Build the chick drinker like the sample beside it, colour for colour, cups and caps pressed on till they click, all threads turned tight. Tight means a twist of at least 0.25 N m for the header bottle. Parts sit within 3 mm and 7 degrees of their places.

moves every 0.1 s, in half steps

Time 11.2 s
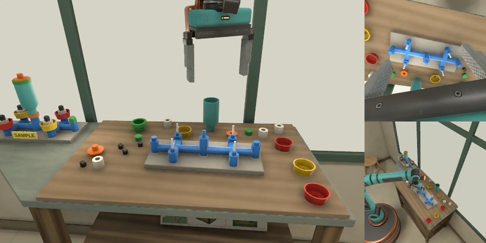C528 R518540373500600500404500471110

R499498498
E510494
E534478
E568456
E600436
E621423
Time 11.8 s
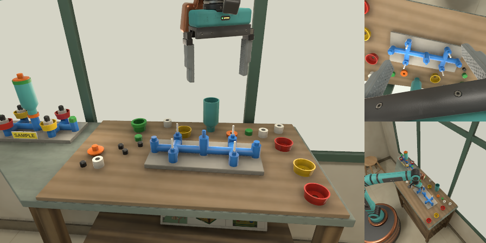C528 R518540373500600500404500471110

E625420
E611429
E580449
hold
hold
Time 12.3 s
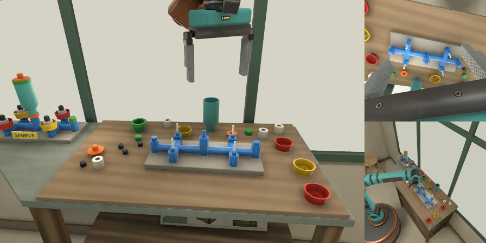C528 R518540373500600500404500471110

hold
hold
hold
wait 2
E494507
E479529
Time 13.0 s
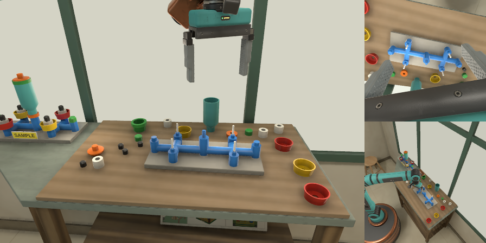C528 R518540373500600500404500471110

E456562
E431597
E411625
E400641
E399643
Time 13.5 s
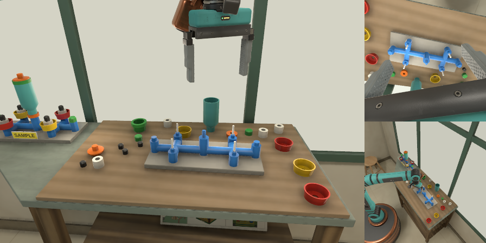C528 R518540373500600500404500471110

E408630
E427604
E453567
hold
hold
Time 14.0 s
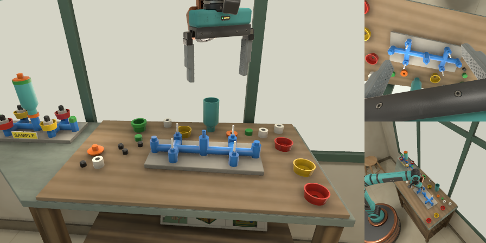C528 R518540373500600500404500471110

hold
hold
hold
hold
R511500499
R526508504
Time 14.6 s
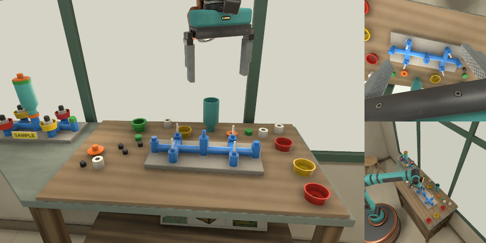C528 R519540373500600500404500471110

R551532510
R571560513
R587582516
R593594518501500498489
R595598519
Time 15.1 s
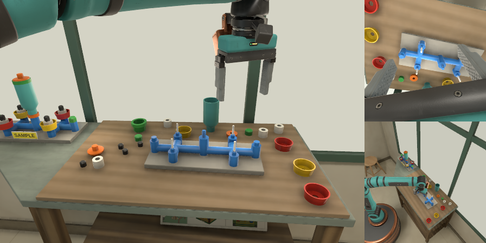C528 R535554377500600500404500471099

R595600519501500498492
R595600519
R595598519500500500491
R595598519
R595598519500500500492
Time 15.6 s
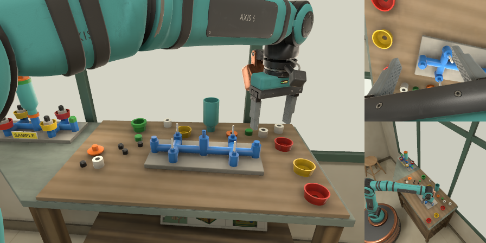C528 R555576381500600500404499471074

R595598519
R595598519
R593598518
R591596517
R583584517
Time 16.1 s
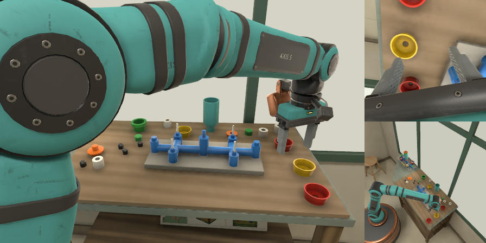C528 R575597385499600499404499471074

R569570515501500498497
R551550509501500498497
R534534504
R518518501
hold
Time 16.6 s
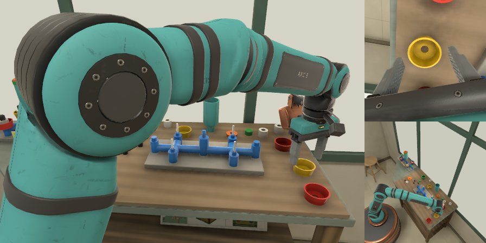C528 R584606387500600499404500471071

hold
hold
hold
hold
R497494497
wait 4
R499516498
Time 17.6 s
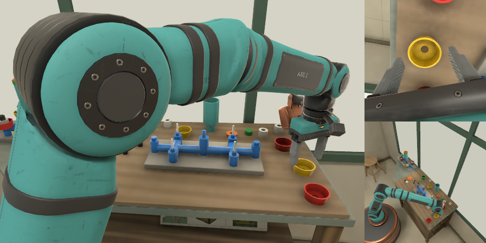C528 R584606387500600500404500471071

R501532498
R500542500
R500536500
R498522499
hold
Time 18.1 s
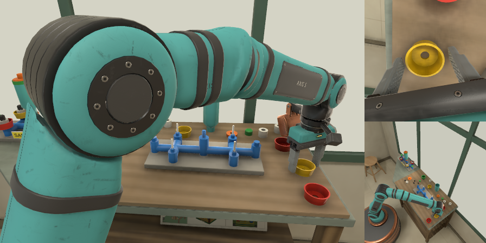C528 R584613388500600499404500471071

hold
R499498498502500501460
R501498498502500501460
R501498498502500501460
R499496498501500498490
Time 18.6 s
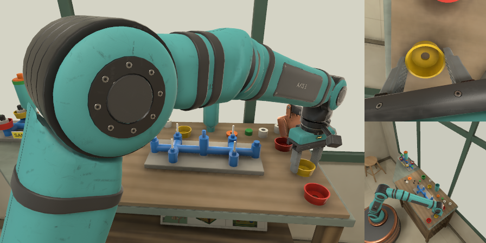C528 R584614388500600500404500471056

R499496498501500498490
R499496498500500500490
hold
hold
hold
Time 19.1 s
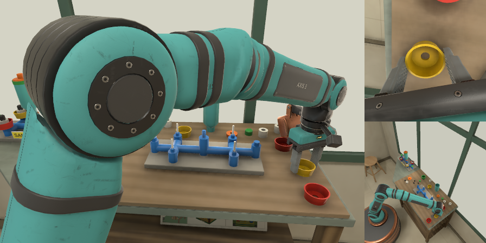C528 R584613388500600500404500471056

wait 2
R494476498
R483454501
R453430502
R422420508
R395418510
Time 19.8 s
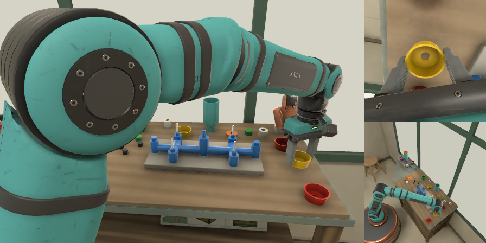C528 R578605388500600500404500471056

R382424510
R375430512
R373434511
R373440511
R376446510
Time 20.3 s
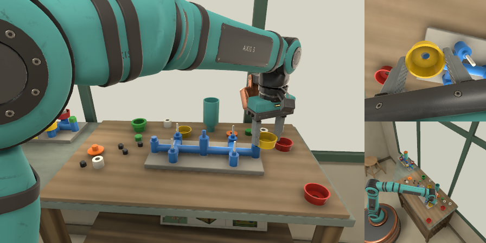C528 R553590391500600500404500471056

R388462510
R405478509
R438500504
R466514502
R488514498
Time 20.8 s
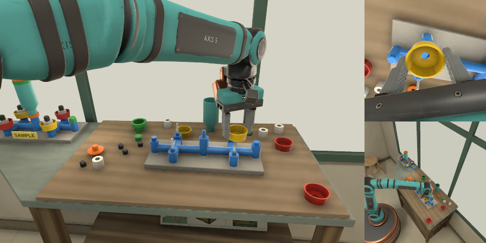C528 R536587393500600500404500471056

hold
hold
hold
R498518499
R498536499
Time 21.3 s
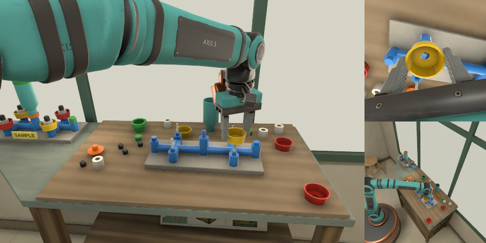C528 R535589393500600500404500471056

R498550499
R499548498
R499540498501500498500
R499534498
R499530498
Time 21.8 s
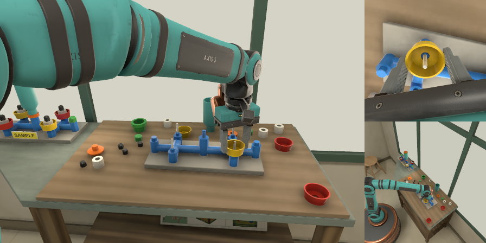C528 R535599393500600500404500471056

R499526498
R499524498
R499526498
R499526498
hold
R499524498
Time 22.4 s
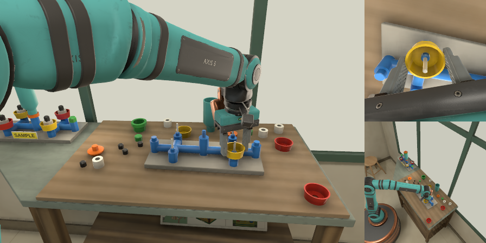C528 R535601393501600501404501471056

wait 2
R499510498
R499500498499500502513
R499496498
R497492497
hold
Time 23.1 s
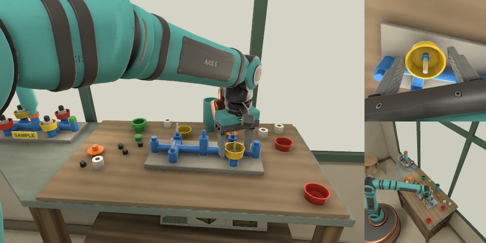C528 R535601393500600500404500471069

R497490497
R501476496
R509456490
R535450473
R565458451
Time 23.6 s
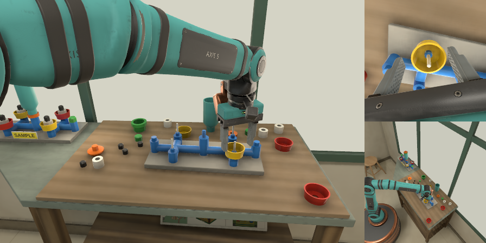C528 R538595391500600500404500471069

R592484432
R606506421
R611524419
R612536419498500499503
R611540419
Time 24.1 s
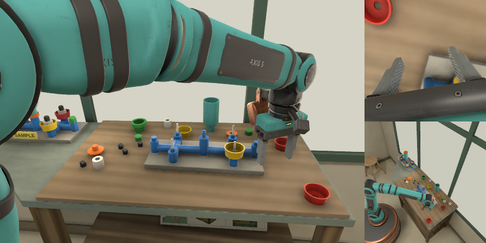C528 R560598376499600500404500471072

R608540420
R595536429
R581530439
R560520455
R541514469
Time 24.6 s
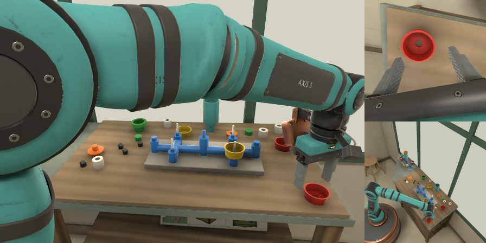C528 R577605363499600500404499471072

R522504482
hold
R501498496
hold
hold
R499516498
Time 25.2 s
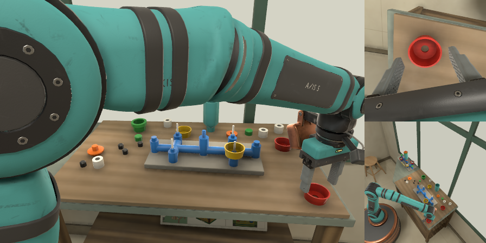C528 R580606361500600500404500471072

R499534498
R499542498
R501536498
R499522498
hold
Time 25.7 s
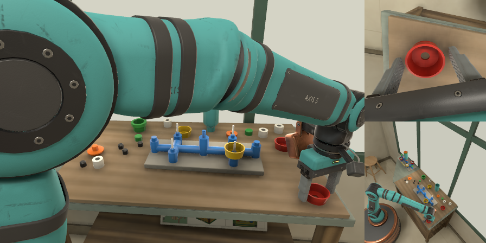C528 R580614361500600500404500471072

hold
R498496499502500499460
R500496500502500499460
R501496498500500500460
R501498498500500500490
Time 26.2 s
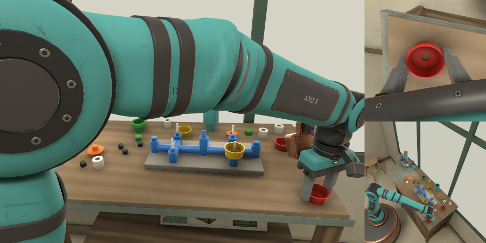C528 R580614361500600500404500471055

R499498498500500500490
R499498498500500500490
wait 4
R495478503
R491458510
R473438534
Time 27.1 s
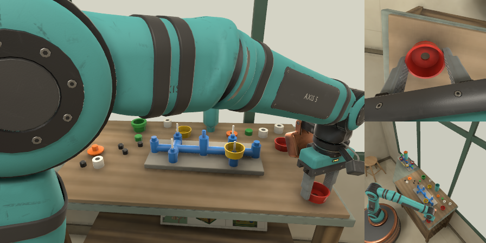C528 R580611362500600500404500471055

R453432557
R438434579
R428438591
R425446596
R423450600
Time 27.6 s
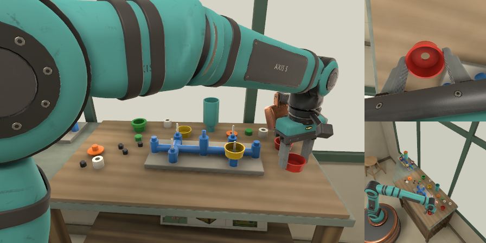C528 R568599378500600500404500471055

R424454600
R422454599
R422454599
R422456599
R424458598
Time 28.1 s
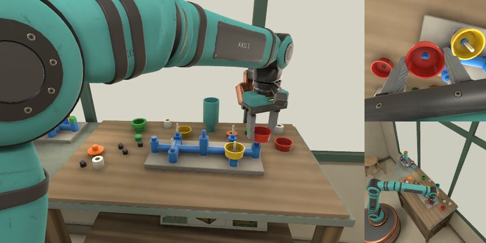C528 R554590397500600500404500471055

R425466594
R434480585
R445496569
R466510544
R481516521
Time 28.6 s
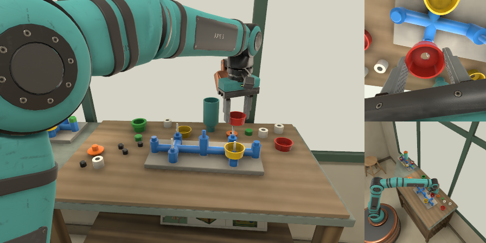C528 R540586415500600499404500471055

R492514506
hold
hold
R499498498
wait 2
R501516498
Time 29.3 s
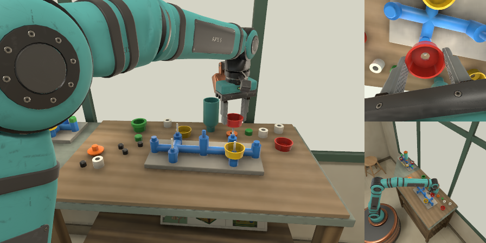C528 R539589417500600500404500471055

R501536498
R499550498
R499548498
R499540498
R499532498
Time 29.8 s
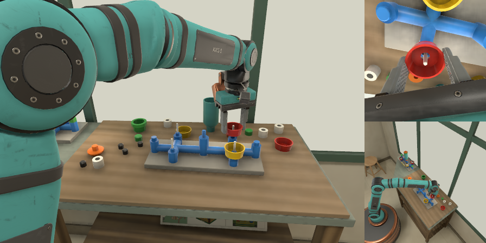C528 R539598417500600500404500471055

R499528498
R499524498
R499524498
R499524498
R499524498
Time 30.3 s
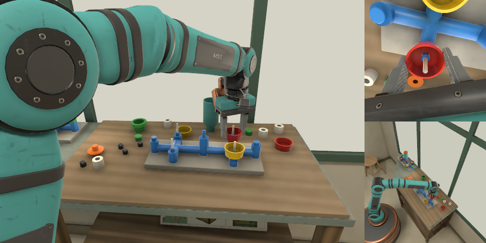C528 R539601417500600500404500471055

hold
hold
R499512498
R499500498500498500514
R499498498
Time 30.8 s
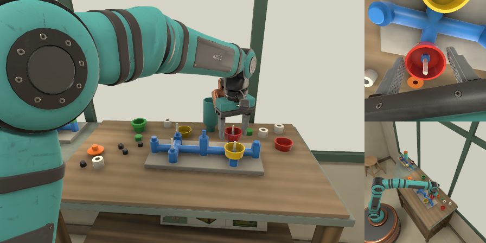C528 R539603417500600500404500470069

R499490498
R497486495500500500500
R499488497
R501476498
R505454497
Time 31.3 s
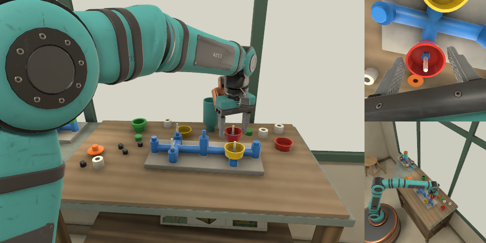C528 R539600417500600500405500470069

R526432498
R552422500
R589444503
R614474504500500500503
R627506504
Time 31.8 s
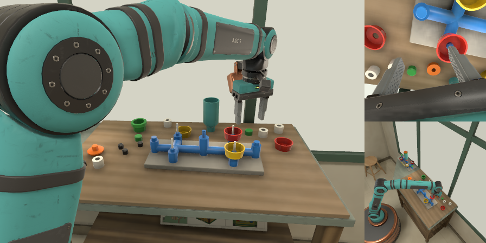C528 R554589418500600500405500470072

R631526503
R625542503
R616552503
R594560502
R567562500
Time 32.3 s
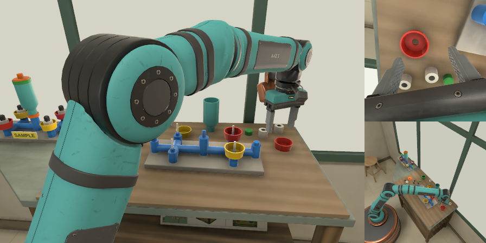C528 R578599419500600500405500470072

R539552497
R518540497
R507520498
hold
hold
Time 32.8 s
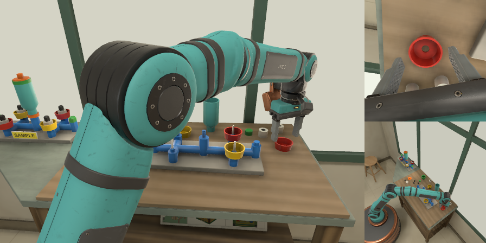C528 R582606419500600500405500470072

hold
R499516497
R499532497
R498542499
R498536499
R499522497
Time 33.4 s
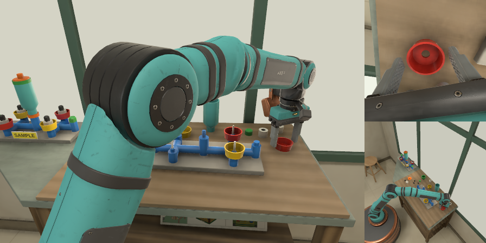C528 R582612419500600500405500470072

R499508497
hold
R499498497500500500460
R499496497500500500460
R499496497500500500460
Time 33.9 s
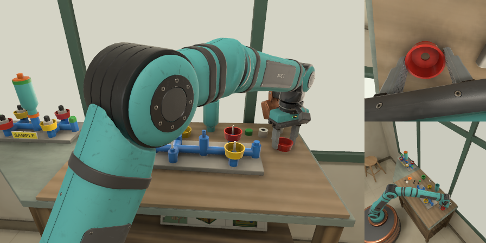C528 R582614419500600500405500470056

R499496497500500500490
R498496499500500500490
R498496499500500500490
hold
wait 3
R499474497
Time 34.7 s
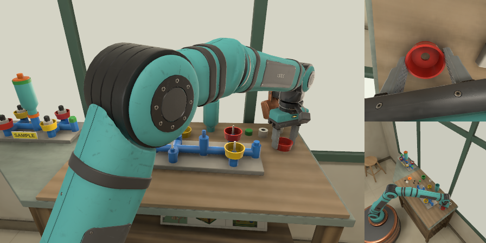C528 R582614419500600500405500470056

R495450496
R481414494
R459392489
R431390485
R404402478
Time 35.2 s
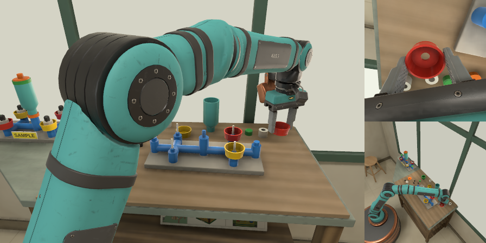C528 R574596418500600500405500470056

R385428472
R371450470
R365466470
R361476469
R359482468
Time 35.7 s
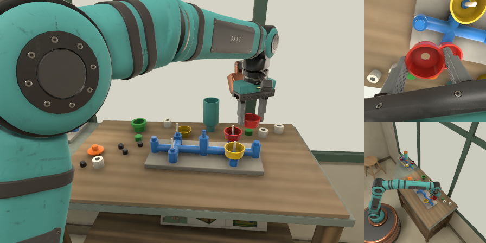C528 R551588413501600500405501470056

R360484467
R359484469
R359484468
R359484468
R359486468
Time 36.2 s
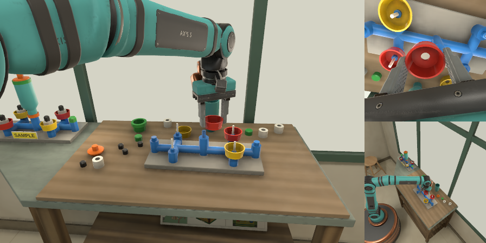C528 R518585406501600500405501470056

R361488469
R365494468
R381504471
R403514476
R438524485
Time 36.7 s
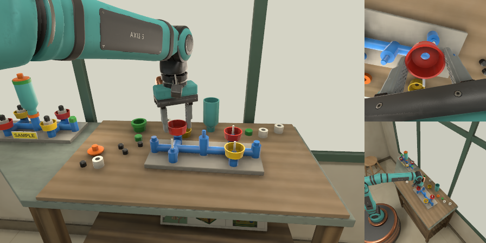C528 R493585400501600500405501470056

R467526492
R487518496
R494508498
hold
hold
hold
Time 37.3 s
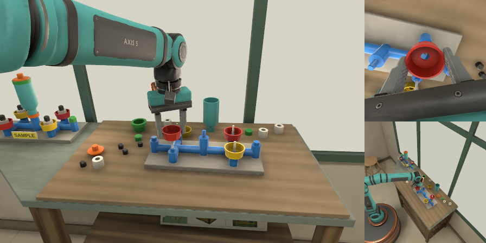C528 R491589400500600500405500470056

R499516497
R499536496
R499548496502502501500
R499548497
R499540497
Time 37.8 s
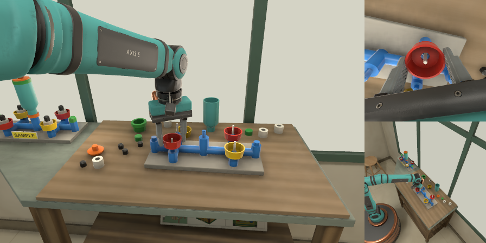C528 R491597400500600500404500471056

R499534498
R499528498
R499526498
R499524498
R499526498
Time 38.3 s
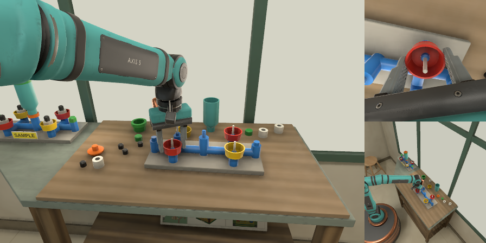C528 R491601400500600501404500471056

hold
R499528498
hold
hold
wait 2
R499524498
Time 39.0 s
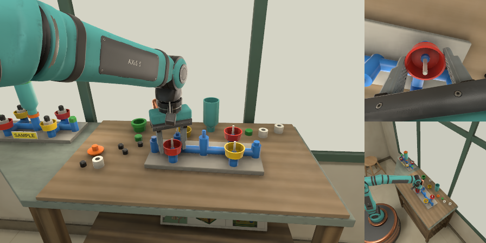C528 R491602400500600501404500471056

R499526498
R499528498
hold
hold
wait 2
R499510498
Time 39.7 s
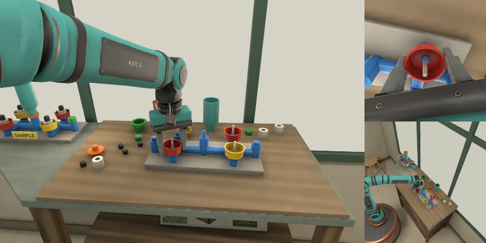C528 R491603400500600501404500471056

R499500498498500499510
R499498498
hold
R499490496
R499490496
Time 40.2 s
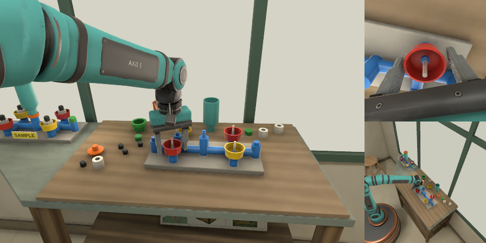C528 R491603400500600500404500471066

R499478498
R499464498
R498458499
R500462500
R500476500
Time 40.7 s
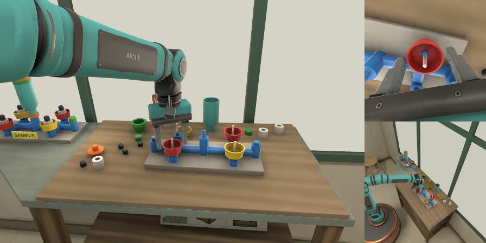C528 R491597400500600500404500471066

hold
hold
R499496498500500500479
hold
hold
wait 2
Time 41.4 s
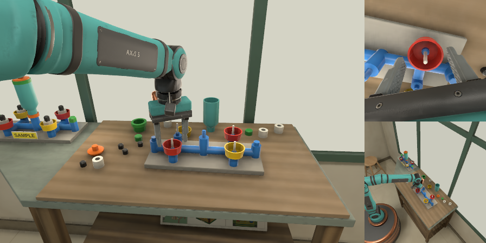C528 R491596400500600500404500471060

hold
R499498498
R499506498
R499514498
R499520498
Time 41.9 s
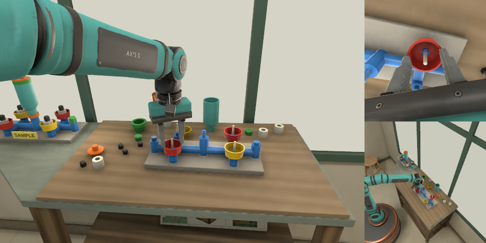C528 R491597400500600500404500471045

R499522498
R499530498
R498536499
hold
hold
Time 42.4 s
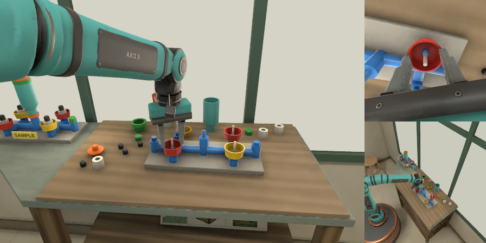C528 R491597400500600501404501471045

hold
R499514498
R499492498500498500500
R500470500500496500500
R501450509500492500500
R507436538502486501500
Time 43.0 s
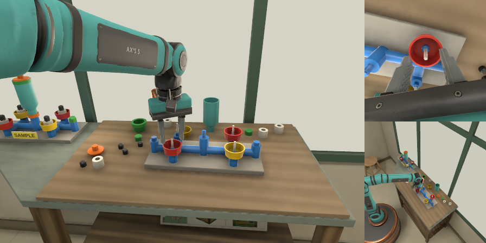C528 R491593401500600500405500468045

R512442573502480501511
R520464608500478500500
R522486626500480500512
R527508633500482500500
R525524632500482500505
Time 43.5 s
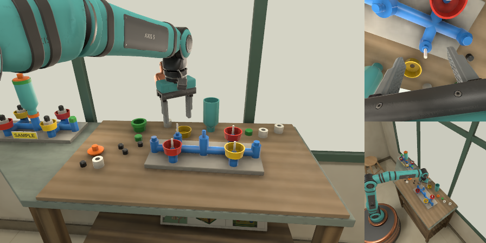C528 R495588424500600500411500455072

R524542625501480498500
R520558614501478498500
R516570587503478499500
R510574557502480501500
R505562529502486501500
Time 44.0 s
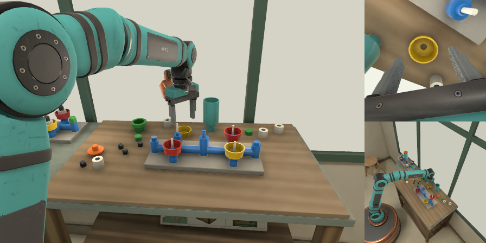C528 R499602444500600500418500442072

R501544513500490500500
R499524504
R498510499
hold
hold
hold
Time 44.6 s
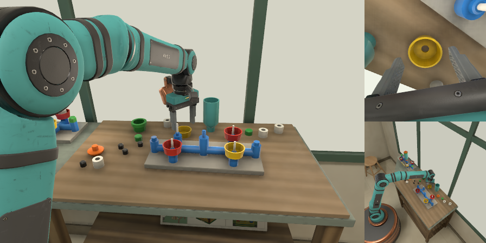C528 R499606445500600500420500440072

R500514497
R500532497
R498542499
R498536499
R498520499
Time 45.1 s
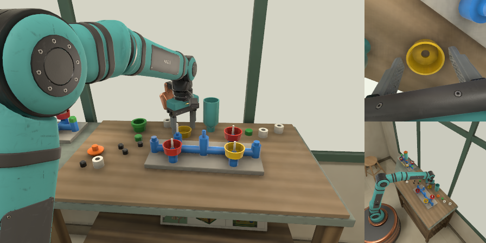C528 R499612445500600500420500440072

hold
R500500497
R500498497503500500460
R500498497503500500460
R500496497501500498460
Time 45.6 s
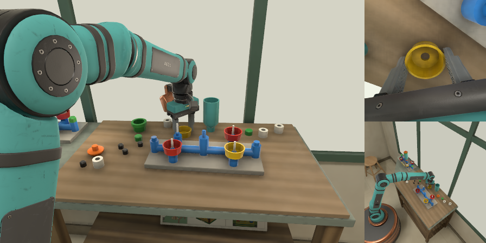C528 R499614445500600501420500440056

R498496499500500500490
R498496499500500500490
R498496499500500500490
hold
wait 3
R500478497500502500500
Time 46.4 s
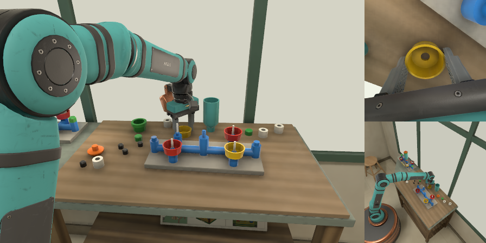C528 R499614445500600500420500440056

R498456496500504500500
R497422490500512500500
R495398484500518500500
R492386467500526500500
R487386448500532500500
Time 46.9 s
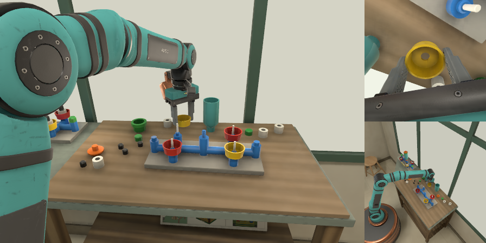C528 R499599443500600500415500447056

R481410425500532500500
R477436409500530500500
R478466409500526500500
R482486422500522500500
R488502448500516500500
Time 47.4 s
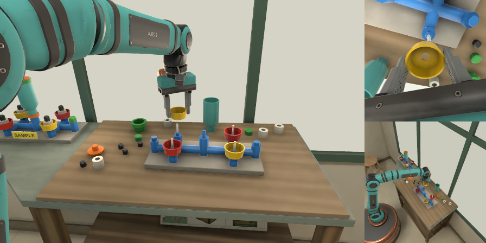C528 R495587427500600501406500466056

R493512472500510500500
R496512488
hold
hold
hold
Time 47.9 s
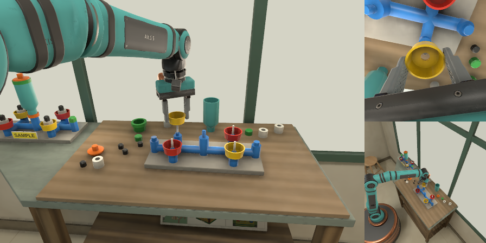C528 R494589423500600500404500470056

hold
R501514498
R501532498
R499548497
R499548497
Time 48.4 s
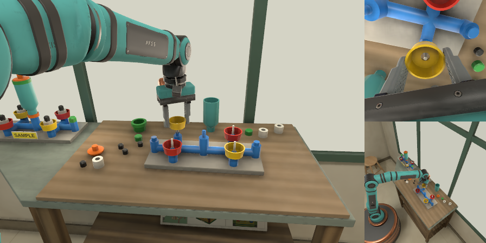C528 R494594424500600500404500470056

R499542497
R499532497
R499526497
R499520497
R499512497
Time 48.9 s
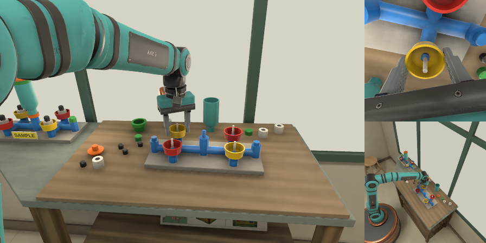C528 R494601423500600501404500470056

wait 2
R499500497
R499498497500500500510
hold
R499496497
hold
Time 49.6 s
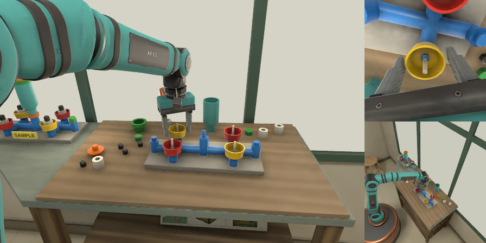C528 R494601423500600500404500470066

R499492497
R501482498
R501472498
R501468498
R498470499
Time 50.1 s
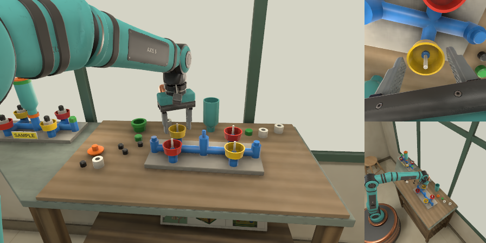C528 R494598423500600500404500470066

R498480499
hold
hold
R499496497500500500479
hold
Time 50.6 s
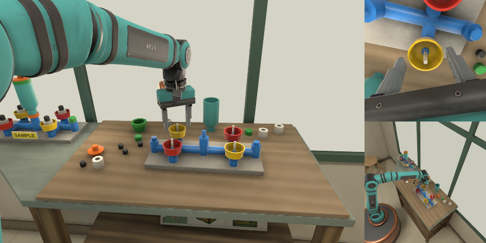C528 R494596424500600500404500470053

hold
hold
R499498497
R499506497
R499514497
R499520497
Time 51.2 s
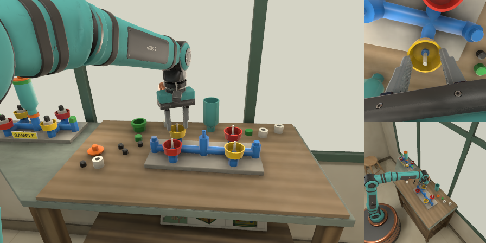C528 R494597423500600500404500470045

R499522497
R499530497
R501536498
hold
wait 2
R499514497
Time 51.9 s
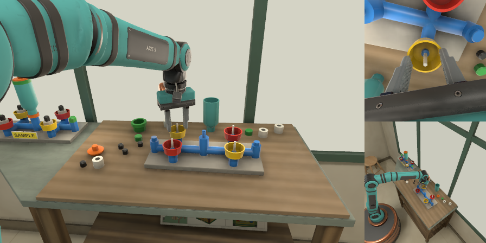C528 R494597423500600501404500470045

R498494499
R498478499502502501500
R496468505508506500500
R490466524518512503500
R483476549527516506500
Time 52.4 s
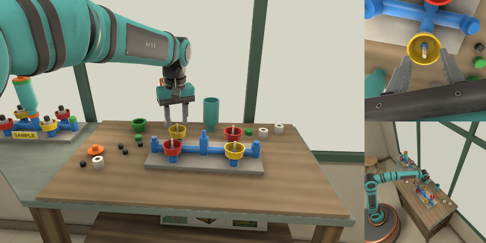C528 R493593426499600506403500474045

R478494579533518507500
R471508598535518507500
R469518610536520506500
R467522614536520505500
R469528614538520504500
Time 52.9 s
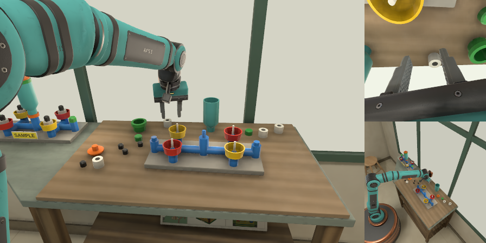C528 R488596447497595530401501488045

R469530611540520503500
R473534598540520502500
R478534581540520503500
R487530553536518502500
R493524530530516501500
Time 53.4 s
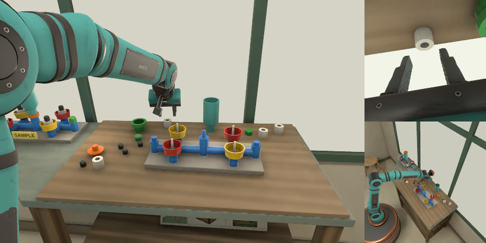C528 R484603464500585552400500501045

hold
R498504504
hold
R498498498502500500500
R498498498
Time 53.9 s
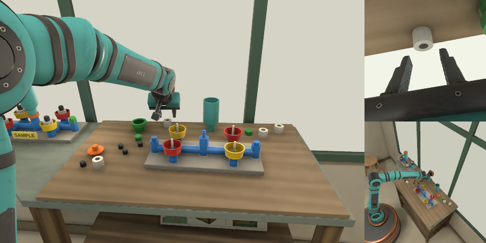C528 R483605466503581559400500505045

hold
hold
R498510498
R498520498
R498526498
R498522498
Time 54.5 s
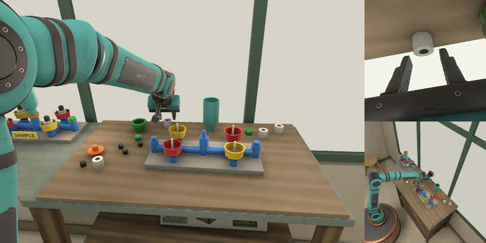C528 R483608466503581559400500505045

hold
hold
R500500498
R500498498500500500481
hold
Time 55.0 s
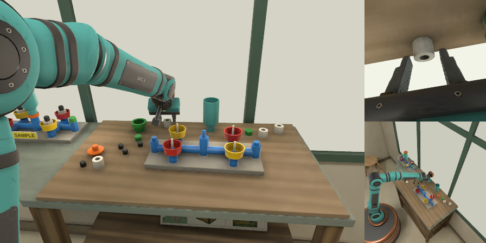C528 R483610466503581559400500505041

hold
hold
hold
R498498498500500498494
hold
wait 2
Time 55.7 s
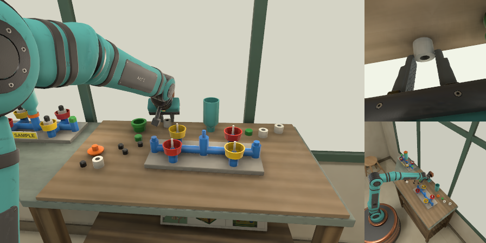C528 R483610466504581559400501505031

R500478494
R503458488
R510432463
R517420435
R521414411
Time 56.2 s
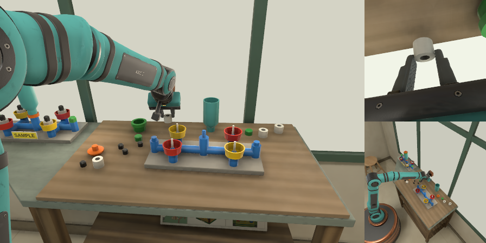C528 R485602462504581559400501505031

R525420397
R528428390
R528432388
R528438388
R527446394
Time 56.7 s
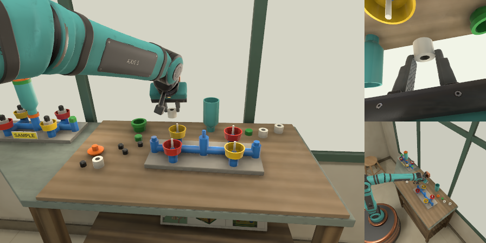C528 R490587440503581559400500505031

R523464407
R520484423
R511502449
R507514472
R501512490
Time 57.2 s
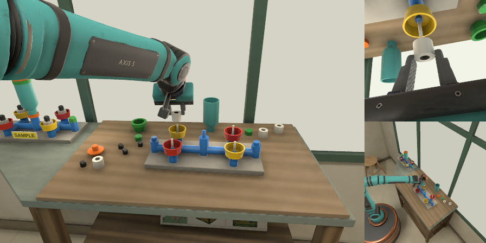C528 R494584425504581559400500505031

hold
hold
hold
R498512496
R498526496
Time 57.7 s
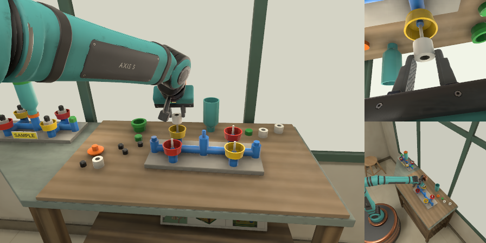C528 R494586425504581559400501505031

R500540498
R500542498
R500536498
R498528496
R498518498
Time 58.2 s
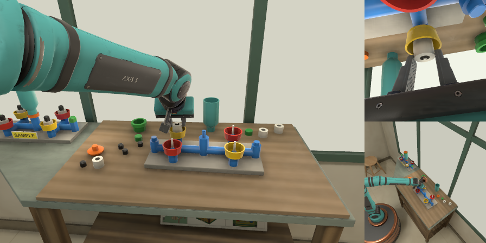C528 R494594425504581559400501505031

R498514498
hold
hold
hold
hold
R500498498500500502512
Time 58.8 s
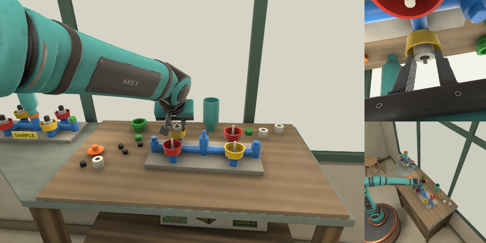C528 R494596425504581559400501505031

hold
hold
hold
R498486496498498498500
R496470496494494498500
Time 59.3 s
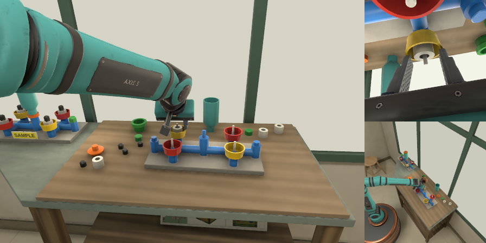C528 R494596425503581559400500505043

R482456491488488499500
R461450482478482501500
R431458472472476501500
R404472462470474498500
R386490456470476497500
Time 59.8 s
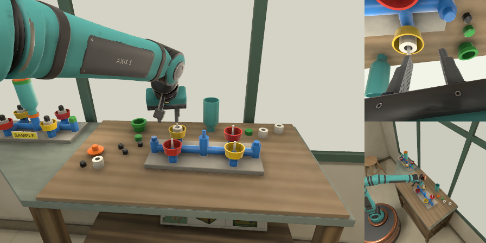C528 R485588421497589546400500492043

R375504452474478496500
R373514451474480497503
R372520451476480497500
R372522452474480496500
R373526452476478495500
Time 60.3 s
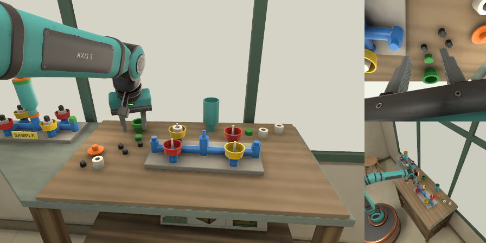C528 R462590413494595530402501479046

R377534453475478494500
R382542454475478493500
R399548459473478492500
R420554467473478491500
R448552474478478492500
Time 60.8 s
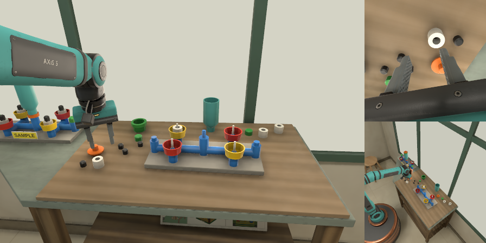C528 R436599403497600509407501462046

R470544483481482494500
R487528490488488497500
hold
hold
hold
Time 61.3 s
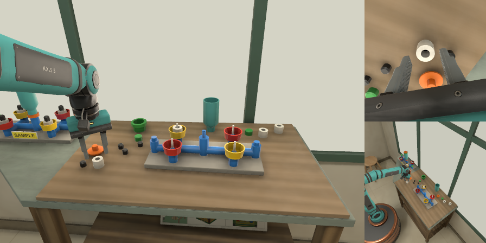C528 R433606401500600500411500454046

hold
hold
hold
hold
R500500500
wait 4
R499508497
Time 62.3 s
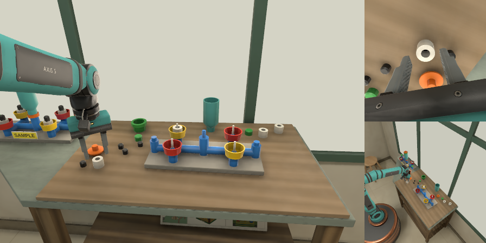C528 R433606402500600500411500454046

R499520497
R499526497
R499522497498500499500
R499512497
hold
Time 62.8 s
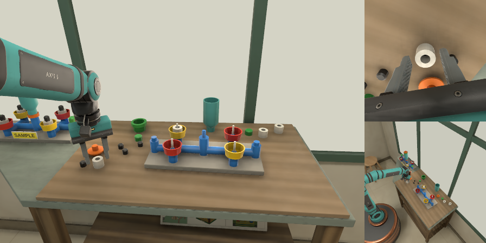C528 R433610401500600500411500455046

hold
R499498497502500501480
hold
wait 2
R500498500
R500498500501500498496
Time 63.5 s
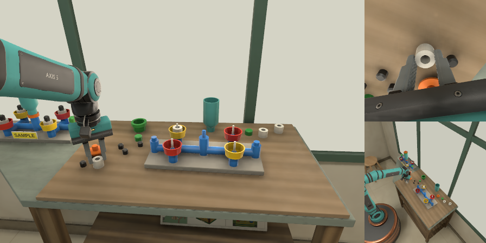C528 R433611401500600500411500455029

hold
hold
R499498497500500500500
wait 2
R504478497500498500500
R514458498500496500500
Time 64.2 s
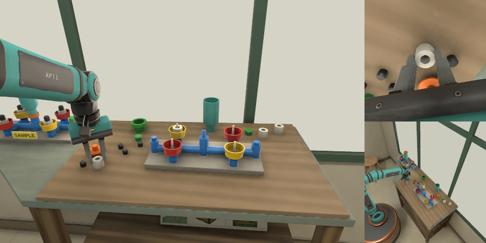C528 R433611401500600500411500455029

R542436497500494500500
R573428495500492500500
R600428495500492500500
R615434495500492500500
R622440496498492499500
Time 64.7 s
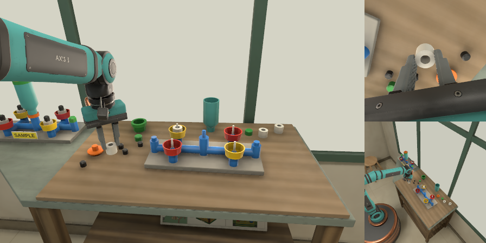C528 R447597401499600501414500450029

R623444495499492497500
R624446495499492497500
R626448493499492497500
R625452493500492500500
R620458494500492500500
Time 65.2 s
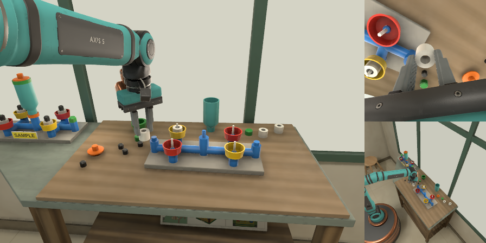C528 R473586400499600500417500445029

R606474496501492498500
R588490495499492497500
R558508497500492497500
R530518497
R510516497
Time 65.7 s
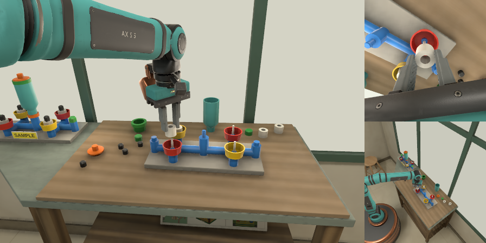C528 R490584400500600500420500440029

hold
hold
hold
R498516499
R498536499
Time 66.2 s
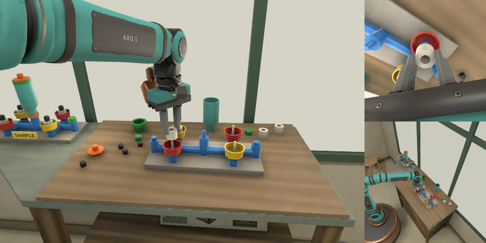C528 R491587400500600500420500440029

R498550499
R500550497
R500540497
R498530496
R498518496
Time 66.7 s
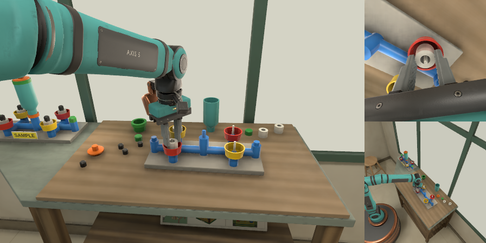C528 R491596400500600500420500440029

hold
R498500499
hold
hold
R498498499500500500514
R500498497
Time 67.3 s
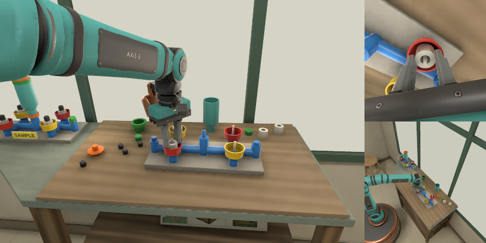C528 R491597400500600500420500440029

hold
hold
R501486498500498500500
R503468500
R518450509500496500500
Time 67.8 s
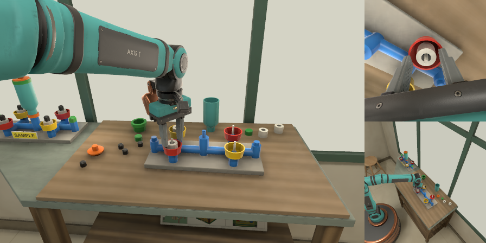C528 R491594400500600500420500439043

R547440521500494500500
R579448538500494500500
R604462549500494500500
R616480554500494500500
R620494556501494498500
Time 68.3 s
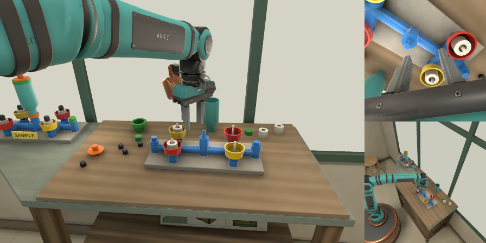C528 R509586409499600500423499436043

R619502557501494498500
R620506556501494498500
R621506556500494500503
R623506557500494500500
R621506557500494497500
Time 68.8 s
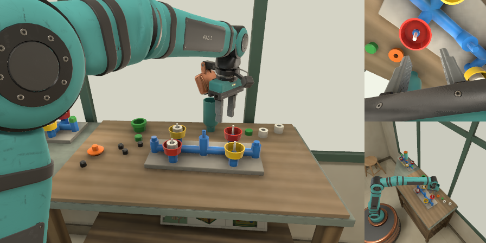C528 R532588420499600500426499433046

R620508558500494497500
R620512556
R619516557501494499500
R615528553500494500500
R607542550501494499500
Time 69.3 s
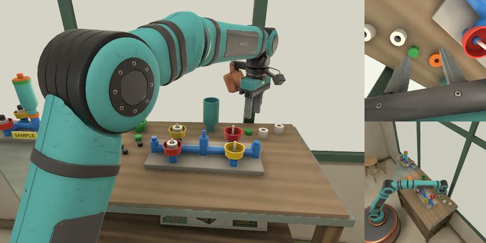C528 R557591432500600500429500430046

R588556542501494499500
R564566530501494499500
R539560517500494500500
R518548507
R507530502
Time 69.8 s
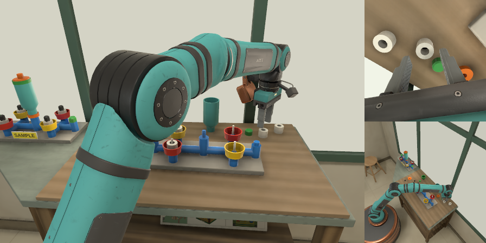C528 R571605439499600500432499427046

R501512499501498499500
hold
R499498499
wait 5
R497494497
hold
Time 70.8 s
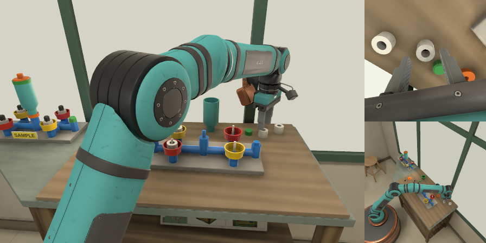C528 R571606439500600500432500427046

hold
hold
hold
R500510497
R500520497
R500526497
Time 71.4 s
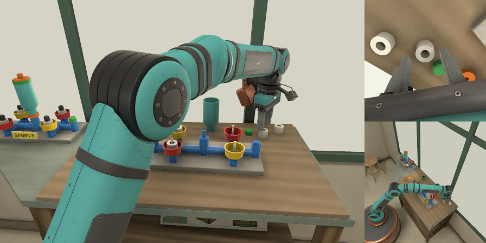C528 R571607439500600500432500427046

R499522499
hold
R499506499
hold
R500498497500500500480
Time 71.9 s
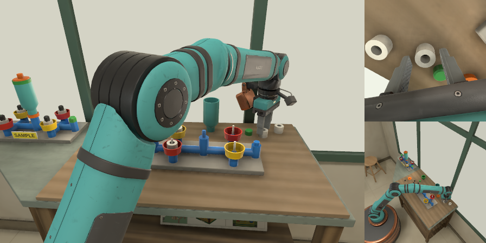C528 R571611439500600500432500427046

hold
hold
R497496497
hold
R497496497500500500494
R499496499
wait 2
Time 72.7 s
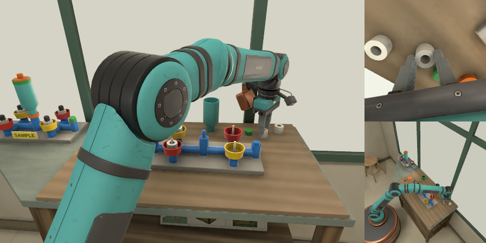C528 R571611439500600500432500427030

R497478497
R490458493
R473434479
R452422466
R431416452
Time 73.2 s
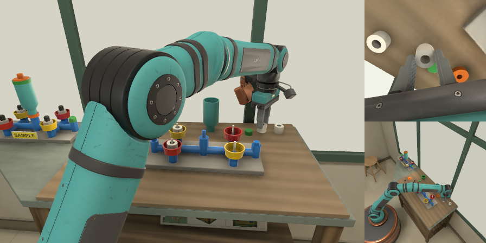C528 R569604437500600500432500427030

R419418444
R413424439
R412430437
R413438438
R416446441
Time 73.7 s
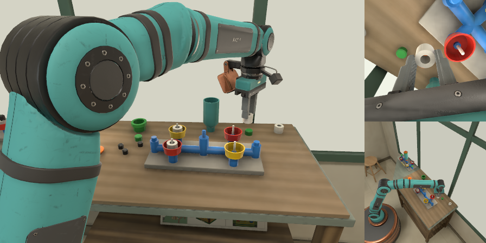C528 R550587425500600500432500427030

R426464449
R439482458
R461502473
R479512484
R493512493
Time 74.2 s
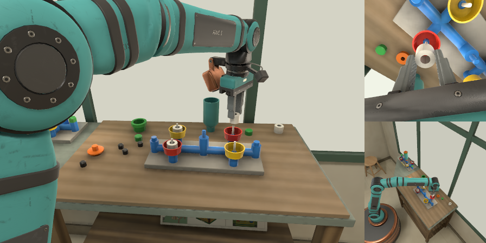C528 R539584417500600500432500427030

R497506497
hold
hold
hold
R499512499
R499526499
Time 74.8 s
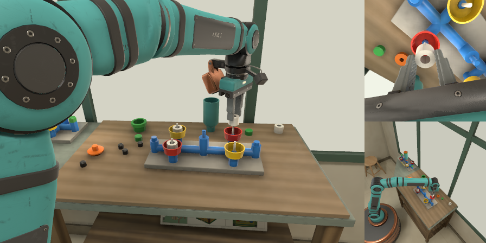C528 R539586417500600500432500427030

R499540499
R500544497
R499538496
R499530496
R497522497
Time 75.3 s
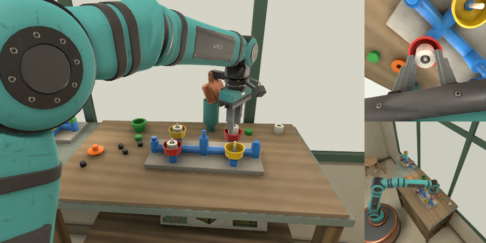C528 R539594417500600500432500427030

R499516499
R499510499
hold
hold
hold
R499496499500500500513
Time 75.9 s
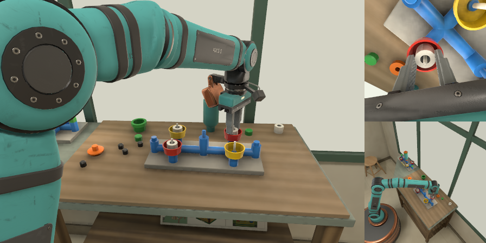C528 R539597417500600500432500427030

hold
hold
hold
R500494497
R501478499500496500500
R507462502500492500500
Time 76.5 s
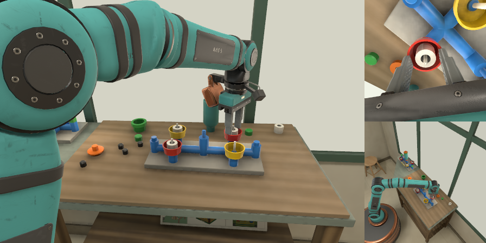C528 R539596417500600500432500426043

R528452515501480499500
R556454533501472499500
R585474548500468500500
R602494558500470500500
R608514561500474500500
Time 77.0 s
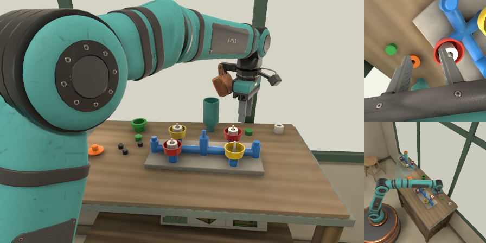C528 R551590424500600500447500416043

R609524564500476500503
R610530561500478500500
R610534561500478500500
R605536559501478497500
R599538558501478497500
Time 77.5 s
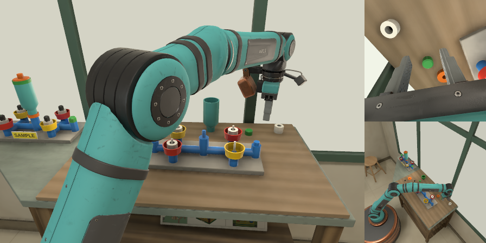C528 R574596438499600500461499408046

R585540549501478497500
R568542538500478500500
R542536524500480500500
R523528512502484499500
R509514504
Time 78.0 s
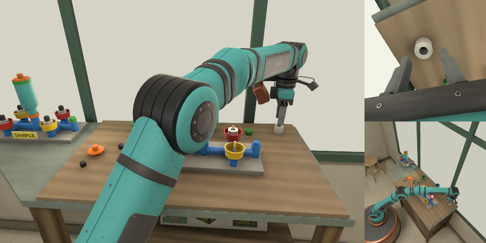C528 R587605446500600500476500403046

R502506500
hold
hold
hold
hold
R500508498
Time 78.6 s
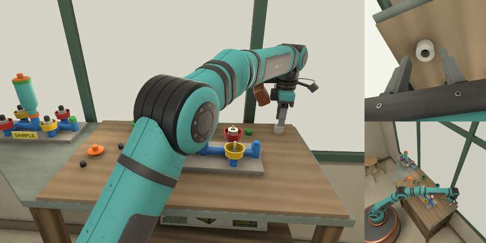C528 R588606446500600500477500403046

R500520498
R500526498
R500522498
hold
hold
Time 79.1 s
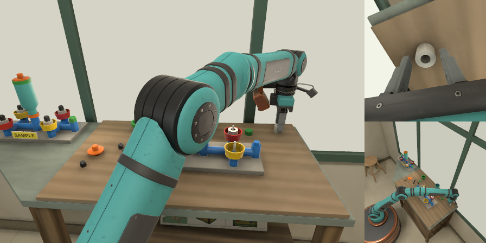C528 R588610446500600500477500403046

hold
R498498499500500500479
hold
hold
R499496496
hold
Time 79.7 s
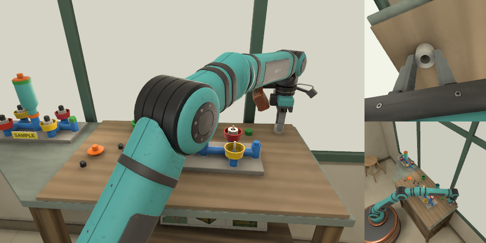C528 R588611446500600500477500403029

hold
hold
R495476495
R487456487500502500500
R465434463500506500500
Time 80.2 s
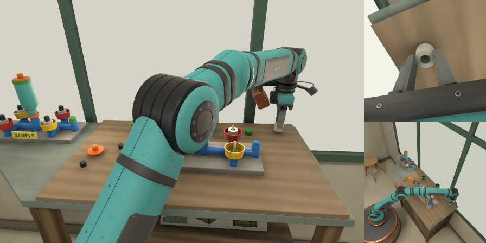C528 R587607445500600500477500403029

R441428440500508500500
R420430419500508500500
R410438410500506500500
R406448405500506500500
R404452404500508500500
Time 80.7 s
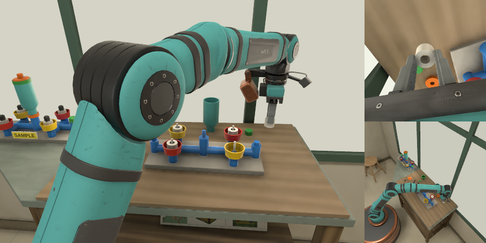C528 R570595428500600500472500404029

R405454403500508500500
R404454402498508501500
R404454402498508501500
R403454403498508501500
R406458403500506500500
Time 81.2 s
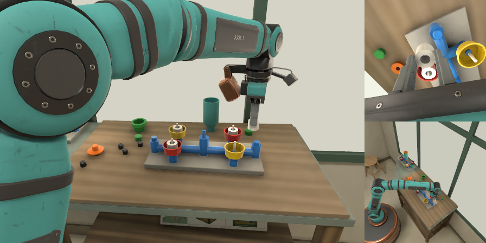C528 R550586409501600500466500406029

R409464405501506502500
R418478415501506502500
R431494430501508502500
R454510453
R474518474498506501500
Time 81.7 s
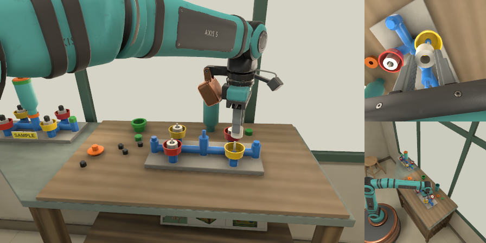C528 R536584394500600500462500408029

R489516489
hold
hold
hold
R499518498
R499538498
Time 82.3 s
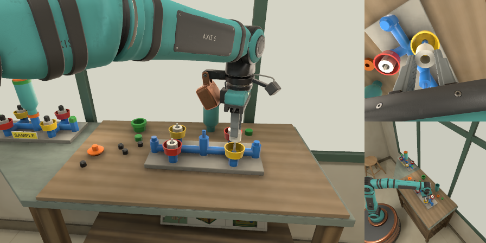C528 R535586393500600500461500408029

R499552498
R499548498502500499500
R498538496
R498528496
R499516498
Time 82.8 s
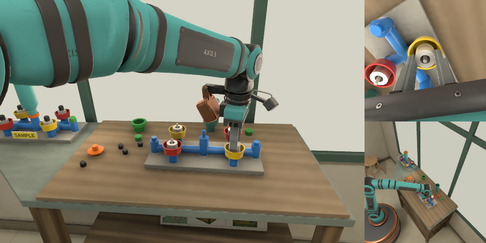C528 R535596393500600500461500408029

hold
R499500498
hold
hold
R499498498500500500514
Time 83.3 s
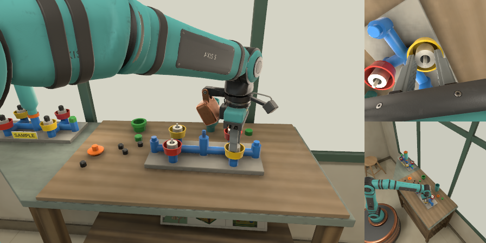C528 R535597393500600500461500408029

hold
hold
hold
R497486497
R495466498
R477448503500502500500
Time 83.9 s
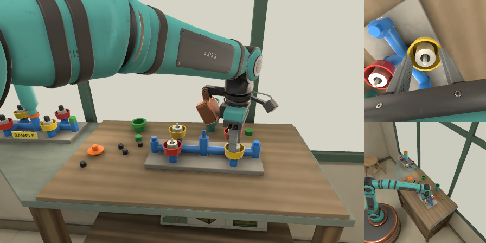C528 R535596393500600500461500408043

R446440512500506500500
R414448522
R388464529500508500500
R377484534500506500497
R371498536500506500500
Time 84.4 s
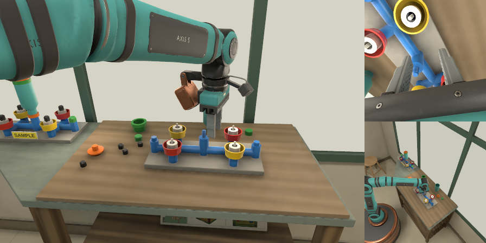C528 R518587398500600500457500410041

R368506534501504502497
R367510534501506502500
R369510534503506501500
R370510534501506502500
R369512534501506502496
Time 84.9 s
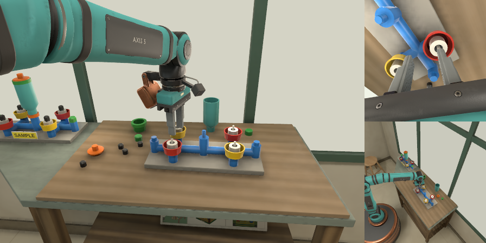C528 R491589406501600500453500412038

R369512535
R369516534500506500500
R371520535
R376532532501506502500
R386546530501506502500
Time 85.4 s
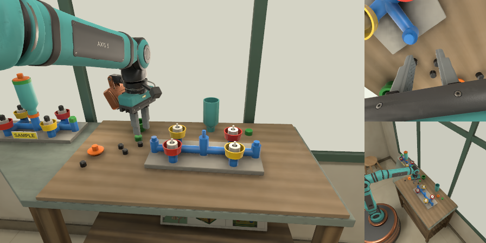C528 R464593413501600499450500413034

R406560525501508502500
R430568518
R455562511501506502500
R477548505
R490530499
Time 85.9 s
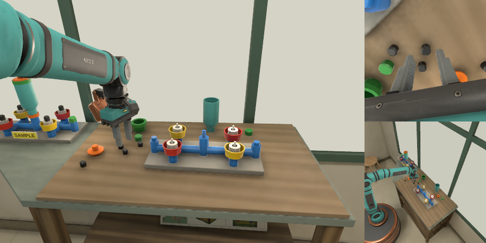C528 R450606417500600500446500416034

hold
R499506498
R499500498
hold
hold
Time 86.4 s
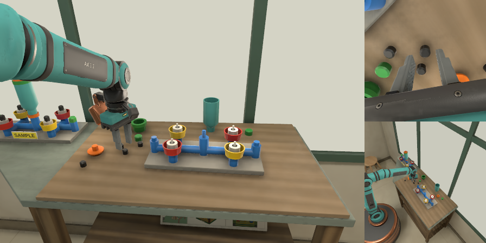C528 R450608417500600500446500416034

R499514498
R499532498
R499540498
R499534498
R499520498
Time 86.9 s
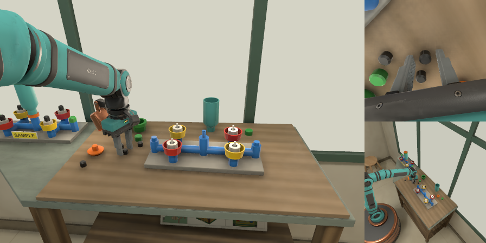C528 R450614418500600500446500416034

hold
hold
R501498497502500499466
hold
hold
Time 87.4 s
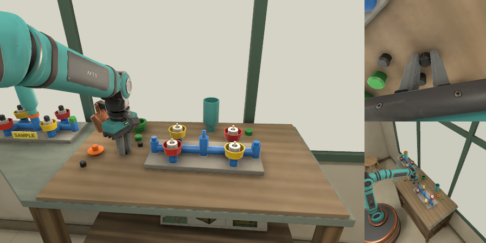C528 R450615417500600500446500416017

R499496498500500500500
hold
hold
hold
R501476497
R506454494
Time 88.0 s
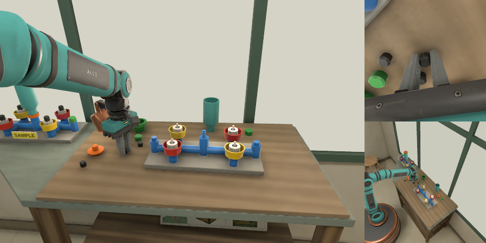C528 R450614418500600500446500416017

R526428485
R552414474
R577410465
R593416457
R605428452
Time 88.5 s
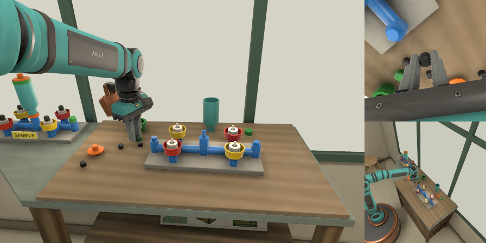C528 R463597412499600501446500416017

R611436450
R611444447
R608452450
R595470455
R579488464
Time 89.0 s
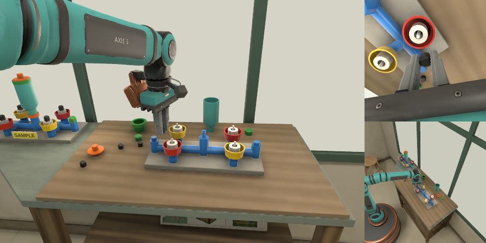C528 R486588402499600501446500416017

R552506474
R528516484
R510514494
R501508497
hold
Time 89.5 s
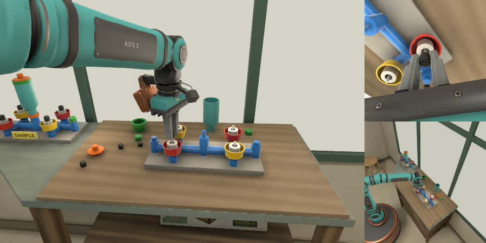C528 R491590400500600500446500416017

hold
hold
R499502498
R499508498
R499512498
R499514498
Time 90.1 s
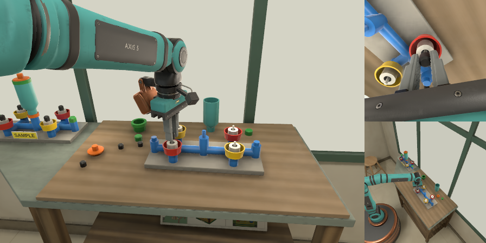C528 R491592400500600500446500416017

hold
hold
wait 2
R498504497
R498512497
R498518497
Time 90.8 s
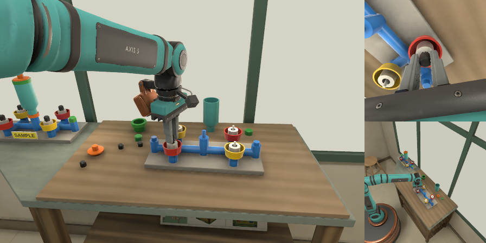C528 R491593400500600500446500416017

R499518498
R499522498
R499526498
R499528498
hold
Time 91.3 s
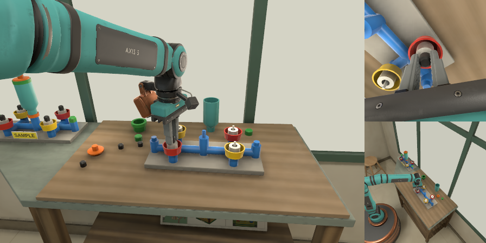C528 R491594400500600501446501416017

hold
hold
hold
R498510497
R498498497498500501513
R498496497
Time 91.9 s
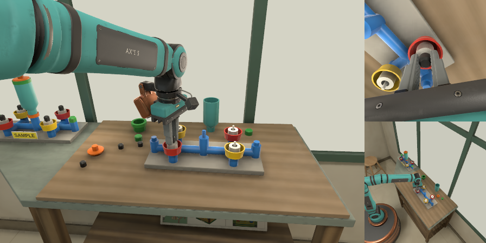C528 R491595400500600500446501416018

hold
hold
R499490498
R497476499
R490460499
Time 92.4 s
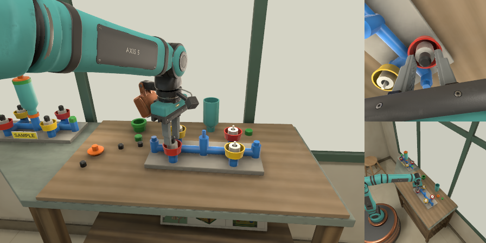C528 R491594400500600500446500416030

R463454498
R431460499
R400482500
R380506502
R372526501
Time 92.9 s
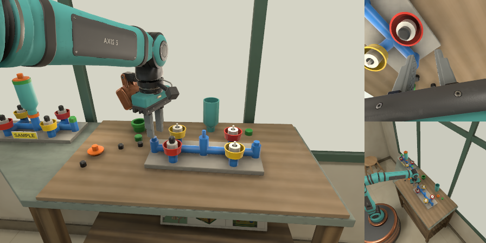C528 R476588400500600500446500416030

R371536502
R372542501
R372544501501500502503
R372546501
R371546503
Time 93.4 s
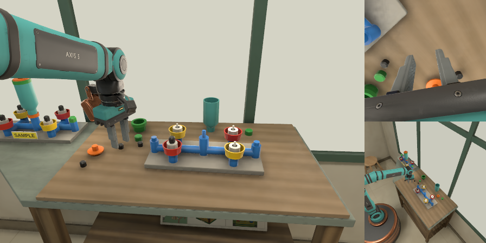C528 R450597401500600500446500416033

R373544503
R378542503
R394538502
R410532501
R433524500
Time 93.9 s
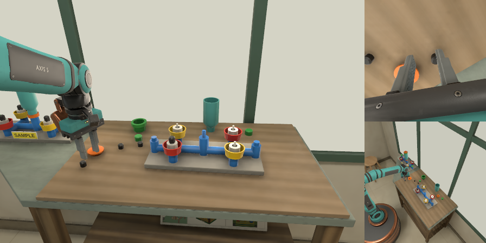C528 R426606402500600500446500416033

R454514499
R476506499
R489502498
R496500498500500500500
R499498498
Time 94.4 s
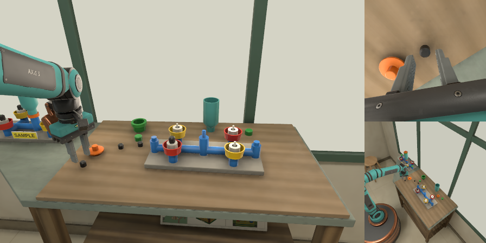C528 R420608402500600500446500416033

hold
hold
hold
hold
R502500499
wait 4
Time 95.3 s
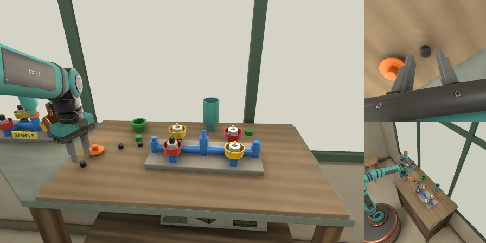C528 R420608402500600500446500416033

R501514497
R501530497
R499540498
R499534498
R499520498
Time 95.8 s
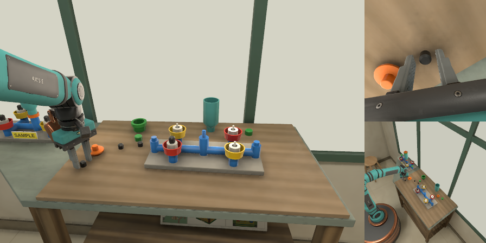C528 R420614402500600500446500416033

hold
hold
R499500498500500500467
hold
hold
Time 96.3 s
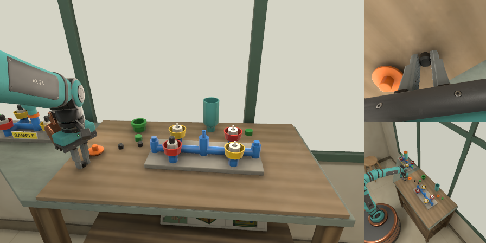C528 R420615402500600500446500416018

hold
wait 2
R502476499
R508452497
R528422496
R555406493
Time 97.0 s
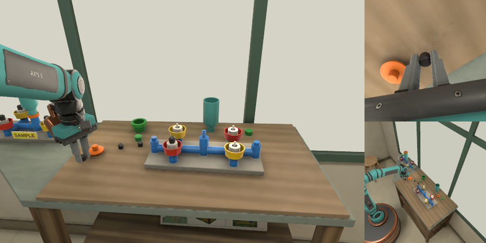C528 R423608402500600500446500416018

R587410491
R611424491
R626444488
R633458488
R637468488
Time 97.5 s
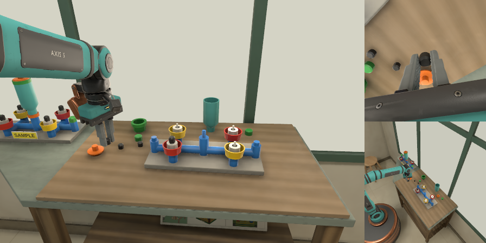C528 R446594400499600500446500416018

R637474488
R640474488
R639474487
R639476487
R639476487
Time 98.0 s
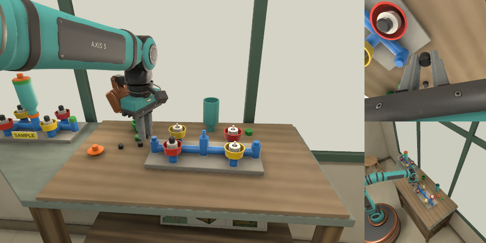C528 R475589398499600500446500416018

R639476487
R640476488
R639476487
R640476488
R639478487
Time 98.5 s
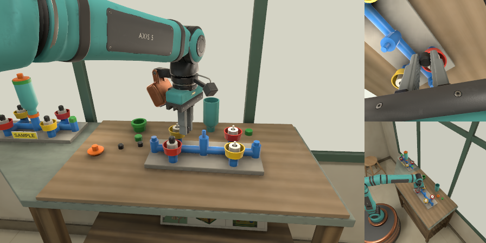C528 R504584396499600500446500416018

R639480487
R637490488
R631500489
R611520491
R584534491
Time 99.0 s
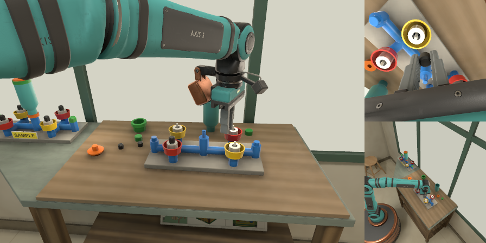C528 R531584394499600500446500416018

R551540494
R524536496
R506522498
hold
hold
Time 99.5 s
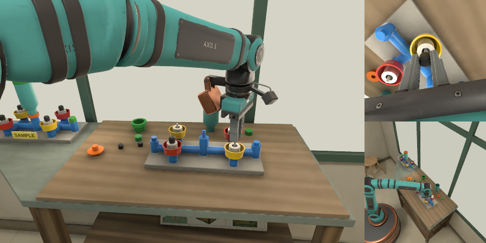C528 R535590393500600500446500416018

hold
hold
hold
R498498497
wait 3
R496502498
R496508498
R498512497
R499512498
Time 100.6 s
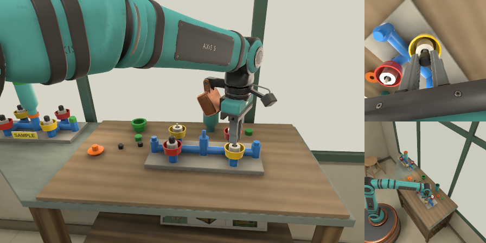C528 R535591393500600500446500416018

hold
hold
hold
hold
R498504497
R498510497
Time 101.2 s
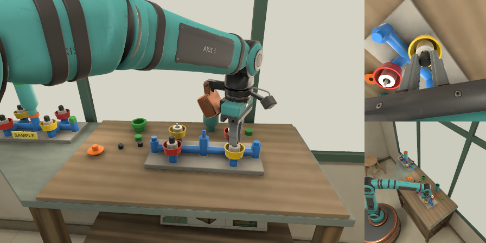C528 R535593393500600500446500416018

R498516497
R499518498
R499522498
R499526498
R499528498
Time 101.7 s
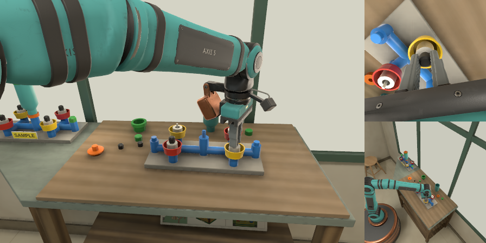C528 R535594393501600500446501416018

R498526497
hold
hold
hold
R498510497
R498500497500500500512
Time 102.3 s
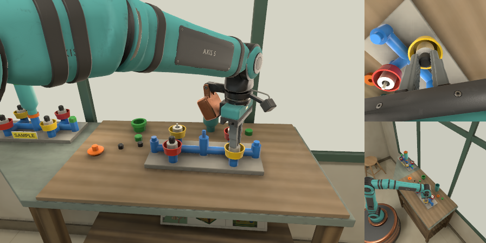C528 R535595393501600500446501416018

R498496497
hold
hold
R498490497
R494474499
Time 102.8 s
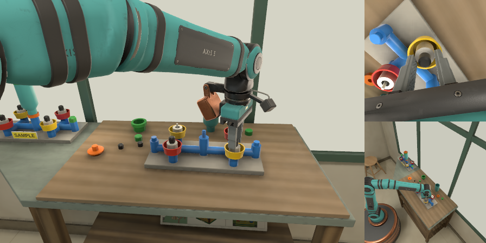C528 R535595393501600500446500416030

R487454501
R457442514
R424444526
R391462537
R373480544
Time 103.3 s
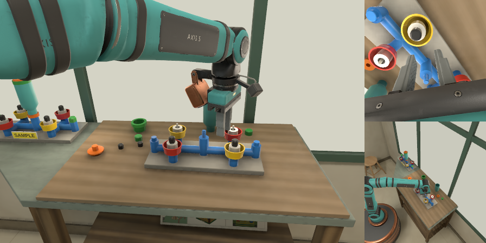C528 R527586396501600500446501416030

R367498545
R365506545
R364512547
R364514547501500502503
R364514547
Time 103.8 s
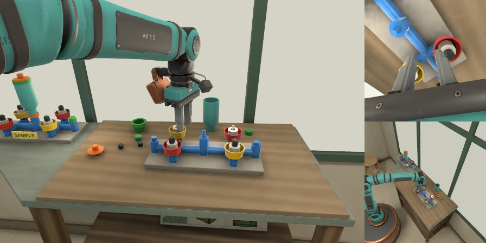C528 R500586406501600500446501416031

R363514546
R363514546
R363516546
R364520547
R366526546
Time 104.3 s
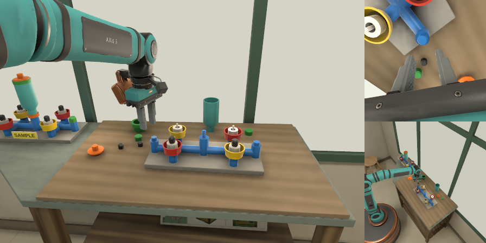C528 R469590417501600500446501416033

R373540544
R383554540
R408568531
R433572522
R463562509
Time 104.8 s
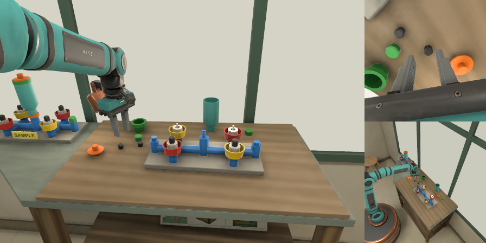C528 R447602425501600500446500416033

R482546505
R494524502
R497510499
hold
hold
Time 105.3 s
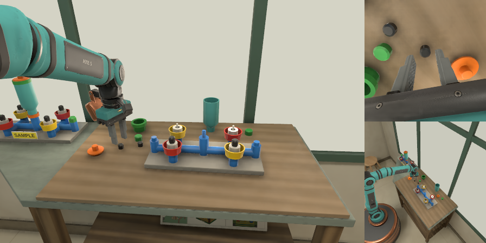C528 R444608426500600500446500416033

hold
R499514498
R499530498
R499540498
R499534498
R500520496
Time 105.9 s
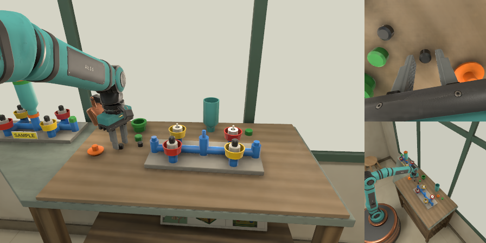C528 R444614426500600500446500416033

hold
hold
R499498498500500500467
hold
hold
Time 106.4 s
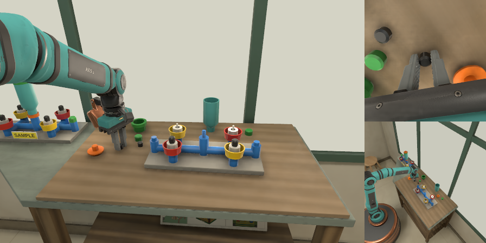C528 R444615426500600500446500416019

hold
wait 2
R503478498
R515456497
R546430497
R577420493
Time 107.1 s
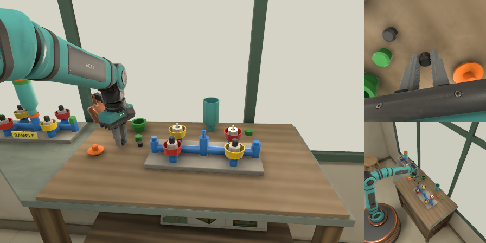C528 R446611426500600500446500416018

R603418493
R616424492
R623430492
R626436492
R628440491
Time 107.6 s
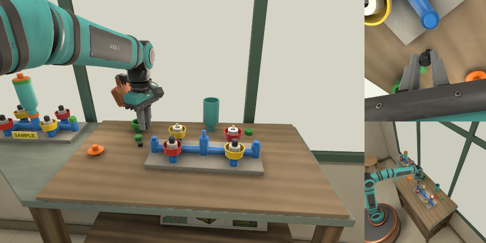C528 R471595425500600500446500416018

R623446492
R612460492
R593480492
R562502496
R532514498
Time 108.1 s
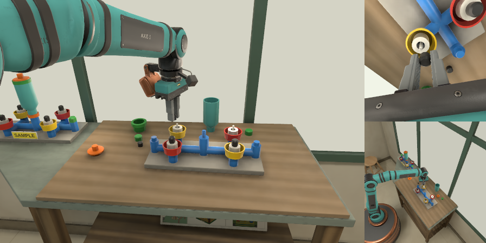C528 R491588424500600500446500416018

R511514498
hold
hold
hold
R499502498
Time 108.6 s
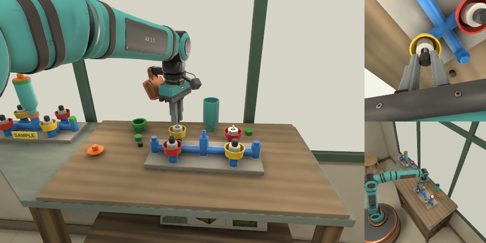C528 R494590424500600500446500416018

R499508498
R501512497
R500512496
R498508497
hold
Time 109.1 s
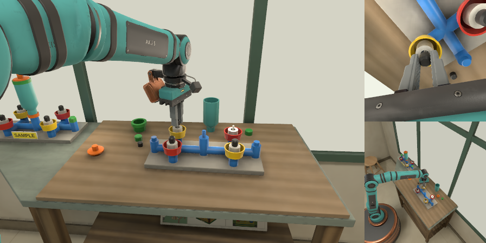C528 R494593423500600500446500416018

R499500498
hold
hold
R499504498
R499510498
R499516498
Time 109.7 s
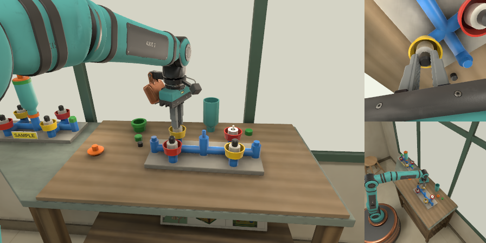C528 R494594424500600500446500416018

R499518498
R499522498
R499526498
R499526498
hold
hold
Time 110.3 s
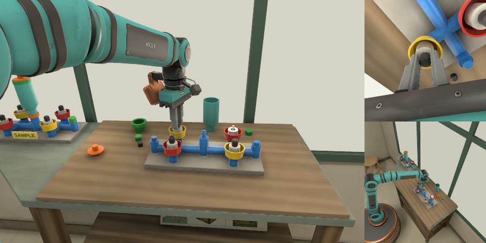C528 R494594424500600501446501416018

hold
hold
R499510498
R501500497498500501512
R501496497
hold
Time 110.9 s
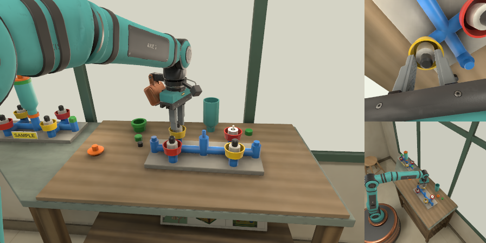C528 R494595424500600500446500416030

hold
R498490497
R496476498
R490458499
R466456503
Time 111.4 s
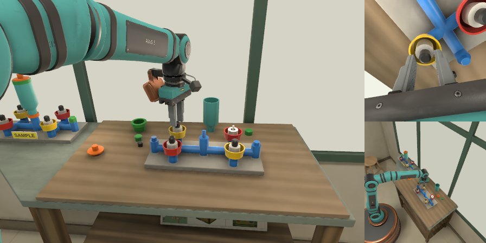C528 R494591424500600500446500416030

R436470508500500500503
R406502513
R388534515
R384558515
R388570515
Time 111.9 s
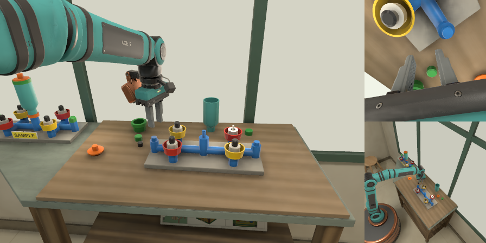C528 R474595427500600500446500416033

R406570513
R424566508
R450554504
R471538502
R487522499
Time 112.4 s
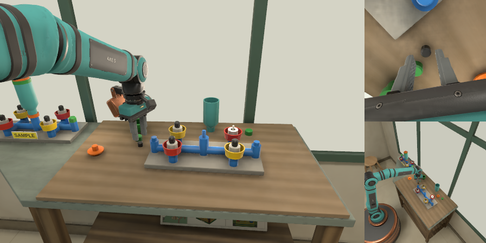C528 R461607429500600500446500416033

hold
hold
R499496498
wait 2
R499514498
R499530498
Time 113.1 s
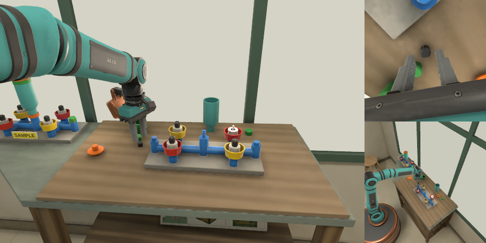C528 R461609429500600500446500416033

R499540498
R499534498
R499520498
hold
hold
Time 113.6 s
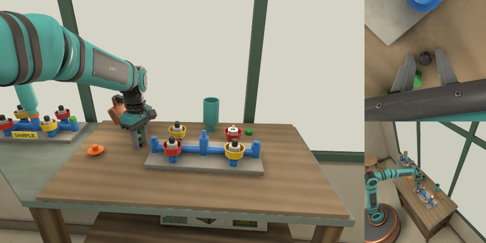C528 R461615429500600500446500416033

R499498498502500499467
hold
hold
hold
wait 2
R499476498500498500500
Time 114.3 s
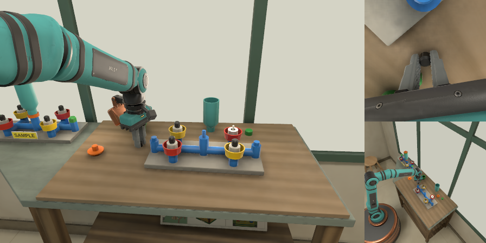C528 R461615429500600500446500416017

R502450496500496500500
R516414495500488500500
R537390491500482500500
R565386488500478500500
R591398485500476500500
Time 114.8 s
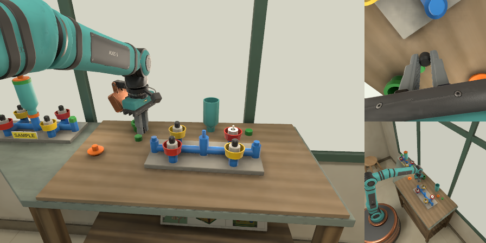C528 R466599428500600500453500412017

R611422483500478500500
R626440479500478500500
R634456476499480498500
R637466475499480498500
R638472476499480498500
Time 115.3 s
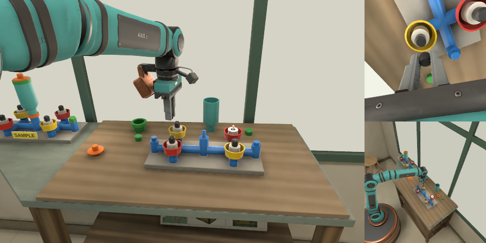C528 R492587424499600500468500405017

R640474476499482498500
R639474476499482498500
R639478476499484498500
R638486476500482498500
R635498478500482498500
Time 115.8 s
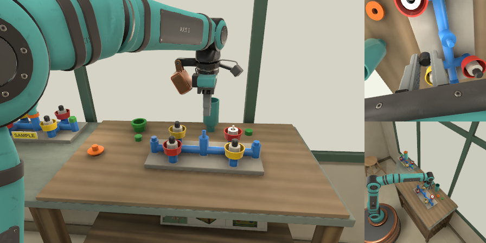C528 R521582420499600500481500402017

R614518480500480500500
R586534483500480500500
R551540489500482498500
R523534493500488498500
R506522498
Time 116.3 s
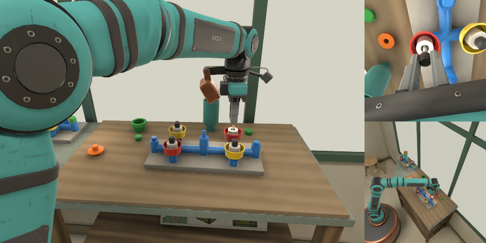C528 R538589417500600500494500400017

hold
hold
hold
hold
R500502498
R500508498
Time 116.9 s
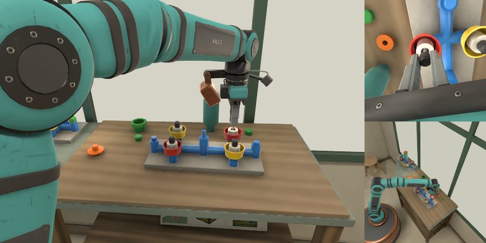C528 R539591417500600500494500400017

R500512498
R498512498
hold
R498502498
hold
hold
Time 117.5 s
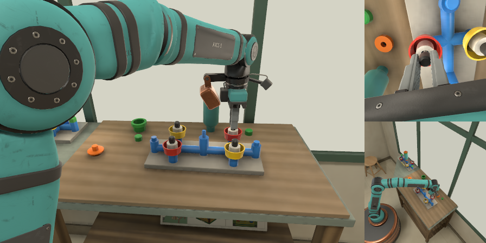C528 R539593417500600500494500400017

R500504498
R500510498
R500516498
R500518498
R498522498
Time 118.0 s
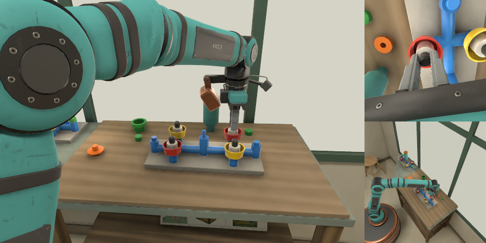C528 R539594417500600500494500400017

R498526498
R498526498
hold
hold
R500512498
R500500498500500500513
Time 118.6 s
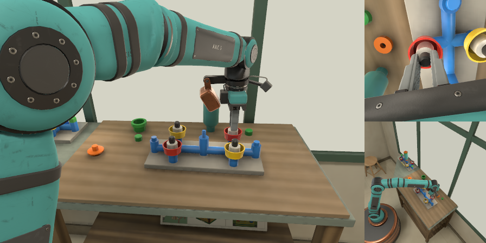C528 R539594417500600500494500400017

R500496498
hold
hold
R498490496500498500500
R500474498500494500500
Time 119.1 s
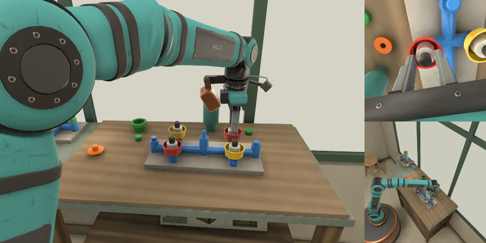C528 R539594417500600500495500400030

R502458504500486500500
R517454521502474500500
R533468543500464500506
R555502569500460500500
R566534585500462500505
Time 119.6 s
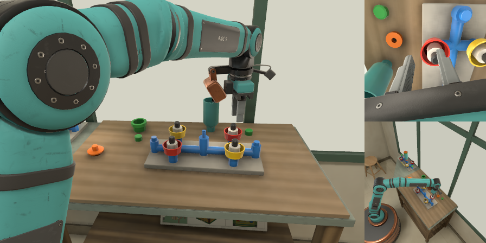C528 R543588423500600500513500401036

R571558592500466500500
R569570588500468500500
R559570574500468500500
R546566557502470499500
R530552537503474499500
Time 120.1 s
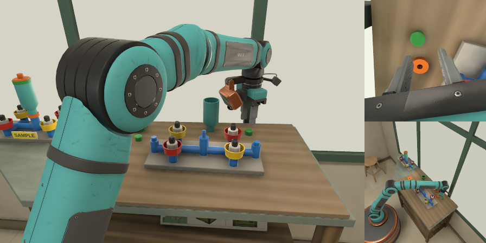C528 R557602441499600500536500407041

R516538519503478499500
R506520507
R502508501
R500500500500498500500
hold
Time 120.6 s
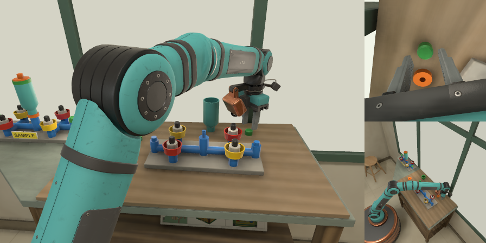C528 R559608443500600500545501411041

hold
hold
R499514497
R499532497
R499542497
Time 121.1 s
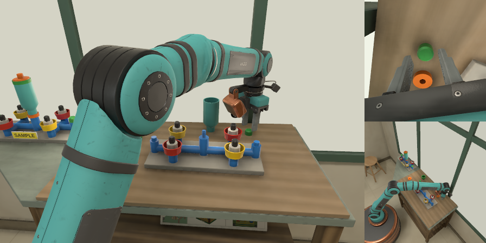C528 R559610443500600500545500411041

R499536497
R499520497
R499508497
hold
R499498497500500500460
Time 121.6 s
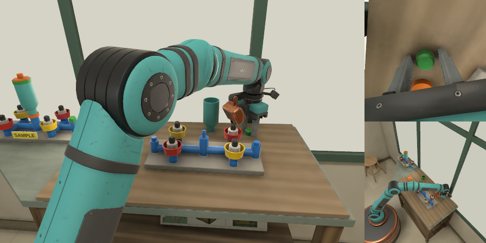C528 R559615443500600500545500411041

hold
hold
R498496499
hold
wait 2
R497474492
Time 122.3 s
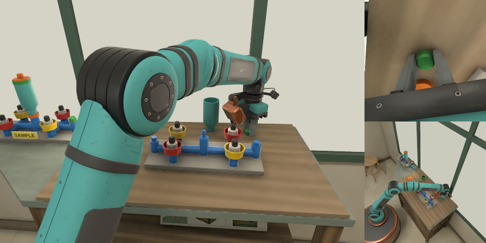C528 R559615443499600500545500411026

R497452480
R492430449
R488422418
R485422389
R481428374
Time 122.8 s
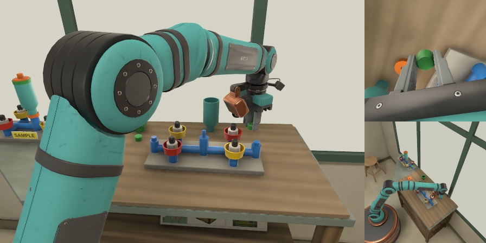C528 R557602430500600501545501411026

R481440369
R481450369
R482466381
R485482398
R490502432
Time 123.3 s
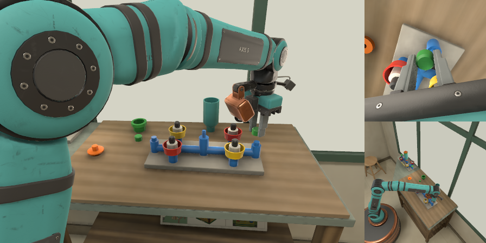C528 R554594405499600501545501411026

R494516463
R498516486
hold
hold
hold
R499502497
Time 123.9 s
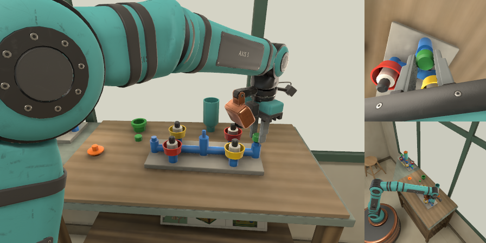C528 R554597403499600500545500411026

R499508497501500498500
R499512497
R497512496
hold
hold
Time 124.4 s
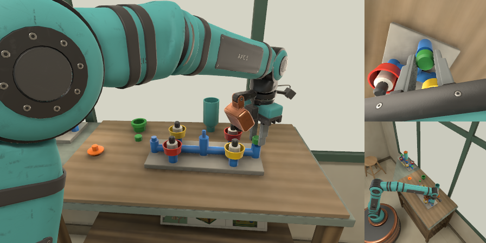C528 R554599403500600501545500411026

R499498497
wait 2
R499504497
R499512497
R498518499
R499520497
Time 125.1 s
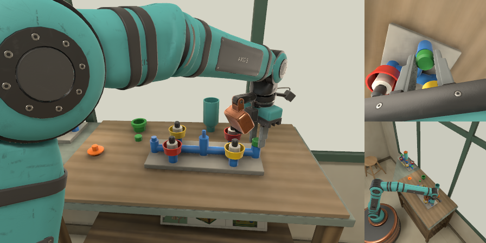C528 R554601403500600500545500411026

R499520497
R499526497
hold
hold
hold
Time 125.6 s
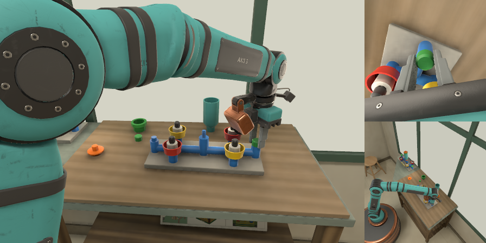C528 R554601403501600501545501411026

R499512497
R499500497499500502513
R499496497
hold
hold
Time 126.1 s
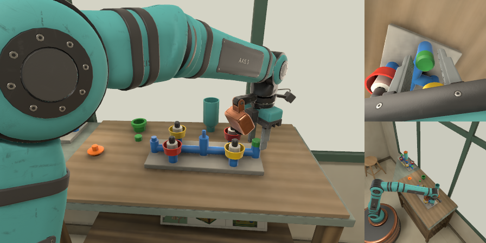C528 R554602403500600500545500411039

R497488496
R496474498
R491450500500498500500
R468424510500496500500
R438412520500494500500
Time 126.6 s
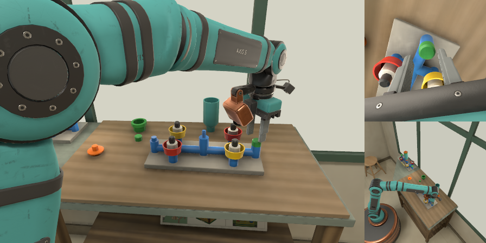C528 R551594404500600500547500412039

R405422534500494500500
R383444542500494500500
R372470546500494500500
R365486549500494500500
R362494548
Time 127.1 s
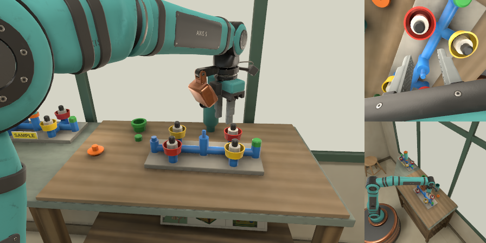C528 R527585413500600500550500414039

R364500548500496500500
R363500547502494501500
R365502548502494501500
R363502548502494501500
R364502550502494501503
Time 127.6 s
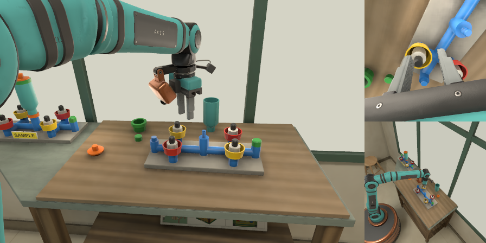C528 R499585424501600500553500415039

R362502550
R363504550501494503500
R364514548
R368528547499494502500
R380552542500494500500
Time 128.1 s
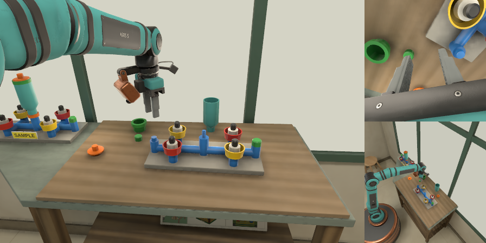C528 R471589434500600500556500417042

R398572537500492500500
R426584526502494501500
R452584515502494501500
R475568507
R489550502
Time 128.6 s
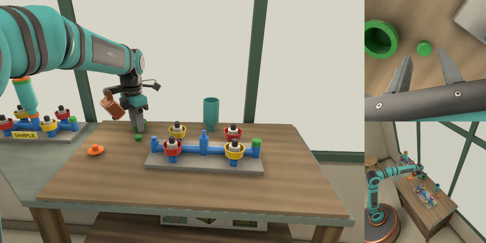C528 R458605439500600500560500420042

R496526499
hold
hold
hold
R498516499
R498534499
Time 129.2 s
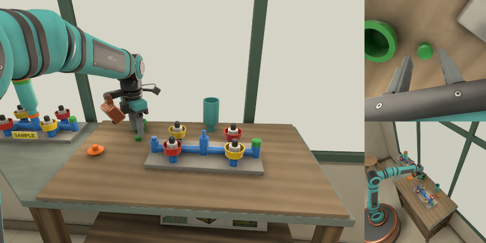C528 R458608439500600500560500420042

R498542499
R500536497
R500522497
hold
hold
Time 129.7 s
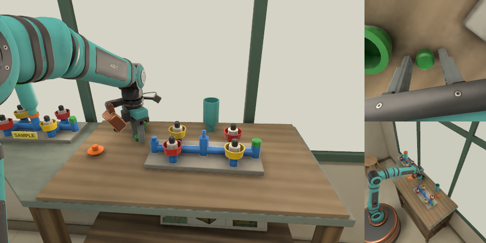C528 R458615439500600500560500420042

R500496497500500500460
R500496497500500500460
R498496499500500500470
hold
hold
hold
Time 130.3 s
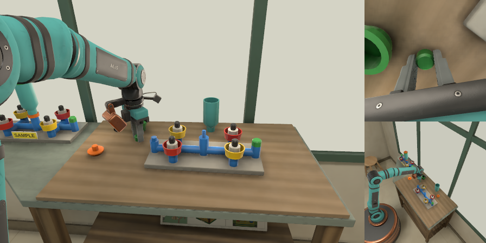C528 R458615439500600500560500420027

R501478496
R503458492
R514430478
R527414458
R544412435
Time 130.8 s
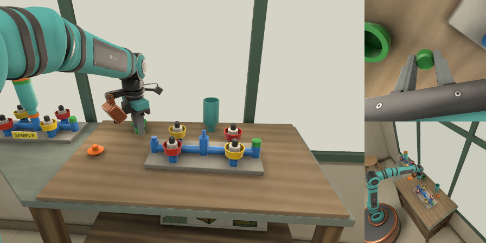C528 R461605435500600500560500420027

R554420418
R560436410
R561452408
R556474419
R545492434
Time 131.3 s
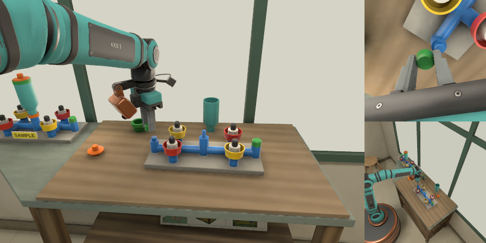C528 R473594418500600501560501420027

R528510456
R514518478
hold
R500506497
hold
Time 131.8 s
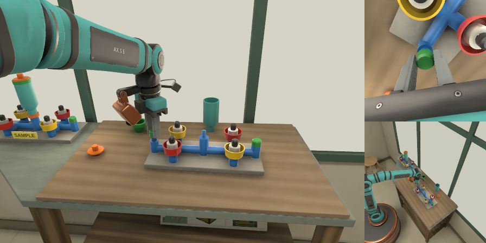C528 R476597414500600500560500420027

hold
hold
R498504499
R498508499
R498512499
R500512497
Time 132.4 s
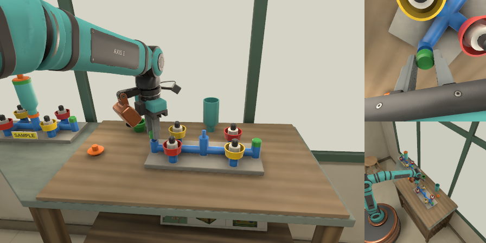C528 R475598414500600500560500420027

R500508497
hold
hold
hold
R498504499
R498512499
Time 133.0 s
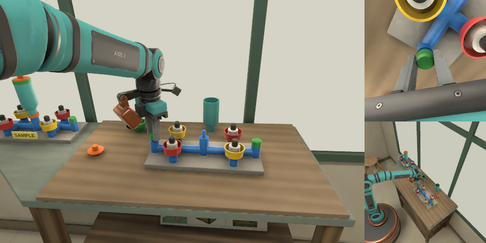C528 R475600414500600500560500420027

R498518499
R500520497
R500520497
R500526497
hold
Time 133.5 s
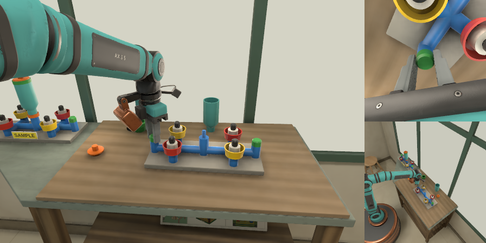C528 R475601414500600501560500420027

hold
hold
hold
R500510497
R500498497499498502512
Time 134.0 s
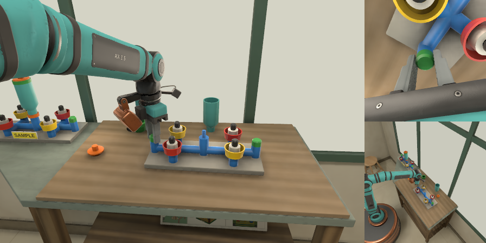C528 R475602414500600500560500420026

R500496497
hold
hold
R497490498
R501476498500502500500
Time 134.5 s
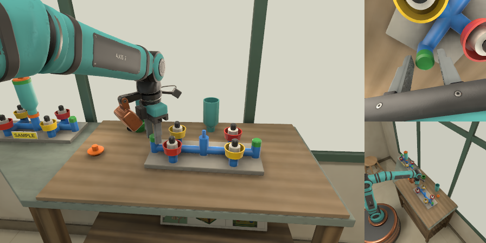C528 R475601414500600500560500420039

R510458503499502502500
R538440513498504503500
R568434526496506505500
R595436536496506505500
R611444541496506505505
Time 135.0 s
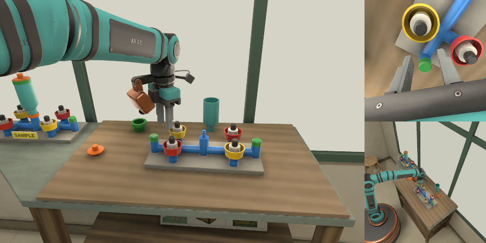C528 R485591418497600498558500419039

R619450543497506505500
R620456545497506505510
R622458545497506505500
R621460546497504505504
R623462546497506505500
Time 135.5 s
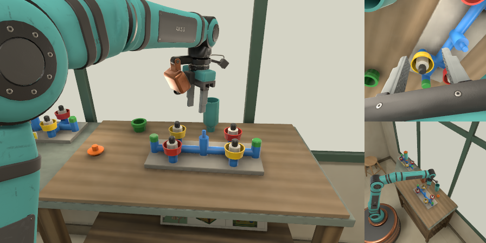C528 R512581429492600495555501416053

R622466547497506505500
R623482546497506505500
R619504544496508507500
R605542539496508507500
R585576533495508509500
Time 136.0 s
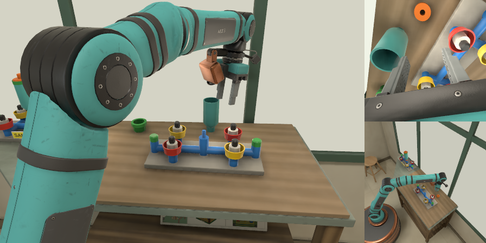C528 R535580438487599493551501414053

R557604522496508507500
R532614512496508507500
R512610502
R503594499498504504500
R499570497
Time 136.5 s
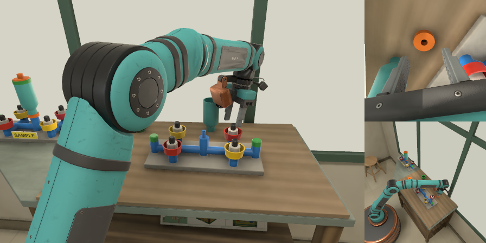C528 R543604441482598491546500411053

R499544497499502502500
R499522497
hold
hold
hold
hold
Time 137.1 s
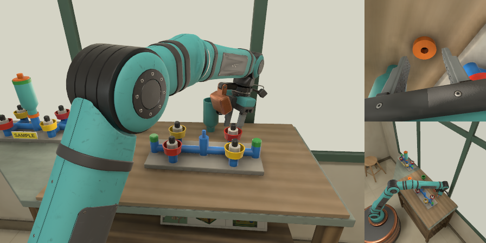C528 R543609441481598491546500411053

R499512497
R499526497
R499532497
R498528499
hold
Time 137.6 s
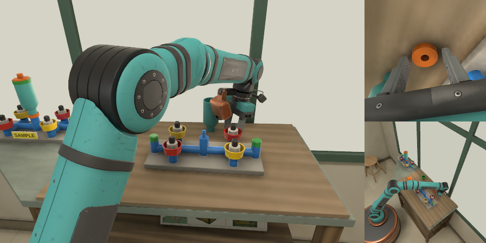C528 R543614441481598491546500411053

R498506499
R499500497
R499498497500500500481
hold
hold
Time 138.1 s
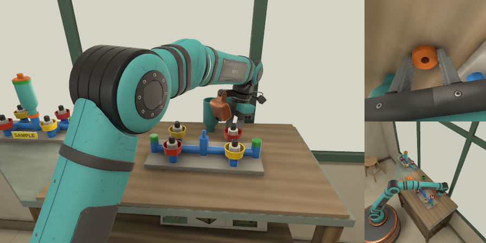C528 R543615441481598490546500411037

hold
hold
R499496497500500500495
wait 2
R499478497
R497454496
R495418493
R490392488
R479378476
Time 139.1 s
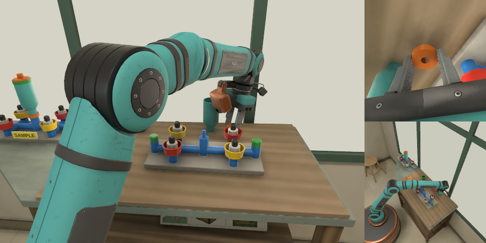C528 R542605440481598490546500411037

R467380463
R451396443
R436414427
R424442412
R416464405
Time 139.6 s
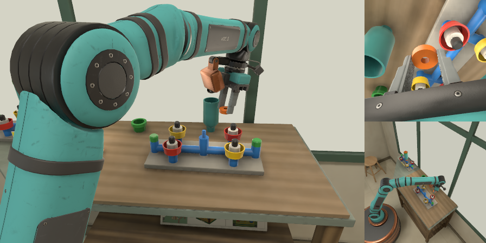C528 R532584429481598491546500411037

R415486403
R418498406
R427510418
R443520435
R464526457
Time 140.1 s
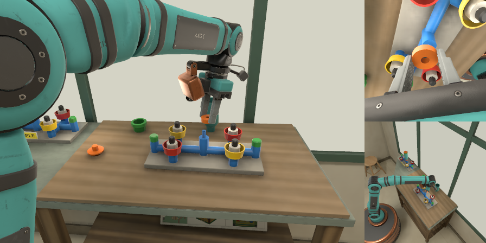C528 R516585411481598491546500411037

R482526477
R494518490
hold
hold
hold
hold
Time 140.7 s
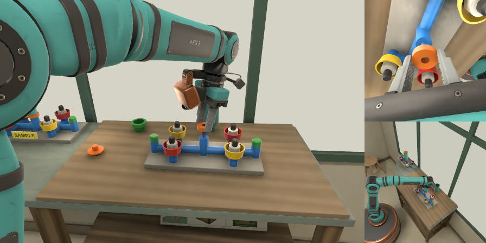C528 R514589408481598490546500411037

R499502497
R499506497
R499510497
R498512499
R498512499
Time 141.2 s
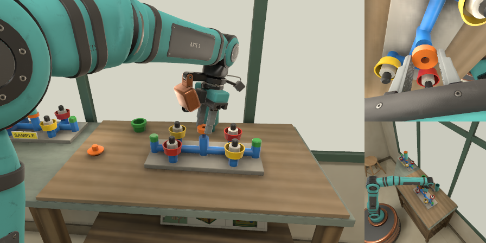C528 R514590408481598490546500411037

R498512499
R499512497
R499512497
R499512497
R499512497
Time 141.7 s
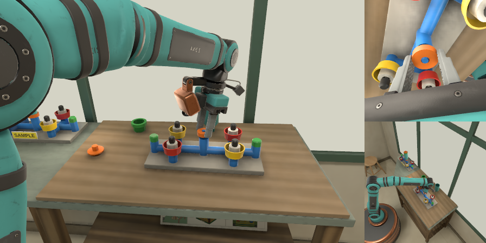C528 R514594408481598490546500411037

R499512497
R499512497
hold
hold
hold
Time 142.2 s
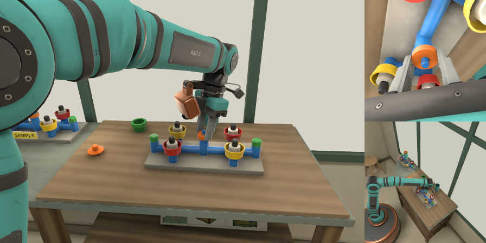C528 R514596408481598490546500411037

R499498497501500498514
hold
hold
R498496499
R498494499
R500480500501504498500
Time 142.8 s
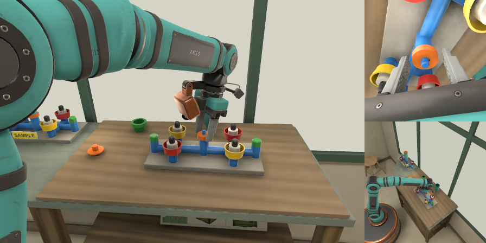C528 R514596408482598491546500411051

R502464505502510496500
R506446528504520493500
R513440555504530491506
R520442586505534489500
R525448605504532489509
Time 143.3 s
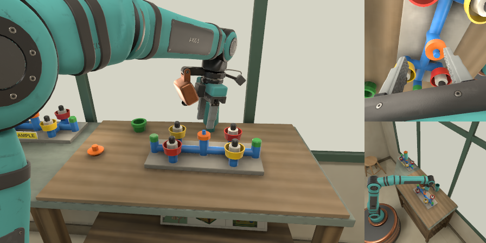C528 R516588414485599494535500406057

R524454616504528489500
R526460620503526488507
R527468618503524488500
R526474613502526488500
R522486599502526488500
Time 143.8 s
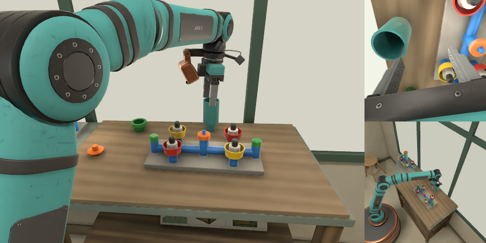C528 R522579441493600498513499401071

R520496581504528488500
R513506553503526490500
R508512530502522492500
R504508512502514494500
hold
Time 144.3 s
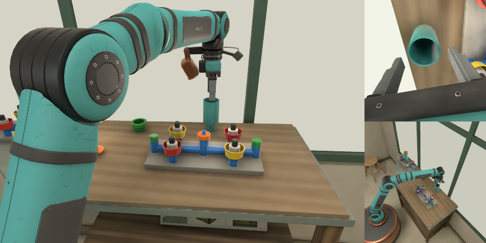C528 R525581452499600500496500400071

hold
hold
R500516498
R500534498
R500554498
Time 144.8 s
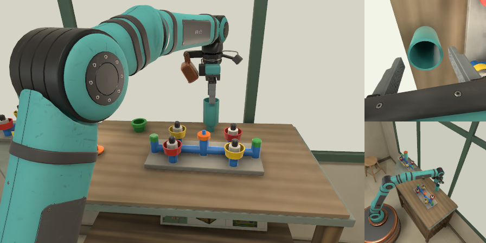C528 R525584453500600500495500400071

R498560498
R498552498
R498538498
R500520498500500500500
hold
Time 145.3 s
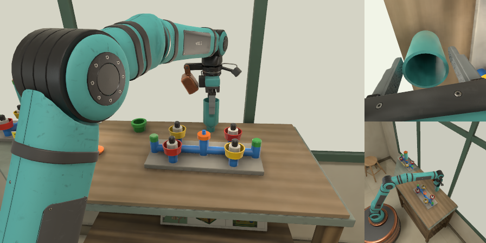C528 R525594453500600500495500400071

hold
R498496496500500500481
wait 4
R500496498500500500494
hold
hold
R498476498
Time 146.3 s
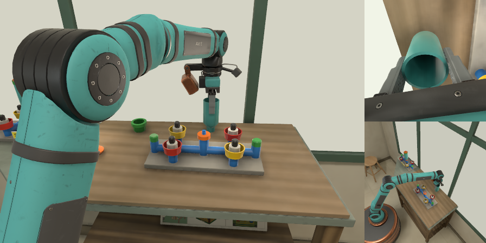C528 R525594453500600500495500400057

R498456496500498500500
R495434488500486500500
R495422476500474500500
R488418452500462500500
R483418430500458500500
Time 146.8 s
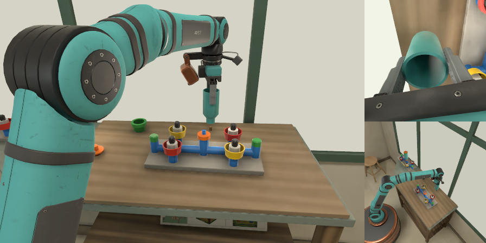C528 R524582450500600500507500400057

R476424406500460500500
R474430392500462500500
R472440382500466500500
R470446379500466500500
R471454382500468500500
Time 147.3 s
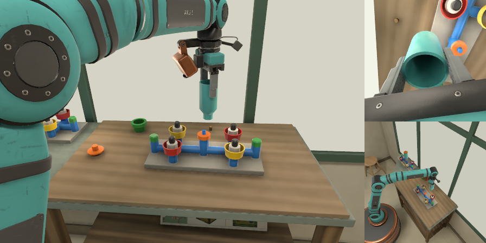C528 R519569428500600500534500406057

R472462388498466499500
R477480404498464499500
R479496422498464499500
R486510449500470500500
R493516472500478500500
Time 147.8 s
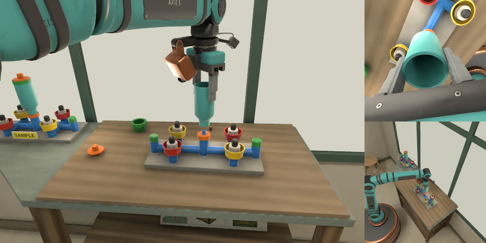C528 R515566410500600500556500417057

R498514489
hold
hold
hold
R498500496
R498506496
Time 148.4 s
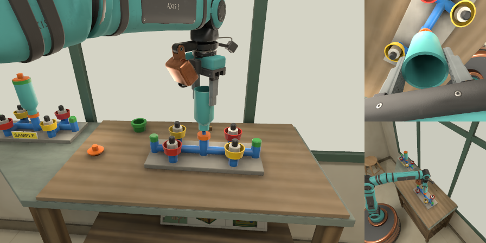C528 R515568408500600500560500420057

R500510497
R500512497
R498510499
R498508499
hold
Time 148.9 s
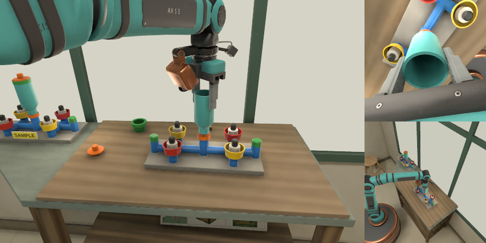C528 R515570408500600500560500420057

hold
R500502497500524500500
R500502497500552500500
R500502497500588500500
R499502497500614500500
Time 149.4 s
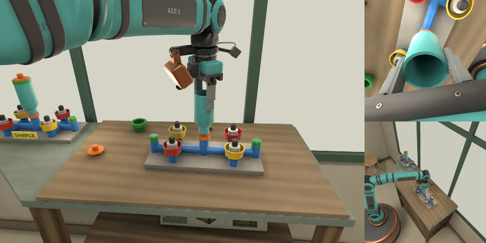C528 R515570408500600500532500405057

R499502497500632500500
R499502498500638500500
R498502498500640500500
R498502498500640500500
R499502498500640500500
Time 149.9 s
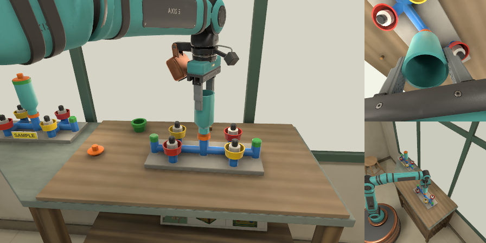C528 R515571408500600500439500421057

R498502497500640500500
R497502497500640500500
R500502497500640500500
R499500497500640500500
R498500498500640500500
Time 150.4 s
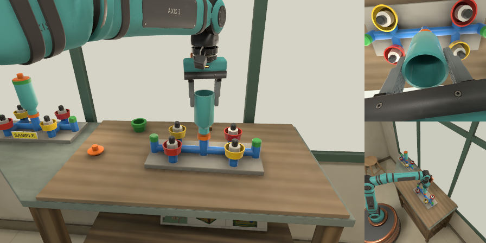C528 R515571408500600500400500508057

R498500498500640500500
R498500498500640500500
R499500498500640500500
R499500498500640500500
R499500499500640500500
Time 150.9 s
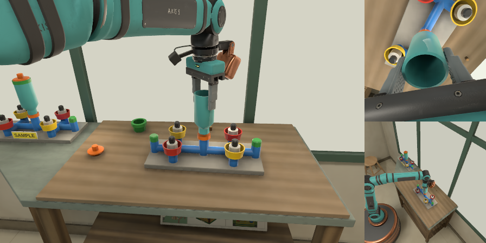C528 R515571408500600500453500588057

R499500497500640500500
R499500497500640500500
R498500498500640500500
R498500498500640500500
R498500498500640500500
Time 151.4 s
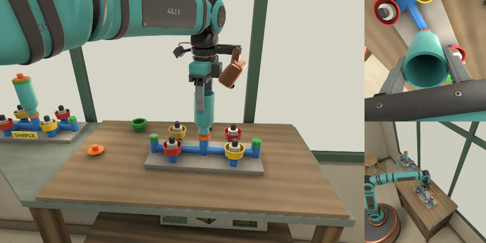C528 R515571408500600500549500587057

R499500498500640500500
R498500497500640500500
R500500497500640500500
R499500497500636500500
R499500497500620500500
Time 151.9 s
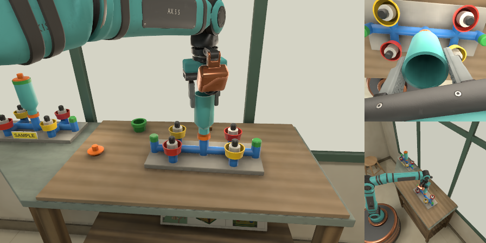C528 R515571408500600500600500506057

R498500498500596500510
R498500498500562500509
hold
hold
R499496496500498500500
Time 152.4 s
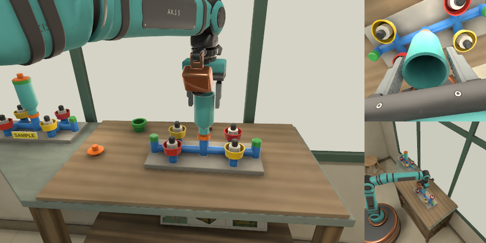C528 R515571409500600500596500471066

R499496496500474500500
R499496496500446500500
R499496498500412500500
R500496498500384500500
R498498498500368500500
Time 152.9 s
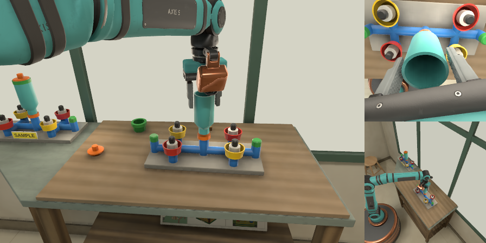C528 R515571408500600500597500523066

R498498498500360500500
R499498497502358501500
R499496497502358501500
R500496497500358500500
R498496497500358500500
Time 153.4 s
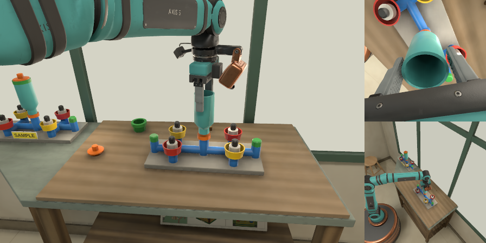C528 R515571408500600500531500595066

R497498499500358500500
R498498498502358500500
R498496498502358500500
R499496496502358500500
R500496496500358500500
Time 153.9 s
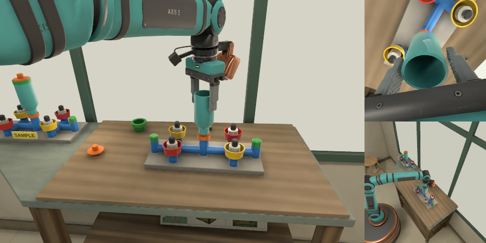C528 R514571408500600500435500576066

R500498497500358500500
R499498499500358500500
R499498498500358500500
R499496498500358500500
R500496498500358500500
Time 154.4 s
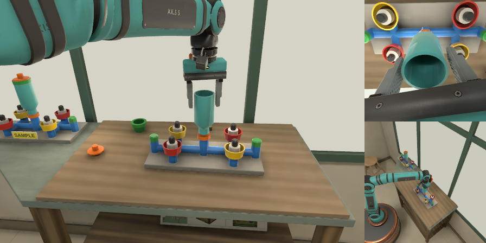C528 R515571408500600499401500483066

R498496498500358500500
R499498498500358500500
R499498497500358500500
R500498497500358500500
R500496497500358500500
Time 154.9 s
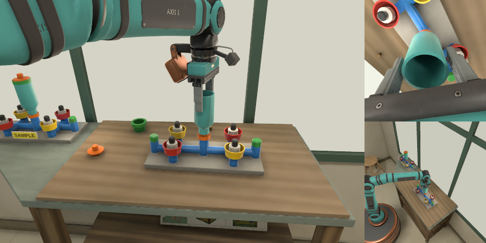C528 R515571408501600500454500411066

R498496496500358500500
R497496497498358501500
R498498498498362500500
R498498498500378500500
R499498497500402500500
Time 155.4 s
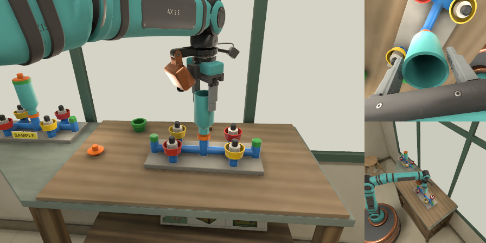C528 R515571408500600500556500417066

R499496497500438500500
hold
hold
R499498499500498500488
hold
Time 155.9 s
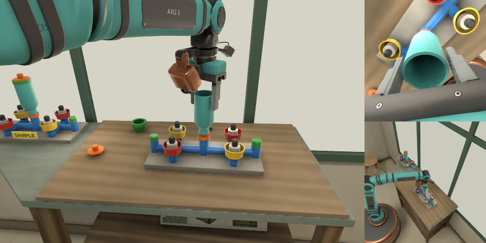C528 R515571408500600500572500430056

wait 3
R499498499500502500497
hold
hold
R497498497500500500500
hold
hold
R499498499500524500500
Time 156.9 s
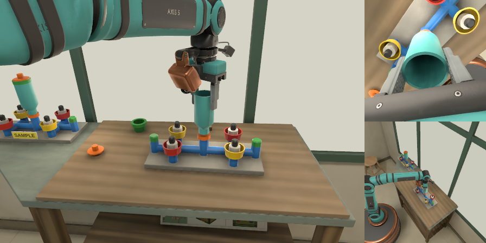C528 R515571408500600500571500430057

R499498499500554500500
R499498499500590500500
R500498497500618500500
R499496497500634500500
R499496497500640500500
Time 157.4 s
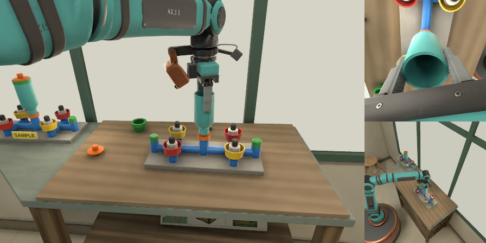C528 R515571408500600500507500400057

R498496498500642500500
R498496498500642500500
R498496499500642500500
R498496496500642500500
R498496497500642500500
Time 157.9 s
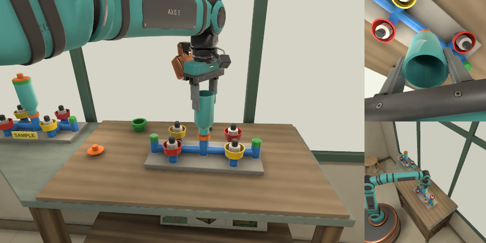C528 R515571408500600500418500442057

R497496497500642500500
R499496497500642500500
R499496497500642500500
R498496498500642500500
R498496498500642500500
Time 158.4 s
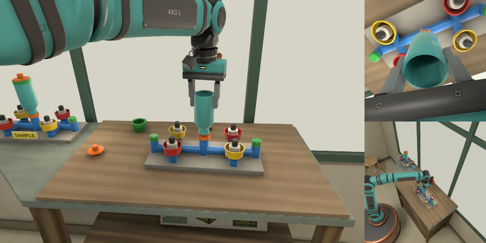C528 R515571408500600500408500540057

R499496496500642500500
R498496497500642500500
R497496497500642500500
R498496499500642500500
R499496497500642500500
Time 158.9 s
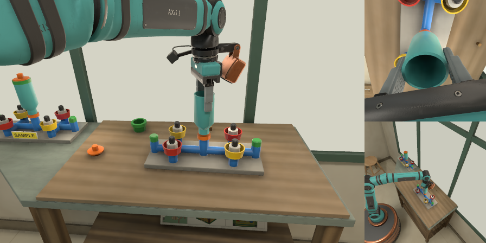C528 R515571408500600500477500597057

R499496498500642500500
R498494498500644500500
R498494498500644500500
R499494496500642500500
R498494497500642500500
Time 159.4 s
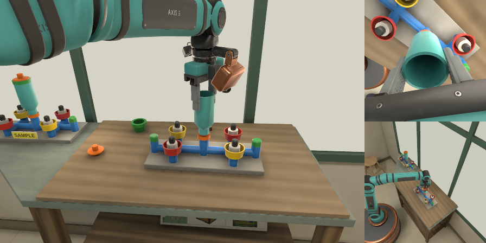C528 R515571408500600500578500562057

R499494499500642500500
R499494497500638500500
R499494497500622500500
R498494498500598500509
R498494498500562500500
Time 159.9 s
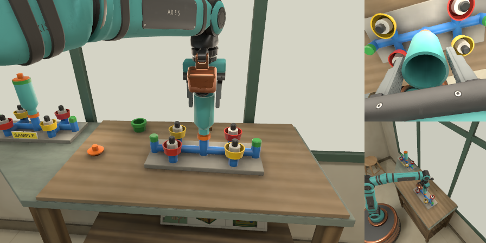C528 R515571408500600500599500485065

hold
hold
R499498498500498500500
R499498496500474500500
R499498496500446500500
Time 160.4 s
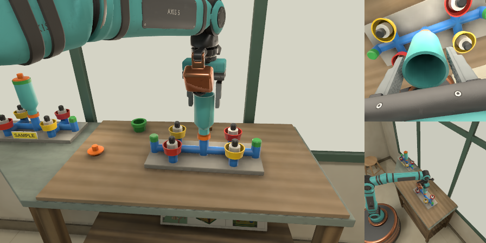C528 R515571408500600500598500478066

R499498496500412500500
R500496498500384500500
R498496498500368500500
R498496498500360500500
R499498497500358500500
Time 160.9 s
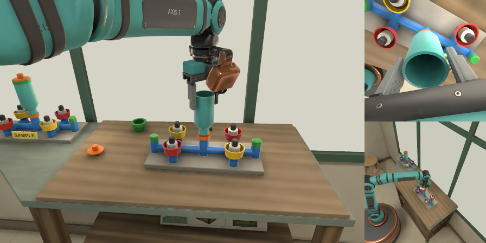C528 R515571408500600500586500551066

R499498497500358500500
R499498499500358500500
R499496498500358500500
R498496496502358499500
R499496496502358500500
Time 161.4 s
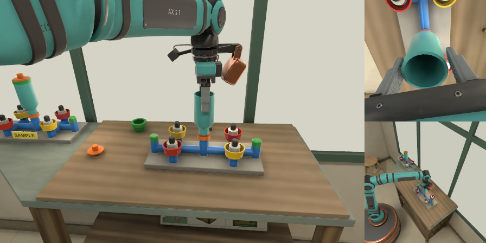C528 R515571408500600500491500600066

R498496496502358500500
R498496498500358500500
R498498499500358500500
R498498499500358500500
R500498497500358500500
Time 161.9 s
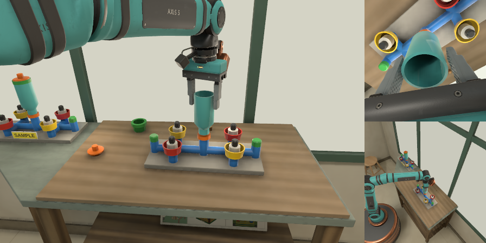C528 R515571409500600500415500552066

R500496496500358500500
R499496496500358500500
R498496498500358500500
R498498498500358500500
R499498498500358500500
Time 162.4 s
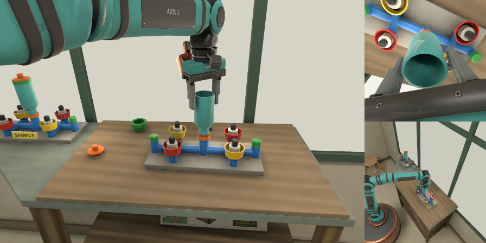C528 R514571408501600500416500445066

R499498497499358502500
R500496497499358502500
R499498498500358500500
R499498498500358500500
R499496498500358500500
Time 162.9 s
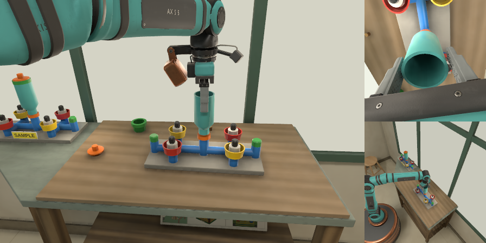C528 R515571408500600500504500400066

R500496498500362500500
R498498498500378500500
R499498497500402500500
R499498497500438500500
hold
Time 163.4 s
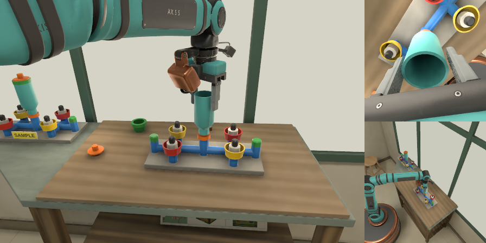C528 R515571408500600500570500429066

hold
R497496497500498500488
hold
hold
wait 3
R499496499500526500500
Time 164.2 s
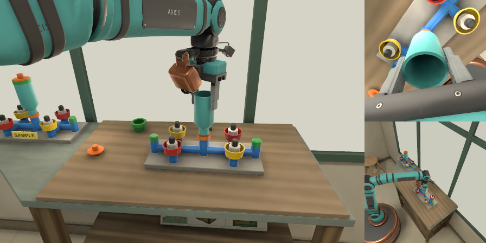C528 R515571408500600500572500430057

R499496499500554500500
R499496499500592500500
R500496497500618500500
R499496497500634500500
R499496497500640500500
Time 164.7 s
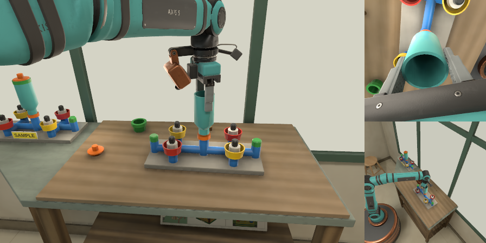C528 R515571408500600500517500401057

R498496498500640500500
R498496498500642500500
R497496497500642500500
R498496496500642500500
R498496497500642500500
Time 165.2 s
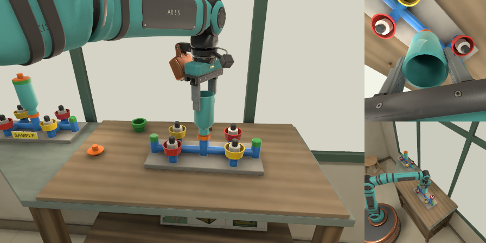C528 R515571408500600500432500427057

R497496497500642500500
R499496497500642500500
R499496497500642500500
R498494498500642500500
R498494498500642500500
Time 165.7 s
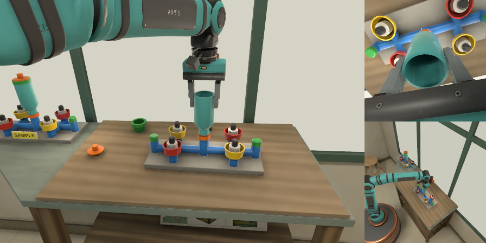C528 R515571408500600500405500530057

R499494498500642500500
R499494498500642500500
R499494498500642500500
R498494499500642500500
R499494497500642500500
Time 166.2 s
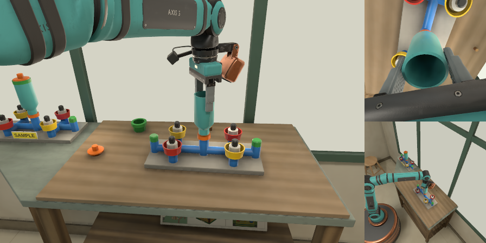C528 R515571408500600500477500597057

R499494498500642500500
R498494498500644500500
R498494498500644500500
R499494498500642500500
R498494497500642500500
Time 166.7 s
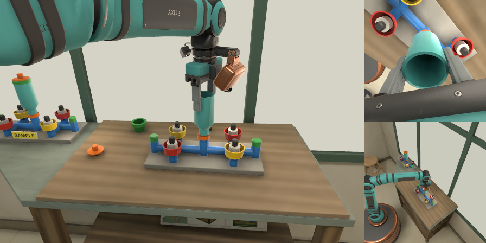C528 R515572408500600500571500570057

R499494499500642500500
R499494497500638500500
R499494497500622500500
R498494498500598500510
R498494498500562500508
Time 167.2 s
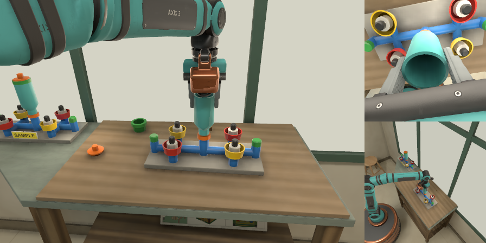C528 R515572408500600500599500485057

hold
hold
hold
hold
R499498498500496500500
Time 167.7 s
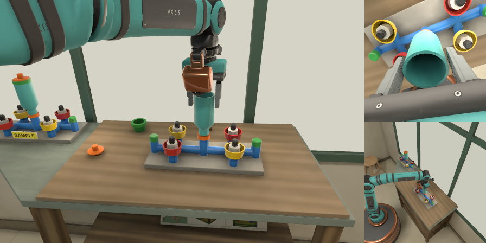C528 R514571409500600500596500472065

R499496496500476500500
R499496496500448500500
R499496496500412500500
R500498498500384500500
R500498498500366500500
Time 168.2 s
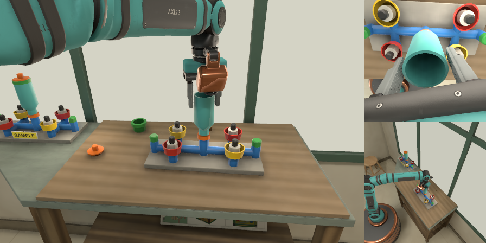C528 R515571408500600500597500523065

R498498498500360500500
R499496497500358500500
R498496496501358498500
R499496499501358499500
R498498497502358499500
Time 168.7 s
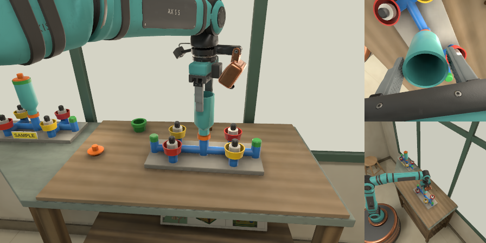C528 R515571408500600500531500595065

R499498498500358500500
R500498498500358500500
R500496498500358500500
R498496498500358500500
R499496497500358500500
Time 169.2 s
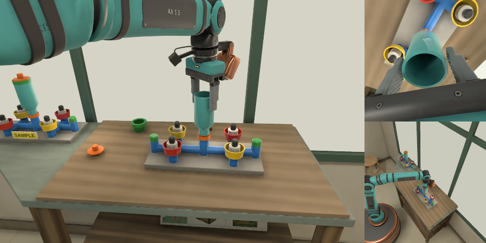C528 R515571408500600500435501576065

R498498496500358500500
R499498496501358501500
R498498497501358502500
R499496498500358500500
R500496498500358500500
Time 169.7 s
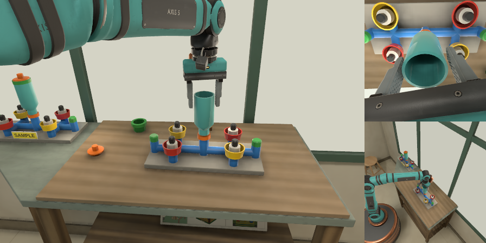C528 R515571408500600500401500483065

R500496498500358500500
R499498498500358500500
R499498497500358500500
R498498499500358500500
R499496498500358500500
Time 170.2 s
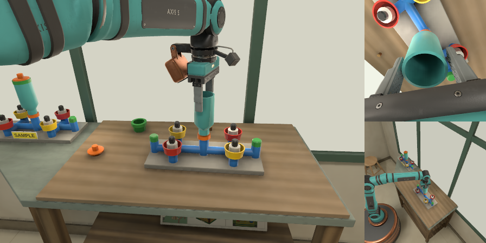C528 R515571408500600500463500407065

R499496498500358500500
R499496496500358500500
R498498496500362500500
R498498498498378500500
R498498499498402499500
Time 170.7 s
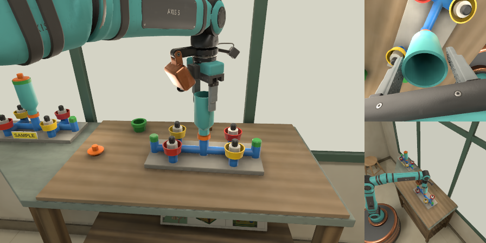C528 R515571408500600500556500417065

R498498499500438500500
hold
hold
R500496497500498500489
hold
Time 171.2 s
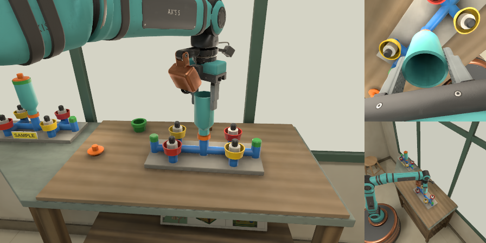C528 R515571408500600500572500430057

hold
hold
R499496499500500500497
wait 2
R499496499500526500500
R499496499500554500500
R500496497500592500500
R500496497500618500500
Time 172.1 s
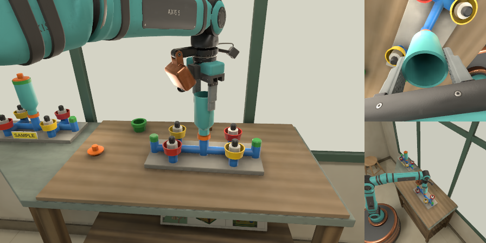C528 R515571408500600500545500411057

R499496497500634500500
R499496497500640500500
R498496498500642500500
R498496498500642500500
R499496496500642500500
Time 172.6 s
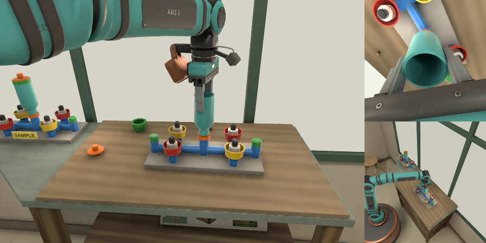C528 R515571408500600500457500410057

R498496496500642500500
R498496497500642500500
R498496496500642500500
R499496497500642500500
R499496497500642500500
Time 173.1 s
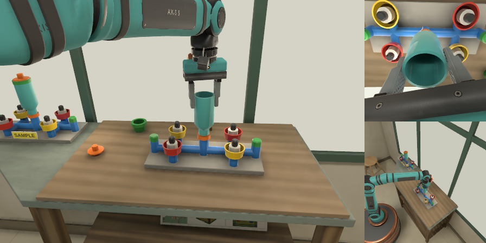C528 R515571409500600500400500500057

R498496496500642500500
R498496496500642500500
R499496496500642500500
R498494497500644500500
R497494497500644500500
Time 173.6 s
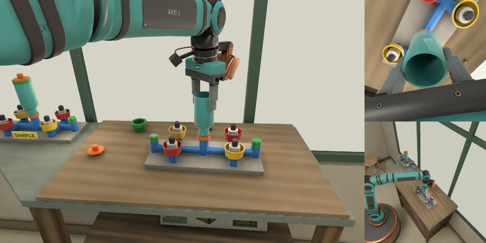C528 R515571408500600500448500586057

R497494498500642500500
R497494496500642500500
R499494498500642500500
R498494498500642500500
R498494498500642500500
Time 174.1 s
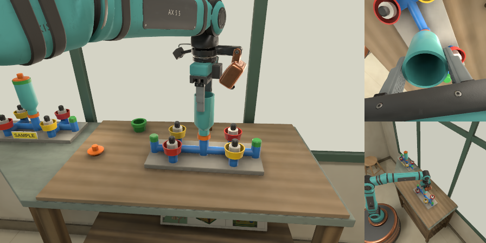C528 R515571408500600500547500588057

R497494499500642500500
R499494498500642500500
R499494499500642500500
R498494499500638500500
R499494497500622500500
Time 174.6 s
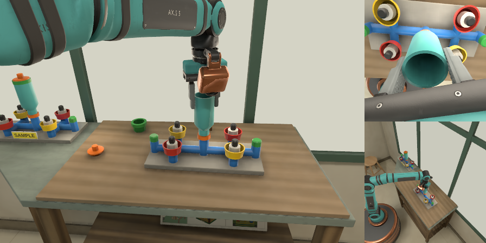C528 R515572408500600500600500507057

R498494498500598500509
R498494498500562500500
hold
hold
R499498498500498500500
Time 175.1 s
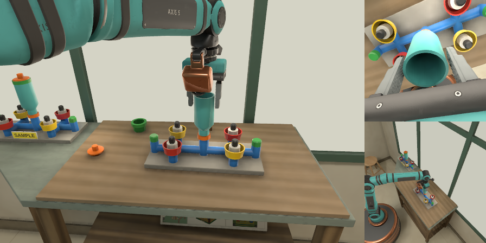C528 R514571408500600500596500472066

R499496498500474500500
R499496498500448500500
R499496496500412500500
R499498496500384500500
R498498496500366500500
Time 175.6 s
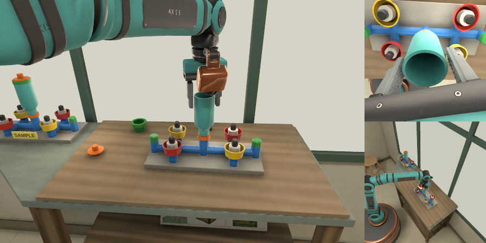C528 R515571408500600500597501523066

R498498498500360500500
R498496499502358501500
R498496499503358499500
R500496497501358499500
R499498496502358499500
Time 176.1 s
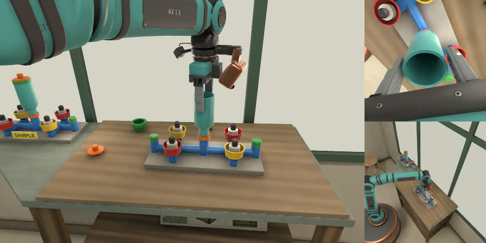C528 R515571408500600500531500595066

R498498496500358500500
R498498498500358500500
R498496498500358500500
R498496498500358500500
R499496497500358500500
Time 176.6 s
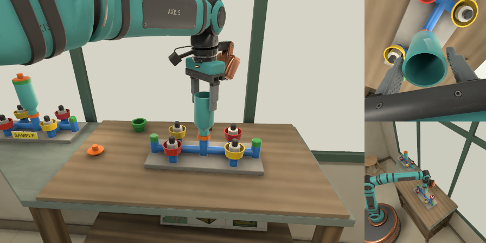C528 R515571408500600499443500582066

R500498497500358500500
R500498497501358501500
R498498497501358502500
R499496496500358500500
R498496498500358500500
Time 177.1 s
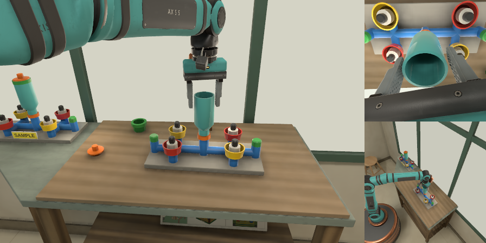C528 R515571408500600499400500493066

R498496498500358500500
R501498498500358500500
R499498497500358500500
R500496497500358500500
R499496498500358500500
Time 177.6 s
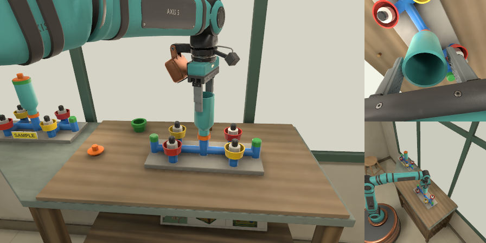C528 R515571408501600500463500407066

R499496498500358500500
R499498498500358500500
R498498498500362500500
R498498498500378500500
R499498497500402500500
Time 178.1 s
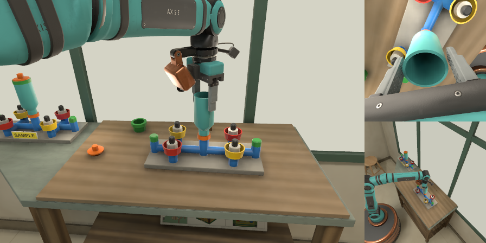C528 R515571409500600501556500417066

R499498497500438500500
hold
hold
R497496497500498500487
hold
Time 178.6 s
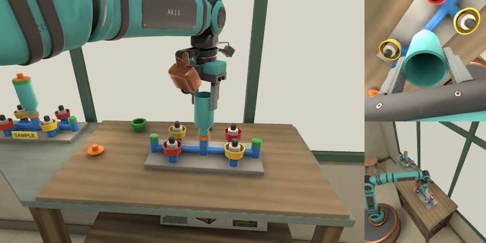C528 R515571408500600501572500430057

hold
hold
R499496499500502500495
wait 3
R499496496500522500500
R497496497500548500500
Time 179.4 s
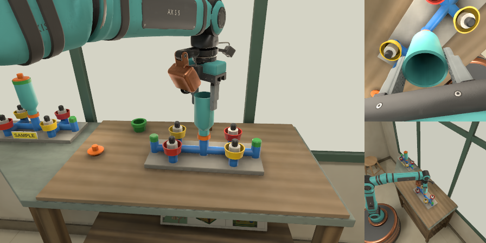C528 R515571408500600501567500426057

R499496496500580500500
R500496497500604500500
R499496497500618500500
R499496497500624500500
R499496498500626500500
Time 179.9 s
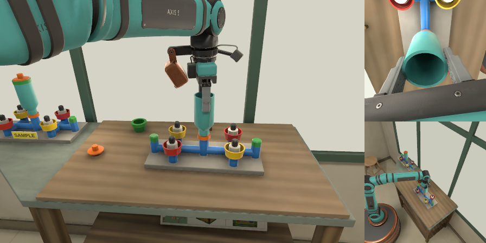C528 R515571408500600500497500400057

R498496498500626500500
R498496498500626500500
R499496496500626500500
R498496496500626500500
R498496497500626500500
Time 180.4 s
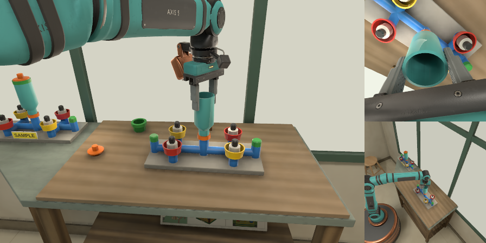C528 R515571408501600500419500441057

R497496497500626500500
R499494497500622500500
R499494497500608500500
R498494498500590500500
R498494498500572500500
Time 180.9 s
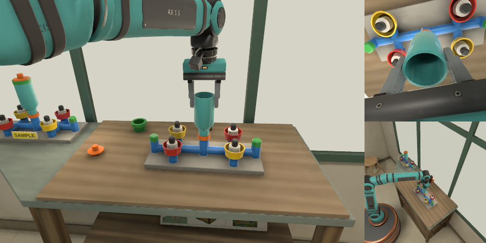C528 R515571408500600499401500516057

R498494498500558500500
R498494498500548500500
R499494498500538500500
R499494496502528499500
hold
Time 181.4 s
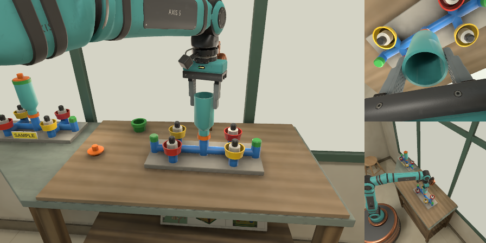C528 R515571409500600500410500544057

hold
R498496496500502500500
hold
hold
R498496496500500500490
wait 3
R498496496500504500500
R498496496500508500500
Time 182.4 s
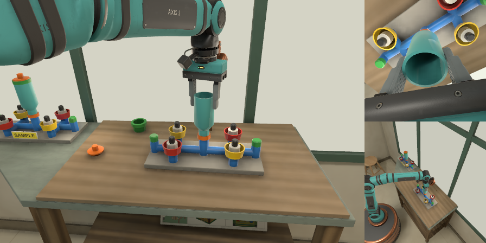C528 R515571409500600500411500545056

R498496496500512500500
R498496496500516500500
R498496496500516500500
hold
hold
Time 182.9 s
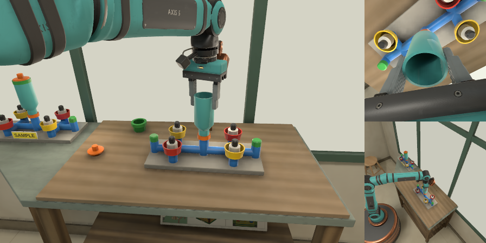C528 R515571408500600500414500551056

hold
R498496497500506500513
hold
hold
R499496498
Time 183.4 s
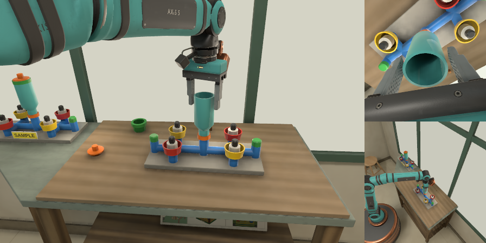C528 R514571408500600500415500552069

R499492498
R499474498500504500500
R497448499500508500500
R490412504500518500500
R482392512500528500500
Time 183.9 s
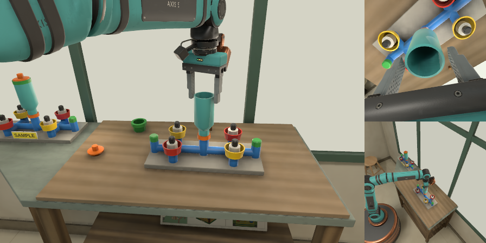C528 R514564409500600500417500556069

R461402529500538500500
R440436547500544500500
R421490564500544500500
R411534572500542500500
R408566573500536500500
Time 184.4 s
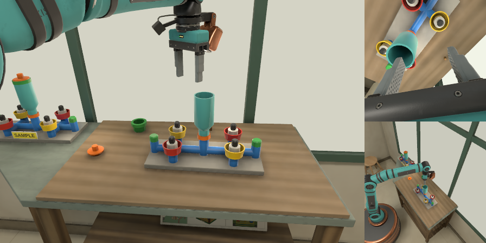C528 R502554419500600500437500578069

R408582572500532500503
R410588570500530500500
R411588570502530501500
R411590570502528501500
R412590571502528501500
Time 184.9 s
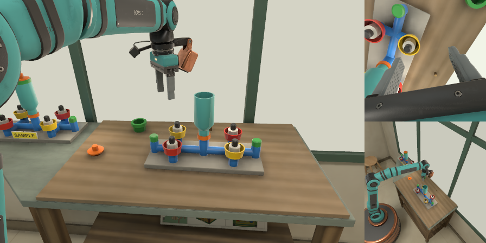C528 R486571433500600499454501589072

R413590569502528501500
R412590571502530501500
R413588569502530501500
R415586568500528500500
R424578561500524500500
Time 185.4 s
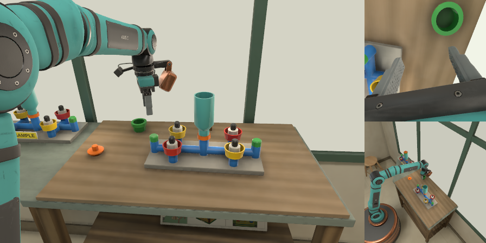C528 R466592449500600500476500597072

R436566552500522500500
R451548537502516500500
R467532525502512500500
R480514511
hold
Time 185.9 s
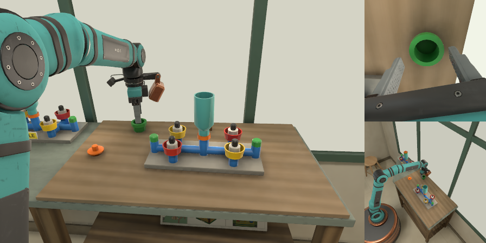C528 R456603458500600500487500599072

hold
hold
R500514498
R500528500
R500534500
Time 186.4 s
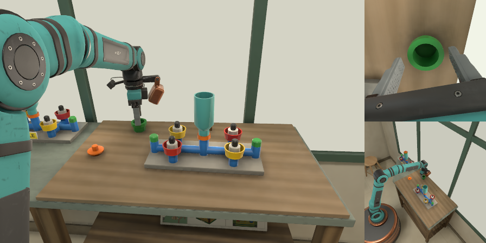C528 R456606458500600500488500599072

R498528500
R498516498
hold
hold
R500498498500500500481
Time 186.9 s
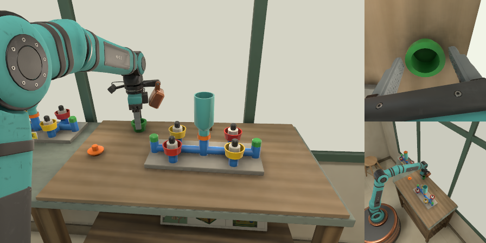C528 R456609458500600500488500599070

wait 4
R498496498500500500495
hold
hold
R500476496
R503452494
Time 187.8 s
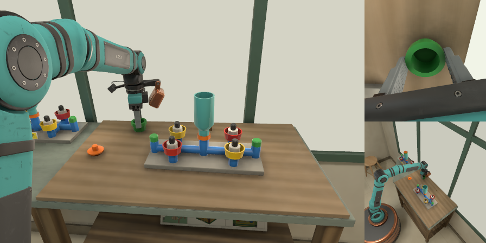C528 R456608458500600500488500599058

R514418484
R528396473
R546386457
R559390447
R572400436
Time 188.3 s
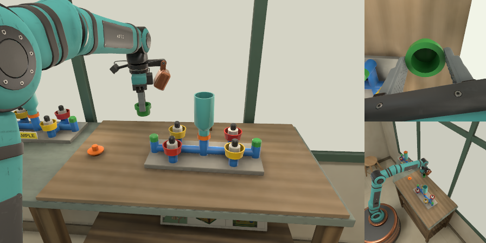C528 R462589452500600500488500599058

R579410429
R584416426
R586418424
R588420422
R588422422
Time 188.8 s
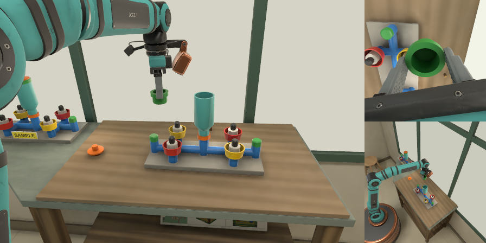C528 R482570436499600500488500599058

R589422420
R588424422
R589424420
R588428422
R589434420
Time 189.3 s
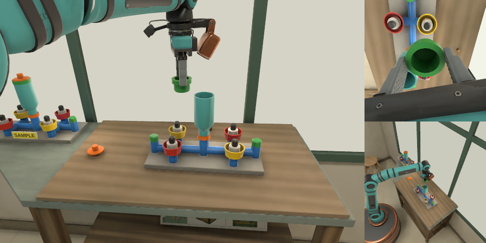C528 R501555420499600500488500599058

R586446422
R575472433
R559498447
R536518466
R518524482
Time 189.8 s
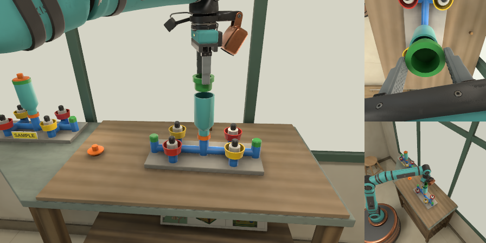C528 R514553409499600500488500599058

R505518491
hold
hold
R498498498
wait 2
R498506498
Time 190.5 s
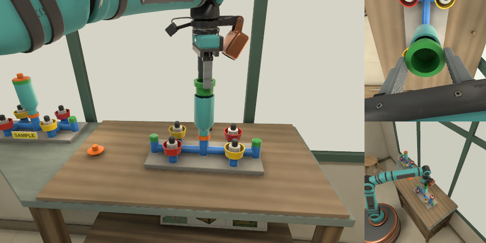C528 R515555408500600500488500599058

R498514498
R498526498
R498530498
R498532498
R498526498
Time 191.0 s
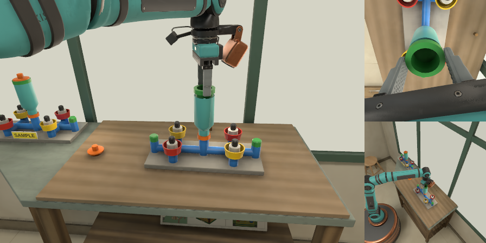C528 R515561409500600500488500599058

R498518498
hold
hold
hold
R498498498500500500513
hold
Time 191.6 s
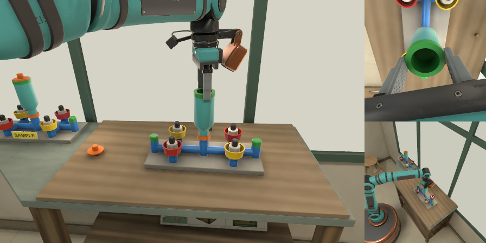C528 R514562409500600500488500599066

hold
hold
R498486498
R494468497
R476458499
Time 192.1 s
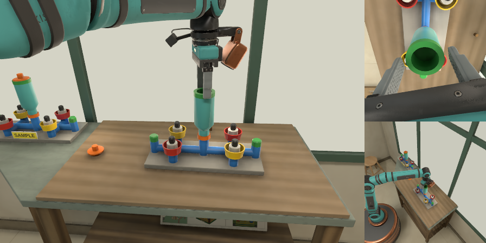C528 R514560409500600500488500599071

R445466503
R412492507
R388524512
R377548513500500500494
R375562513
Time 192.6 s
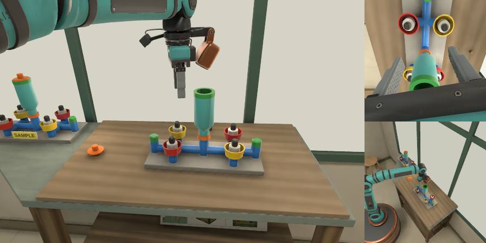C528 R495562411500600500488500599065

R376568511500500500486
R378570511
R376570511502500500493
R377572513
R377572513502500502492
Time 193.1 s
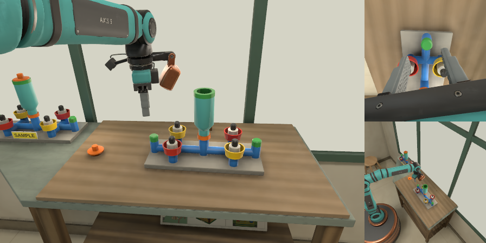C528 R469578414501600500488500599042

R377570513
R378570511500500502492
R376570511
R378570511
R379570513
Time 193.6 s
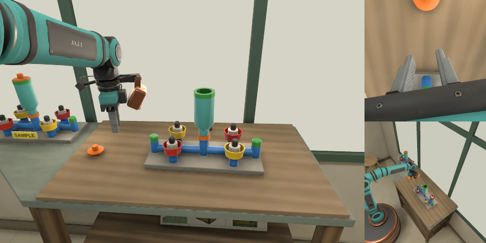C528 R444593417500600500488500599034

R388566512
R400558510
R421544506
R443530505
R466518502
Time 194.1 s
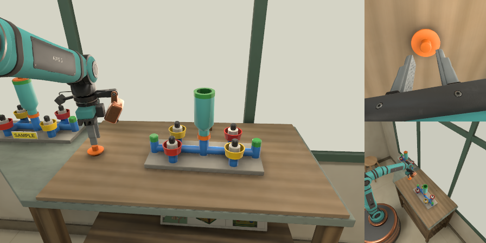C528 R426604419500600500488500599034

hold
hold
hold
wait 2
R500514498
R500532498
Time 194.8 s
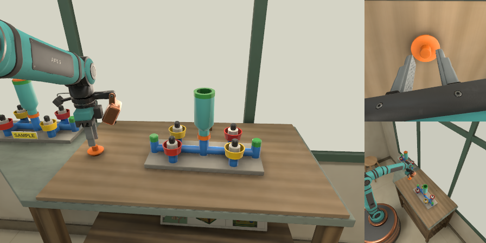C528 R425605419500600500488500599034

R500540498
R498536498
R498520498
R498508498
hold
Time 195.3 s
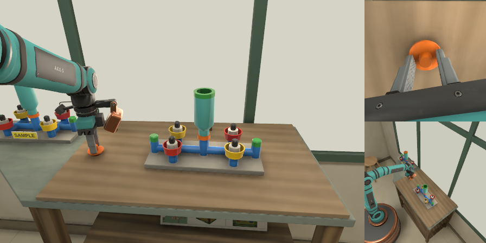C528 R425612419500600500488500599034

R500498498500500500479
hold
hold
hold
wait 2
R504478499
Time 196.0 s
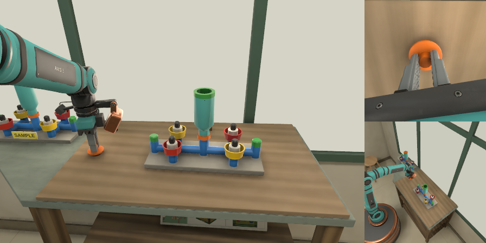C528 R425612419500600499488500599018

R512456498
R537428494
R562414490
R586408487
R600410486
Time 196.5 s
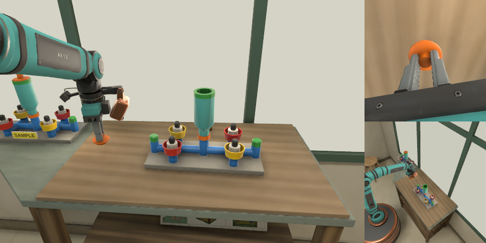C528 R433599418499600500488500599018

R609416485500500498500
R611420485
R613420484
R613420484
R613420484
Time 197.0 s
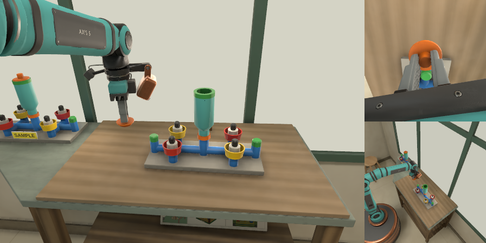C528 R454584416500600500488500599018

R613422484
R613422484
R613420484
R613420484
R613420484
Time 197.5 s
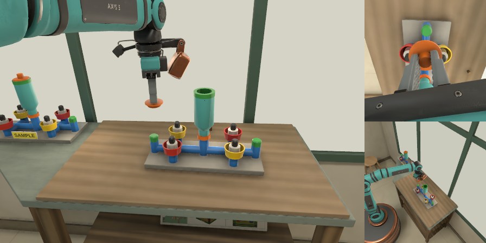C528 R480566413500600500488500599018

R613422484
R613424484
R613432484
R609444483
R596472486
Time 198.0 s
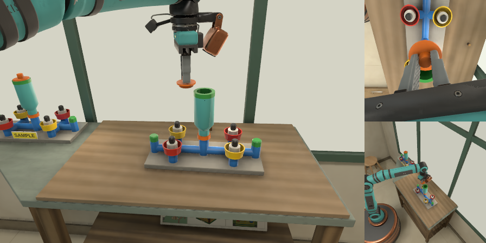C528 R504552410500600500488500599018

R576498487
R545518491
R521526495
R504518497
R500508496
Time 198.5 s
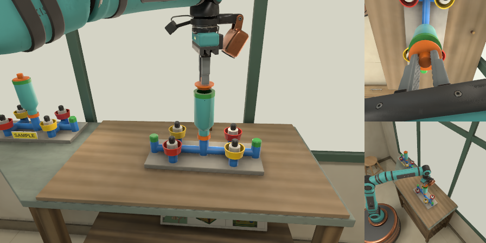C528 R514554409500600499488500599018

hold
hold
hold
R498504498
R496512498
R496518498
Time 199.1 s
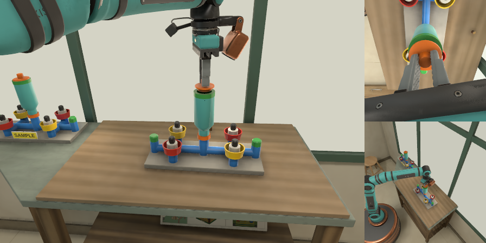C528 R515555408500600500488500599018

R498518498
R498512498
hold
hold
hold
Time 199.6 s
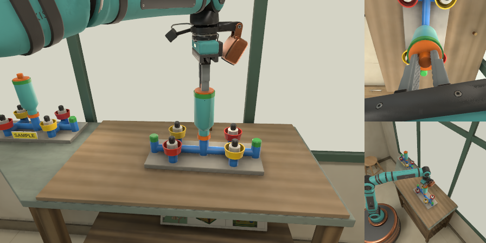C528 R514558409500600500488500599018

R499498496502500500513
hold
hold
hold
R500494498
R500478498
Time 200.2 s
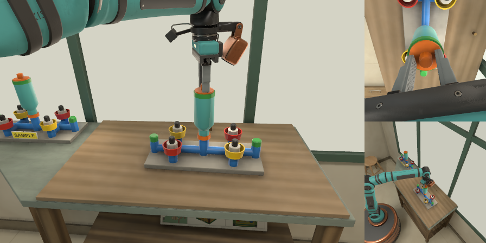C528 R514558408500600500488500599031

R498454498500500500532
R495422491
R488398480500500500535
R477400455
R464418429
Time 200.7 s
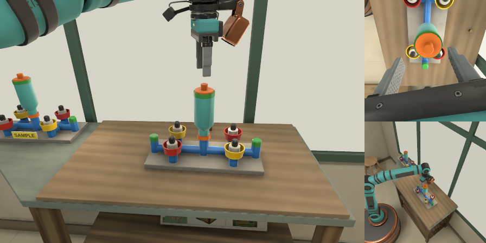C528 R513544406500600500488500599070

R458448418
R459470420
R469488440
R479494457
R487496474
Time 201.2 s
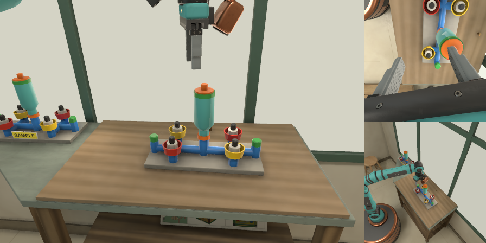C528 R506537392500600501488499599070

hold
hold
hold
hold
hold
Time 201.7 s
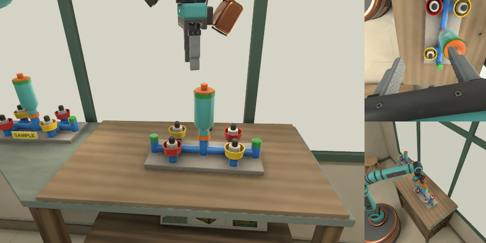C528 R505537391500600500488500599070

hold
hold
hold
hold
hold
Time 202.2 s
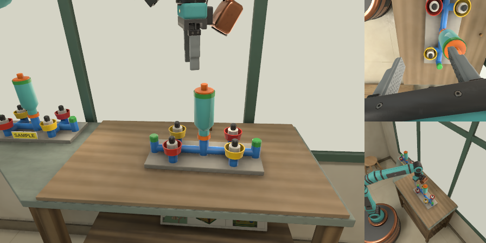C528 R505537391500600500488500599070

done
